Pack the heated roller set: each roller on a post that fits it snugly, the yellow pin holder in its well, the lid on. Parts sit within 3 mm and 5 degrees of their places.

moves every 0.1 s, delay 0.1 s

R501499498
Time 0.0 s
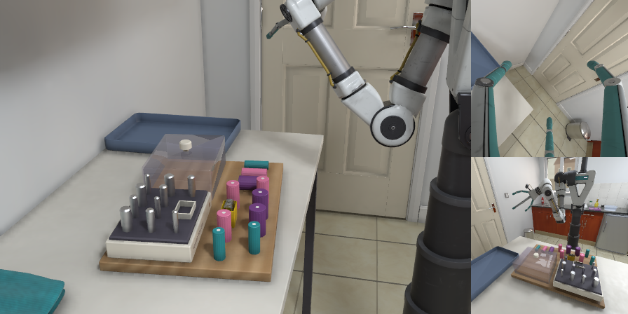C525 R544573625496548588598484513175t500404700i583548700m417548700e588612533

hold
R499499498500499500500
R497500499500498500500
R494501499499497501500
R491503499498495501500e501501504
R488504499498493501500e502501505
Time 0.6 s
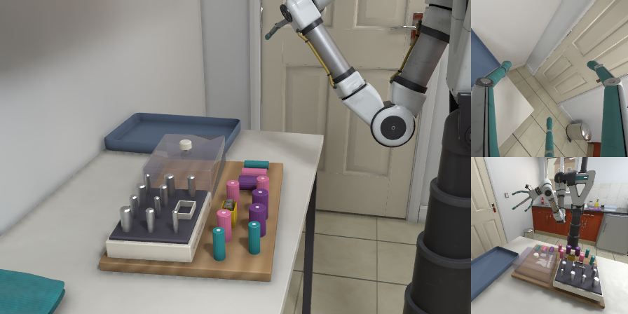C525 R542574625494548587598485515175t500404700i583548700m417548700e588612533

R484505498498491501500e503502506
R481507498497490501500e503502506
R478508497496488502500e503501506
R475509496496487502500e503501507
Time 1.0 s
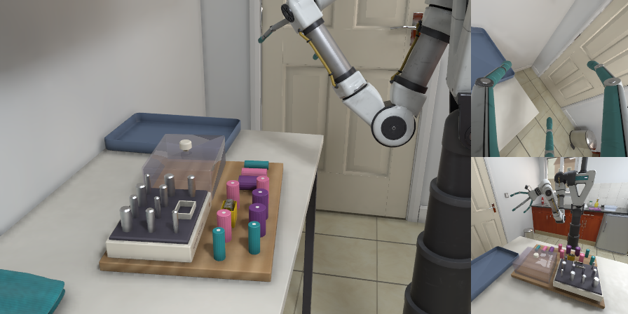C525 R537576625486550585596486524175t500404700i583548700m417548700e589613534

R472509494496485502500e504502507
R469510491495483502500e504502508
R465511488495481503500e505502508
R463511485494480503500e505502509
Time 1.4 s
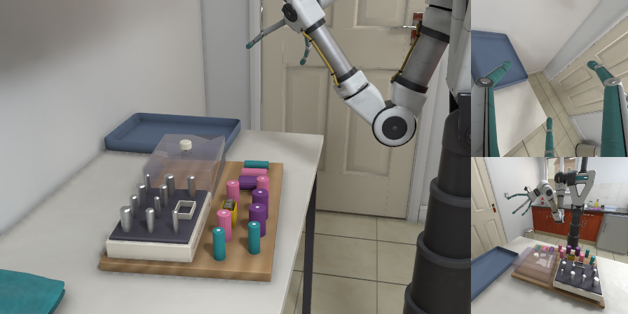C525 R524580622468555578590490543175t500404700i583548700m417548700e591613537

R461511481494479503500e506502510
R459510477494477503500e506502511
R458510472494475504500e507502511
R457509467494473504500e507503512
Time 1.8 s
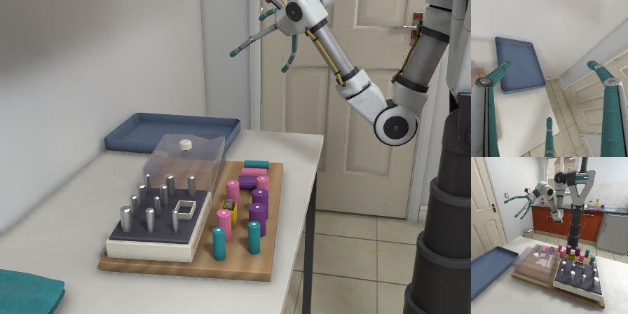C525 R512584616452558566579496561175t500404700i583548700m417548700e592614539

R456507461494471504500e507502513
R455503454495469504500e506502516
R454498447497465505500e505501518
R453490438502461505500e503500523
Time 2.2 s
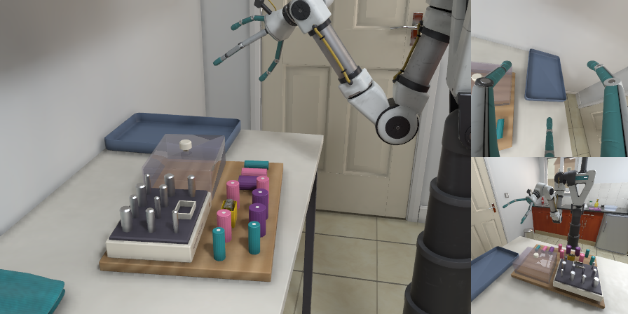C525 R496586603432559544556503583175t500404700i583548700m417548700e594614543

R450478426509454506500e500498531
R448464413521447508500e494493542
R452453406533443510500e488489551
R460450406543444513500e484484556
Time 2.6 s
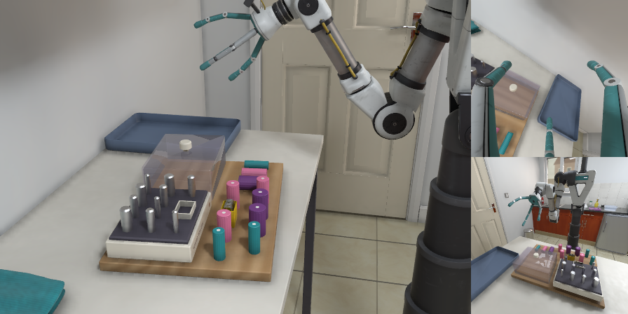C525 R476577573413549506500488599175t500404700i583548700m417548700e593613555

R469452411549447515500e481479558
R478459417553451517500e481475559
R486467423556454518500e482470560
R492477430557456519500
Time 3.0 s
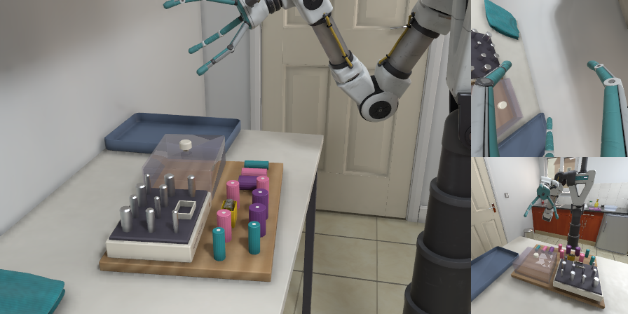C525 R467562544410538480459435564175t500404700i583548700m417548700e586606573

R496487438558458520500
R499497448557460522500e493459564
R498504463556463525500e501455566
R495506483553467528500e511452569
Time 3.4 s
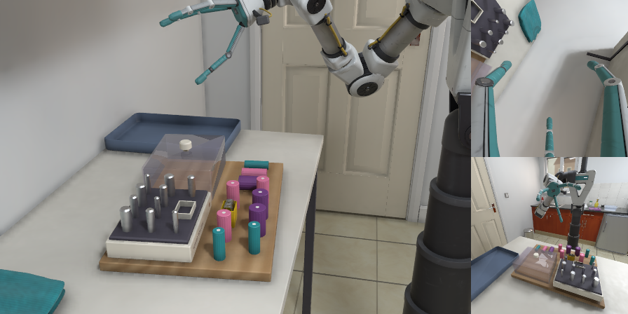C525 R466560525414536464464407493175t500404700i583548700m417548700e582594592

R491503505546473531500e521451567
R489496523538480533500e529453562
R490489535530485533500e535457555
R494482541525488533500e538459548
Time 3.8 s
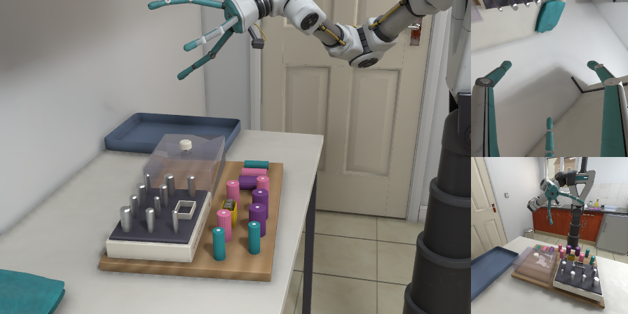C525 R462559529413524457504416445175t500404700i583548700m417548700e589579612

R501479543522489532500e540460542
R509477542522488531500e542460538
R517478539523487530500e542458534
R525478534524485529500
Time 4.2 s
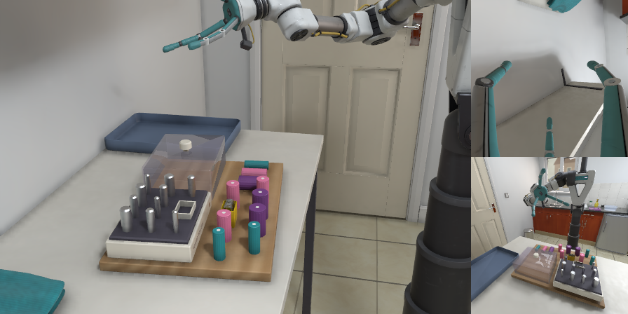C525 R463551543414506450537440429175t500404700i583548700m417548700e602566624

R533481524526482527500
R540484505527477524500e526461520
R543487480525473521500e510470513
R542493449522469515500e488485504
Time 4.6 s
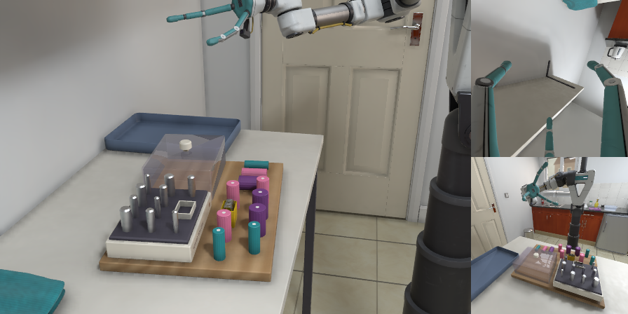C525 R475545546426500433565476428175t500404700i583548700m417548700e611553632

R538496422519467509500e466496496
R535497404516467505500e448502488
R534500396516468503500e436502482
R534504396517470502500e431498478
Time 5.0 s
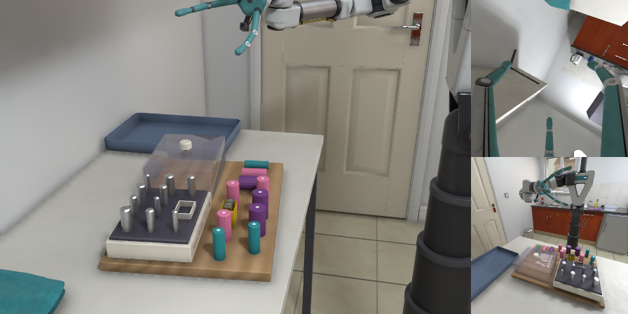C525 R487544523450507414586493449175t500404700i583548700m417548700e602552631

R535508402520472502500e430491475
R535514411523475502500e431484472
R533519422526478503500e435477471
R530525434528482505500e439471469
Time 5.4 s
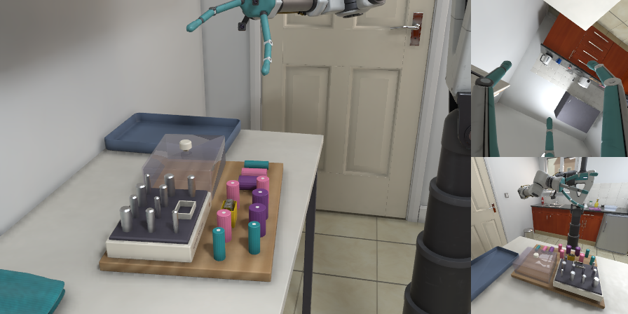C525 R501550488480529407598504480175t500404700i583548700m417548700e574549620

R526529447530485507500e446465471
R521533461531487510500e453461472
R517534474532488512500e459457473
R512534488533488515500e466456475
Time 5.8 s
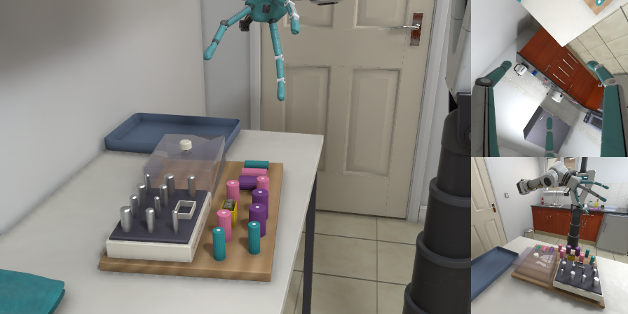C525 R509562475490557419599517500175t500404700i583548700m417548700e557537611

R508532500533489517500e473455478
R503529512533488519500e480455482
R500526521532488519500e486455485
R497521528532488519500
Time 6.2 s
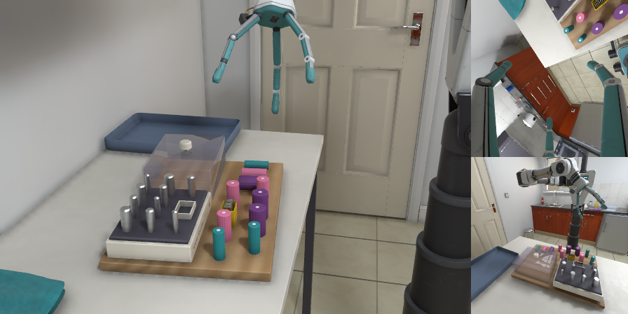C525 R510573477486578439593531518175t500404700i583548700m417548700e550526605

R494517534531488519500
R492512537530488518500
R491508539528488517500e501463494
R491504539527489515500
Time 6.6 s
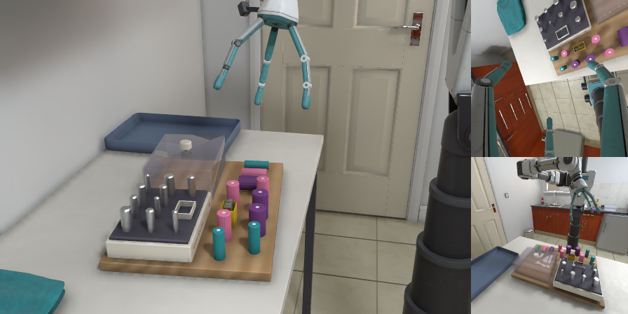C525 R507580492473591468580539545175t500404700i583548700m417548700e547510601

R490500538525490513500
R491497535523491512500
R491495533521493510500
R492494529519494509500e504478497
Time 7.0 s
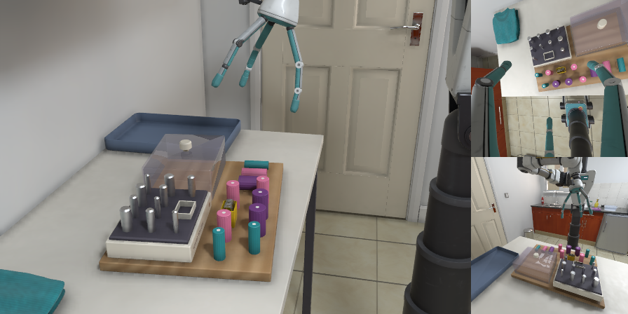C525 R503580504464592487570536561175t500404700i583548700m417548700e548503599

R493493525516495508500e505480498
R493493521514496506500e505482500
R495494518511497505500
R496495513509497504500
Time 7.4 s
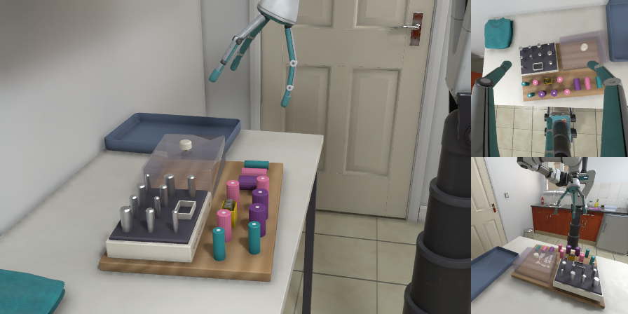C525 R500578515456590502563530572175t500404700i583548700m417548700e549495598

R498496509507498503500
R499497504
R500498501
hold
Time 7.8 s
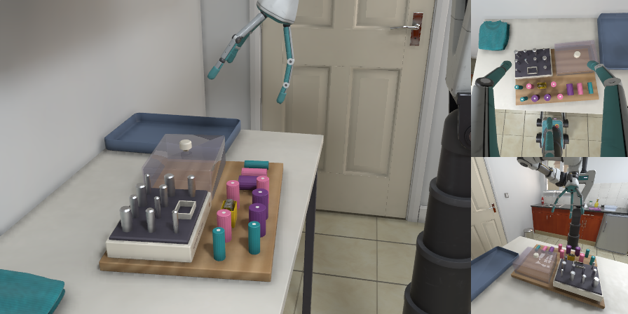C525 R499577517454588506561527574175t500404700i583548700m417548700e549493597

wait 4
R501498498
R502498497
hold
hold
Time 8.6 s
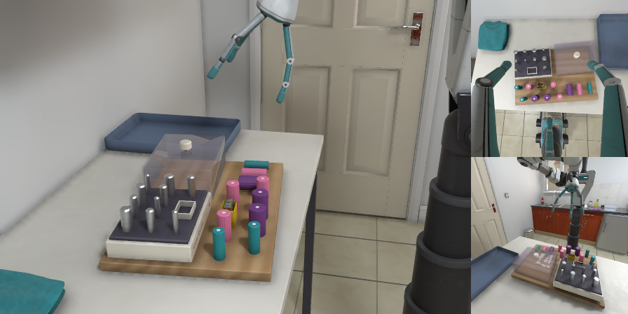C525 R499577517454588506561527574175t500404700i583548700m417548700e549493597

hold
R502507497t500501500i499500500m501500500
R504518495499501500500t500507500i494497500m506497500
R506536492496505499500t500512500i490494500m510494500
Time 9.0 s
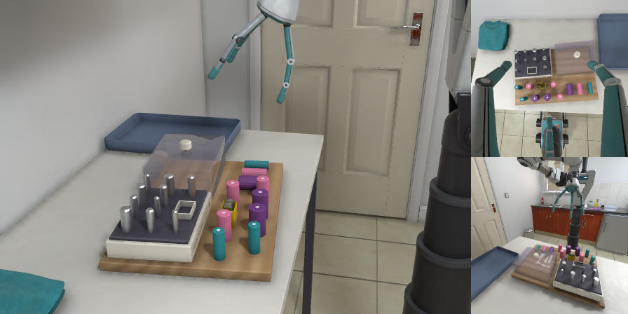C525 R500579517454588506561527574174t500407700i581547700m419547700e548494597

R507550491492510498500t500511500i490494500m510494500e489531499
R508558490488514497500t500511500i491494500m509494500e490539501
R509560490485517496500t500511500i491494500m509494500e493544504
R509559490484518496500t500511500i491495500m509495500e497547509
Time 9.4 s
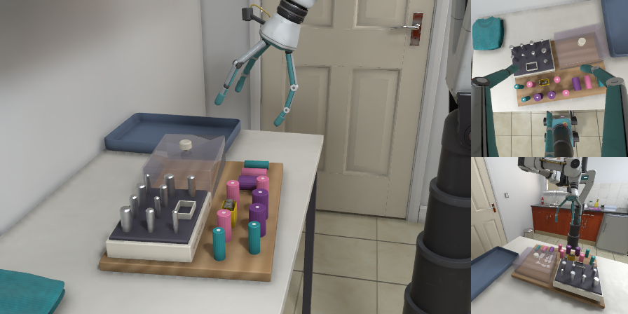C525 R502596514457590502571532562141t500424700i567538700m433538700e545505596

R509558491484519496500t500511500i490495500m510495500e499549508
R508559491484519496500t500511500i490495500m510495500e502551510
R509560490484518496500t500511500i490494500m510494500e505552510
R509560491486516497500t500511500i490494500m510494500e506550508
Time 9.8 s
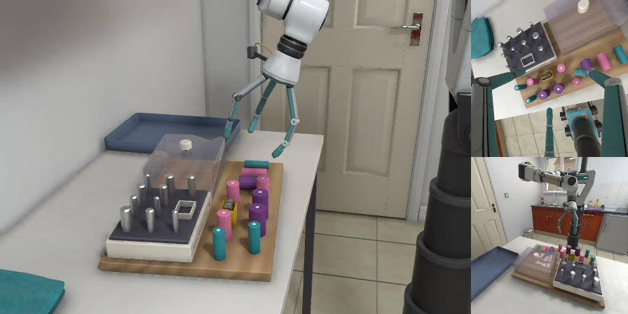C525 R504613511461592496582538542115t500437700i555532700m445532700e544517597

R508558491489513497500t500511500i490494500m510494500e505546504
R506549493493508498500t500511500i490494500m510494500e504537501
R504537495t500512500i490494500m510494500e503526500
R502523497t500512500i490494500m510494500e502515500
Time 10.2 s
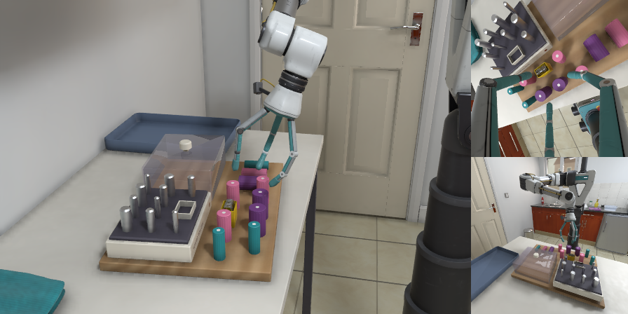C525 R506633508463592490589539526080t500454700i541523700m459523700e545534598

R502513498t500512500i490494500m510494500
R501506498500500501500t500505499i493496499m507496499
Rt500518495i478487494m523487494
Rt500501500i498499500m502499500
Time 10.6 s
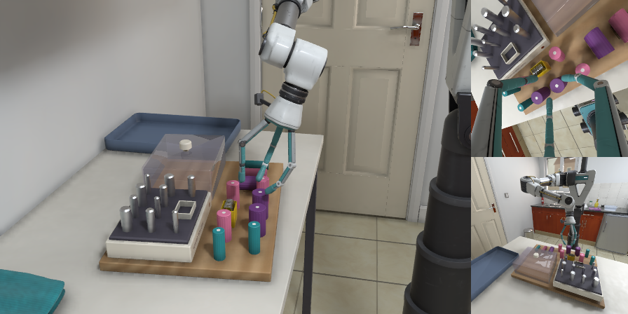C525 R507636508462592489588539525047t500469698i525515698m475514698e545536597

hold
hold
hold
R500502500
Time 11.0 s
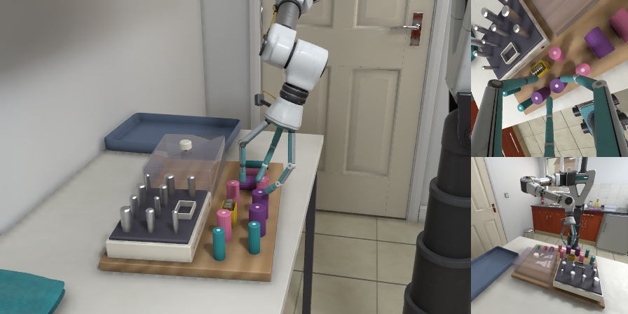C525 R507636508462592489588539525055t500466699i529517699m471517699e545536597

R500505501
R500511501
R500514500
R501514499
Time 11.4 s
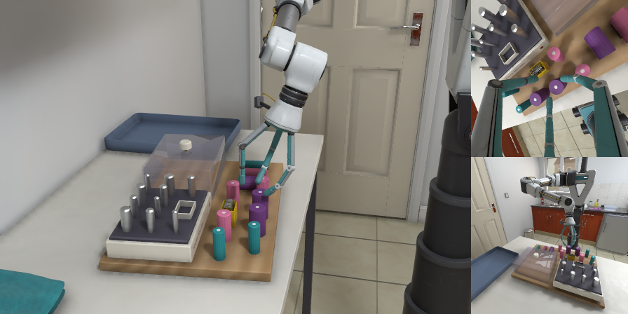C525 R506639509462592489588539525055t500466699i529517699m471517699e545538597

R501512498
hold
R500504499
hold
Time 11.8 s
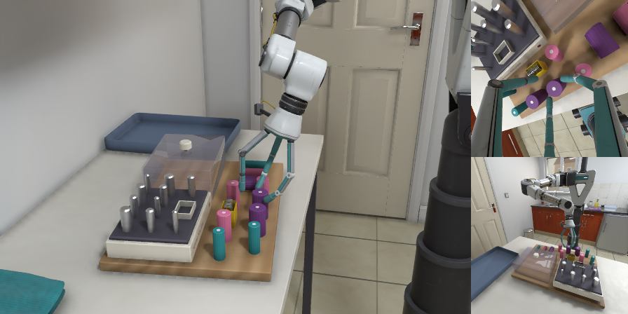C525 R506642508462592489588539525055t500466699i529517699m471517699e545540597

hold
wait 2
Ri497498501m503498501
hold
hold
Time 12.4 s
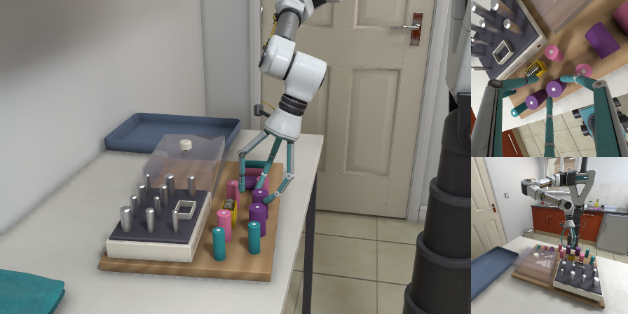C525 R506643509462592489588539525053t500466699i528516700m472516700e545541597

Ri497499501m503499501
Ri497499501m503499501
Ri497498501m503498501
Ri496497500m504497500
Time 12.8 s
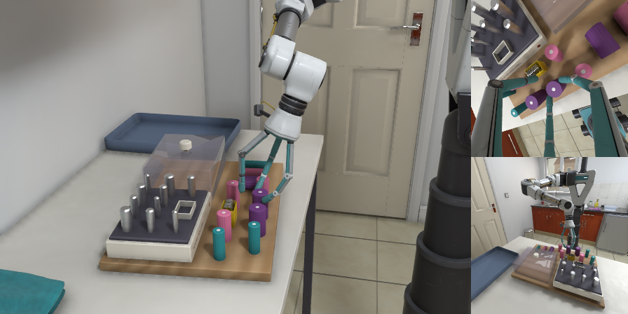C525 R506643509462592489588539525048t500466699i524514701m476514701e545541597

Ri496497500m505497500
Ri495498500
Rm505498500
hold
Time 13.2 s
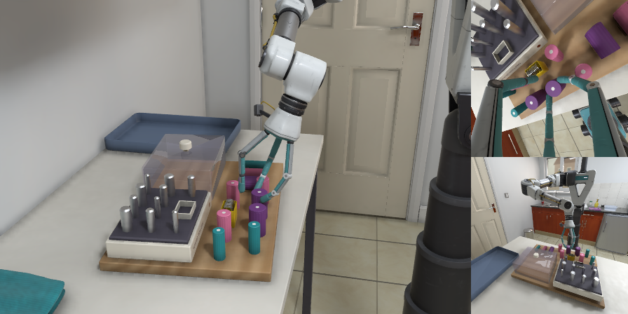C525 R506643509462592489588539525045t500466699i523512702m477512702e545541597

Ri495499499m505499499
hold
hold
R501491498
R498482497
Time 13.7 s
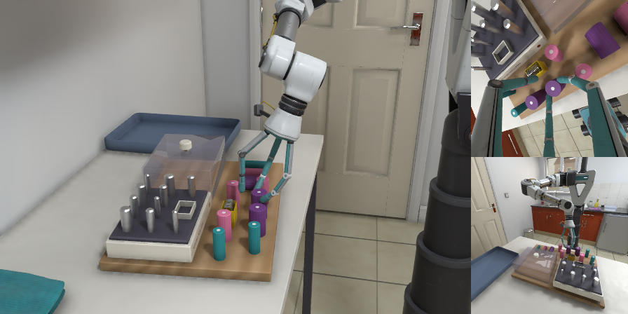C525 R506643509462592489588539525044t500466699i523512702m478512702e545540597

R489468494e496480500
R479458490e492472496
R466454484500499499500
R457455480
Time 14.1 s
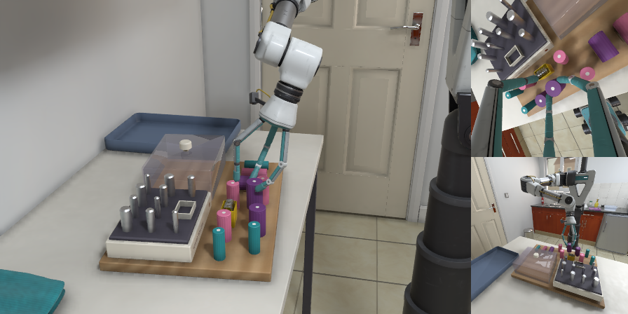C525 R501631506462592489588539525044t500466699i523512702m478512702e543533596

R450460477
R446465475500499500500
R444469474
R442472473500498501500
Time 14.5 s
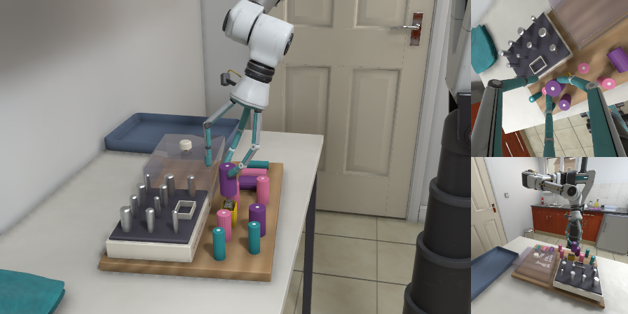C525 R484620499463592489589538526044t500466699i523512702m478512702e538528588

R441474473e483493466
R440477473500498501500e483496462
R439479473e484499460
R439482473e484502455
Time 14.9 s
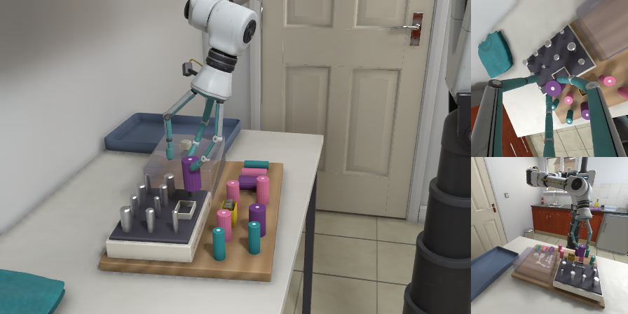C525 R464612491463592489588538528044t500466699i523512702m478512702e532526575

R439485473500499501500
R439488473
R443493474500499501500
R450499477
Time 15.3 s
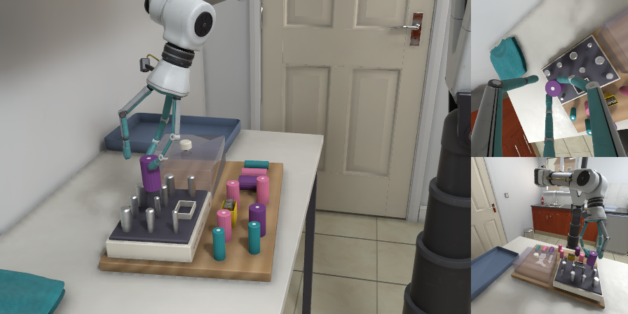C525 R444609482464593488588538529044t500466699i523512702m478512702e527528558

R466507484
R482514491
R494513497
R499510500
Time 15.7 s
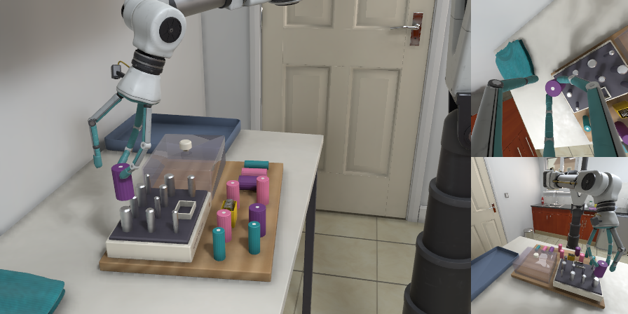C525 R435612478464592488588538529044t500466699i523512702m478512702e526531548

hold
hold
hold
hold
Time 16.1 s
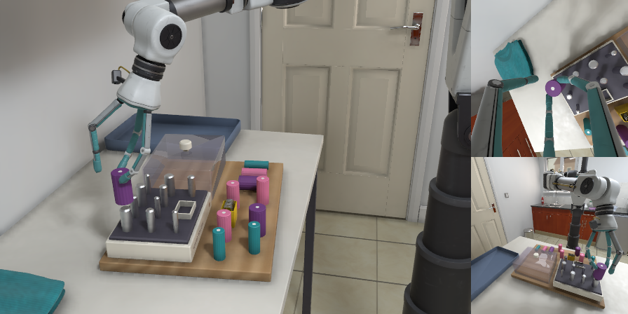C525 R435613479463592488587539529044t500466699i523512702m478512702e526532548

R500503498
R500508498
R500512498499500501500
R501513499
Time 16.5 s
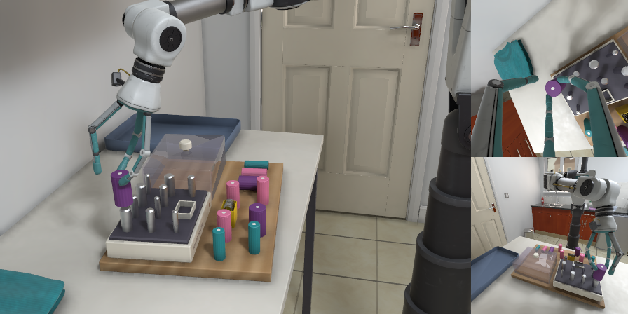C525 R435616478463592488587539529044t500466699i523512702m478512702e526533547

R502514500499500502500
R502516499
R502521499
R501525499
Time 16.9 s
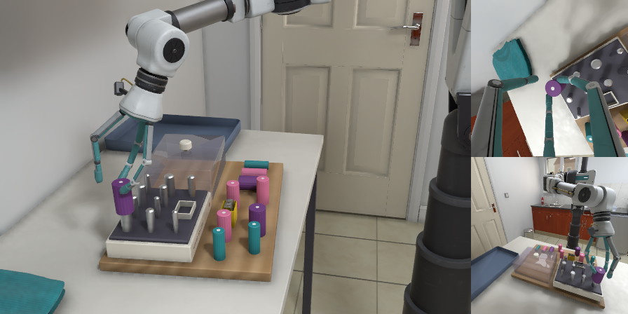C525 R435621478462591487587541529044t500466699i523512702m478512702e527536548

R501526499
R502525499
R501518499
R501511499
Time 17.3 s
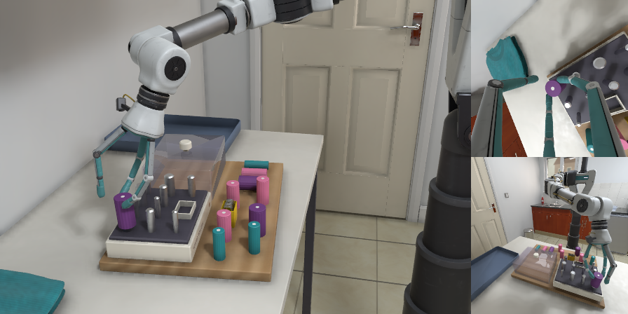C525 R435629478462591487587541529044t500466699i523512702m478512702e527541546

hold
hold
hold
R501499499i498500500m502500500
Ri500500501m501500500
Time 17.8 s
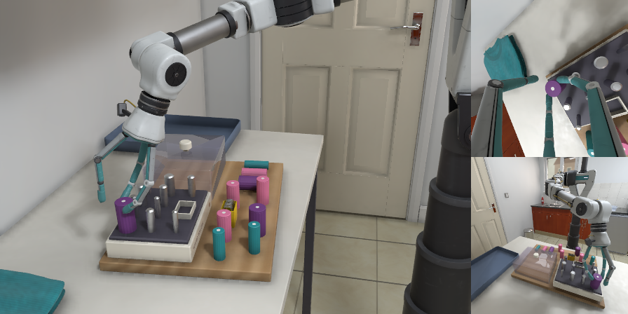C525 R435630479462591487587541529044t500466699i522512702m478512702e528542546

R501497499t500499500i501501500m499501500
R501495499t500498500i501501500m498501500
R502489499t500497500i502501499m498501500
R507484499t500497500i502501499m498501499
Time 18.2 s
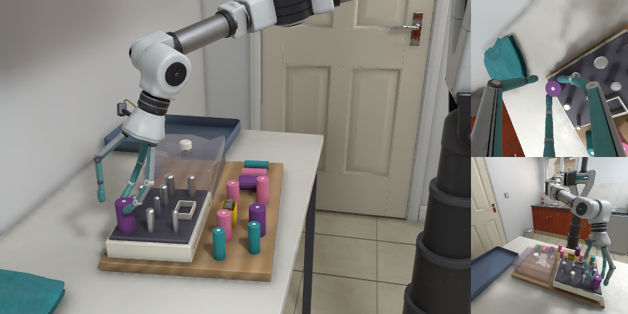C525 R435630479462591487587541529047t500465699i524513703m476513702e528542546

R523483502500499500500i502501499m498501499
R542487505t500501500i502502499m498502499
R558494508500498500500t500502500i504503499m496503499
R566499510500497501500t500503500i502502499m497502499
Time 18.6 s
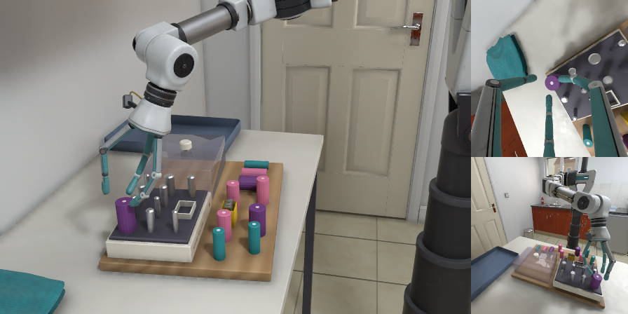C525 R442625479461591487586541529053t500463699i527515701m473514701e528537557

R569504510t500504500m499501499
R570507509500497500500t500504500i499500499m501500499
R570510508500497500500t500503500e510494535
R568512508500496500500
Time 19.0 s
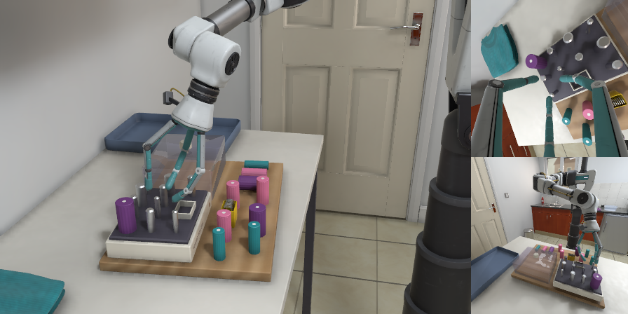C525 R461626482460590485585543531053t500467699i528516700m472516700e530534568

R562514508
R554516507
R537518504
R521519501
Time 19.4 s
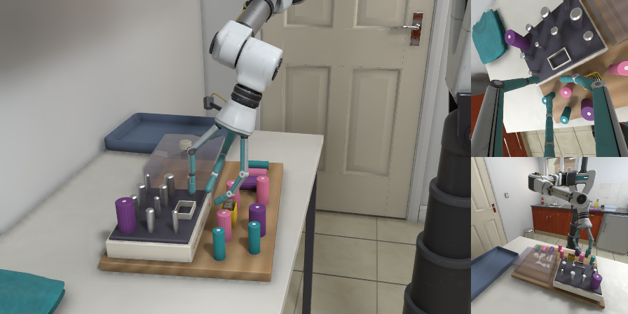C525 R483631486460590484583543534051t500468699i528516700m472516700e534535578

R508515499
R503510499
R501505499
hold
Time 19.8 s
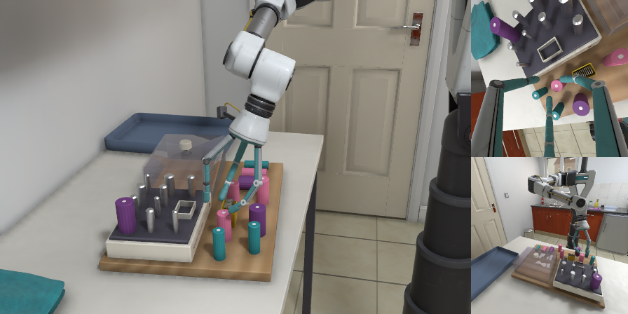C525 R487636486461590484584543534051t500468699i528516700m472516700e534537578

hold
hold
R500504499t500501500i499499500m502499500
R500509499t500505499i493496498m507496498
R500514500t500501500i499500500m501500500
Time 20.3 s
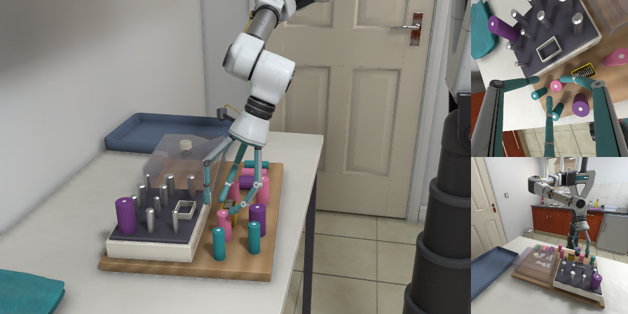C525 R486637486461591484584543534049t500469699i527515700m473515700e534538578

R501516499e500507497
R501514499
R501509499i501500500
hold
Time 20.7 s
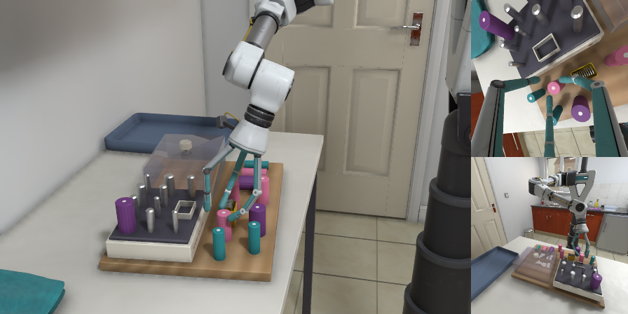C525 R486642486461591484584542534048t500470699i526515700m474515700e534540577

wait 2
R501499499
hold
Ri497499501m503498501
hold
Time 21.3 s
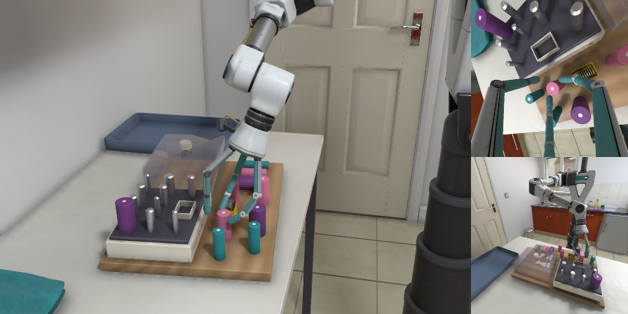C525 R486643486461590484584543534048t500470699i526515699m474515700e534541577

Ri497499501m503498501
Ri497498501m503498501
Ri497498501m503498501
Ri497498500m504498500
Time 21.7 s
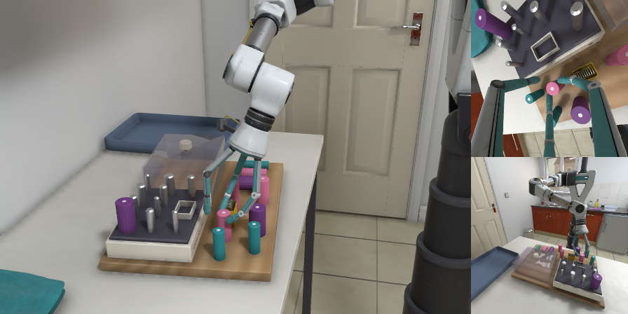C525 R486643486461590484584543534041t500470699i522513701m479512701e534541577

Ri496497500m505497500
Ri495497500m505497500
Rm505497499
Ri494498499m506498499
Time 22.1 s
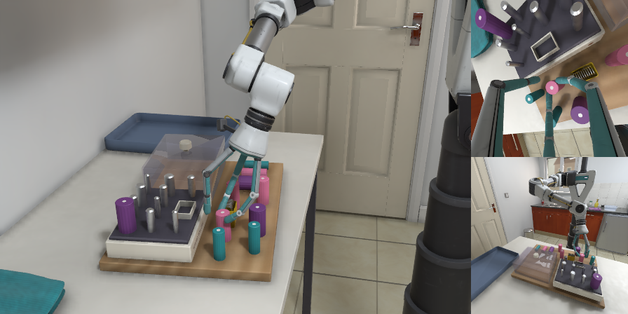C525 R486643486461590484584543534037t500470699i520510702m481510702e534540577

Ri494499499
hold
hold
R500490499i494499499
R498479499
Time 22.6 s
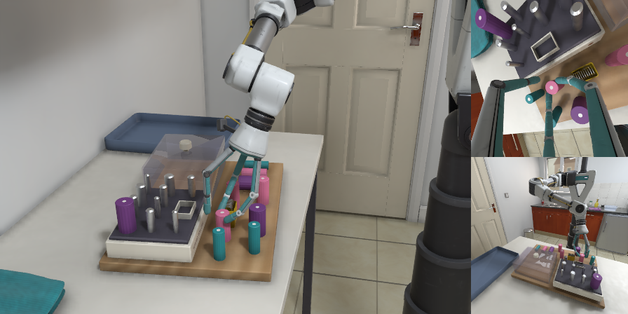C525 R486643486461591484584543534036t500470699i520510702m481509702e534540577

R489463500500501500500
R478451501500502500500
R463446503501503500500
R452447503500504500500
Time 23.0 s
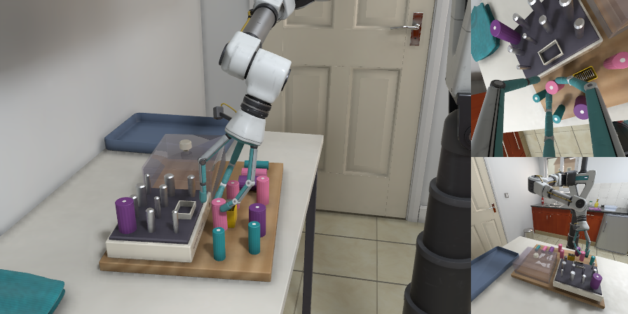C525 R483634487460590484584543534036t500470699i519510702m481509702e534536578

R443453504500505500500e494478490
R438459505500506501500
R434465505500506501500
R433470506500506501500
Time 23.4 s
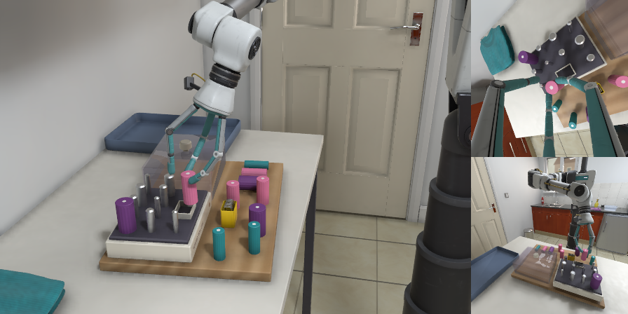C525 R466618488460591486586542529036t500470699i519510702m481509702e532528576

R434476506500505501500
R438482506500504501500
R454495504
R472505502
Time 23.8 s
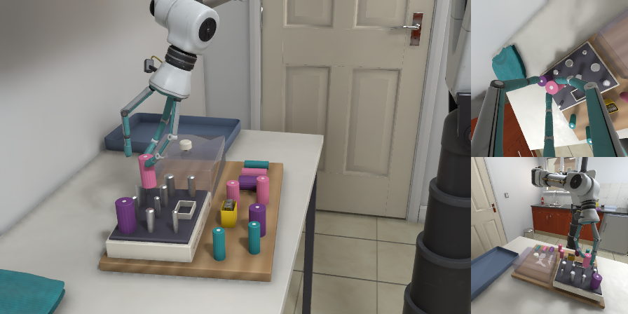C525 R445610491459591489587542524036t500470699i519510702m481509702e529527567

R488510500
R496508500
R500505499
hold
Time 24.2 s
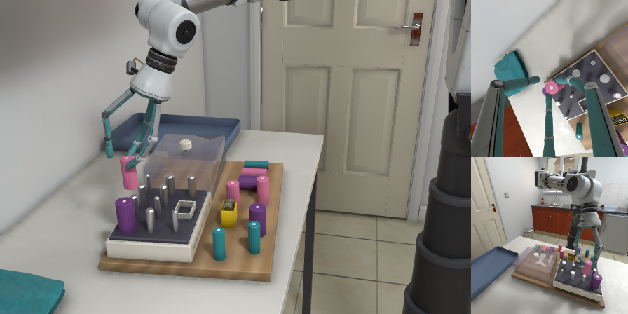C525 R437613492459590489587543523036t500470699i519510702m481509702e528530563

hold
hold
hold
R502504499
R503508500500500501500
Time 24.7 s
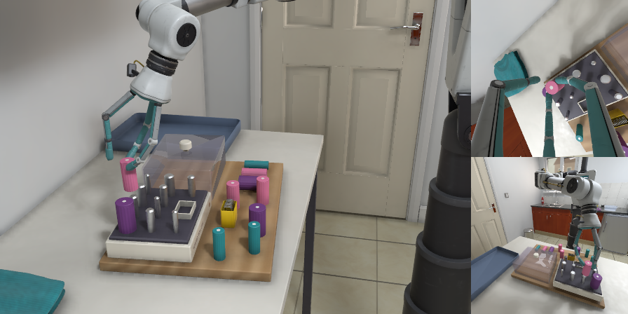C525 R437613492458590489587543523036t500470699i519510702m481509702e528530563

R503513500
R503514500500500502500
R503515499
R503516499499500502500
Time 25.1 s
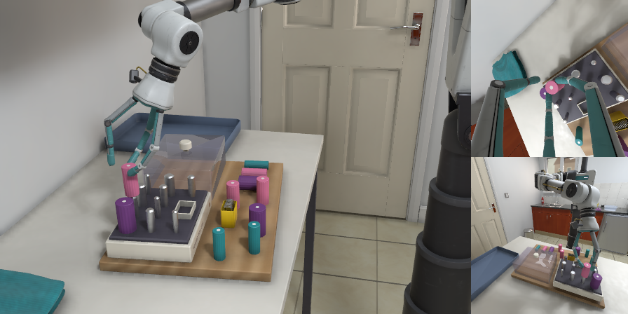C525 R437617492457590489587544523036t500470699i519510702m481509702e528532563

R502520499
R501525499
R501527499
R501525498
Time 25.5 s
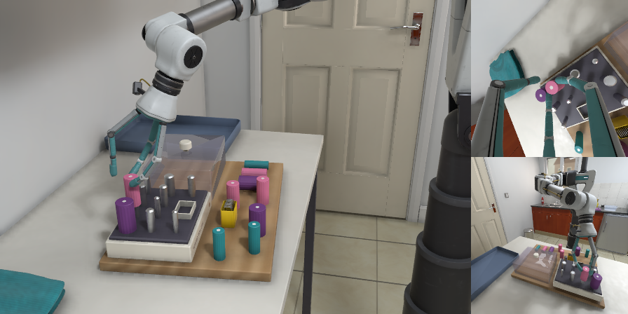C525 R438626492456589488586546523036t500470699i519510702m481509702e529537563

R501518499
R501511499
hold
hold
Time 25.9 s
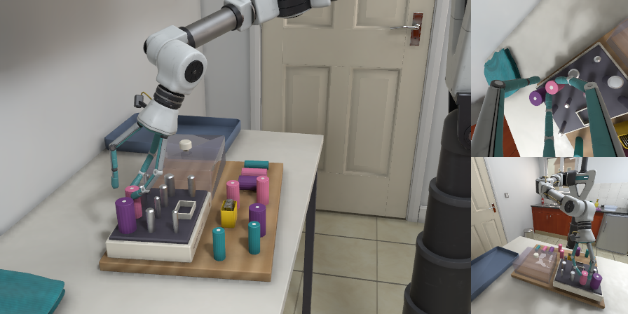C525 R438631492456589488586546523036t500470699i519510702m481509702e529540562

hold
Ri496499499m504499499
R501498499i499500500m501500500
R501497499i501500500m499500500
R502495499t500498500i501501500m499501500
R503489499t500497500i502501500m499501500
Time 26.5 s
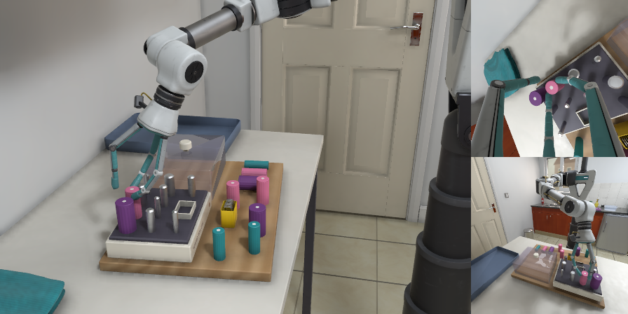C525 R438630492456589488586546523038t500469699i521510702m480510702e529539562

R508484499t500497500i502502500m498502500
R525483498t500495500i505503499m495503499
R544487498501499499500t500492500i510507498m490507498
R560493498501497499500t500494500i508505498e507482532
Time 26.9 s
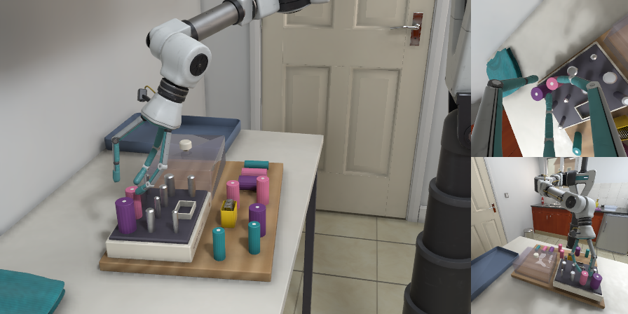C525 R444626492456589488586546523052t500462699i527514701m474514701e530536567

R568497498501496498500t500499500i503503499m496503499
R571501498501495497500t500503500m500501499
R572503498501495497500t500504500i499500499m501500499
R572505498501494497500t500504500
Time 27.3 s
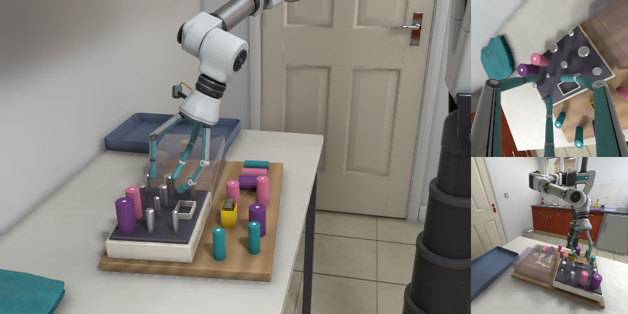C525 R466626491458590487585544528058t500463699i530517700m470517700e533531577

R571506497501494497500t500503500
R571508497501494497500e507498515
R570510497501495497500e506501512
R566512498501496497500
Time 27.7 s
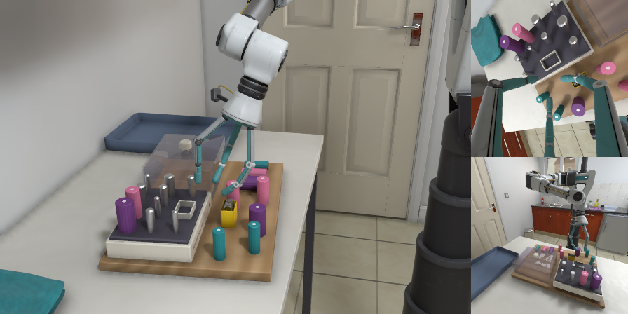C525 R486628491461591485584542533056t500466700i530517699m471517699e535531582

R558513498501497498500
R541516499
R524518498
R510516499
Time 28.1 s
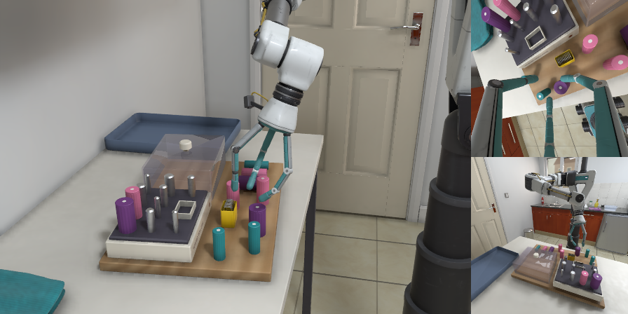C525 R504633491463591485584540536056t500466700i530517699m471517699e536534584

R504511498
hold
hold
R501500499
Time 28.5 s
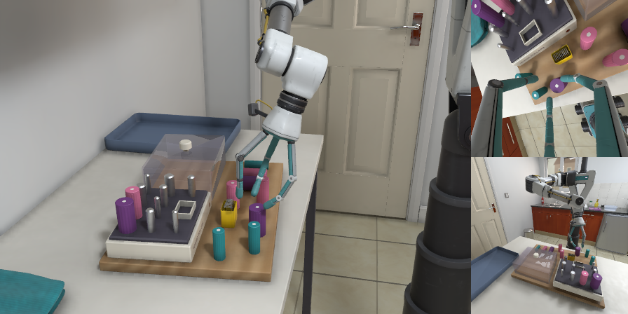C525 R505636490463592485584540536056t500466700i530517699m471517699e536536584

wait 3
R500504500
R499510500
R499515500
R500517500e501508499
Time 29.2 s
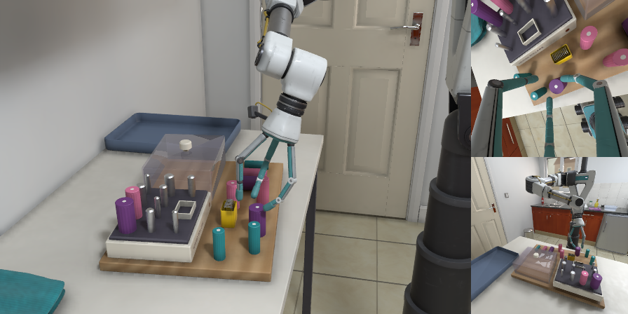C525 R504638491463592485584540536056t500466700i530517699m471517699e537537584

R501514499
R501509498
hold
hold
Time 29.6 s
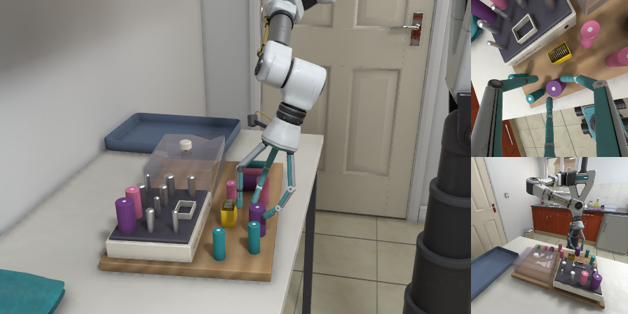C525 R504643491463592485584540536056t500466700i530517699m471517699e537539583

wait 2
Ri497499501m503498501
hold
Ri497498501m503498501
Ri497498501m503498501
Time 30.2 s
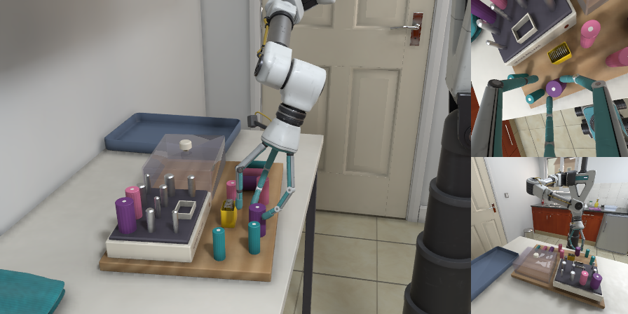C525 R504643491463592485584540536053t500466700i527516700m473516700e537540583

hold
Ri497498501m503498501
Ri496498501m504498501
Ri496498500m505497500
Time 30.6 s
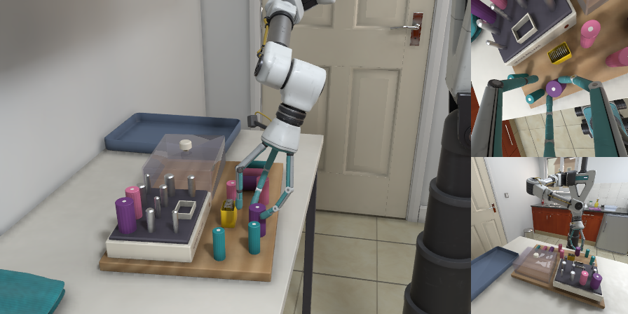C525 R504643491463592485584540536047t500466700i524514701m476513702e537540583

Ri495497500m506497499
Ri494497499m507497499
Rm506498499
Ri494499499m506499499
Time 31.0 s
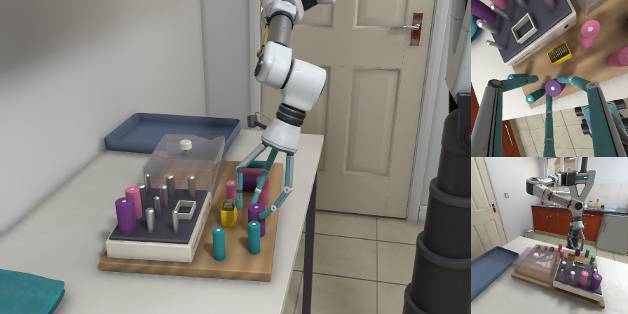C525 R504643491463592485584540536044t500466700i523512702m478511702e537540583

hold
hold
R501491499
R498482500
R489468502
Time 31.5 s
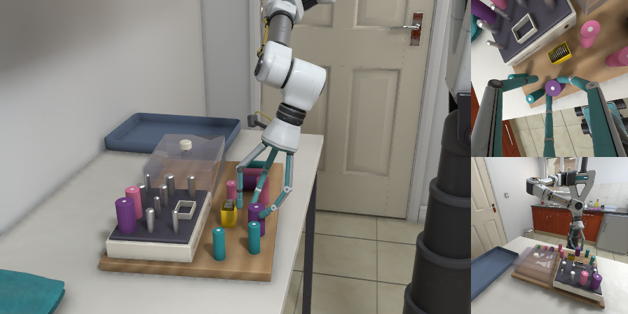C525 R504641491463592485584540536044t500466700i523512702m478511702e537539583

R478457504500501500500
R465453506500503500500e500469508
R455455508500505500500e500471507
R447460510499506500500e500475504
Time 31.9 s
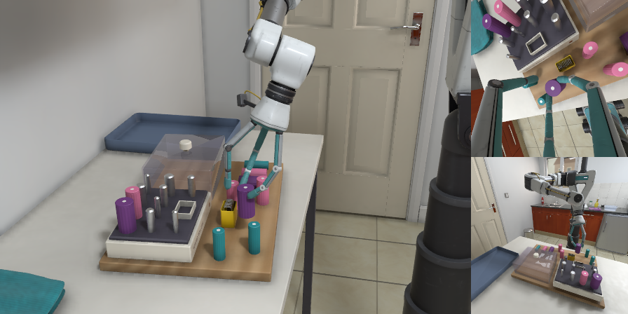C525 R497630493463592485585540535044t500466700i523512702m478511702e537532585

R442464511499506500500
R439468511500507500500
R438472512500507501500
R437475511500507501500
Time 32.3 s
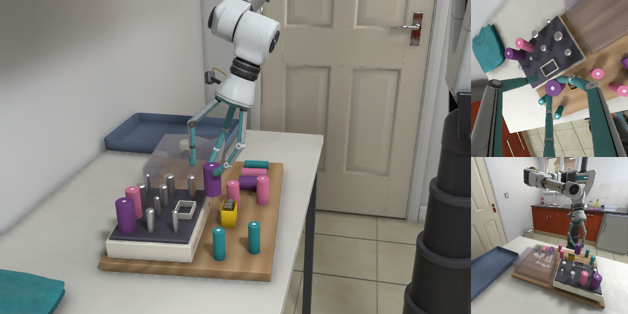C525 R475617497462592488588540527044t500466700i523512702m478511702e536525584

R435478512500507501500
R435480512500507501500
R435483513500507501500
R439487512
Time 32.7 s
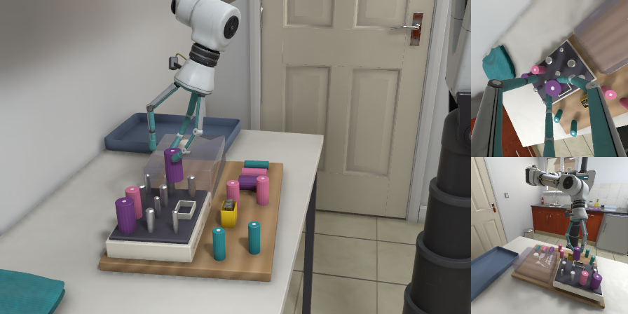C525 R454611502461592491589540521044t500466700i523512702m478511702e533525579

R446492511500503501500
R462501507
R479509503
R492511501
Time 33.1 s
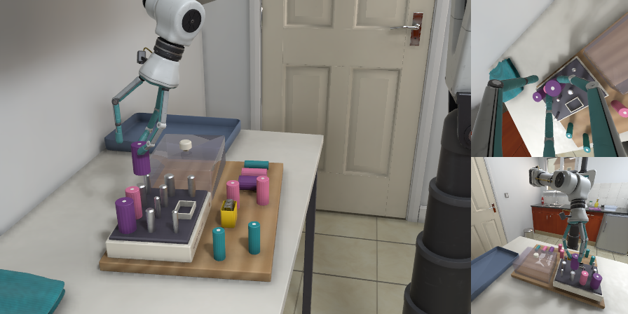C525 R439611505461592492590540518044t500466700i523512702m478511702e531527572

R498509499
hold
hold
hold
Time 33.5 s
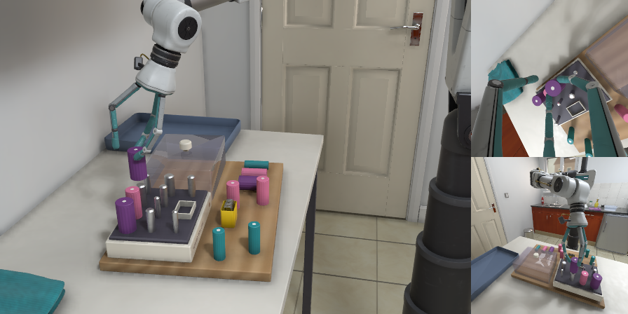C525 R438613505460591492590541518044t500466700i523512702m478511702e531529572

R502499499
hold
hold
R501503500
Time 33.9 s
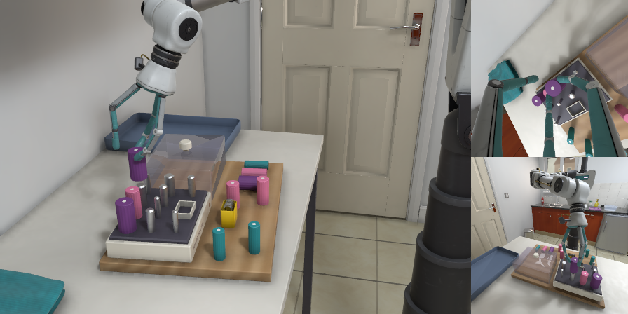C525 R439613505460591492590541518044t500466700i523512702m478511702e531529572

R502508500500501500500
R502512500501501501500
R502513498
R502514497502501501500
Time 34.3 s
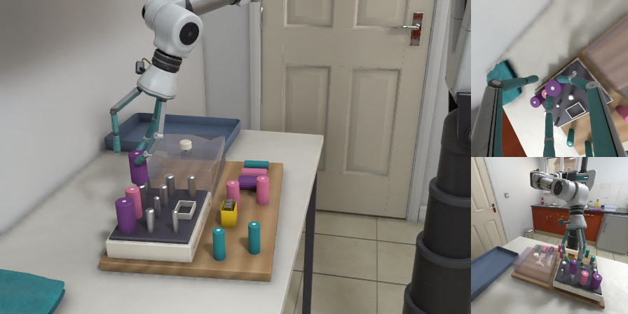C525 R439617505460591493589541518044t500466700i523512702m478511702e531530571

R502516497
R502521498
R502525499501501501500
R502527499
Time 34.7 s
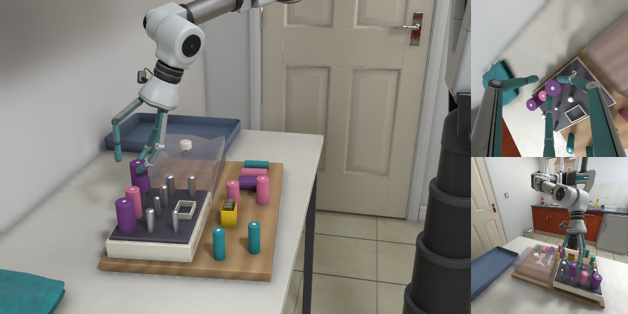C525 R439623505459591494589541517044t500466700i523512702m478511702e530533570

R501524499
R501517498500500500500
R501511499
hold
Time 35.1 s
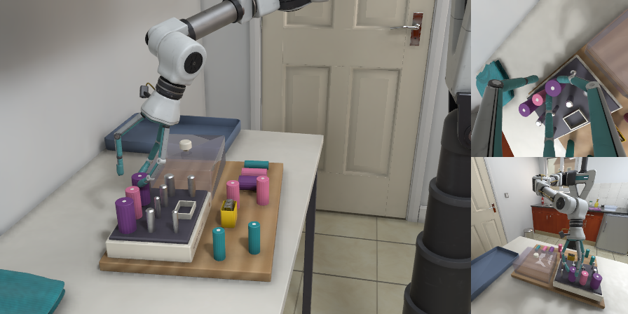C525 R439630505459591494589542517044t500466700i523512702m478511702e531537568

R501501499
hold
hold
Ri497500500m503500500
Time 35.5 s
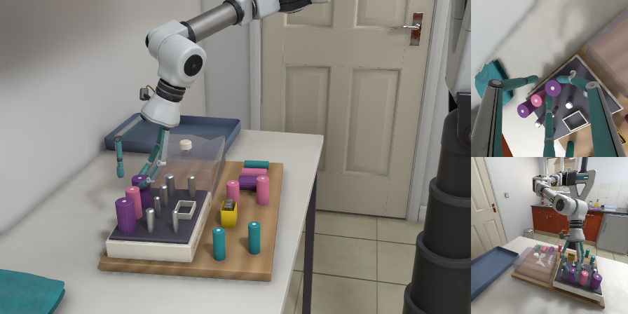C525 R439631505459591494589542517044t500466700i523512702m478511702e531537568

R501498499i499500500m500499500
R501497499t500499500i501500500m499500500
R501495499t500498500i501501500m499501500e500495501
R503489499t500497500i502501500m498502500
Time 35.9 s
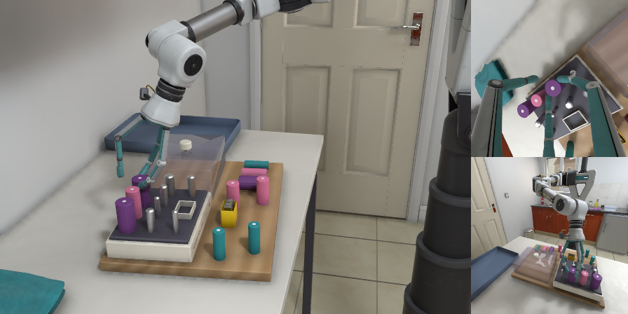C525 R439630505459591494589542517046t500465700i524512703m477511702e531537568

R508483501t500497500i503502499m498502499
R524482506m498502499
R542487512t500501500i502502499m498502499
R557494517500501499500t500502500i503503499m496503499
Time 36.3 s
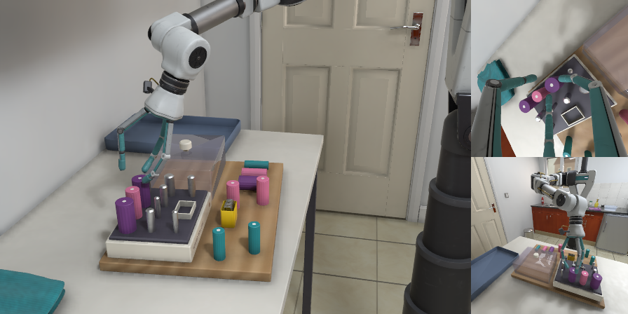C525 R445626507458591495589542517053t500462699i527514702m474514701e532532574

R565499519499501499500t500503500i502502499m497502499
R568503519t500504500i500501499m499501499
R569506519499501499500t500504500i499500499
R569509519t500503500i499500499m501500499e523496539
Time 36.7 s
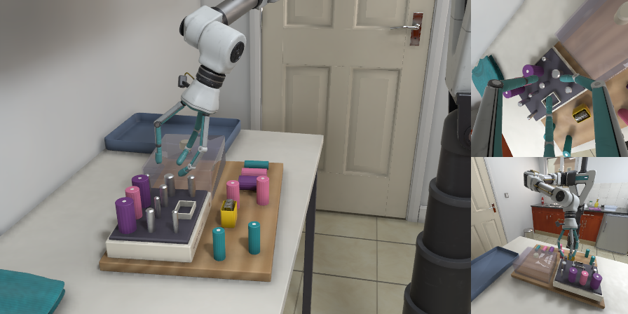C525 R466626513458591494589542516052t500467700i528516700m472516700e539529589

R567511519499502498500e523499535
R562513517i499500500e522502531
R555516515e520504527
R539518510
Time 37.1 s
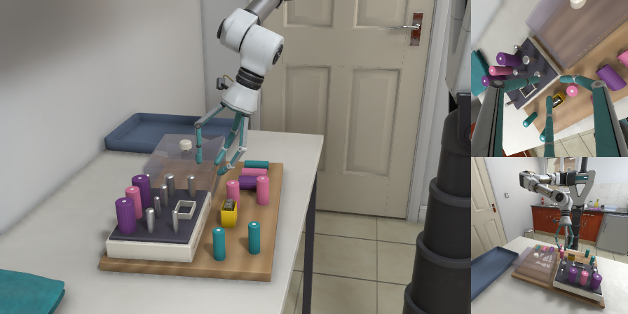C525 R486630519459591493590541514051t500468700i527516700m473515699e546529600

R522519505
R509515501
R503510499
R501505499
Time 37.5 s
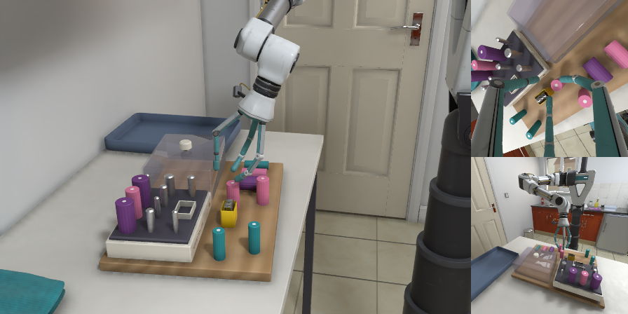C525 R491636521460591494590541514050t500468700i527516700m473515699e547532601

hold
hold
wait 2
R500504499
R500509499
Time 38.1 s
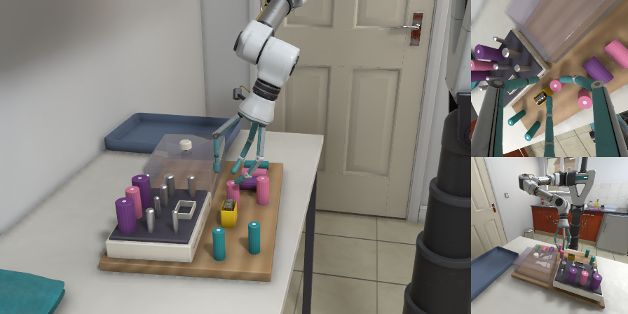C525 R491637521460591494590540514050t500468700i527516700m473515699e547532601

R500515499
R500517499
R500514499500500501500
R500508499
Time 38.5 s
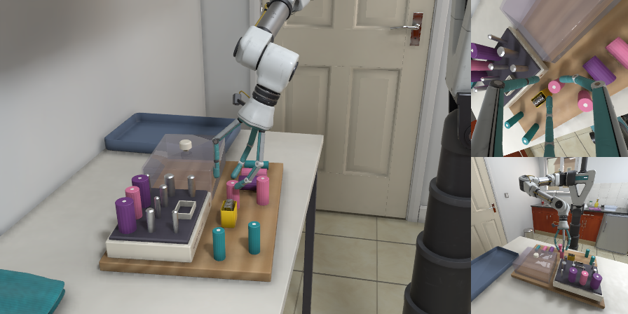C525 R491641521460591494590540514050t500468700i527516700m473515699e547536600

R501504499
hold
hold
hold
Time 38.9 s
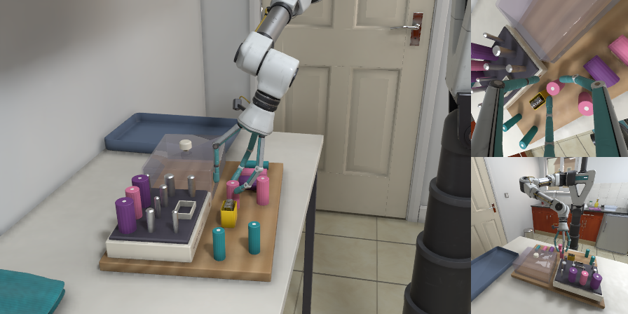C525 R491643521459591494590541514050t500468700i527516700m473515699e547536600

hold
Ri497498501m503499501
hold
Ri497498501m503499501
Ri497498501m503498501
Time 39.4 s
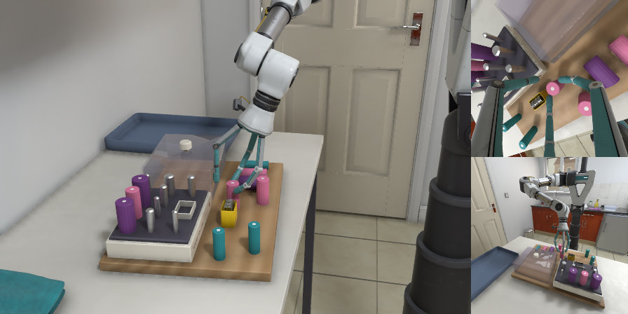C525 R491643521459591494590541514047t500468700i524514701m475515700e547536600

Ri496498501m503498501
Ri496498500m503498501
Ri495497500m504497500
Ri495497500m505497500
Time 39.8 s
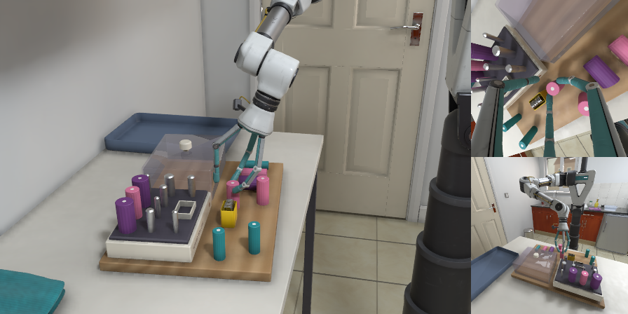C525 R491643521459591494590541514040t500468700i520511702m479512702e547536600

Ri495497499m505497499
Ri493497498m506498499
hold
Ri494499499
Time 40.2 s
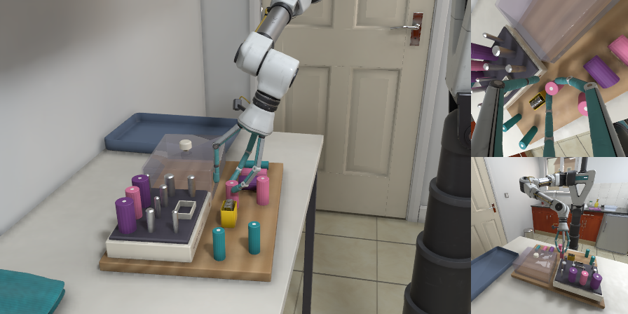C525 R491643521459591494590541514037t500468700i518509701m480510702e547536600

Rm506499499
hold
R501494498
R500486498
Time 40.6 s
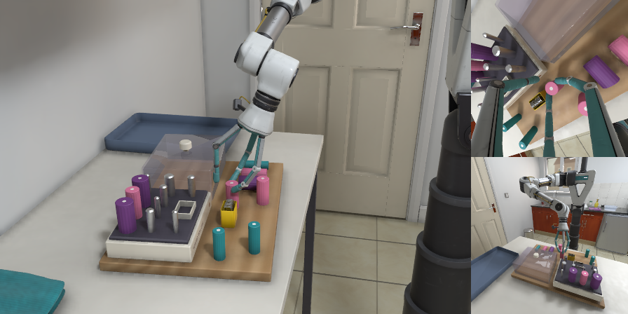C525 R491643521459591494590541514037t500468700i518509702m480510702e547536600

R495472493e497484499
R488459485501498500500e492476494
R478451474501497500500e486474486
R469450465501495500500e481474477
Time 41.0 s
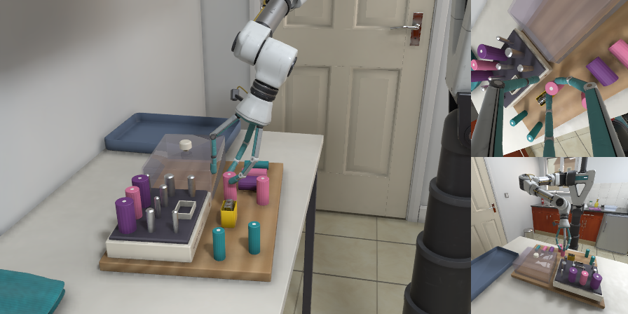C525 R488632518459591493590541515037t500468700i518509702m480510702e545530599

R462454458500494500500
R458460454500493500500
R456465451500492500500
R454469449500492500500
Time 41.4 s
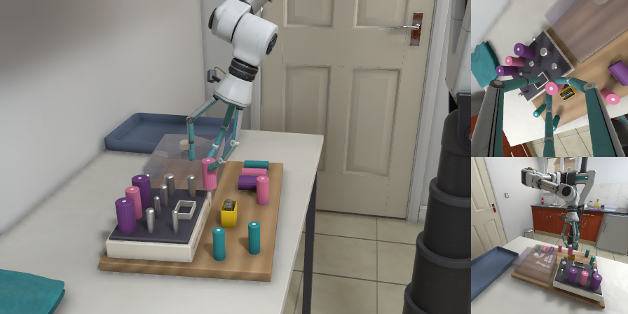C525 R475619504460591491589541522037t500468700i518509702m480510702e537524587

R453473448500492501500
R453476448500492501500
R454481449500493501500
R456485451
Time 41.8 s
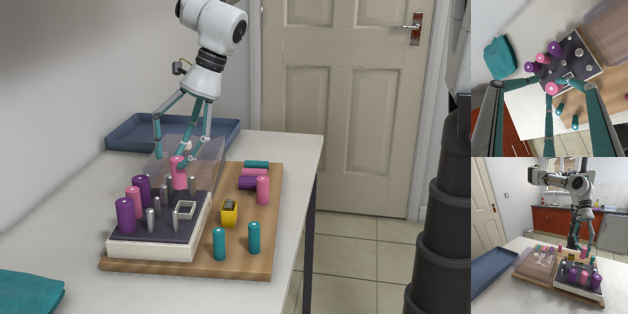C525 R459611488462592488587540530037t500468700i518509702m480510702e530524571

R463493459500497501500
R475503472
R487510485
R496511494
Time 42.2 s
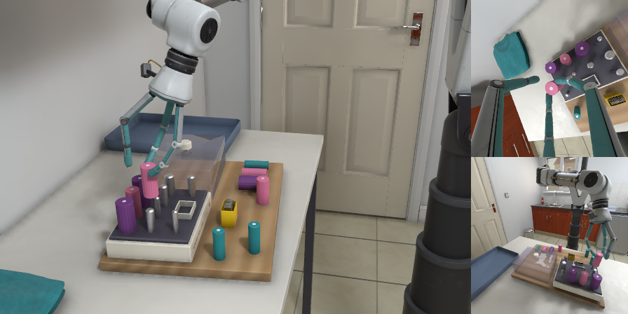C525 R449611477462592487586540532037t500468700i518509702m480510702e527527558

R500507498
R501503499
hold
hold
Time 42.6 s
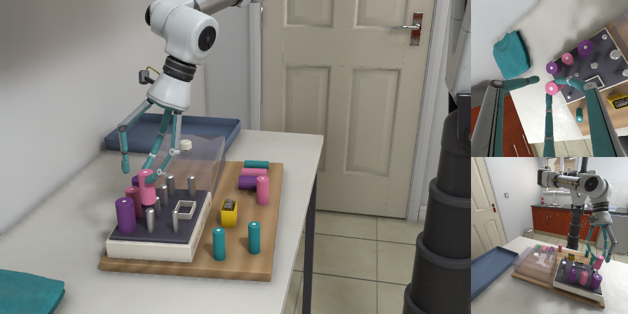C525 R449613477461591487585541532037t500468700i518509702m480510702e527528558

hold
R501504500499500500500
R501508500
R502512501498500501500
R502514501
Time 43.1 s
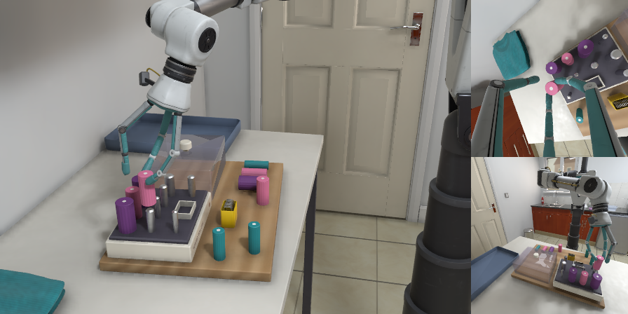C525 R449615477461591486585541532037t500468700i518509702m480510702e527530558

R502515501498499502500
R502516500e501508502
R501520500
R501525499
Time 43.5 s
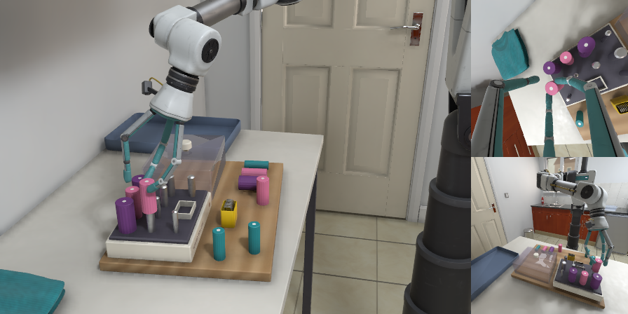C525 R449620477460590484584543532037t500468700i518509702m480510702e528532560

R501527498
R501525498
R501518499
R501511499
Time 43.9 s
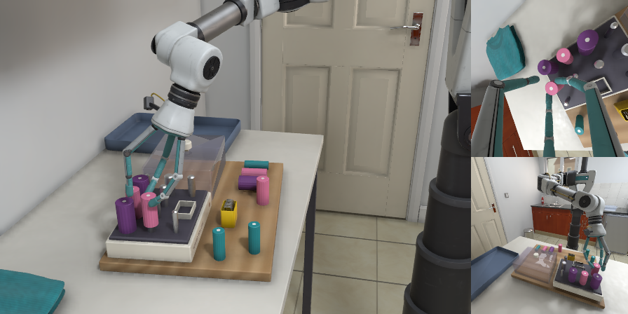C525 R449629477460590484584543532037t500468700i518509702m480510702e528537558

hold
R501501499
hold
hold
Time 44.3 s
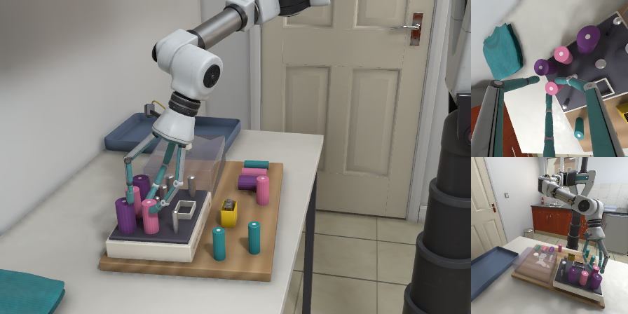C525 R449631477460590484584543532037t500468700i518509702m480510702e528538558

hold
R501498499i496499499m504499499
Ri499500500m501500500
R501496499t500499500i501500500m499500500
R501495499t500498500i501501500m499501500
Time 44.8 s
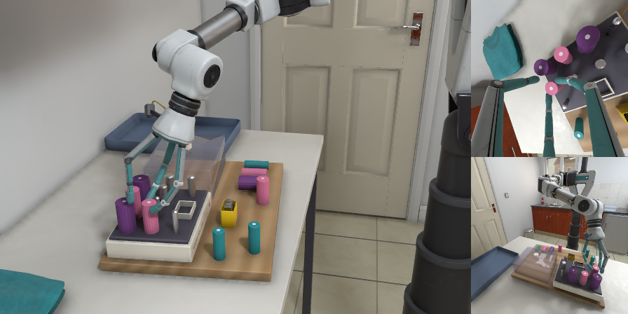C525 R449631477460590484584543532038t500468700i519509702m479510702e528538558

R502489498t500497500i502501500m498501500
R505485497t500497500i502502500m498502500
R520484494500499500500i502501500m498501500
R537488491500498500500t500501500i502501499m498501499
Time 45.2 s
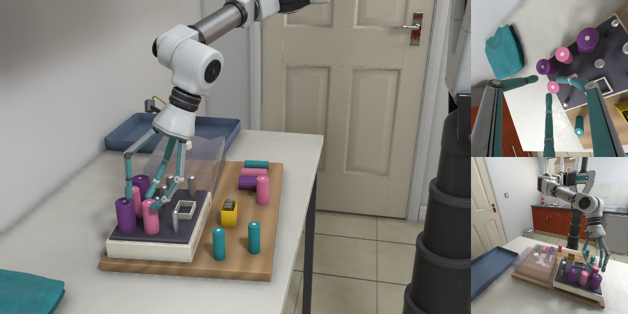C525 R450627477460590483584544532045t500465700i522511702m477512702e528535559

R553495487500495500500t500503500i504503498m496503498
R560502485501494500500t500504500m498502498
R563509484501492500500t500504500i502502499m500501499
R562514484501492500500t500504500i500501499
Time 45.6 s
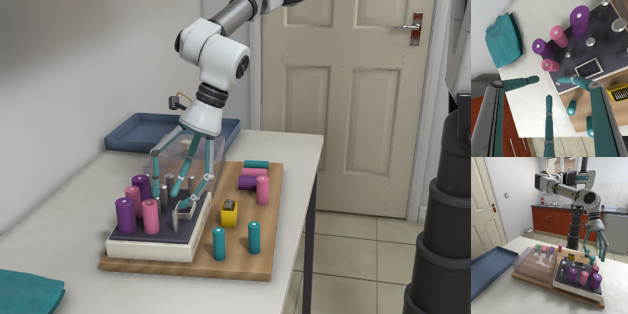C525 R465626473460590482582544536047t500468700i525514700m474514700e529533563

R555517486t500503500e501503502
R545519489501496500500
R530519492
R516518495m501500499
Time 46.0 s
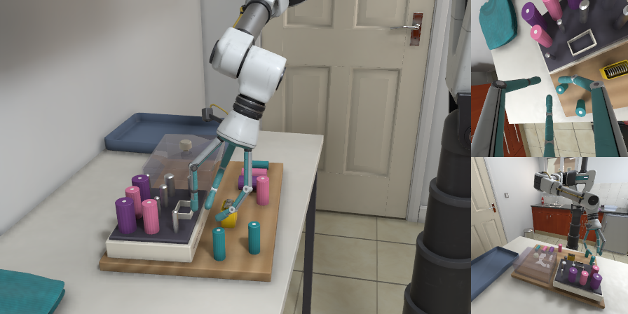C525 R483632469461590480580544541044t500472700i525514699m475514700e529534564

R506514497
R502509498
hold
hold
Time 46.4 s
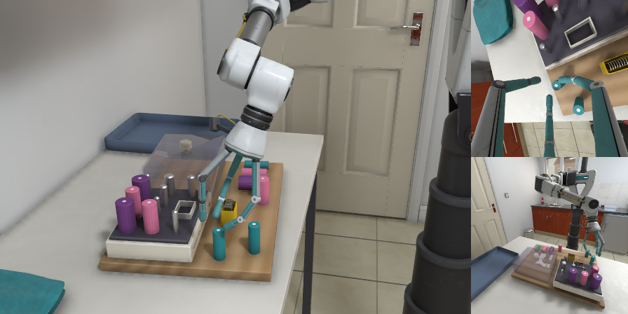C525 R485636468461590480580544542044t500472700i525514699m476514699e529536563

R501500499
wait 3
R500504500
R500509500499499500500
R500515501
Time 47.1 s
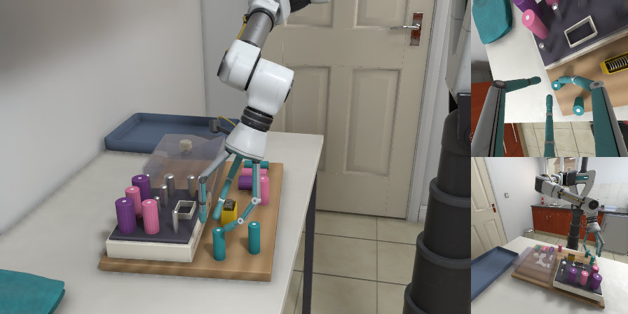C525 R485638468461590480580544542044t500472700i525514699m476514699e529537563

R500517500
R500514499
R501509499
R501504499
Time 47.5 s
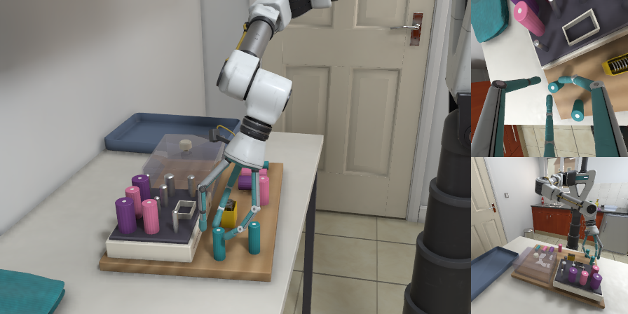C525 R484643469462590479579544542044t500472700i525514699m476514699e530541563

hold
hold
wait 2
Ri497498501m503498501
hold
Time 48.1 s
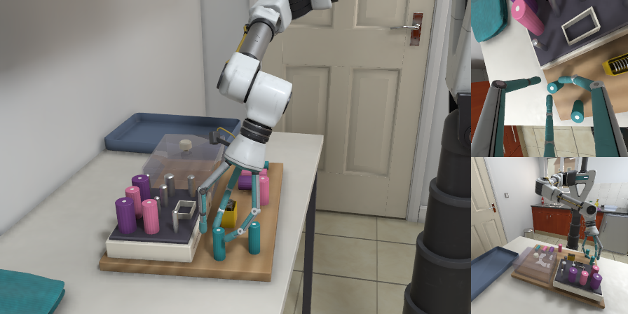C525 R484643469461590479579544542043t500472700i524514700m477513699e530541563

hold
Ri497498501m503499501
Rm503499501
Ri497498501m503498501
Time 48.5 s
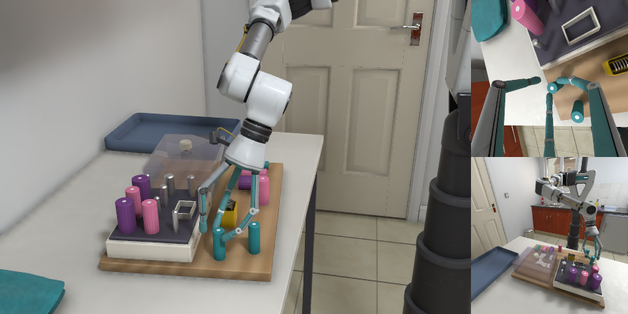C525 R484643469461590479579544542037t500472700i520511701m481511701e530541563

Ri496498500m504497500
Ri495497500m505497500
Ri495497499m505497499
Ri494497499m506498499
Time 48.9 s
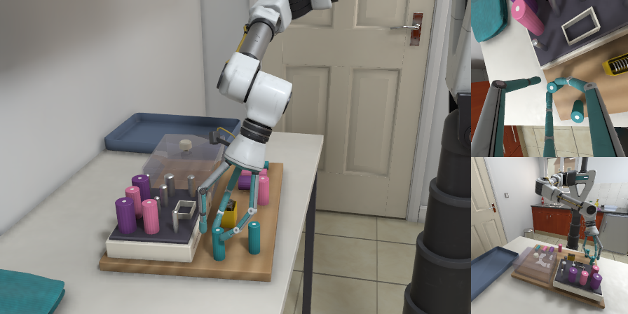C525 R484643469461590479579544542032t500472700i517509702m483509701e530541563

Ri494499499
hold
hold
R500493499
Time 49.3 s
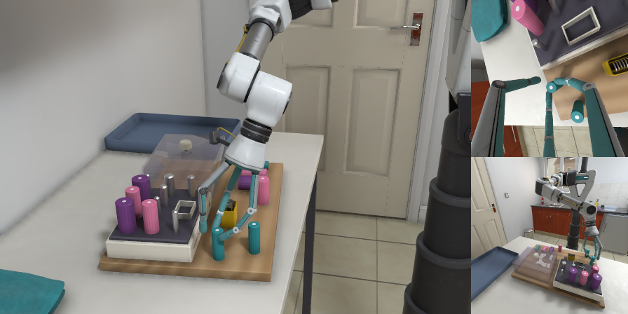C525 R484643469461590479579544542031t500472700i517508702m484508702e530541563

R498484499
R490470501501501500500
R483459504501503500500e497475504
R474450506501504500500e497470505
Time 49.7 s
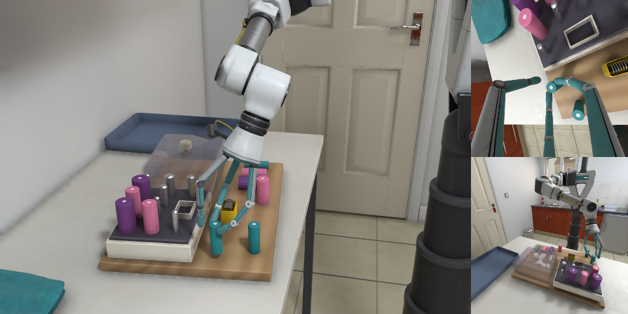C525 R482636469461590479580544541031t500472700i517508702m484508702e529537564

R469446508500505500500e498470506
R465445509501506500500e499472505
R464447509500506500500e499475502
R465454508501505500500
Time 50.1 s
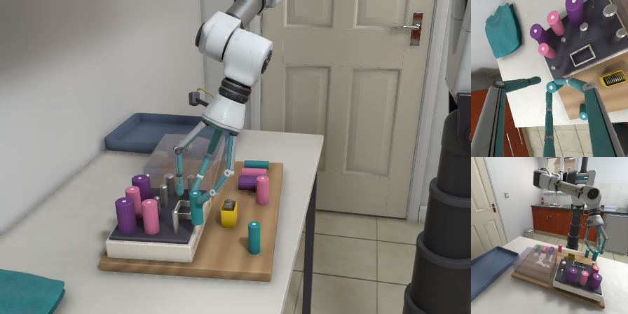C525 R473621472460590482582544537031t500472700i517508702m484508702e529529565

R469465507
R479483504500502501500
R489498502
R497507500
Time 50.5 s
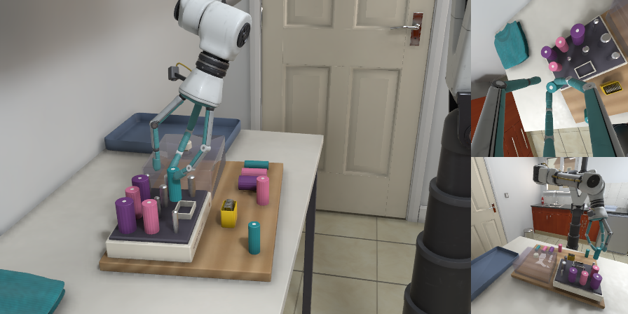C525 R463611475459590484583544534031t500472700i517508702m484508702e528524565

R500507499
R501504499
hold
hold
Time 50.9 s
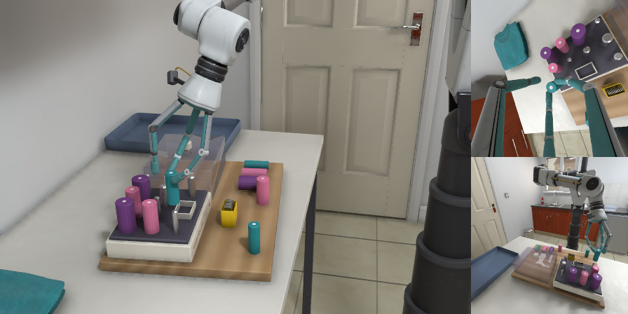C525 R462613475459590483583544534031t500472700i517508702m484508702e528525565

hold
R501504499
R501509500
R502513500
R502514500500499501500
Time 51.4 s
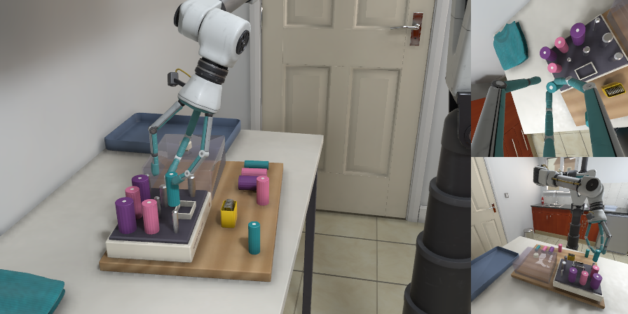C525 R462615475459590484583544534031t500472700i517508702m484508702e528526565

R502515499
R502516499
R501520499
R501525499
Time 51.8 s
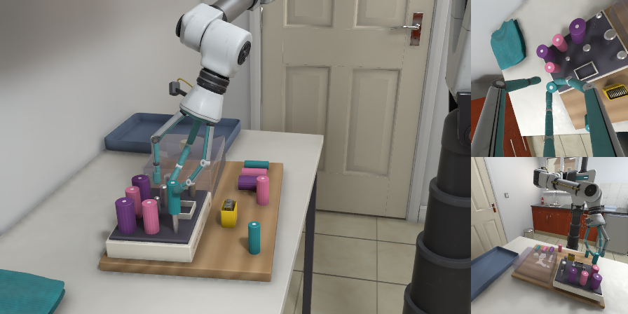C525 R463620475458589483582545535031t500472700i517508702m484508701e529529565

R501528499
R501526499
R501518499
R501511499
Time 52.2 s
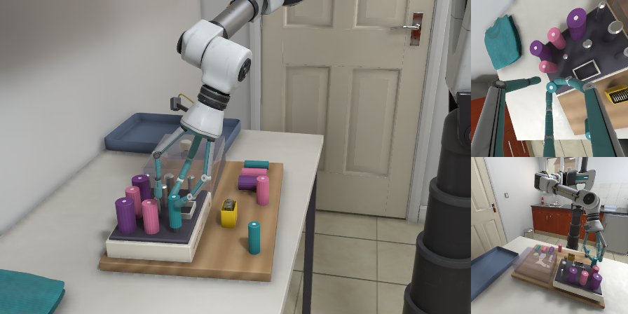C525 R463629475459589483582545535031t500472700i517508702m484508701e529534563

hold
hold
hold
hold
hold
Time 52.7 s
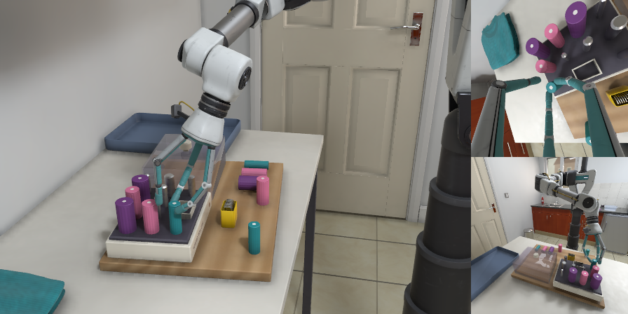C525 R463631475458589483582545535031t500472700i517508702m483508701e529535563

Ri497500499m503500499
R501498499i500501500m500501500
R501497499t500499500i501501500m499501500
R501495499t500498500i502501500m499501500
R502490499t500497500i502501500m498501500
R507484498t500497500i502501500m498502500
R523483497500499500500t500496500i506504499m494504499
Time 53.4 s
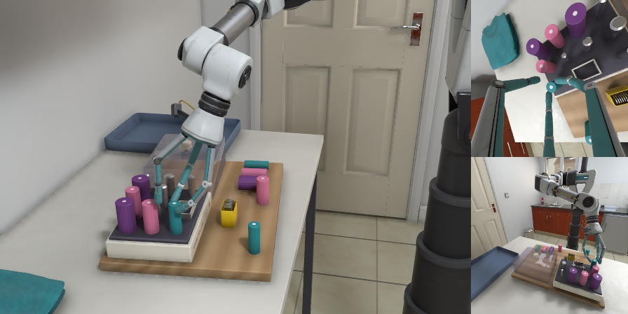C525 R463629476458589483582545535036t500469700i519510702m481509702e529534564

R541487496500498500500t500498500i506505498m494505498e502486514
R557495497500496499500t500501500i504503498e503488516
R565502496501494498500t500504500i501501499m499501499
R567508496501493497500t500504500i499500500
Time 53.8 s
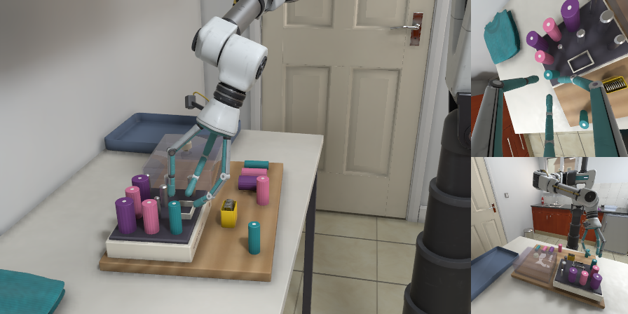C525 R475626475459589482581545537047t500468700i525514700m475514700e530530568

R566513496501493497500t500504500i499500500
R561516496501494497500
R553519497501495498500
R536520498e501510500
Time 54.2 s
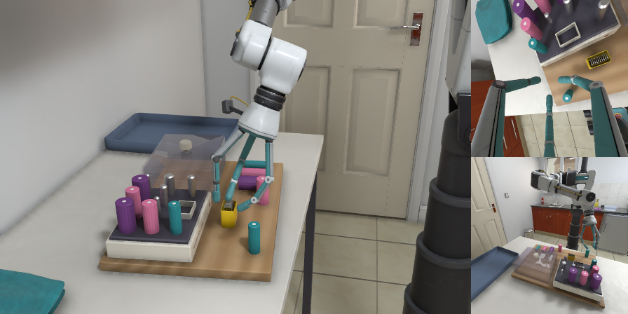C525 R496630474463590480580543543043t500473700i524514700m476514699e531532571

R519519498
R507515498
R502510498m501500500
hold
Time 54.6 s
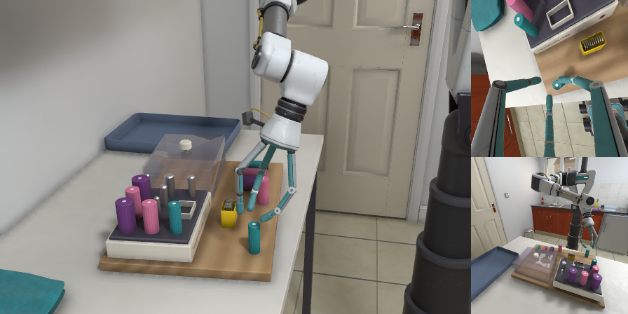C525 R503636473464591479579542545043t500473700i524514700m476514699e531535570

hold
R501500499
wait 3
R500504500
R500509501
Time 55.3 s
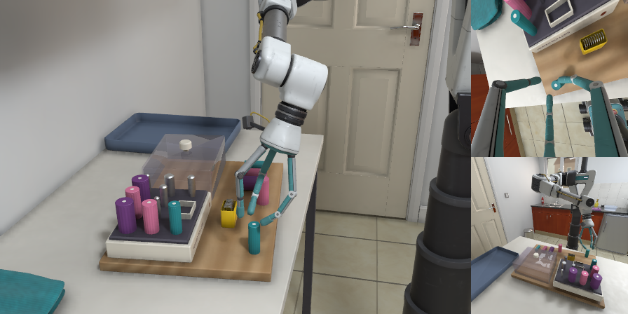C525 R503637473464591479579542545042t500473700i524514700m476514699e531535570

R500514501
R500516500
R501514499
R501509498
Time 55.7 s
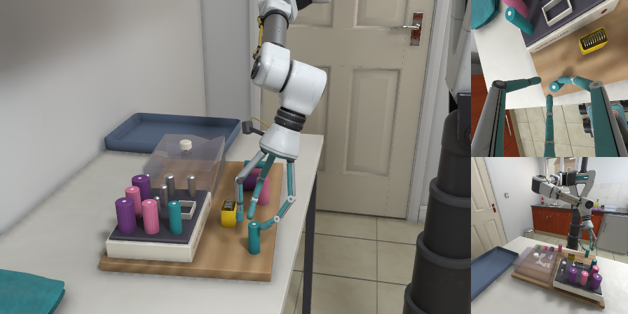C525 R503641474464591479579542545042t500473700i524514700m476514699e531539569

hold
R501501499
R501500499
hold
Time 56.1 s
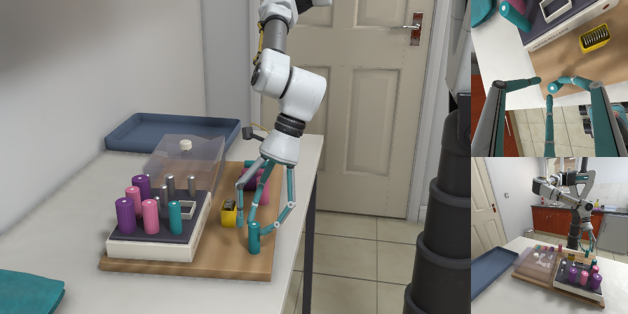C525 R503643474464591479579542545042t500473700i524514700m476514699e531539569

hold
Ri497498501m503498501
hold
Rm503498501
Ri497498501m503498501
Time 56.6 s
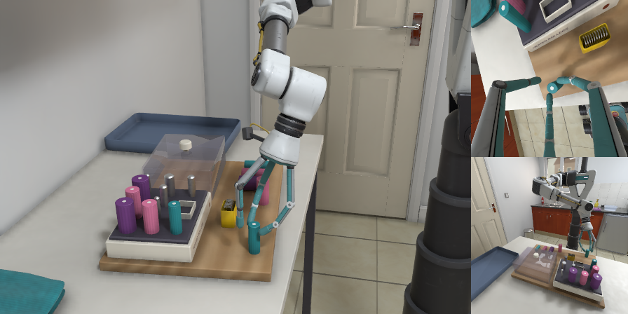C525 R503643474464591479579542545038t500473700i521512701m479512701e531539569

Ri496498501m503498501
Ri496498500m504498500
Ri495497500m505497500
Ri494497499m505497499
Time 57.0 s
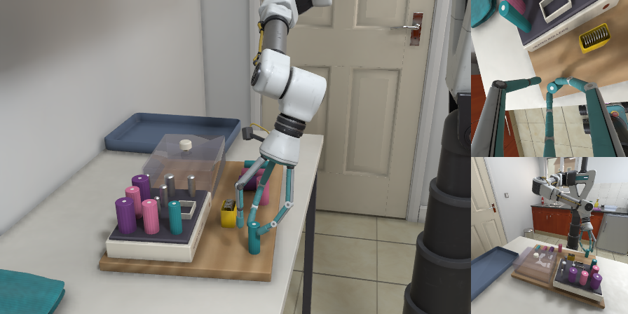C525 R503643474464591479579542545032t500473700i518510702m483510701e531539569

Ri494497499m506497499
Ri494499499
hold
hold
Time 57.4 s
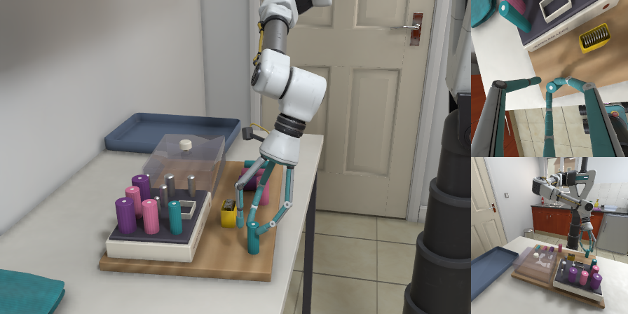C525 R503643474464591479579542545030t500473700i517508702m483508702e531539569

R498492501
R493484504m505499499
R481475513500501500500
R468470523500503500500e504475522
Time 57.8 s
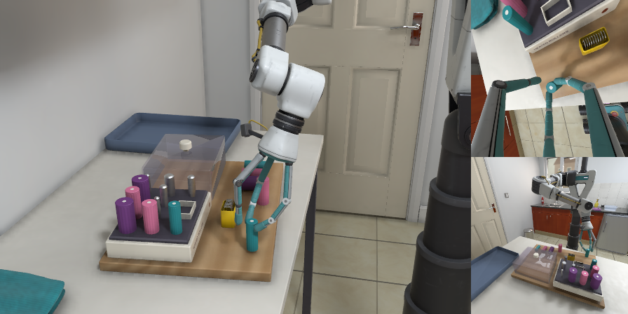C525 R501640475464591479579542545030t500473700i517508702m483508702e531537571

R457467531500506500500e505472523
R451466534500509500500e506474523
R449467536500511500500
R448469536500512500500
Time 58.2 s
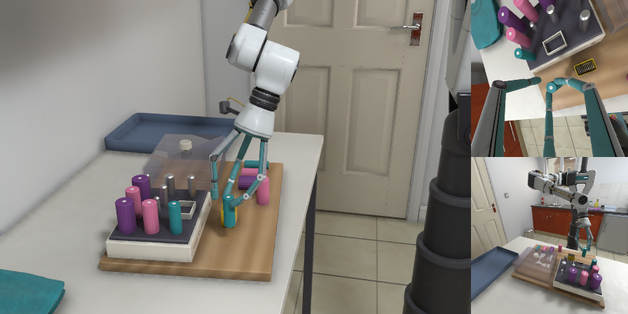C525 R488631484463591482582542539030t500473700i517508702m483508702e533530577

R447470537500513500500
R447471537500514501500
R447472537501514501500
R447472538501513501500
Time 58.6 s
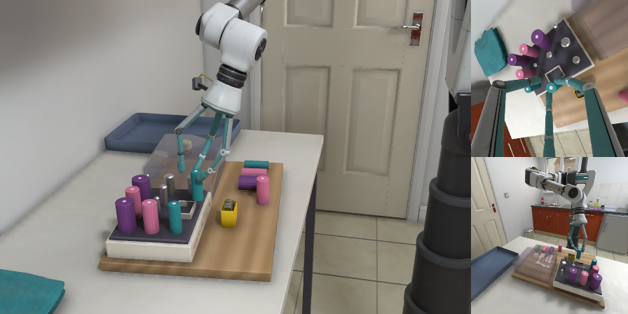C525 R468620499460591488587542525030t500473700i517508702m483508702e535525583

R446473538501512501500e501490503
R447475538500511501500
R449477536500509501500
R453481532500507501500
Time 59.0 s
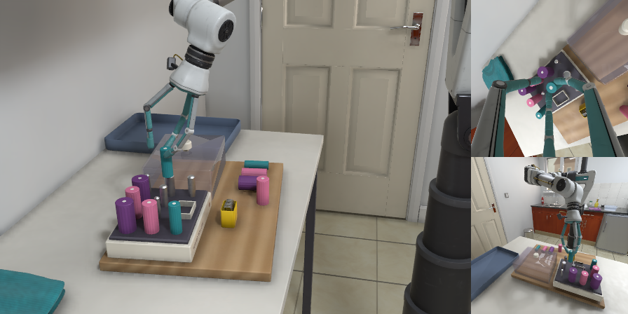C525 R453613510459591493590542515030t500473700i517508702m483508702e535523583

R466492524
R480504514
R492509506
R498508501
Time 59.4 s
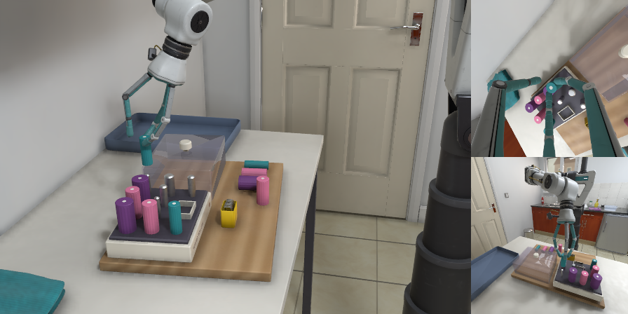C525 R442612518458591495590542511030t500473700i517508702m483508702e534524582

hold
R501502499
hold
hold
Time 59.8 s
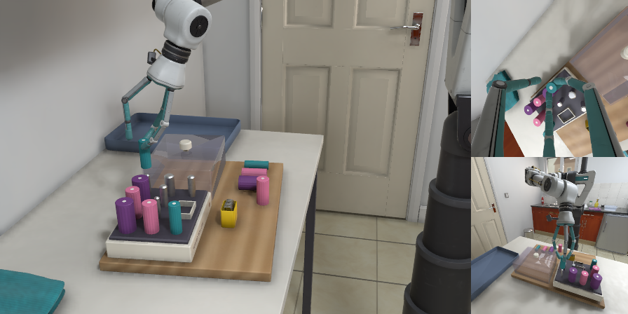C525 R441613519458591495590542511030t500473700i517508702m483508702e534525582

hold
R501504499
R502509499
R502513499
R502514499499499500500
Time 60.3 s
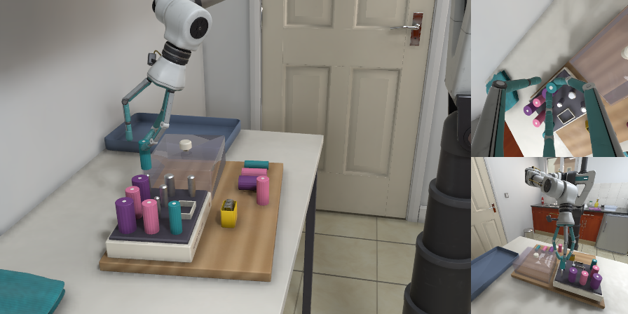C525 R442615519458591495590542511030t500473700i517508702m483508702e534526582

R501514499
R501515499
R501520499
R502525499
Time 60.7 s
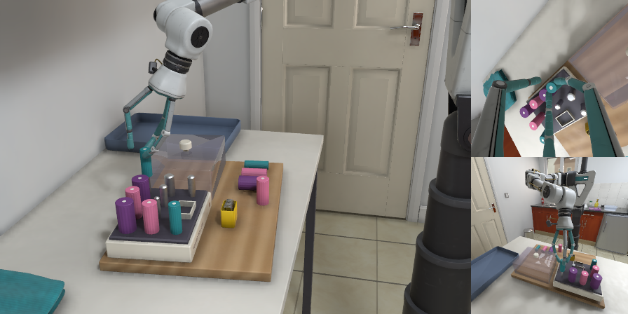C525 R442620519458591494590542512030t500473700i517508702m483508702e535529582

R501527499
R501525499
R501518499
R501511498
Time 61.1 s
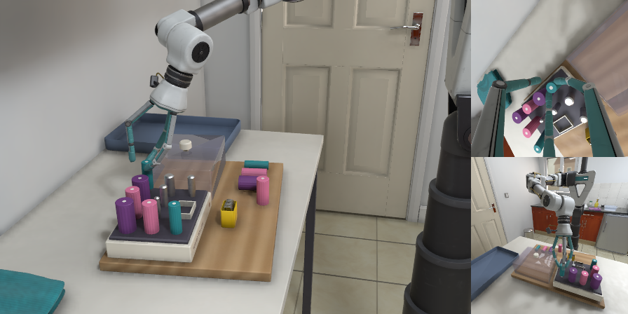C525 R442629519458591494590542512030t500473700i516508702m483508702e534534580

hold
hold
hold
Ri496500499m504499499
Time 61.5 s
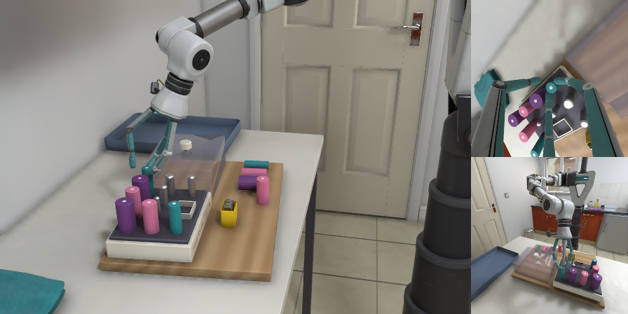C525 R442631519458591494590542512030t500473700i516508702m483508702e534535580

R501498499i499500500m501500500
R501497499t500499500i501500500m500501500
R502495499t500498500i501501500m499501500
R503489501t500497500i502502500m498501500
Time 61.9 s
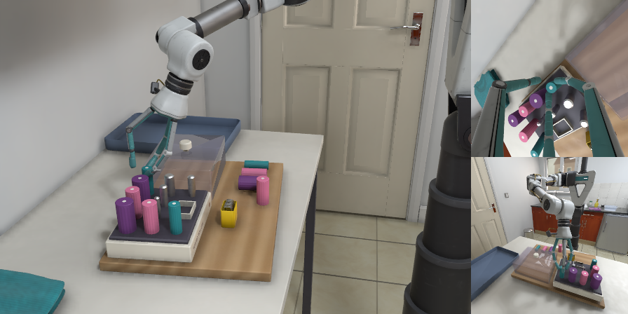C525 R442631519458591494590542512032t500472700i518508702m482508702e534535580

R508483505t500497500i502502500m498501500
R520482516500503499500t500496500i504503499m496503499e510484523
R532487526500506497500t500499500i506504498m494505498e514483530
R539492533500512493500t500501500i504503498m496503498
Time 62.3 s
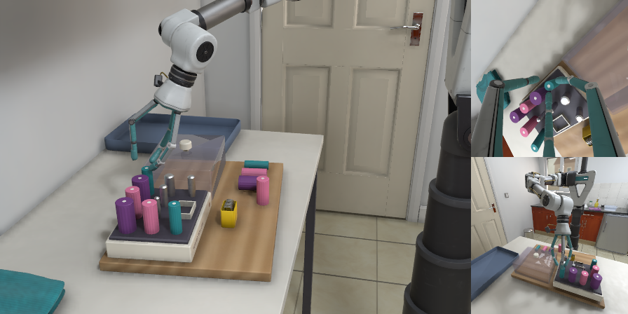C525 R446626523459591495590542509043t500468700i522512701m478512701e537530586

R539497534500516490500t500504500i501502499m499501499
R536499530500520488500t500504500
R532500528500521487500t500504500i499500500m501500500
R530501525500522487500m501500500
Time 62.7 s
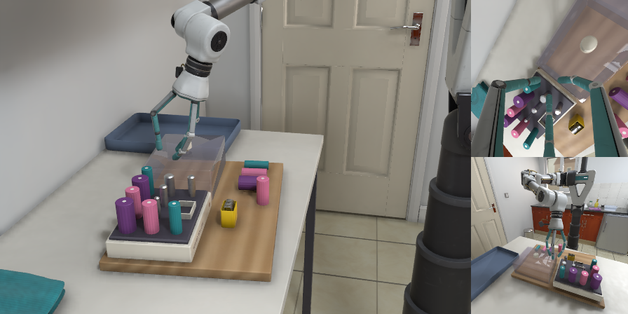C525 R459626534469595501595531491042t500473700i523514700m476513700e541527593

R529501525500522487500
R528502524500522487500
R527502524500522487500
R526503524499522487500
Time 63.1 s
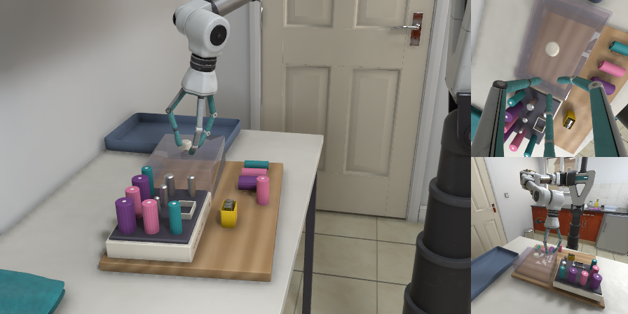C525 R468627542482598506594519470040t500474700i523513700m477513700e542527595

R526504524499522487500
R526504524499522487500
R526504523500522486500
R525505523500522487500
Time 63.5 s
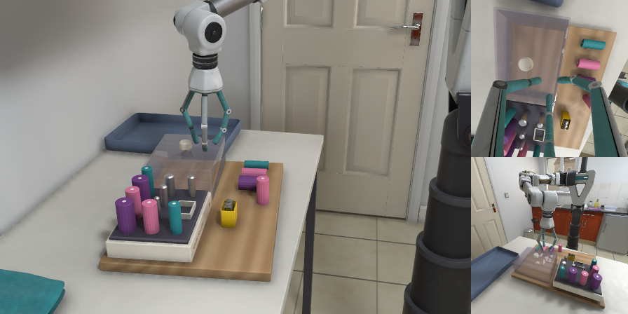C525 R478629551500600508584504445040t500474700i523513700m477513700e545529598

R525506524500522487500
R526507525500522487500
R527508526500522487500
R528509526500522487500
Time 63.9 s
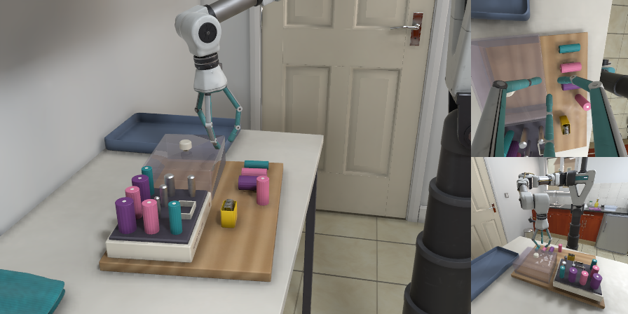C525 R487631559516599505568493427040t500474700i523513700m477513700e547531601

R528511527500522487500
R530514528500521487500
R531517530500521487500
R532522529500518489500
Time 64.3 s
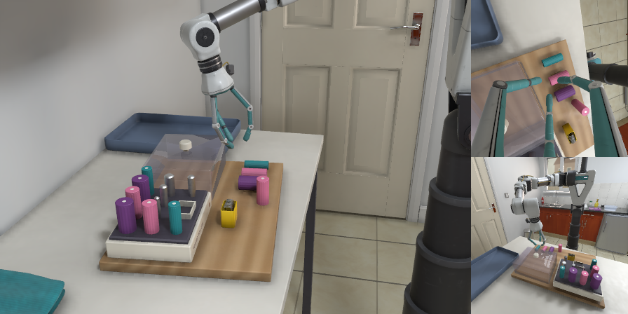C525 R497635568531595499546484413040t500474700i523513700m477513700e551535605

R530528528500514492500
R523530520
R514529511
R506521503e500510497
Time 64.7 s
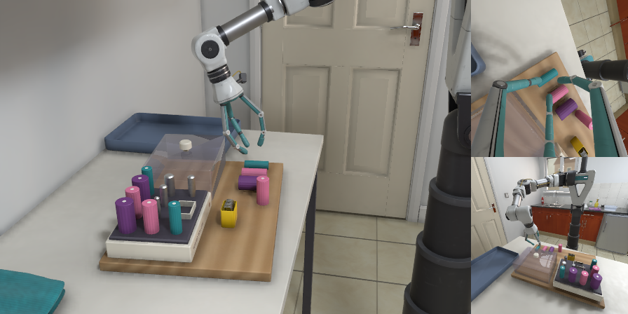C525 R506645575537593495534481408040t500474700i523513700m477513700e555541608

R502514500e498506496
R501506499500500500500
hold
hold
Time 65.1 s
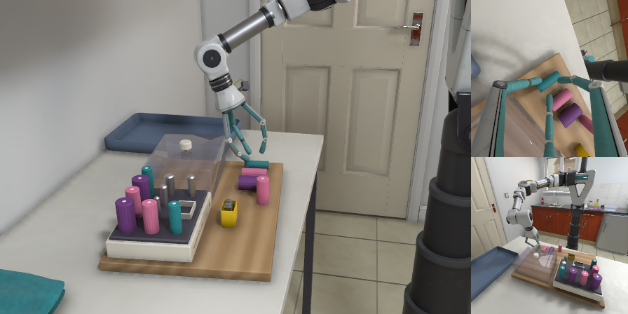C525 R506648576537593495534481408040t500474700i523513700m477513700e555542607

hold
Ri505503500
Ri507504501
Ri507504501
Ri506503501
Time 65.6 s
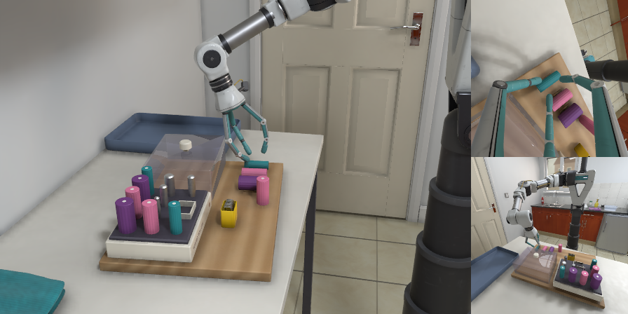C525 R506648576537593495534481408045t500474700i529517701m477513700e555542607

Ri505503500
Ri505503500
Ri504503500
Ri505503499
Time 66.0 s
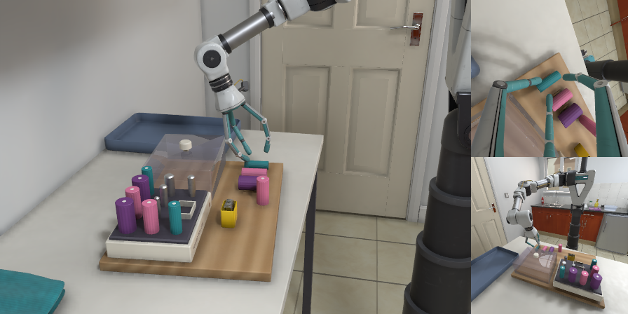C525 R506648576537593495534481408049t500474700i535520701m477513700e555542607

Ri504502499
Ri505502499
Ri505503500
Ri505503500
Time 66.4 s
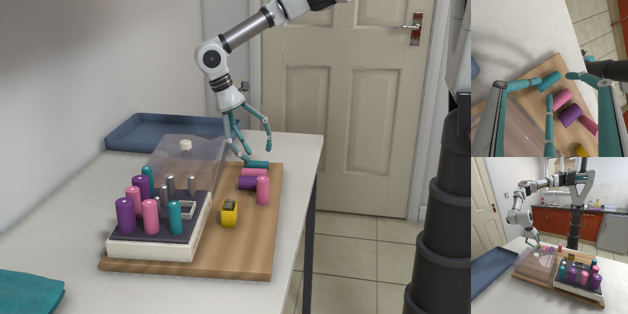C525 R506648576537593495534481408054t500474700i542524700m477513700e555542607

hold
hold
R498504499
R497509498
R497516498
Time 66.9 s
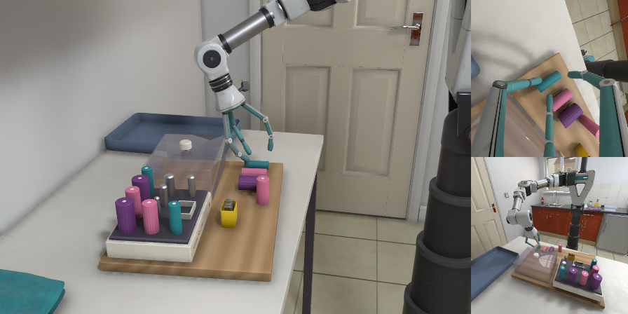C525 R506649576537593495534481408057t500474700i544526700m477513700e554543607

R498518498
R500515499
R501510499
hold
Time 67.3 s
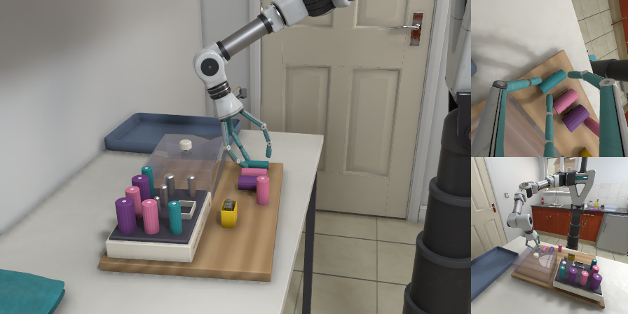C525 R505655575537593495534481408057t500474700i544526700m477513700e553546604

hold
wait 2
Rt500502501m502499501
hold
hold
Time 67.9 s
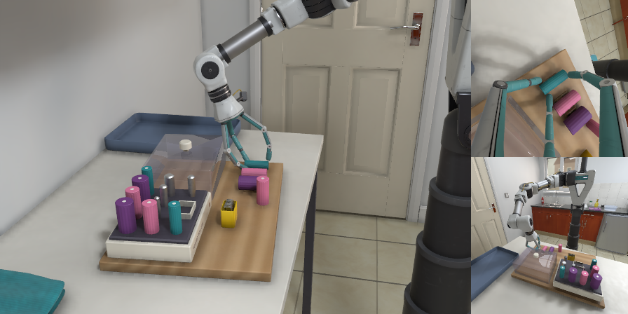C525 R505656575537593495534481408056t500474700i544526700m477513700e553546604

Rt500502501m502499501
hold
Rm502499500
Rt500503500m503498500
Rt500503500m503498500
Rt500503500m503499500
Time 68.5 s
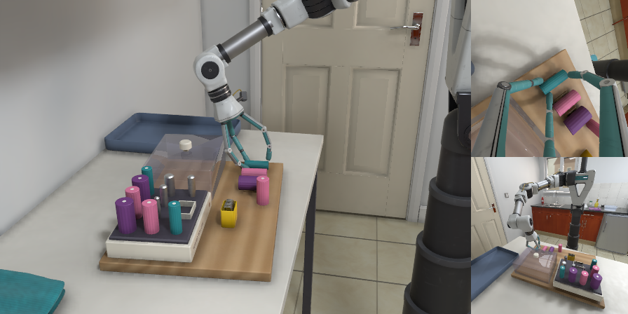C525 R505656575537593495534481408050t500479701i544526700m482510701e553546604

Rt500504499m504498499
Rt500504499m504498499
Rt500505499m504497499
hold
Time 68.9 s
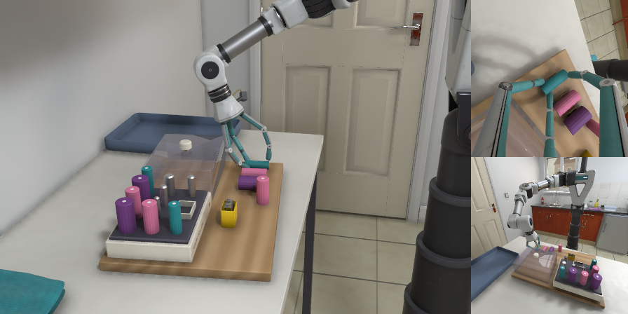C525 R505656575537593495534481408048t500481701i544526700m484511701e553546604

hold
R501491499t500504498i496498499m504496498
R503482499501500501500
R505474498501500507500i496498500
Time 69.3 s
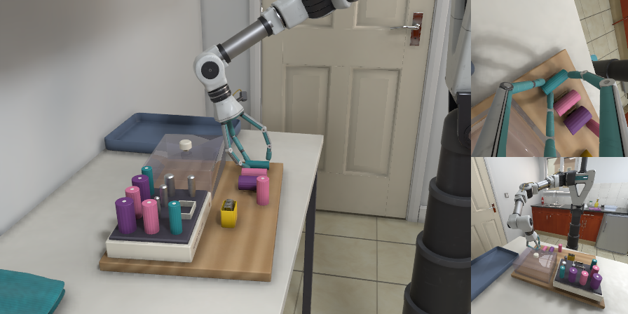C525 R505655575537593495534481408045t500482700i542524699m484512701e554545605

R508471498502500513500t500502499i496497500m503496498
R510469498503500519500i496497500
R509466495502500521500i496498500m502496499
R502459486501497522500t500502499i496498500m501497499
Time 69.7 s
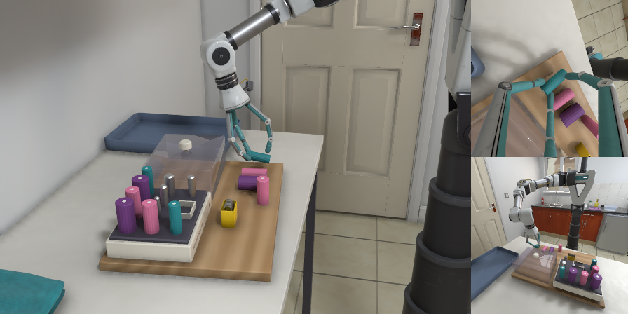C525 R506647576526596497536487408042t500482700i538522699m484512700e560539613

R493453475500494521500i496498500
R485454464499491520500t500501500i496498500
R480460457499489520500i496498500m501497499e503482504
R477468454499489521500i496498500e498486500
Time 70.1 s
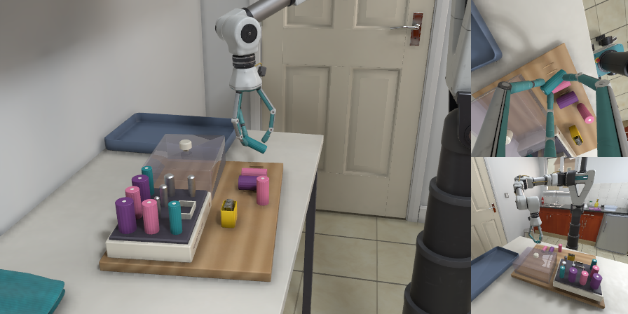C525 R502633568500600498544498410039t500481700i533519699m484511700e568529621

R476473453499489521500i496498500e494487497
R476477452498489521500i496498500
R475479452498489522500i496497500m501498499
R474481450498489522500i496497500
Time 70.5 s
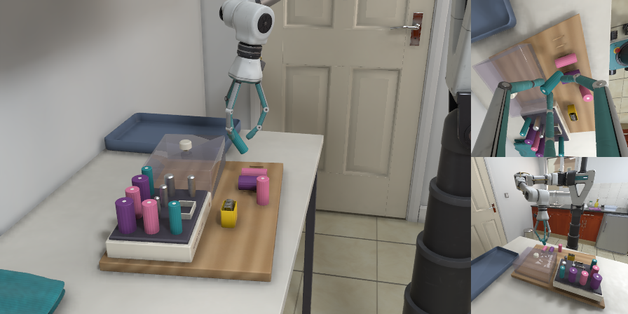C525 R493624553477597495554509416035t500481700i528516699m483511700e565526619

R472483449499489522500i496498500
R471484446499489521500i496498500m500499500
R469485444499490519500i496498500e475503478
R467484442499493514500i496498500e469500472
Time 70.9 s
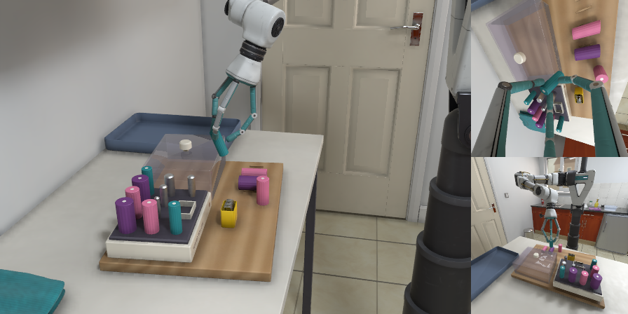C525 R482618537455589490560522423031t500481700i523513699m483511700e559527614

R466484441499496509500i496498500e463498463
R465485440i496498500
R465487439i496498500
R465488439i496498500
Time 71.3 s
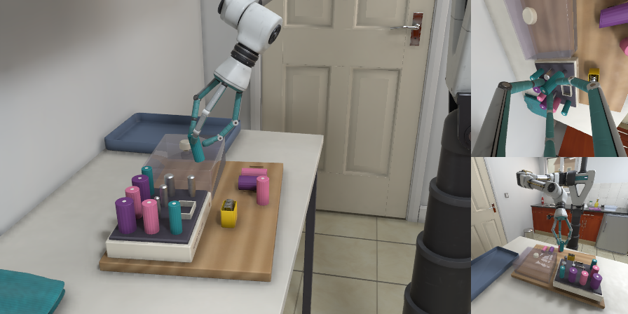C525 R470614518447584487561527426027t500481700i517510699m482511700e546526600

R466491440i496498500e465501446
R467494443i496497500e470503448
R471499449i496497500
R480507463i496497500
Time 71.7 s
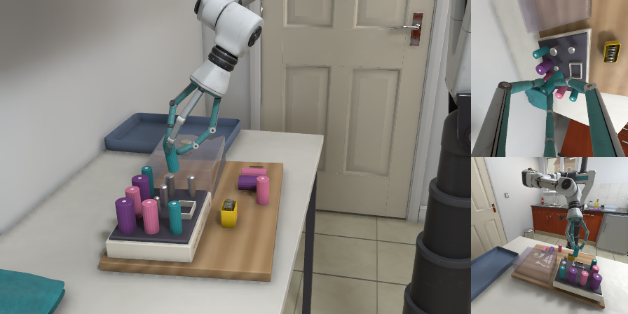C525 R458611499447584487561527426024t500481700i513508699m482511700e535527583

R489513478i496498500
R495513490i495497500
R499510497t500506498i496498498m506496498
R501506498t500510497i493496496m511493496
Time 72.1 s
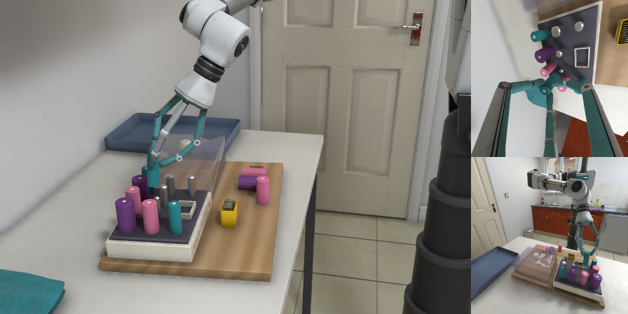C525 R454614492447584487561527426021t500481700i509505700m482511700e533530577

R501502499t500513496i489494495m516490494
Rm514489495
Rt500510497
R501499499501500500500
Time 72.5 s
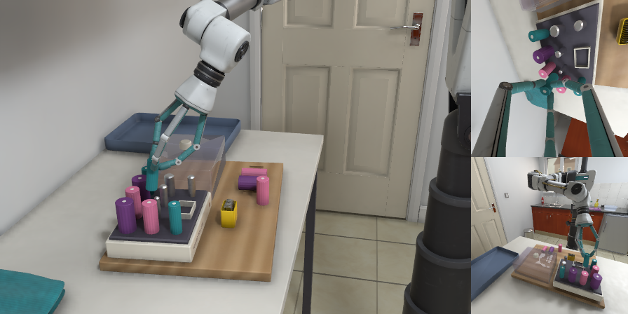C525 R454616492447584487561527426016t500484699i507504698m485511699e533531577

Rm513488495
hold
hold
R502501499500500499500
R504503499501500498500i491496496m512488495
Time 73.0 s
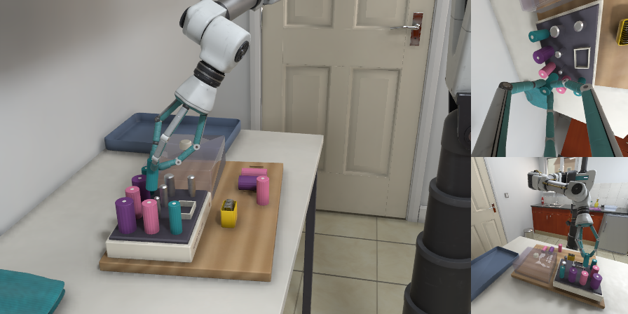C525 R454616492447584487561527426016t500484699i507504698m484511699e533531577

R505504499501500497500
R505503498501500496500
R503502498501500496500
R502502498501500496500
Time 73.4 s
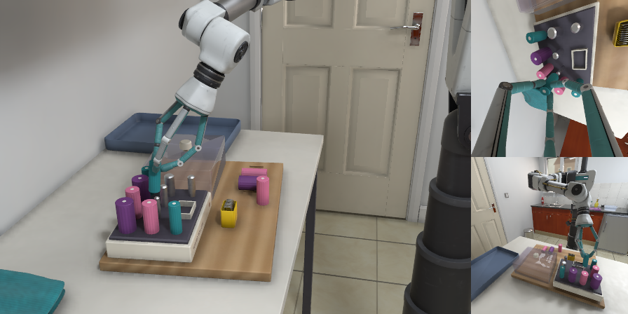C525 R455618492450585488562526426016t500484699i507504698m484511699e533531576

R500502499502500496500
R499502498502500495500
R498502498501500495500
R498502497501500495500t500511496i491497497m512487495
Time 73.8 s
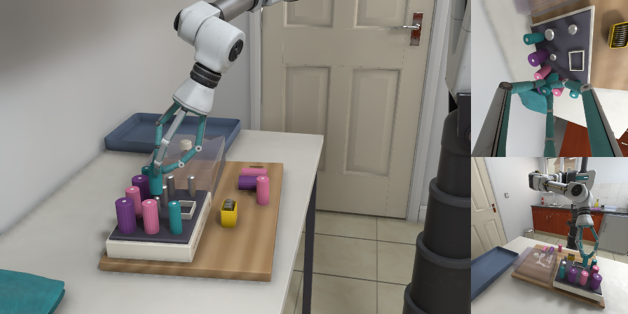C525 R455619492455588490564524427016t500484699i507504698m484510699e532532574

R498503498501500496500
R498505498501500497500
R499508499501500498500
R500512499i493496497
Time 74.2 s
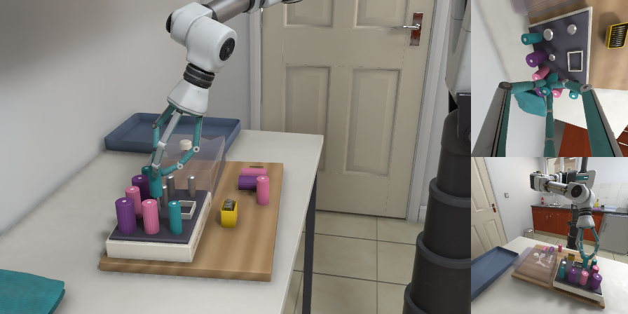C525 R455620492459591490565522427016t500484699i506505698m483510700e531533572

R501519499
R501526499
R501529499
R501528499
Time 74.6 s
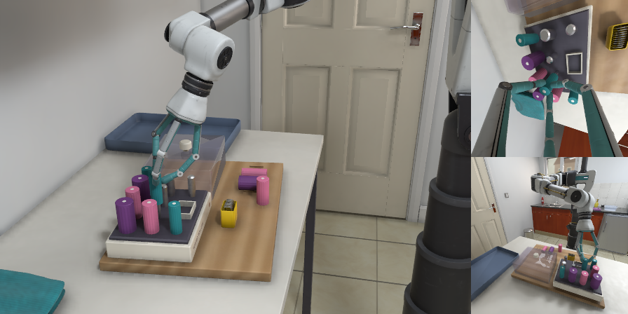C525 R455627492459591491565521427016t500484699i506504698m483510700e531537570

R501520499
R501513499
hold
R501502499t499510497i494496498m514488494
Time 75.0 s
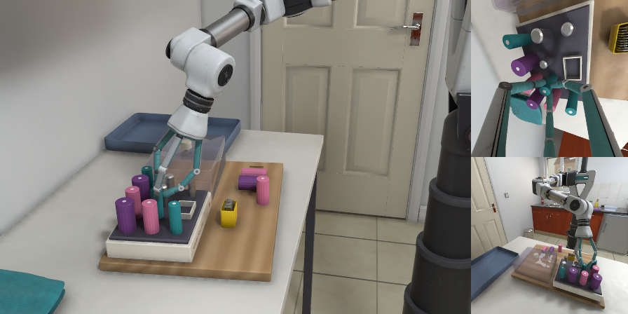C525 R455634492459591491565521427016t500484699i506504698m483510700e531540569

hold
hold
R501500499t500505499i497498499m507494498
R501499499t500501500i500500499m500500501
R501498499t500499500i501501500m499500500
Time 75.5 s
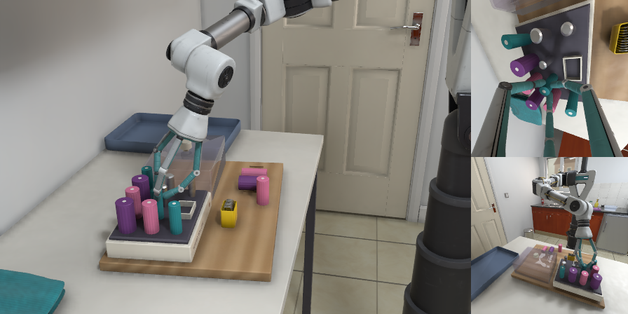C525 R455634492459591490565522427017t500483699i506504698m483510700e531540569

R501496499t500499499i502501500m499501499e499495500
R501488499t500498499i502501500m499501499
R502480501t500497500i503502500m498501500
R511477513500500499500t500493501i511506501m495503500
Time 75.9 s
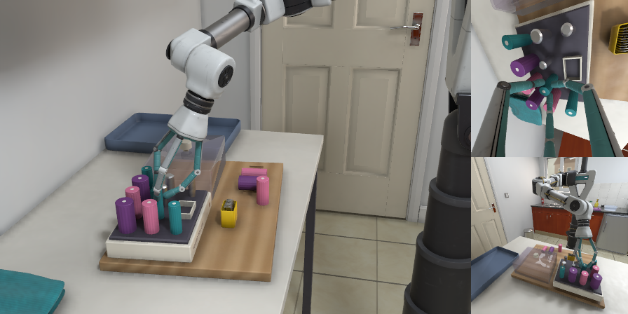C525 R455632492459591491565522427022t500481698i508505698m481512700e531538570

R522480529500501497500i512506501
R531488544500503492500t500497500m498501500
R536497553501506486500m501499500
R537504554501508481500i502501501m502498500
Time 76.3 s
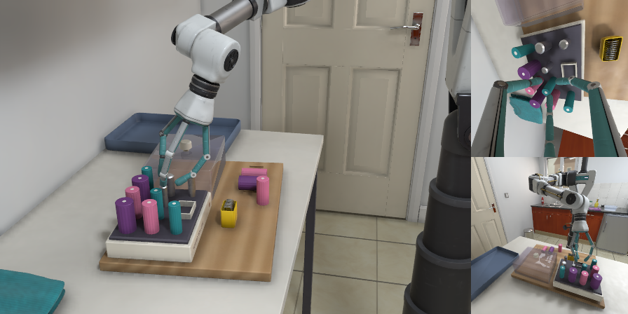C525 R461627501463592491564519426038t500475699i520512699m477514700e535535582

R536507553501510478500
R535509550501510477500
R533510549502510476500
R532510548502510476500
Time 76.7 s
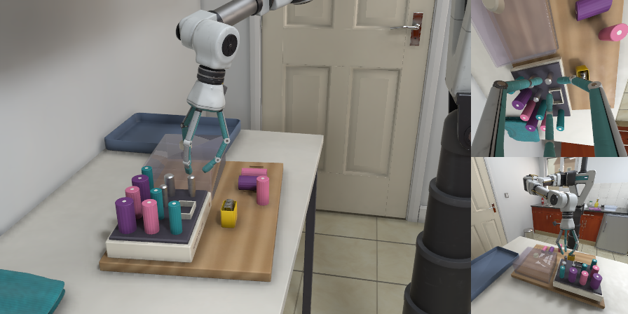C525 R473629517482598494560507420037t500475699i522513700m478512700e539535589

R531511548502510476500
R532512548501510476500e509507512
R533513550501510476500e509509511
R534515552501510477500
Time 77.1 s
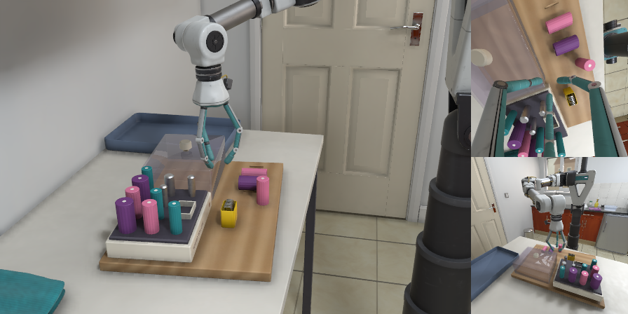C525 R484633533508600497550493414037t500475699i522513700m478512700e543538594

R535516554501510478500
R536518553501508482500
R534519548501506487500
R526520535
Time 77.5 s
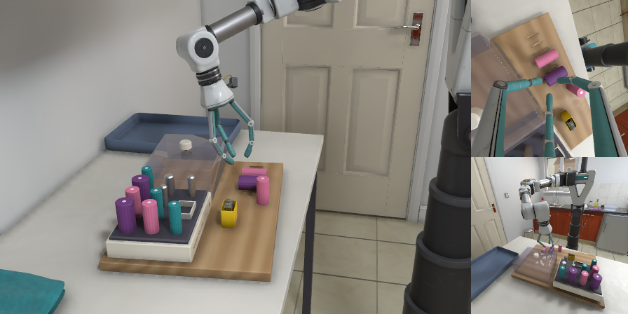C525 R498639553533594495537482409037t500475699i522513700m478512700e548542600

R516520521501502496500
R508517508
R503511502
R501506499
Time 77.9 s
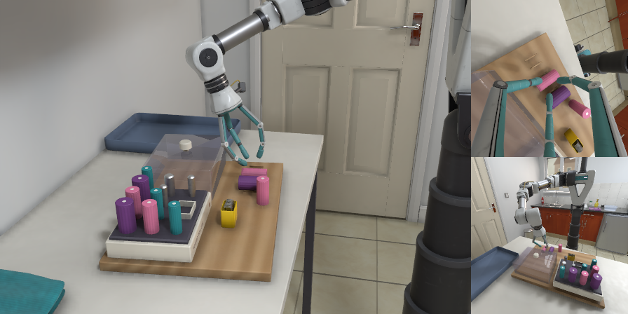C525 R504646560538592494533481408037t500475699i522513700m478512700e551545602

R501502499
hold
hold
hold
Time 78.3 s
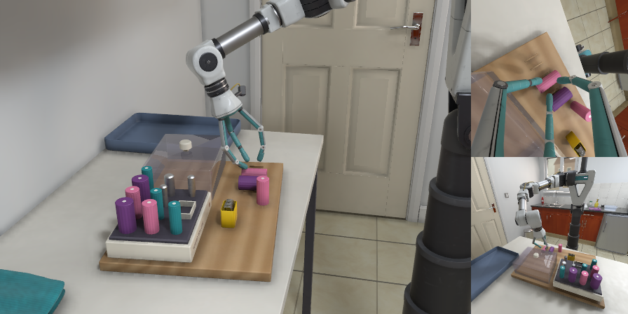C525 R504647560538592495533481408037t500475699i522513700m478512700e551546602

Rt500496500i507504501m497502500
hold
Ri507504501
Ri507504501
Ri507504501
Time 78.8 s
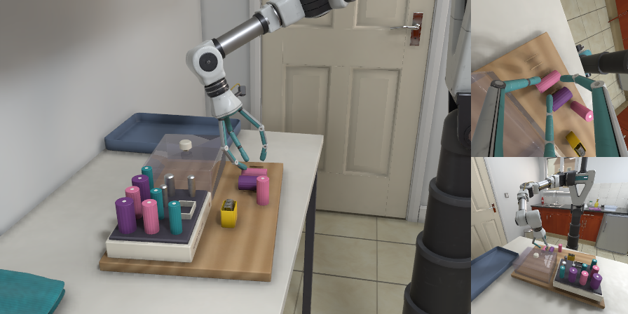C525 R504647560538592495533481408049t500471699i531518701m475514700e551546602

Ri506504500
Ri505503500
Ri505503500
Ri505503499
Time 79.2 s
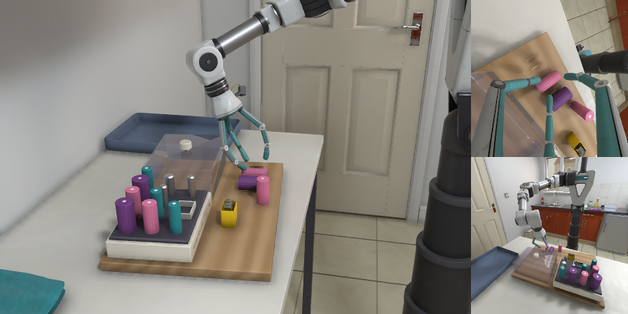C525 R504647560538592495533481408055t500471699i538522702m475514700e551546602

Ri505502499
Ri505503499
Ri505503499
Ri505503499
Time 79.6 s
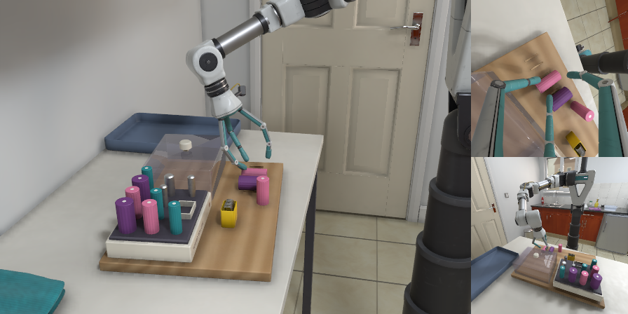C525 R504647560538592495533481408060t500471699i545526700m475514700e551546602

Ri505503499
R500502499
R498507499500499501500i502501500
R497513499
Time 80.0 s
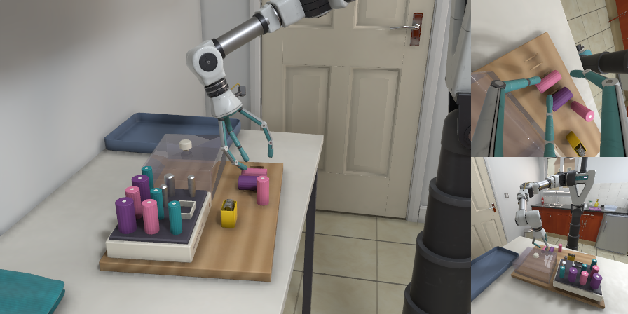C525 R504648560538593495534481408064t500471699i550529699m475514700e550546601

R498518498
R499518498
R500514498
R501508499
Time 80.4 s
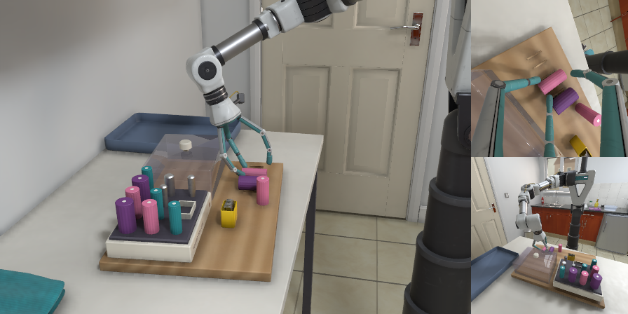C525 R503653560537593495534481408064t500471699i550529700m475514700e550549599

hold
hold
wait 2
Rt500502501m502499501
hold
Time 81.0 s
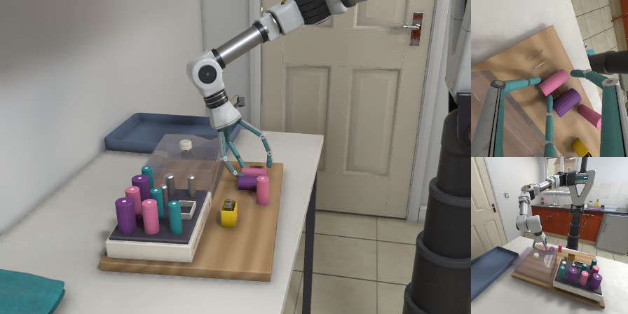C525 R503655560537593495534481408063t500472699i550529700m476514700e550550599

hold
Rt500502501m502499501
hold
Rm502499501
Rt500502501m503498500
Rm503498500
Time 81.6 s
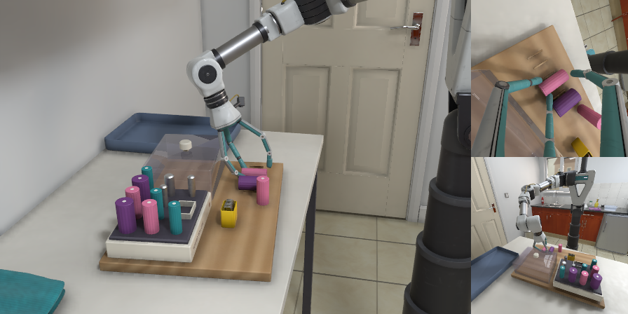C525 R503654560537593495534481408059t500475701i550529700m479512702e550550599

Rt500503500m503498500
Rt500504500m504498500
Rt500505499
Rm503497499
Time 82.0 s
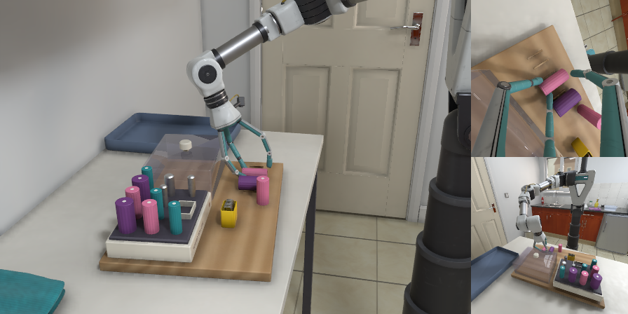C525 R503654560537593495534481408056t500477702i550529700m481512702e550550599

Rt500502499m503496499
hold
R501496499t500506498i496498500m506495497
R501491499t500506498
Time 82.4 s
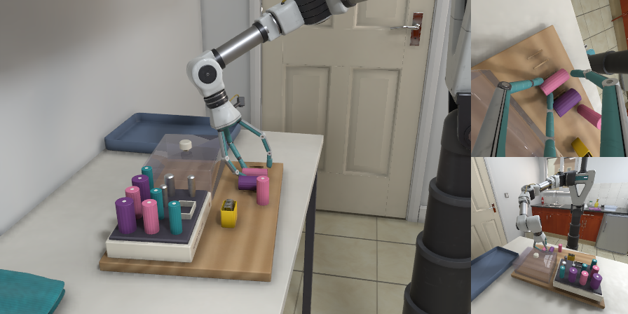C525 R503654560537593495534481408056t500478701i550529700m481512702e550550599

R503483498500501502500i496498500
R505476498501501506500t500503499i496497500m503495498
R507474498502500511500i496497500
R509475498502500515500i496498500m503496498
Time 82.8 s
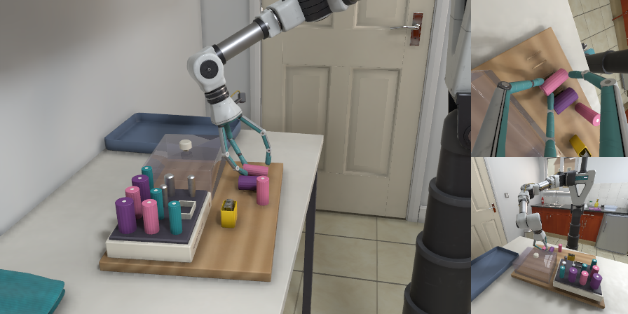C525 R503650560534594495534483408050t500479700i544525700m482513701e552546604

R509474497502499517500i496498500m502496499
R507470496502498518500i496498500
R502465492501496518500i496497500m502497499
R497463487500494517500i496497500
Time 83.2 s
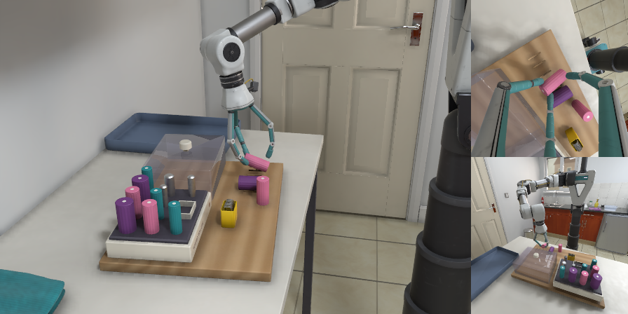C525 R504642560515599498538492408047t500479700i539523700m481513701e560538613

R491464482499493517500i496498500
R487467479499492517500i495498500
R485472477499491517500i495498500m502497499e505486506
R483475475499491517500i495497500e503489504
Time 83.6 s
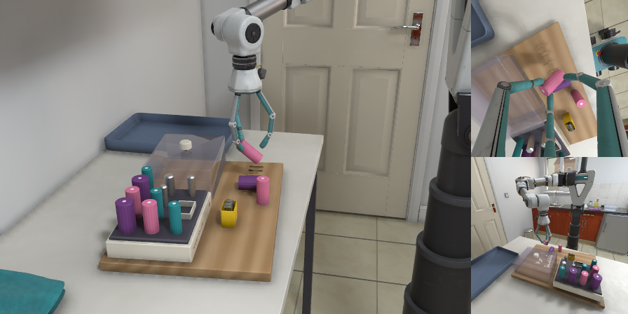C525 R500631555496600498546500411043t500479700i534520700m481513701e563533617

R483479475499491517500i496497500e502490503
R482481474499491518500i495497500
R481483474499490518500i495497500
R480484473499491518500i495497500
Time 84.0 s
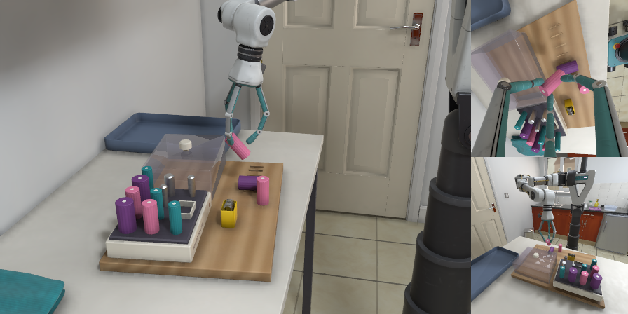C525 R494625548479598496553508416039t500480700i529517700m480513701e563530617

R479485472499491518500i495497500
R477485470499491518500i495497500
R475486467499491517500i495497500
R473485464499492515500i495497500e486501488
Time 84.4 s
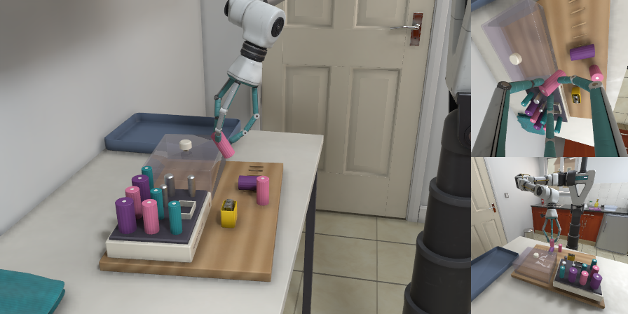C525 R484619538459591491559519422033t500480700i521512700m480513701e561530615

R470485461499494512500i495497500e479500481
R467484459i495497500e472498473
R466485457i495497500m502497499e468499467
R465486456i495497500e467498464
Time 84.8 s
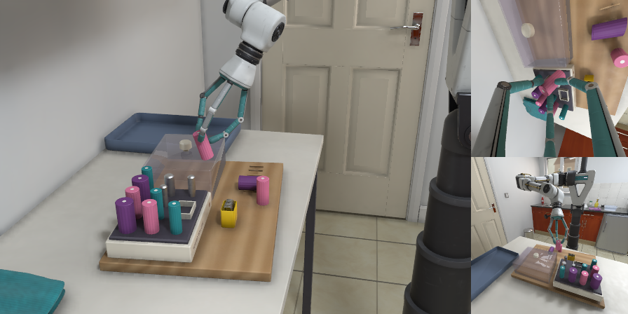C525 R474614526449585487562526426029t500480700i516509700m480513701e552530607

R465488456i495497500
R465491457i499499499
R469496462t500507498i495497498m508494497
R476503469t500511496i491495496m513491495
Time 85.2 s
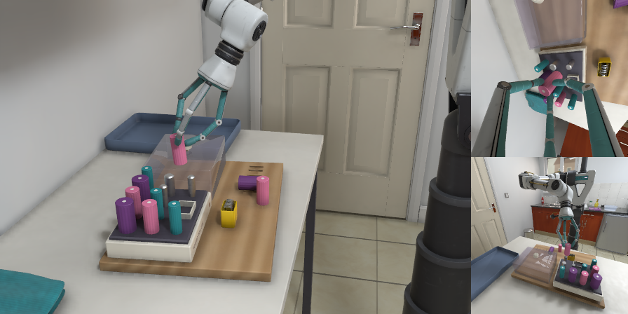C525 R462611512449585487562526426026t500480700i512507700m480513700e542530594

R484509479t500513496i487493495m517489494
R492512488m516488494
R498512494m515487494
R500509498i490495496
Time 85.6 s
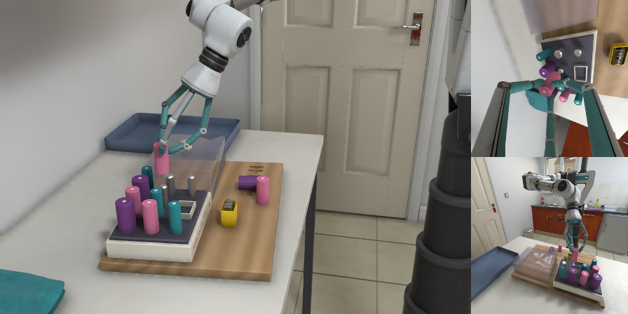C525 R456614505449585487562526426022t500482699i509505699m481513700e539533589

R501505499m514487494
hold
hold
hold
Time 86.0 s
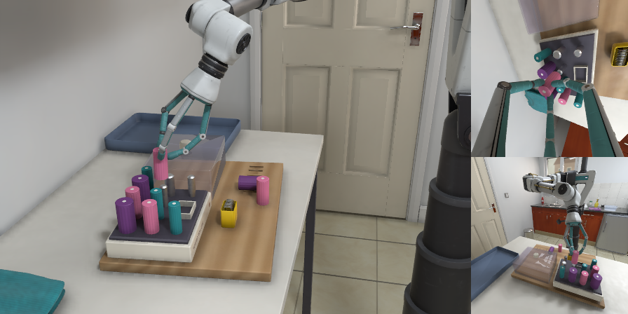C525 R456616505448585487562526426022t500482699i509505698m481513700e539534589

R503504499
R504508498501499499500m514486495
R503513498501499498500
R501514498
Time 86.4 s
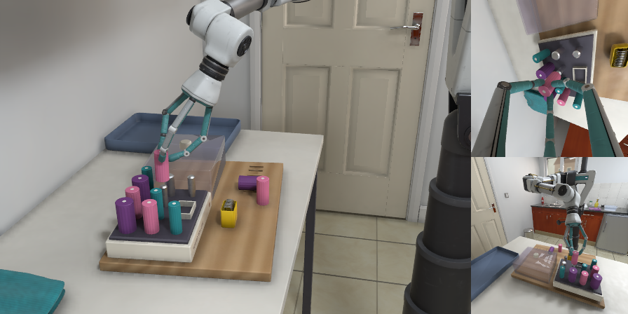C525 R457618505449585487562526426022t500482699i509505698m480512700e539535588

R499515499500499498500i492496497m515487494e499507496
R499515499500499498500e499506496
R500520499
R500526499
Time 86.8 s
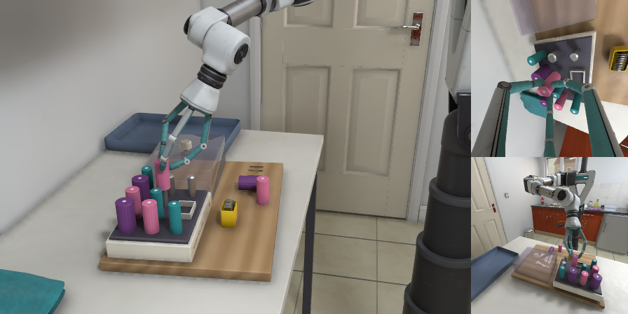C525 R457623505451586487564525427022t500482699i508505698m480512700e538536587

R501528499
R501526499
R501519499
R501512499i494496498m515486494
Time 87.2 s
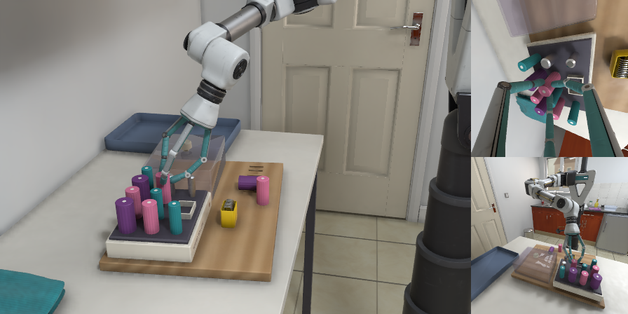C525 R457633505452587487564524427022t500482699i508505698m480512700e539542585

R501505499
hold
hold
Rt500506498i497498499m508493497
R501499499t500501500i500501500m501500500
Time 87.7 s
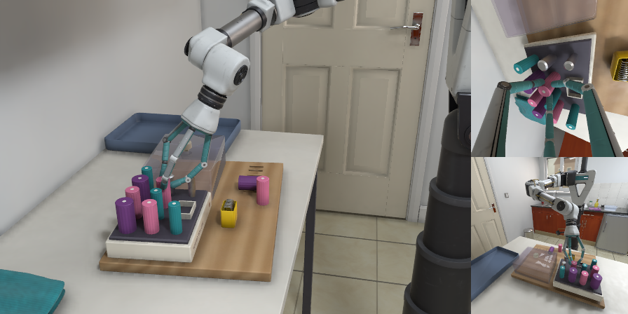C525 R457634505451586487564525427022t500482699i508505698m480512700e539543585

R501498499t500499500i501501500m499501500
R501495499t500498500i502501500
R500488499t500498500i502501500m499500500
R501477500t500498500i503501500m498501500
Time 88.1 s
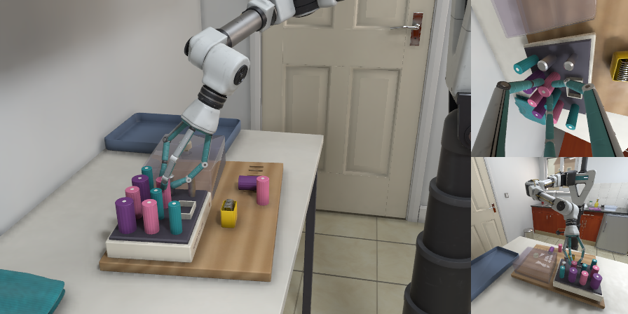C525 R457634505452587487564525427026t500480699i509506698m478514700e539543585

R505461503500501498500t500492500i512506501m494503500e500477509
R512450509501502495500t500488500i517509501m491505499
R522454519501505489500t500492500m494503499
R532468527501507483500t500497500m498500499
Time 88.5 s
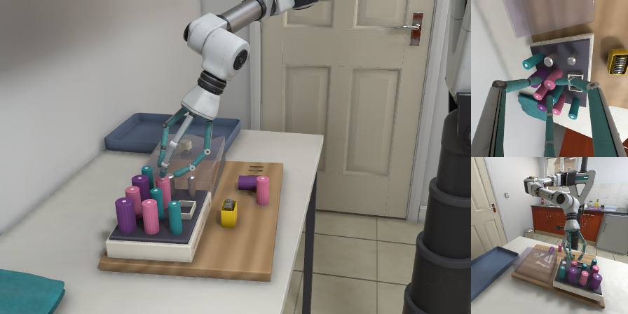C525 R458624506453587487563524426045t500471700i521512699m472517700e539537588

R536486531501508479500m502498500
R536498532502509476500i501501500
R534507531502509475500
R532512529502509475500
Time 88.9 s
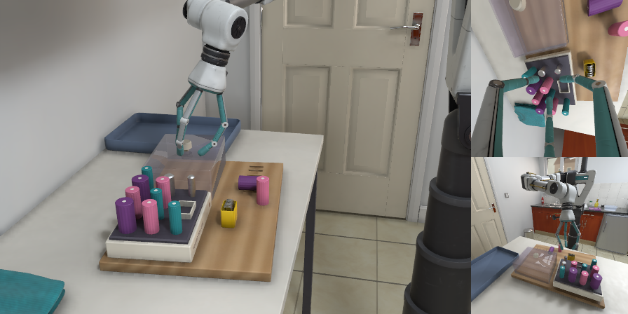C525 R471618518474596492560510421053t500468700i528516699m472516700e542532594

R531516528502509475500
R530518527502510476500
R529521527502510476500
R530523527502510476500
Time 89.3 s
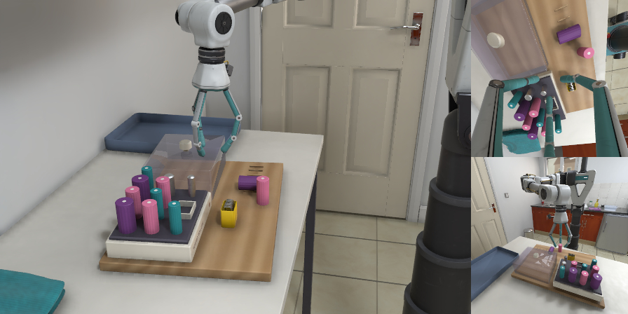C525 R482623527500600495552496415053t500468700i528517699m472516700e542535594

R530526529502510476500
R532529530502509476500
R533532531501508479500
R533534529501506483500
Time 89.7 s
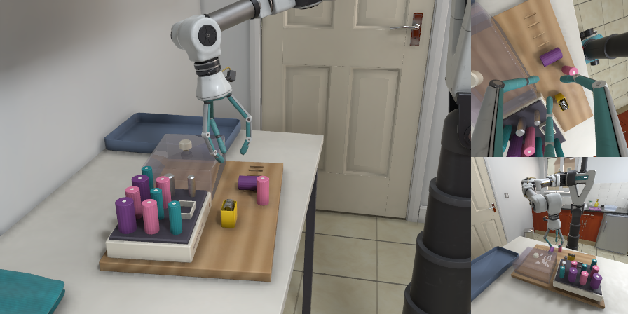C525 R492631536523597496541486410053t500468700i528517699m472516700e543540594

R526533523501504490500
R518529514
R509521506
R503513501
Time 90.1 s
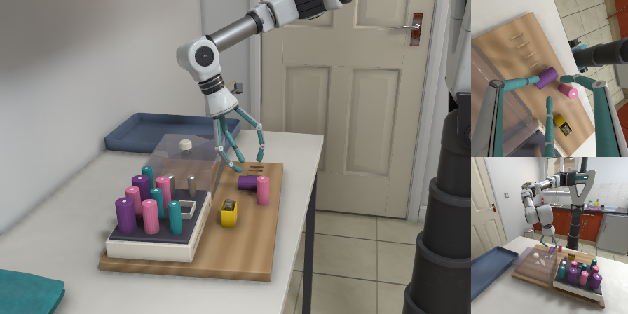C525 R502642544537593495534481408053t500468700i528517699m472516700e546547595

R501506499
hold
hold
hold
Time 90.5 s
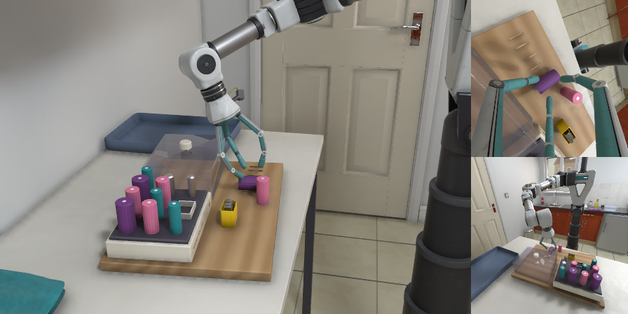C525 R503645545537593495534481408053t500468700i528517699m472516700e546548595

Rt500499500i507504501m499501500
Ri508504501
Ri508504501
Ri508504501
Ri508504501
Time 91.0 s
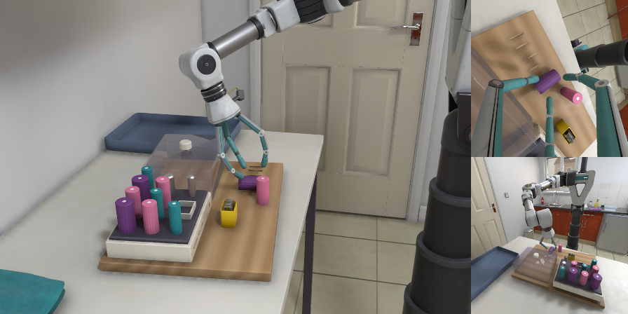C525 R503645545537593495534481408060t500467700i537521700m471517700e546548595

Ri507505500
Ri507505500
Ri507504500
Ri507504500
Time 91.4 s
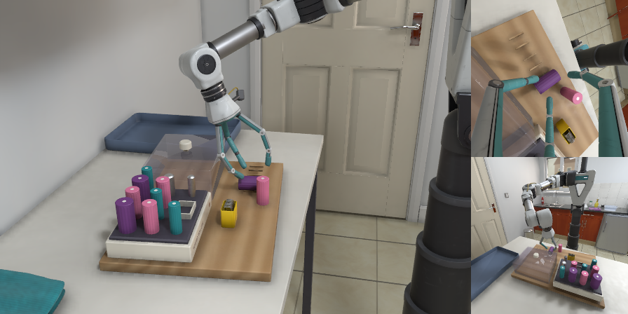C525 R503645545537593495534481408068t500467700i547527701m471517700e546548595

Ri506503499
Ri505503499
Ri504502499
hold
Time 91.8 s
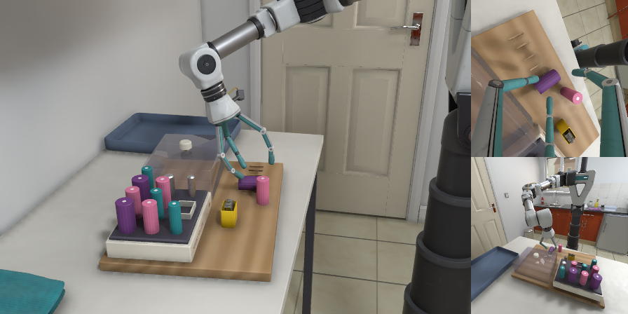C525 R503645545537593495534481408074t500467700i555532700m471517700e546548595

hold
R499505499500501500500
R497511500
R497519499
R498522499
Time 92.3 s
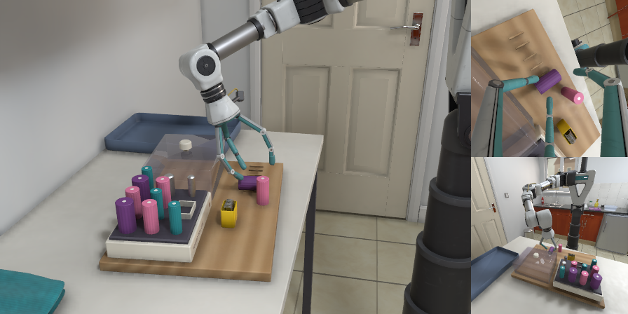C525 R502647545537593495533481408075t500467700i556532700m471517700e546550593

R500519499
R501513499
hold
hold
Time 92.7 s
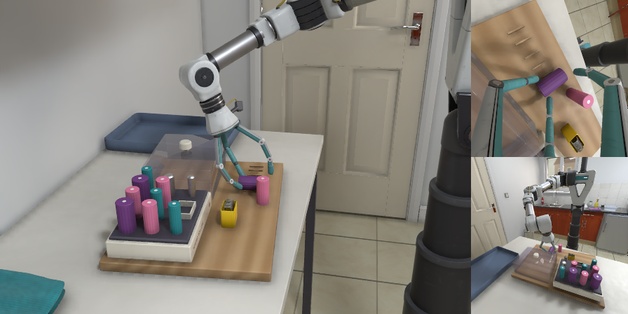C525 R502653545537593495533481408075t500467700i556532700m471517700e546553591

hold
hold
Rt500502501m502499501
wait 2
Rt500502501m502499501
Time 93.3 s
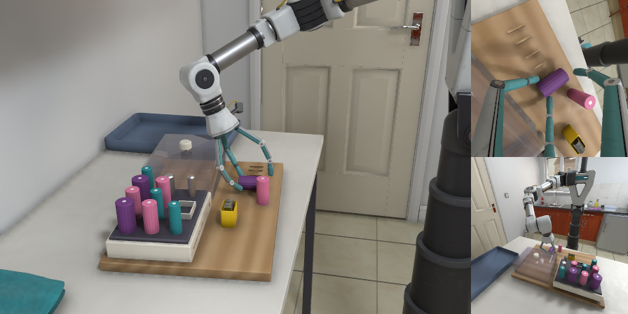C525 R501654545537593495533481407072t500469701i556532700m473516701e546553592

hold
Rm502499501
Rt500502500m502498500
Rt500503500m503498500
Rm503498500
Rt500503500m503498500
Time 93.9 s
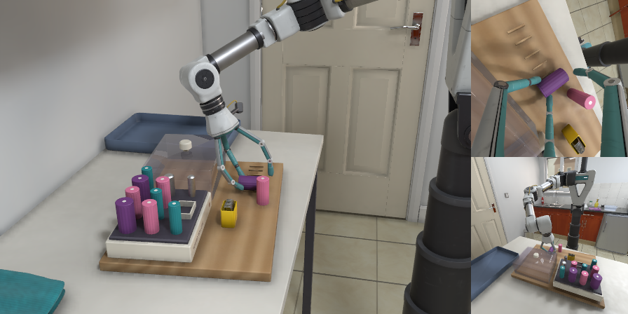C525 R501653545537593495533481407067t500472701i556532700m476514702e546553592

Rm503498500
Rt500502501m503498500
hold
hold
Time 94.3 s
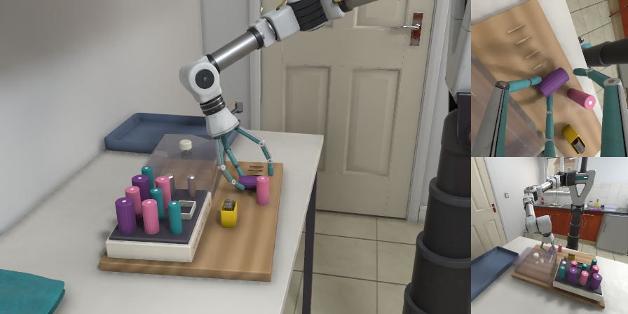C525 R501653545537593495533481407066t500473703i556532700m477514702e546553592

R501495499t500508497i497498499m506496497
R502489499
R504481499500500503500i496498500
R505476498501500506500i495497500m503495498
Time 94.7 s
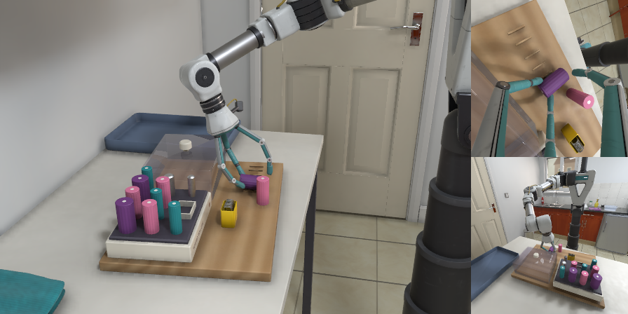C525 R502652545537593495533481407062t500476701i553530699m478516701e546552592

R507476498502500510500t500504499m502496499
R508478498502500513500i495497500
R508478498502500516500t500503499i495497500e517477530
R508478497501499516500i495497500e517478528
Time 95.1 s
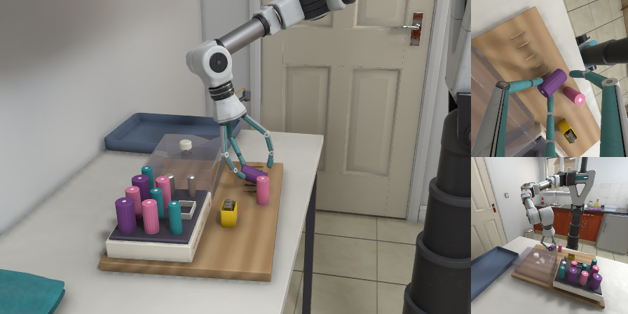C525 R503644545524597497535488407057t500477700i546526699m477516701e550546601

R505475497500495515500i495497500e517481525
R502474497499491513500i495498500e516485521
R498474497498489512500t500502499i496498500e514485518
R496476497497487511500i496498500
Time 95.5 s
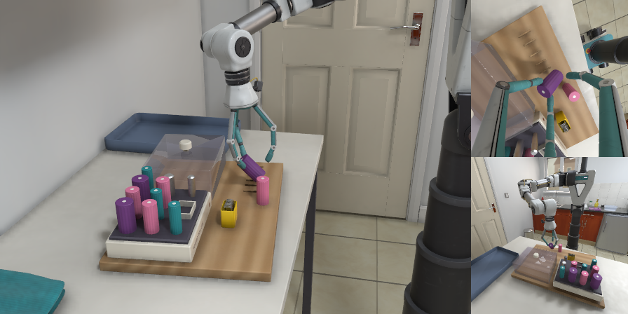C525 R503637544508600497543494410052t500477700i540523699m477516701e555539609

R494478495497487511500i496497500
R493480494497486511500t500501499i496497500
R491481494497486511500i496497500
R490483494497486511500t500501500i496498501m503497499
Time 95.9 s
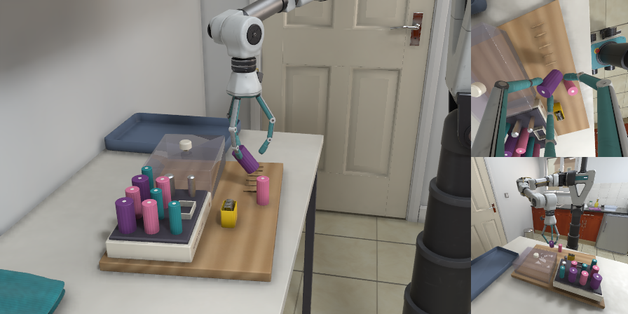C525 R500631543498600495555497417049t500476700i536520699m477515701e557536611

R489484494497487512500t500501500i496498500
R489486494497487512500i496498500
R489486493497487512500t500501500i495497500m502497499
R488487492497486512500
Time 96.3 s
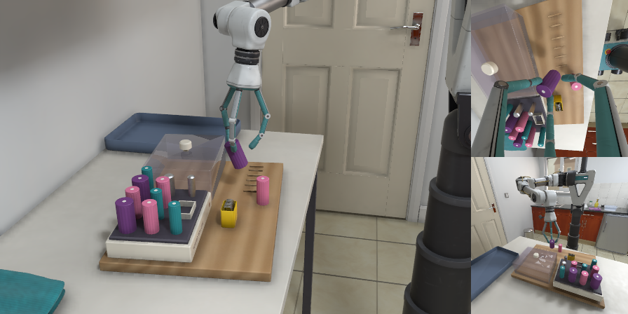C525 R495626541485598489569503427045t500475700i530517700m477515701e561534615

R488488492497486511500i495498500
R487488492497487511500i495497500
R486489492497487512500i495497500
R485489491497487512500i495497500
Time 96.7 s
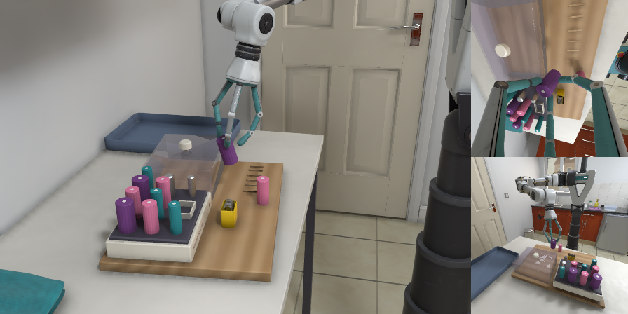C525 R490622538474595483578510438040t500475700i523514700m478515700e564534617

R484489491497486512500i495497500
R482488490497486512500i495497500
R480488489497487512500i495497500
R478487487497488511500i495497500
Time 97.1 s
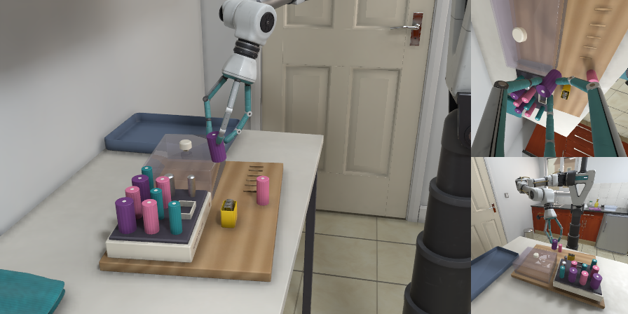C525 R483619535465590475585519450035t500475700i517510700m478515700e566535618

R472485483498491508500i495497500
R467483478i495497500e479497484
R461483473i495497500
R459484472t500504499i498499499m504497499
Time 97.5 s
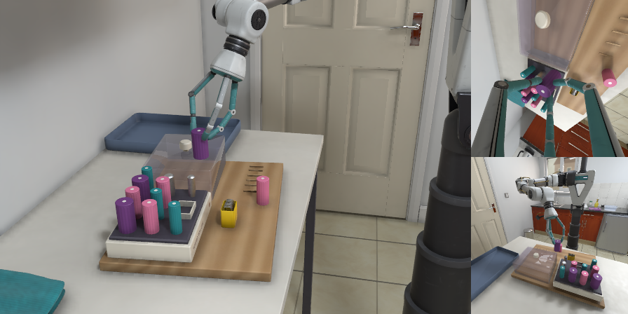C525 R473614529462588471587524457032t500474700i512507700m477514700e560535614

R460488472t500508498i494496497m510494497
R464493475t500512496i489494495m515490495
R473501480t500513496i488493495m516488494
R482509486
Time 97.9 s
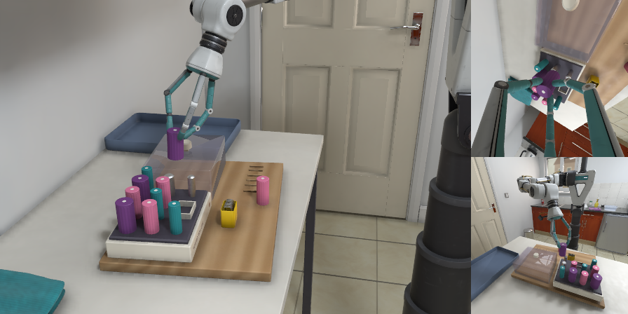C525 R460611521462588471587523457028t500477699i510506699m479515700e550535604

R491512492500500501500t500511497
R497512496m514488495
R500509499
R501505499
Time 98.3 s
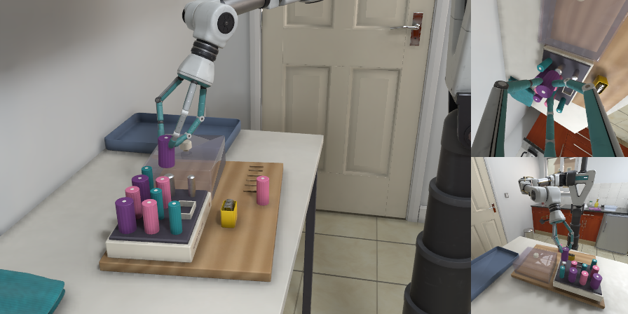C525 R458616519462587470587524457028t500477699i510506699m479514700e549537602

R501502499
hold
hold
Ri489494496m514487495
hold
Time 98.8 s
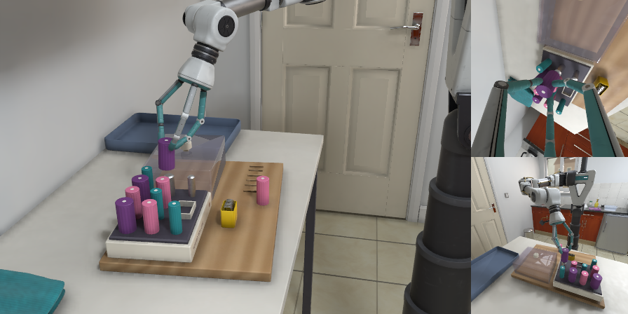C525 R458616519461587470587524457028t500477699i510506699m479514700e549538602

hold
R502502498
R503505498501500499500
R503508498501499498500
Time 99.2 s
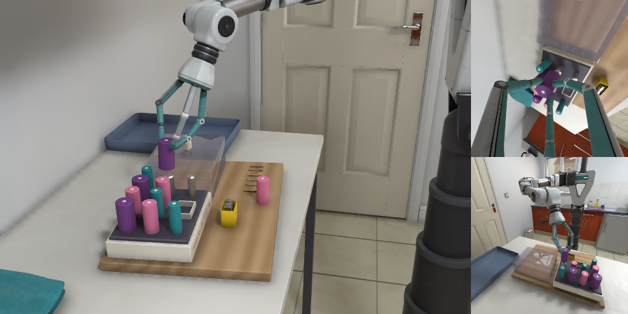C525 R458617519461587470587524457028t500477699i510506699m478514700e549538602

R502509498500499497500
R500510498500499497500
R499511498500499496500
R499512498
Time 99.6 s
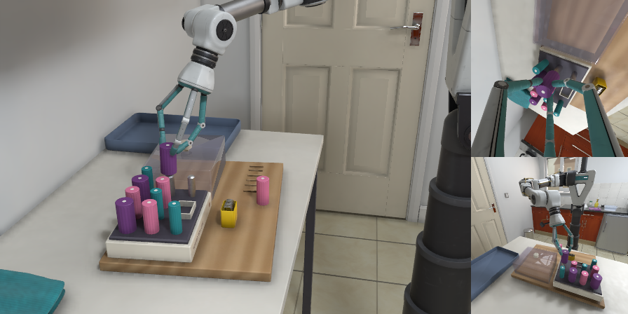C525 R458620519464589470588521458028t500477699i510506699m478514700e548540600

R499515499500499497500
R500521499i490495496m514487494
R500526500
R501527499
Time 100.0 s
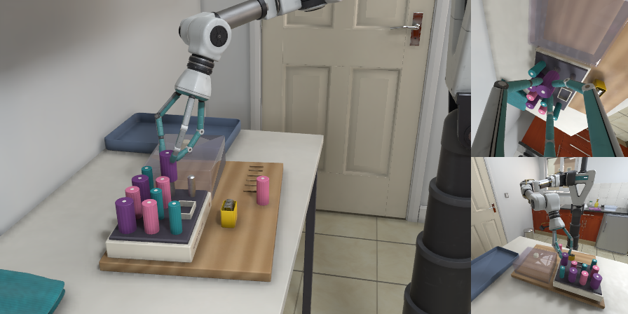C525 R458626519468590470589518459028t500477699i510506699m478514700e547543598

R501524499
R501517498
R501510499i492495497
hold
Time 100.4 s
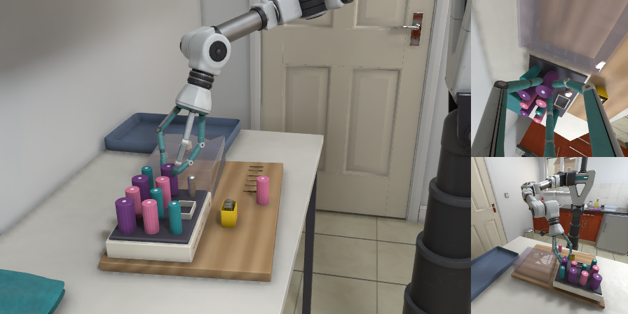C525 R458634519468590470589518459028t500477699i509506698m478514700e547547597

R501502499
R501501499
hold
hold
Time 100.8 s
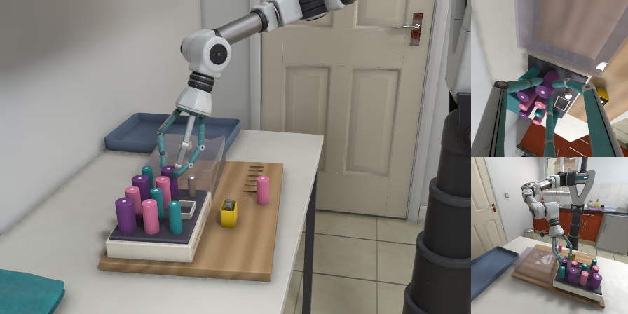C525 R458634519467590470589519459028t500477699i509506698m478513699e547547597

R501500499t500506499i496498499m508494498
R501499499t500499500i500500501m500500501
R501498499i501500500m499500500
R501496499t500498500i502501500m499500500
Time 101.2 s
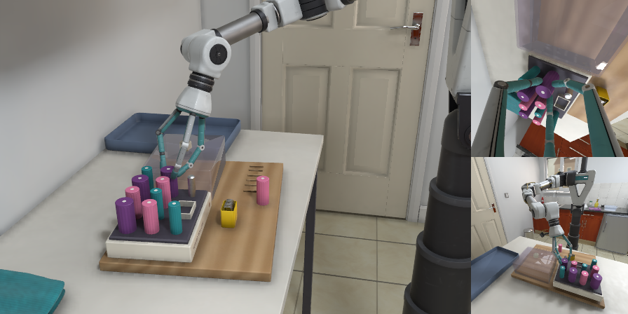C525 R458634519467590470589519459030t500475699i510506699m476514700e547547597

R501489499t500498500m499501499
R503482499t500498500i503501500m498501500e500488505
R516475500502499501500t500493500i511506500m494503499e505483513
R531474502504497501500i514508501e511479521
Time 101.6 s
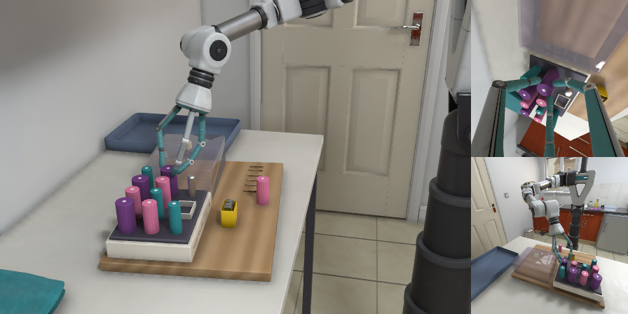C525 R459630519467590470589519459040t500471699i515509699m473516700e548544598

R546481503508492502500t500497500i512507501m498501500e515481524
R555490505512488504500t500501500m501499500e516480524
R557498504515485504500m503498500
R556502504516484505500i501500500
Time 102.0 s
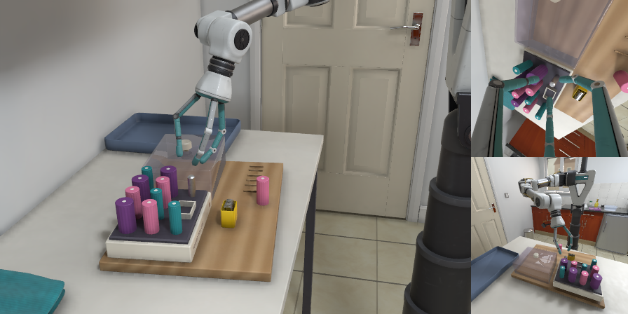C525 R474626521467591477592526471051t500468699i527516700m472517699e552537606

R554504503516483505500
R553506504517483505500
R555507504517483505500e504490505
R556509504517484504500e503491505
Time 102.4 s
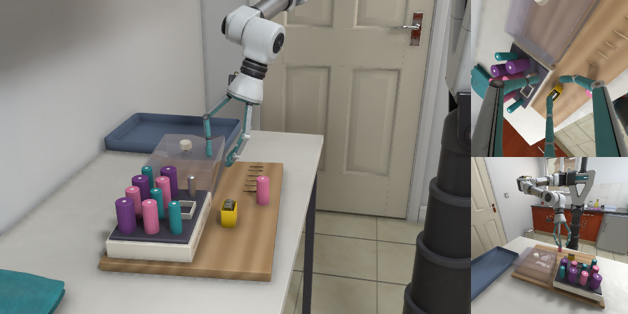C525 R489628523465592486594534491050t500469699i527516700m473516699e554535609

R555512504514487504500e504496505
R551514504511490503500
R537517503
R521518501
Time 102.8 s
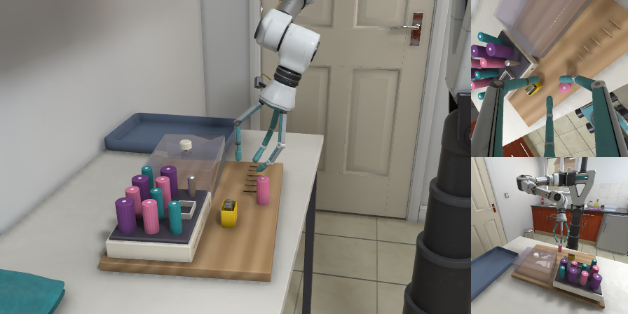C525 R508632526462592495591539511050t500469699i527516700m473516699e555534610

R509516500
R503511499
hold
hold
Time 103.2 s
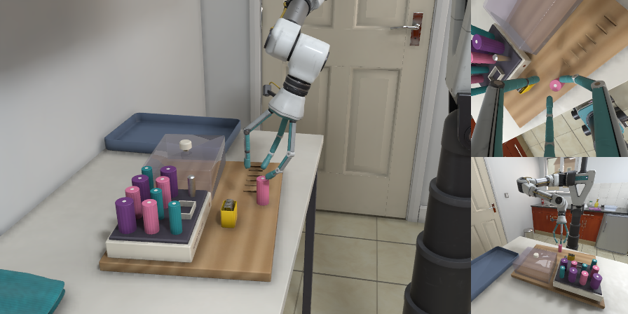C525 R510637526462592495591539512050t500469699i527516700m473516699e556536610

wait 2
R500504499500499500500
R499509499
R499515500
R500516499
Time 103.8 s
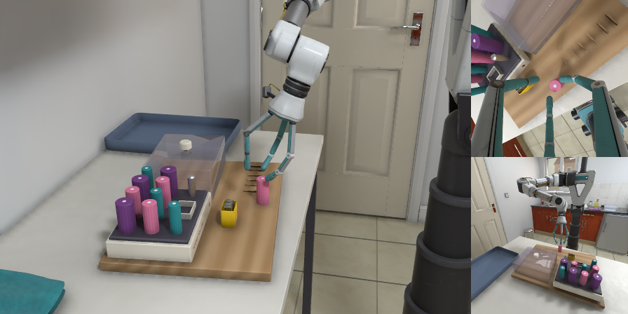C525 R509639526462592495591538513050t500469699i527516700m473516699e556538610

R500513499
R501508499
R501504499
hold
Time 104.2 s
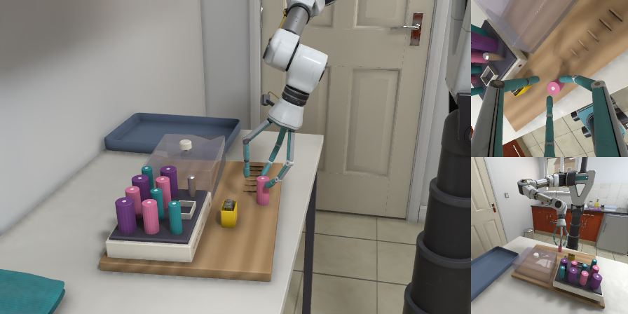C525 R509643526462592495591538513050t500469699i527516700m473516699e556540609

hold
hold
Ri496498500m504498500
Ri497498501m503498501
Ri497498501m503498501
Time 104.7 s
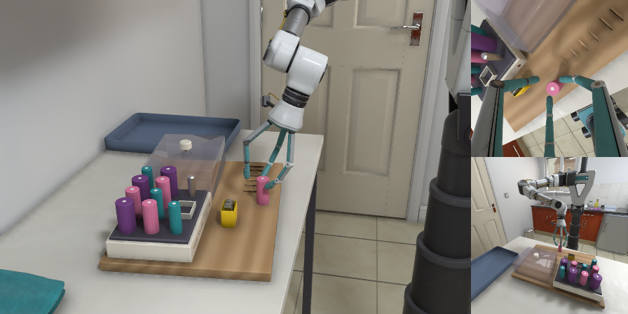C525 R509643526462592495591538513047t500469699i525514700m475515699e556540609

Ri497498501m503498501
Rm503498501
Ri497498501m503498501
Ri496498500m503498500
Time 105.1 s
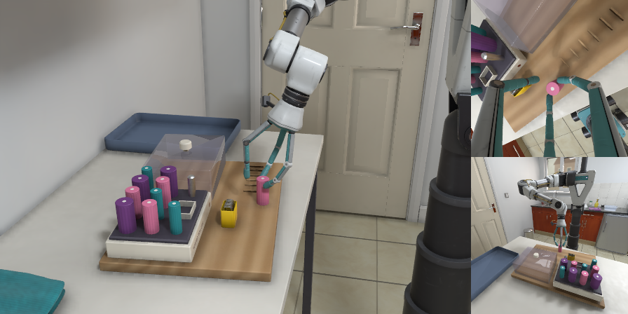C525 R509643526462592495591538513042t500469699i522512701m478513701e556540609

Ri496498500m504497500
Ri495497500m505497500
Ri495498500m505498500
Rm506499499
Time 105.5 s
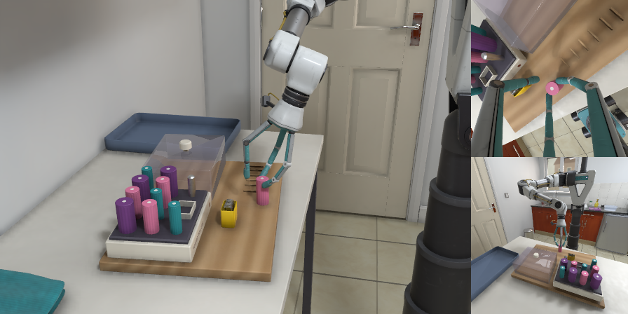C525 R509643526462592495591538513038t500469699i519510702m480510702e556540609

Rm507500499
hold
Rm506499499
R500495499e500494501
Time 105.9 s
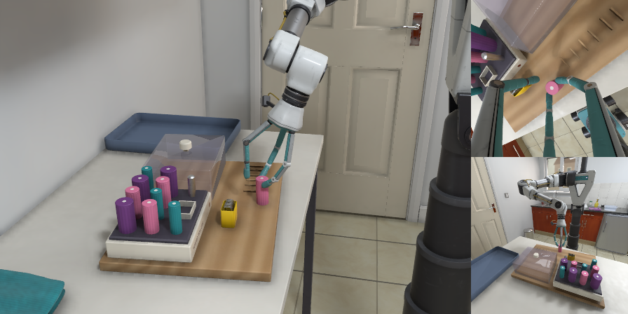C525 R509643526462592495591538513037t500469699i520510702m481510702e556540609

R498488498
R490478496
R477468492
R464460489
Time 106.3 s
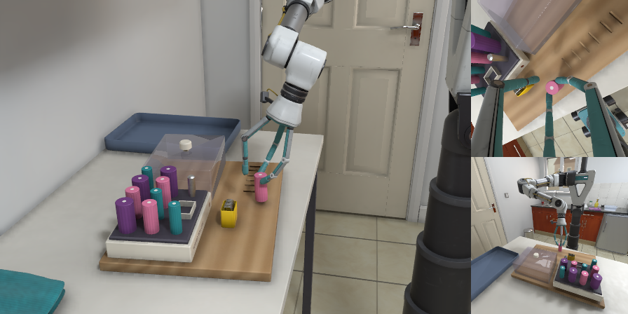C525 R508639526462592495591539513037t500469699i520510702m481510702e555538609

R455457486500499500500e484474487
R450456484
R448456483500498500500
R447458483
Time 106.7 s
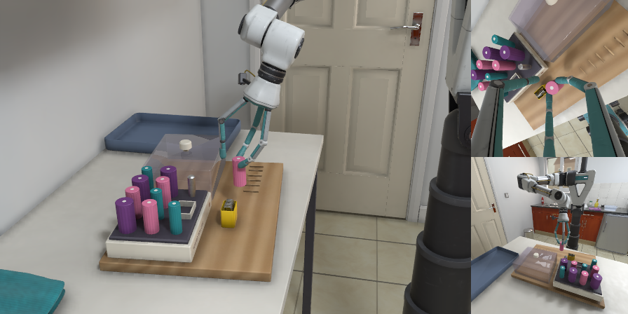C525 R491625521462592494591538514037t500469699i520510702m481510702e549529604

R446459483500498500500
R447463484
R450468484500499501500
R460480487
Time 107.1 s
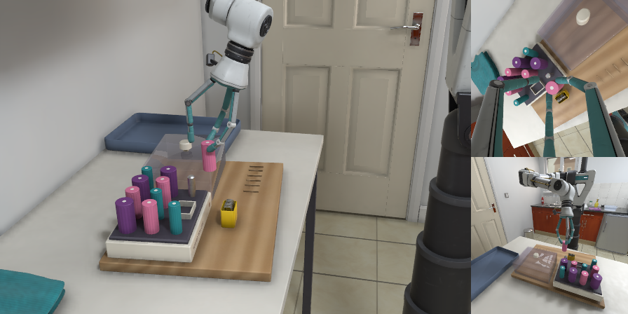C525 R474613517463593494591538515037t500469699i520510702m482510702e543524596

R475495491
R489506496
R497509498
hold
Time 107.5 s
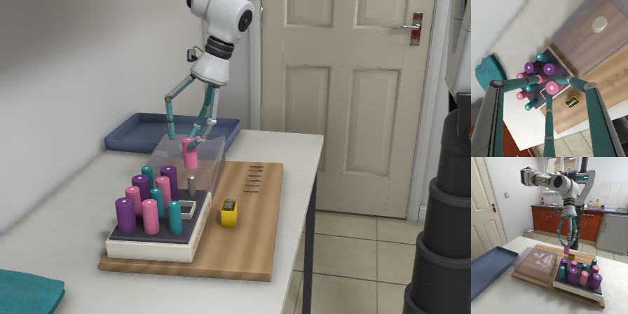C525 R467613515462592494591538515037t500469699i520510702m482510702e540525592

R501502499
hold
hold
hold
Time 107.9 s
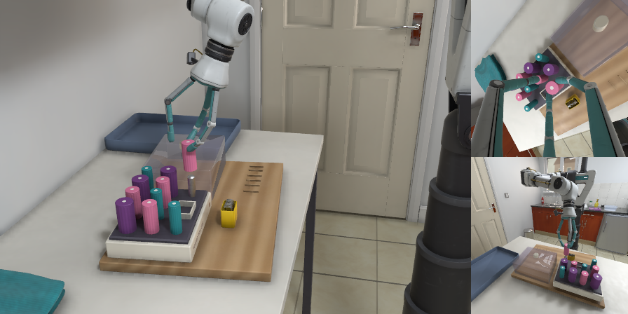C525 R467613515462592494591539515037t500469699i520510702m482510702e540526592

R501504499
R502509500500500501500
R503513499
R503514499501500502500e500504500
R503514498501500502500
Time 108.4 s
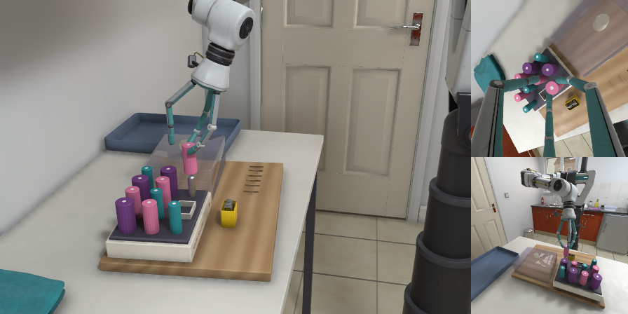C525 R467616515461592494591539515037t500469699i520510702m482510702e540527593

R502515498501500502500
R502520498
R501526499
R501527499
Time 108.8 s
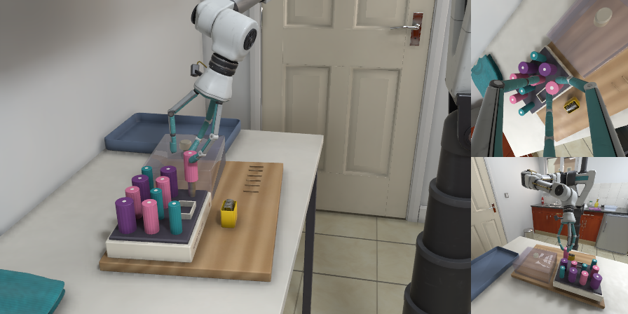C525 R468622515460591495590541516037t500469699i520510702m482510702e540530592

R501525499
R501518499
R501511498
hold
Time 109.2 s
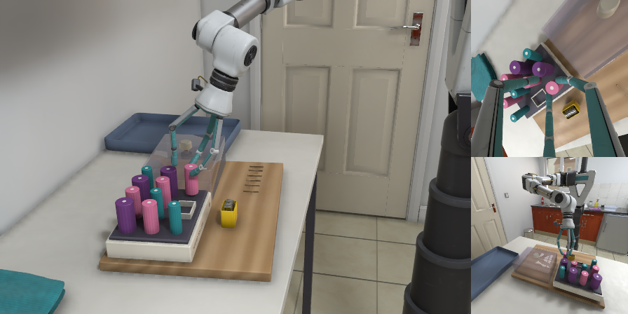C525 R468630515460591495590541516037t500469699i520510702m481510702e540534591

hold
hold
Ri496499499m504499499
R501498499i499500500m501500500
R501497499t500499500i500501500m500501500
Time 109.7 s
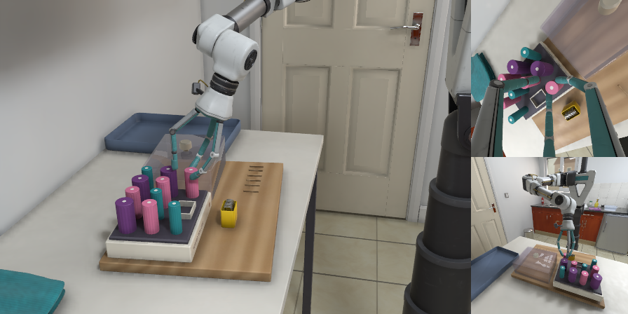C525 R468631515460591495590541516037t500469699i520510702m481509702e540534590

R501495499t500498500i501501500m499501500
R502489499t500497500i502501500m498501500
R505484497500501501500t500497500i502501500m498501500
R517487490500506501500i502502500m497502500
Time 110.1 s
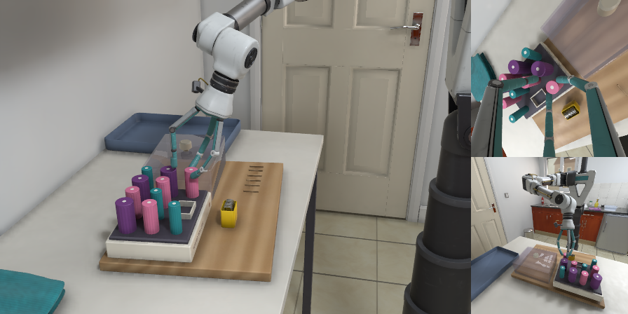C525 R468629515460591495590541516042t500466699i522511703m479511702e540534591

R532496482500512501500t500501500i502502499m497502499e496497494
R542508476499517500500t500502500i504503498m495503498e492505484
R544516474499520500500t500503500i502502498m497502498
R540524477499519500500t500503500m499501498
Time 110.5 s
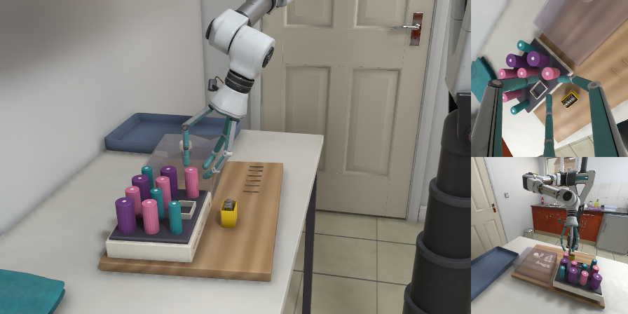C525 R479629509458591500591542501048t500467699i526514701m474514700e538533587

R534527481500516501500t500504500i499500499
R523526487500511501500t500504500i499500499m501500500
R513523492
R505516496
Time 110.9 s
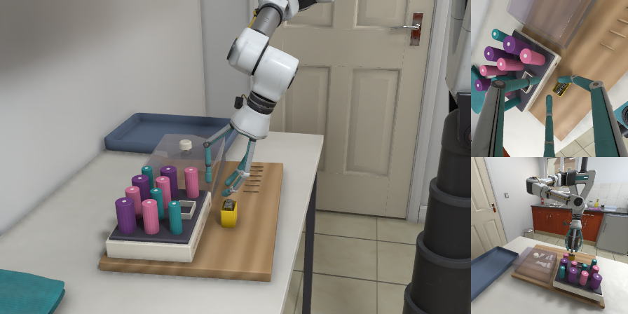C525 R487638505458591506590542488044t500472699i525514700m475514700e536540581

R501510499
hold
hold
hold
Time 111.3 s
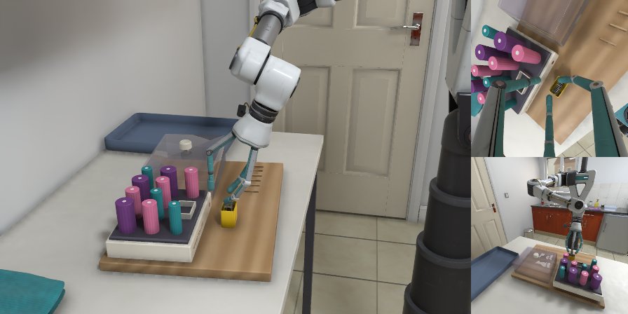C525 R488640505458591506590542487044t500472699i525514699m475514700e536542581

hold
R501503499500500499500t500494500i505503500m495503500
R501507500t500489500i510506500m491506500
R501513500t500489500i510506500m490506500
R500517500
R500517499
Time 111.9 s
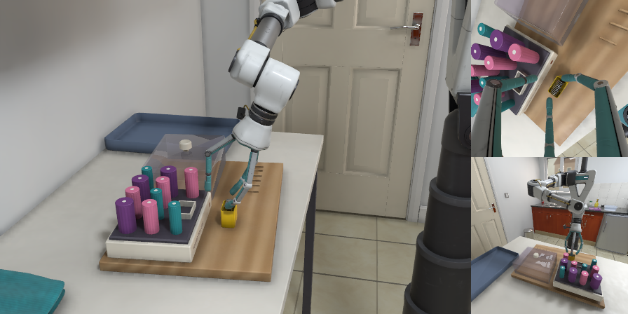C525 R488643505459591506590541487066t500461699i534520700m466520700e537544581

R501516499
R501511498
R501506499
hold
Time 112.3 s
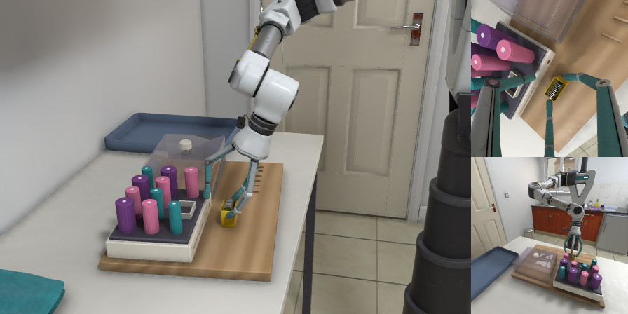C525 R488648505459591506590541487069t500460699i536520699m465520700e537547580

R501500499
hold
hold
Ri496498501m504498501
Ri497499501m503499501
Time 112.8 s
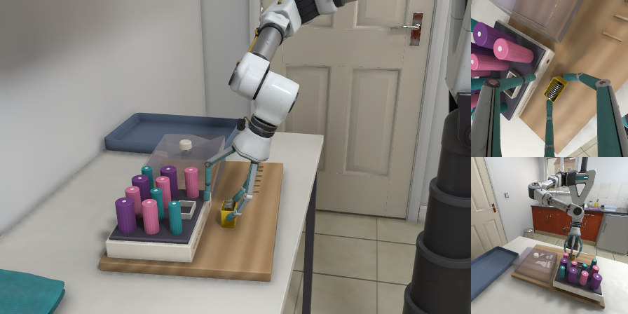C525 R488649505459591506590541487068t500460699i535520700m465520700e537547580

Ri497498501m503499501
Ri497498501m503498501
Ri497498501m503498501
Ri496498501m504497501
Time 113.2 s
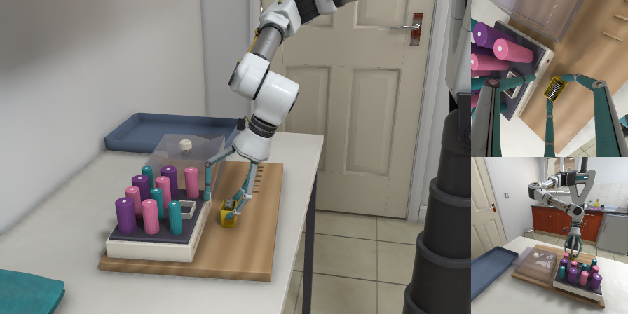C525 R488649505459591506590541487062t500460699i531518701m469518701e537547580

Ri496498500m505497500
Ri495498500m505497500
Ri495498500m506498500
Rm505499500
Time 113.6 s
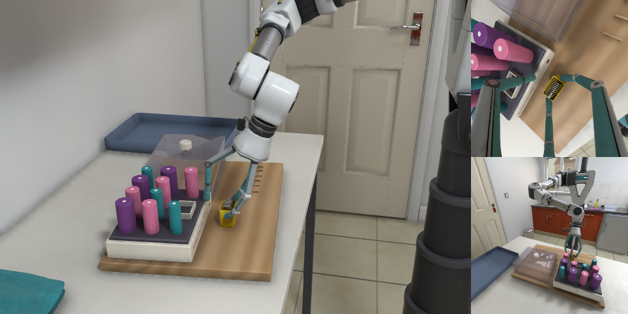C525 R488649505459591506590541487059t500460699i530516702m470515702e537547580

Ri495499500
Rm505500499
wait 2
R500493498e498493501
R499484498
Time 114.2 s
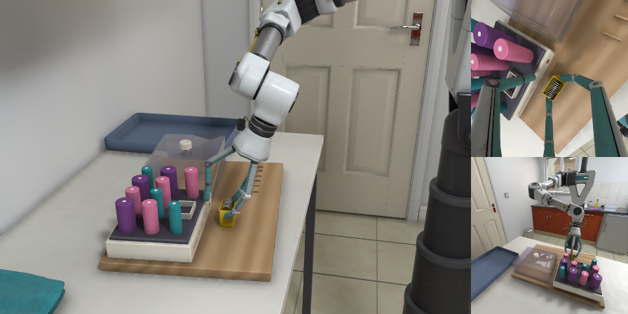C525 R488649505459591506590541487059t500460699i530516703m470516702e537547580

R491470495
R482459492
R470455487500499500500
R461457484
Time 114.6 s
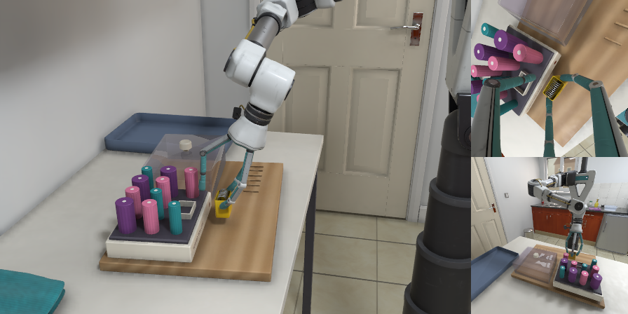C525 R483638503459591506590542487060t500460699i530516703m471516702e535540579

R458464482
R458471482
R462480484
R468488486
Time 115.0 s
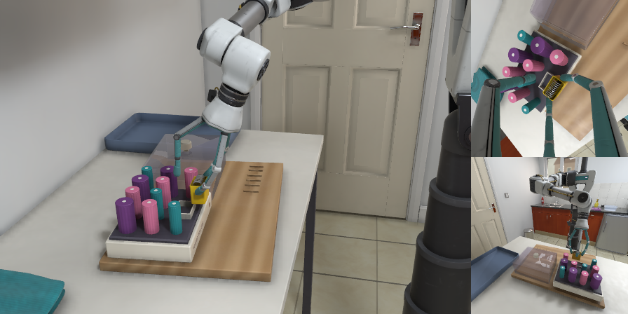C525 R469628498459591506590541488060t500460699i530516703m471516702e532536572

R478499491
R489507494
R496510497
R500509498
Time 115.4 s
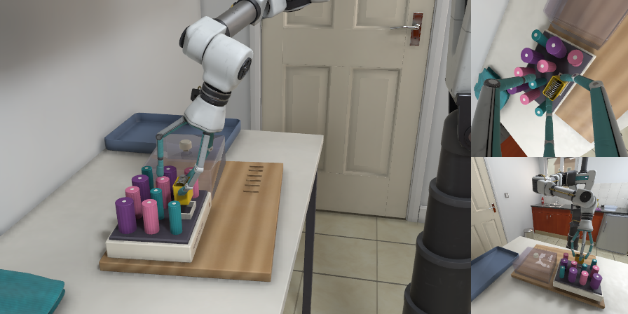C525 R463629496459591506590541488060t500460699i530516703m471516702e531537568

R501506499
R501504499
hold
hold
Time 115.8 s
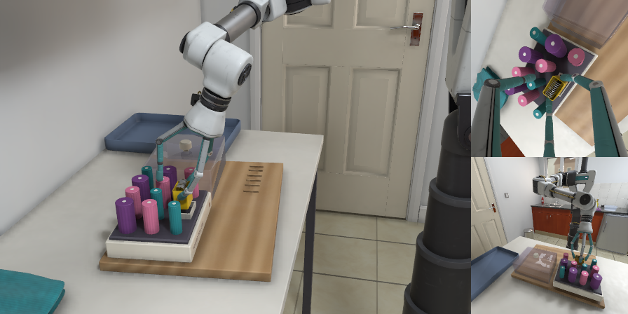C525 R463631495459591505590541488060t500460699i530516703m471516702e531539568

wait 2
R502500499501500501500
R503500499
R504501499501499502500e500497501
R503501499501499502500
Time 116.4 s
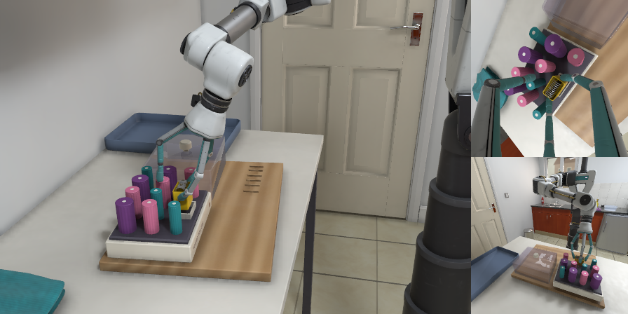C525 R464631496458591506590542488060t500460699i530516703m471516702e531538568

R503502499501499502500
R502503499501500502500
R502504498
R501505499
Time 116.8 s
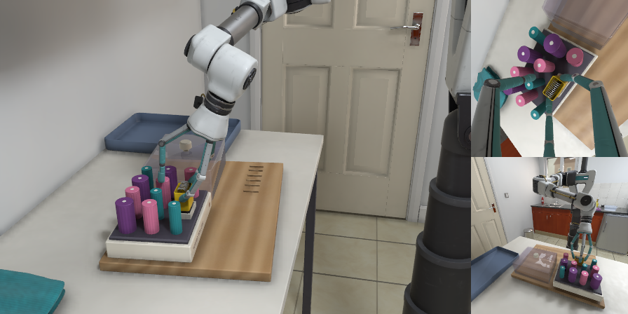C525 R464632496456590507589544489060t500460699i530516703m471516702e531538568

R501507499
R501509499
R501508499
R501506499
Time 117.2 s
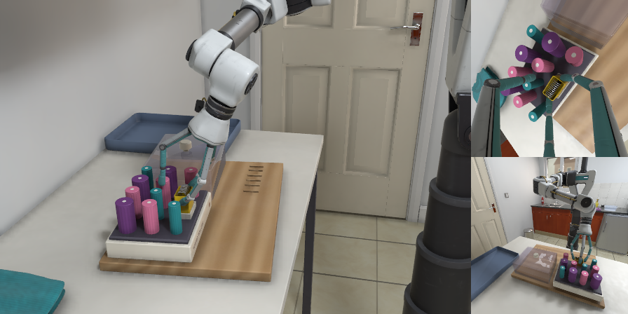C525 R464635496456589507589545489060t500460699i530516703m471516702e531540567

R500503499
hold
hold
hold
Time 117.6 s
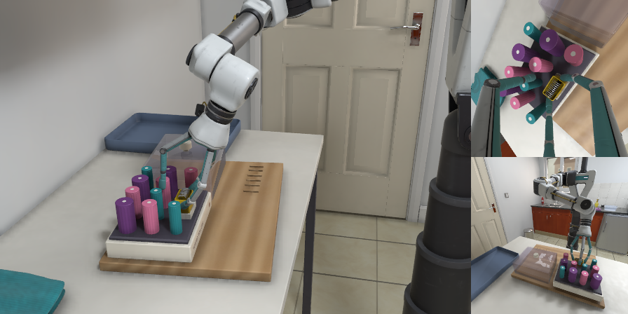C525 R464636496456589507589545489059t500460699i530516703m471516702e531540567

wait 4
Ri497500500m502500500
R501499500i500500501m500500501
R501497500t500499500i501500500m499501500
R500495499t500498500i501501499m499501499
R500488499t500497500i502502499m498501499
R500479500t500497500i503502500m498501500
R501463504t500499500i502501500m498501500
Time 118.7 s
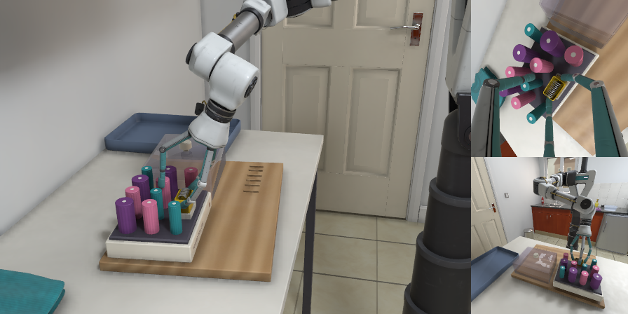C525 R464635496456589507589545489064t500458699i532517702m469517702e531540567

R501450510t500502500i503502498m497503498
R500443523t500504500i501501498m499502498
R499445536t500504500i499501498m500501498
R497456551t500504500i498500499
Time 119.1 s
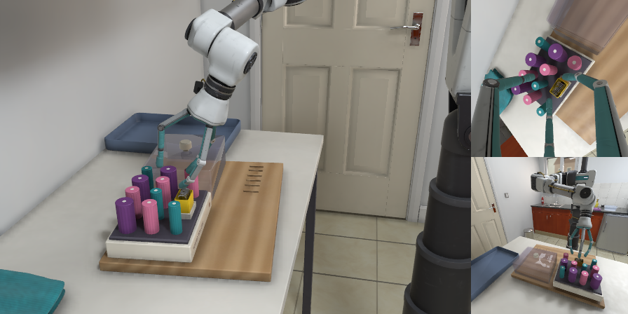C525 R464619500456589507589545489067t500459699i535519701m466519700e532530576

R496469560m501499499e522480550
R496483567e526486551
R496493569
R497502570500501500500
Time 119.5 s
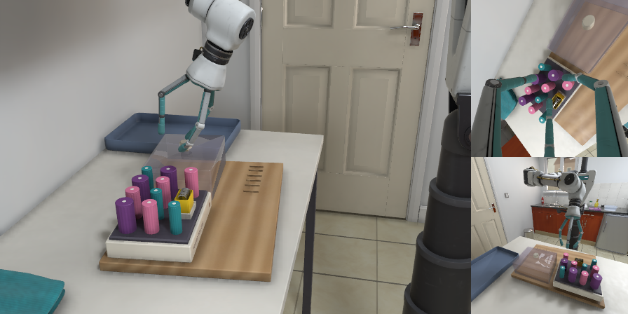C525 R462610520456589507589545489063t500462699i533519700m467518699e540524592

R496508570
R496514569
R496518568
R497522562500500500500
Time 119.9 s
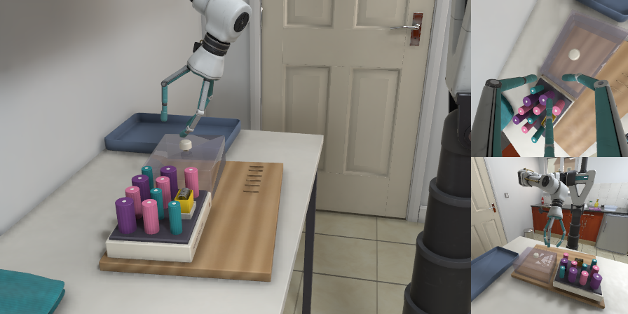C525 R461613543456589507589545488063t500462699i533519700m467518699e550526605

R498524555e525510525
R499524538
R500523522
R500518508
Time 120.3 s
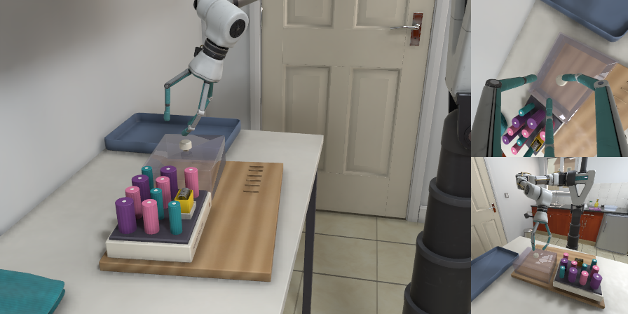C525 R460621560456590506589545488063t500462699i533519700m467518699e556530611

R500511502
R500505499
hold
hold
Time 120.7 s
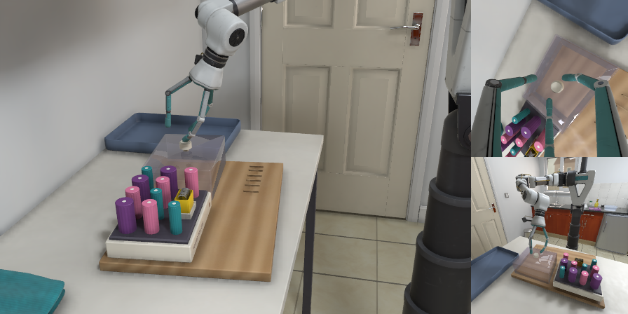C525 R460625561456589507589545488063t500462699i533519700m467518699e556531611

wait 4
R502498498
hold
hold
hold
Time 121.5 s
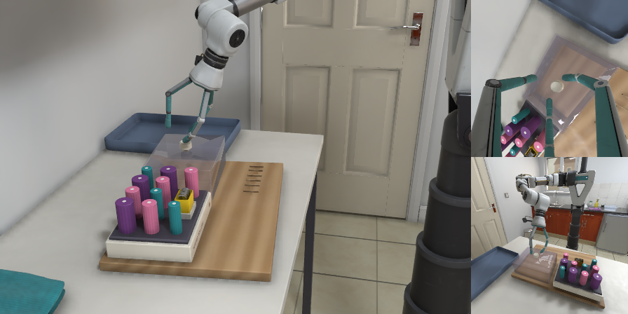C525 R460625561456589507589545488063t500462699i533519700m467518699e556531611

hold
R501504499499500500500t500505500i495497499m504498500
R501510498
R501516498t500505500i496498500m504498500
R500518498t500504499i496498499m504498499
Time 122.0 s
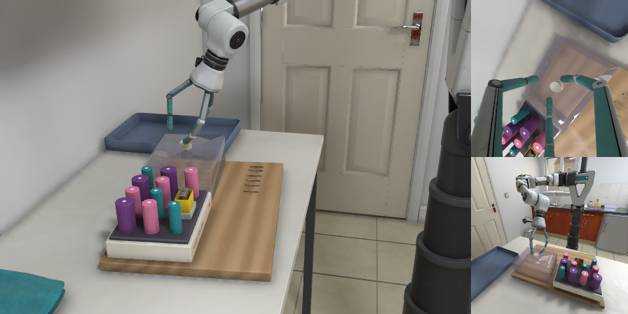C525 R460628561456590506589544488053t500467699i528516699m471516699e556533611

R500515498t500512498i486492497m514492497
R501511499t500502500i497498500m503499500
Rt500496501i505503501m496502501
Ri507505502m493505502
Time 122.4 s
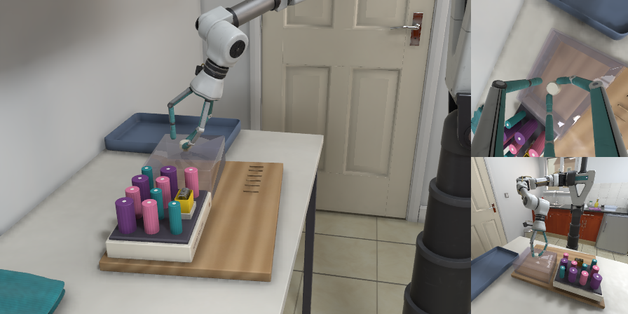C525 R460632561456590506589544488043t500471699i524514699m476514699e556535610

Rm497502501
Ri501500500
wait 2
Ri493497502m507496502
hold
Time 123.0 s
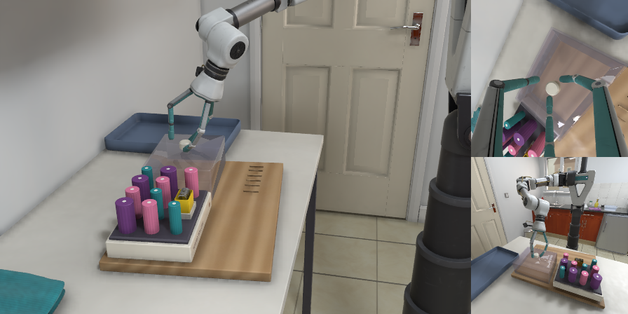C525 R460632561456590506589545488048t500469699i526515700m474515700e556535610

Ri492496501m508495501
Ri490494500m510494499
Ri490494499m511494498
Ri489494498m511494498
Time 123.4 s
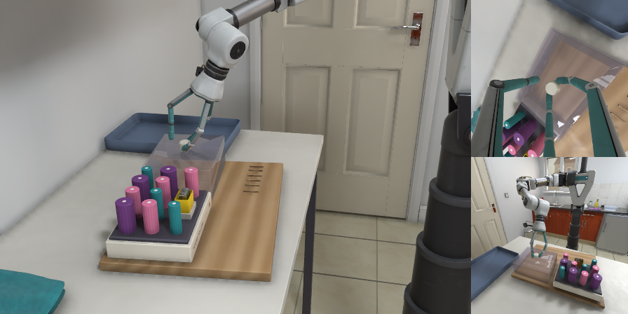C525 R460632561456590506589544488038t500469699i520510702m480510702e556535610

Ri487495497m511496498
Ri488496498
Ri488497498m511498498
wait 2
R501490498
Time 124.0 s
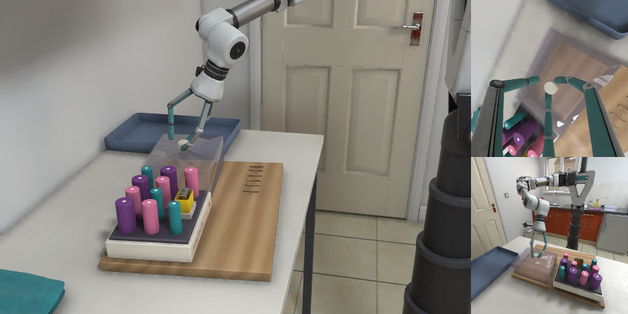C525 R460632561456590506589545488037t500469699i519508703m480508703e556535610

R501479498
R500461495
R500445492e502475505
R500434486e499469502
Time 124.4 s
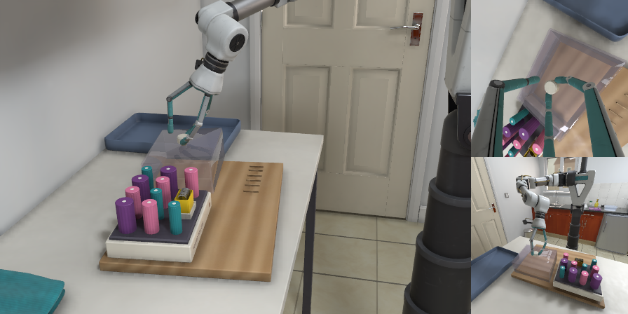C525 R460623560456589506589545488037t500469699i519509703m480509703e556531611

R499430479
R498433470
R496437461
R495445452500501500500
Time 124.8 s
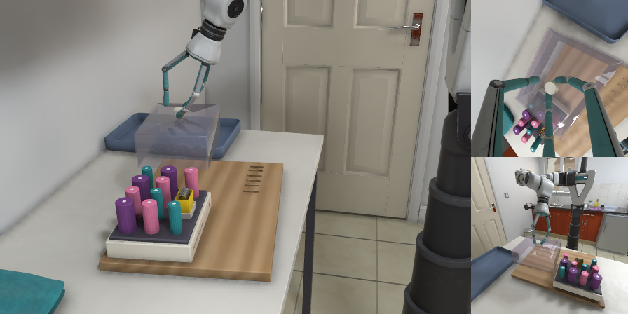C525 R459602552456589506589545488037t500469699i519509703m480509703e553521609

R494452444
R493463437
R492471433501500500500e469484457
R491482430e467489450
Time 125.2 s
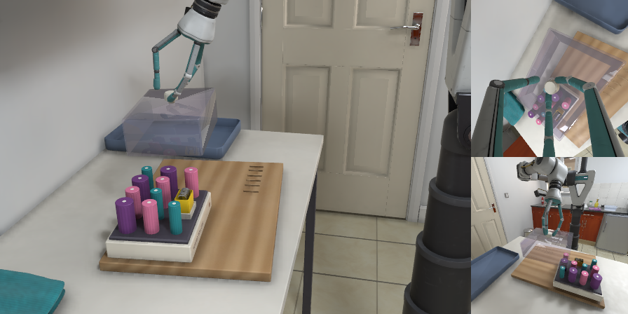C525 R456589534456590506589545487037t500469699i519509703m480509703e544515598

R491490428e469494448
R492501427e471501446
R492510430e473505444
R494521437e478511449
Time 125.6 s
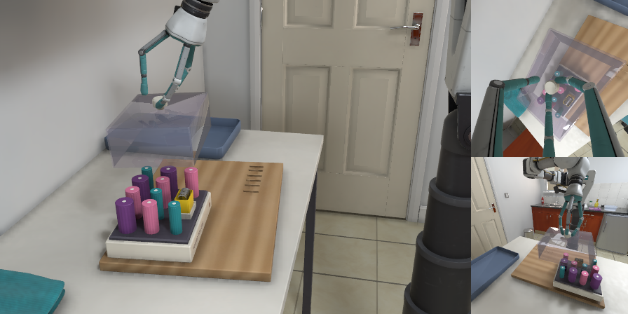C525 R453588514456590507589544487037t500469699i519509703m480509703e536513584

R495528448e483518457
R497530466e489519471
R499526482
R501519493
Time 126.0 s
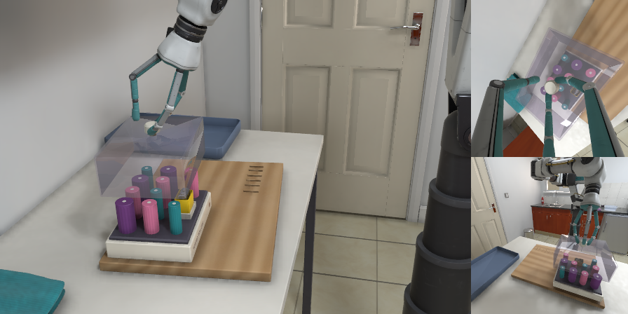C525 R451598498456590507589544487037t500469699i519509703m480509703e529519568

R502512498
R501505499
hold
hold
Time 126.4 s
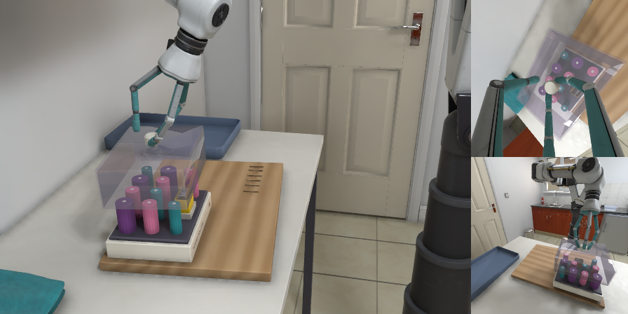C525 R451602497456589507589545488037t500469699i519509703m480509703e529520567

hold
R503506498
R504515498
R504528498500501500500
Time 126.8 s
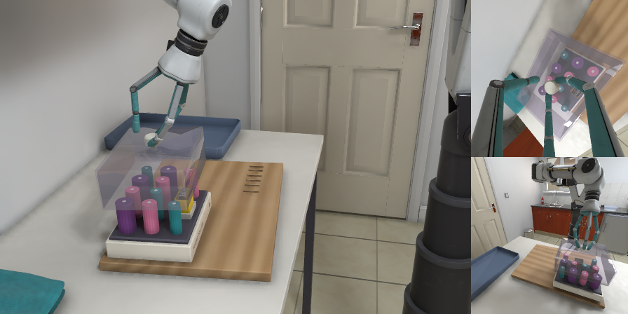C525 R451604497456589506589545487037t500469699i519509703m480509703e529522567

R503535498
R502538499500502500500
R502536498
R501528498
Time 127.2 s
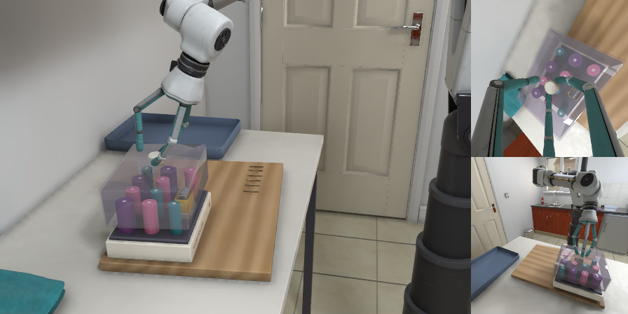C525 R452615497456590507588545486037t500469699i519509703m480509703e529528566

R502521498
R501513499
R501508499
R501503499
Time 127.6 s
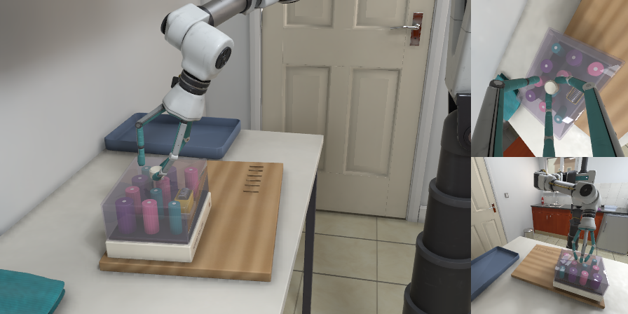C525 R452621497456590507588545486037t500469699i520509703m480509703e529531565

hold
R500501499
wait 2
Ri494498499m506499499
R500500499i500500501m501500500
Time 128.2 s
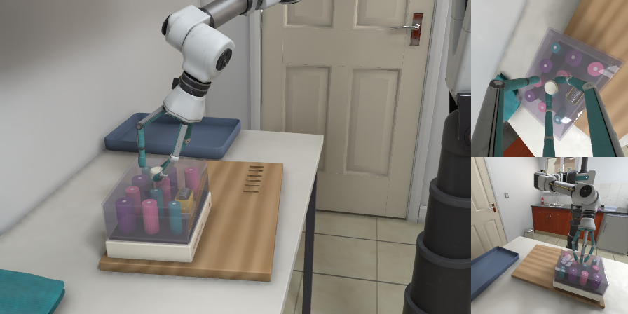C525 R452622497456590507588545486038t500469699i520509703m480509703e529532565

R500499499t500499500i501501500m499501500
R500497499t500498500i501501499m498501500
R501491499t500497500i501501499m498501500
R502483499t500497500i502501500m498501500
R508470498t500496500i503503498m496503498
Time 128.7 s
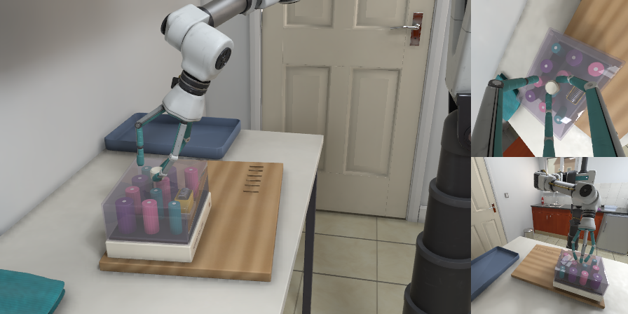C525 R452620497456590507588545486043t500466699i523510703m477511703e529531565

R514460497t500498500i505505497m495504497
R522452496t500501500i503504497m498503497
R527449495t500503500i501502499
R528453495t500504500i499500499
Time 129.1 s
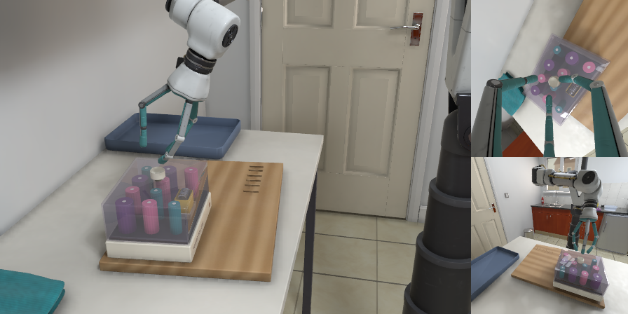C525 R457606496456589507588545486050t500466699i526515700m474514700e529523569

R526460495t500504500m501500500
R520470496t500504500i499500500
R515478497t500503500
R509486498
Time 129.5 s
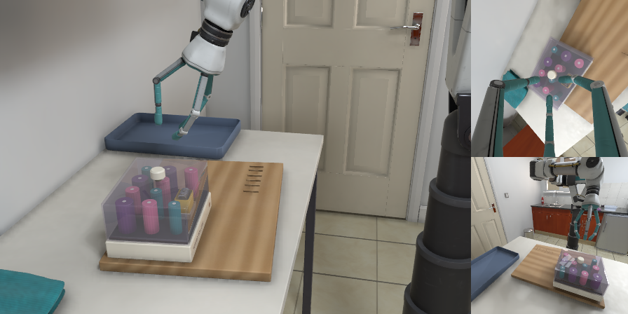C525 R464595495456589507588545486046t500471699i525514699m475514700e530517571

R506492498e500492499
R503496498e500494499
Re500498500
hold
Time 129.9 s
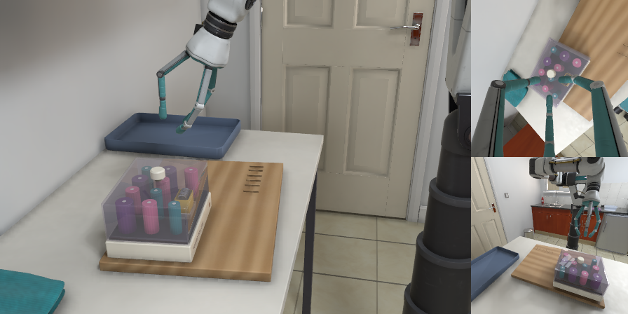C525 R465594495456589507588545486045t500471699i525514700m475514700e531514571

hold
hold
hold
hold
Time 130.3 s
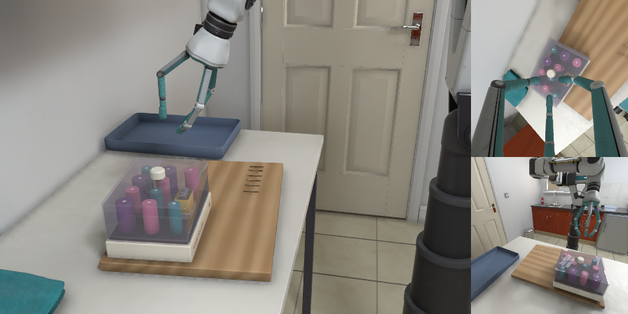C525 R465594495456590507588545486045t500471699i525514700m475514700e531515571

hold
hold
hold
hold
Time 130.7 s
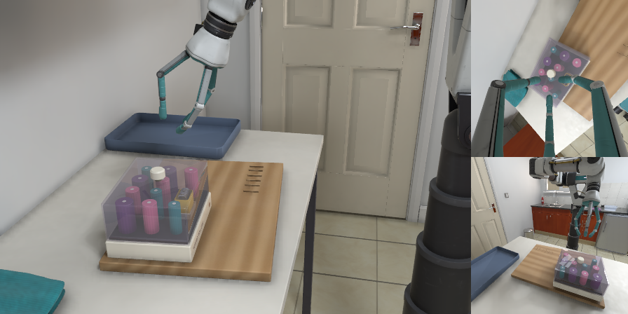C525 R465594495456590507588545486045t500471699i525514700m475514700e531515571

hold
hold
hold
hold
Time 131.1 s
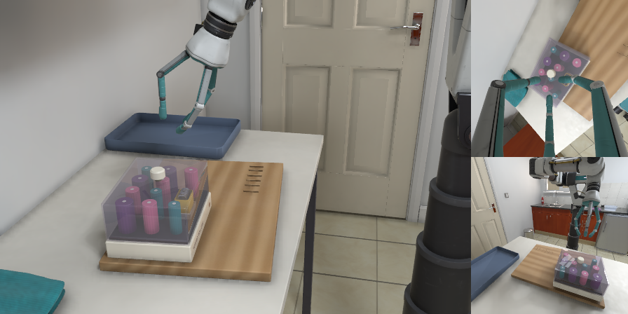C525 R465594495456590507588545486045t500471699i525514700m475514700e531515571

done
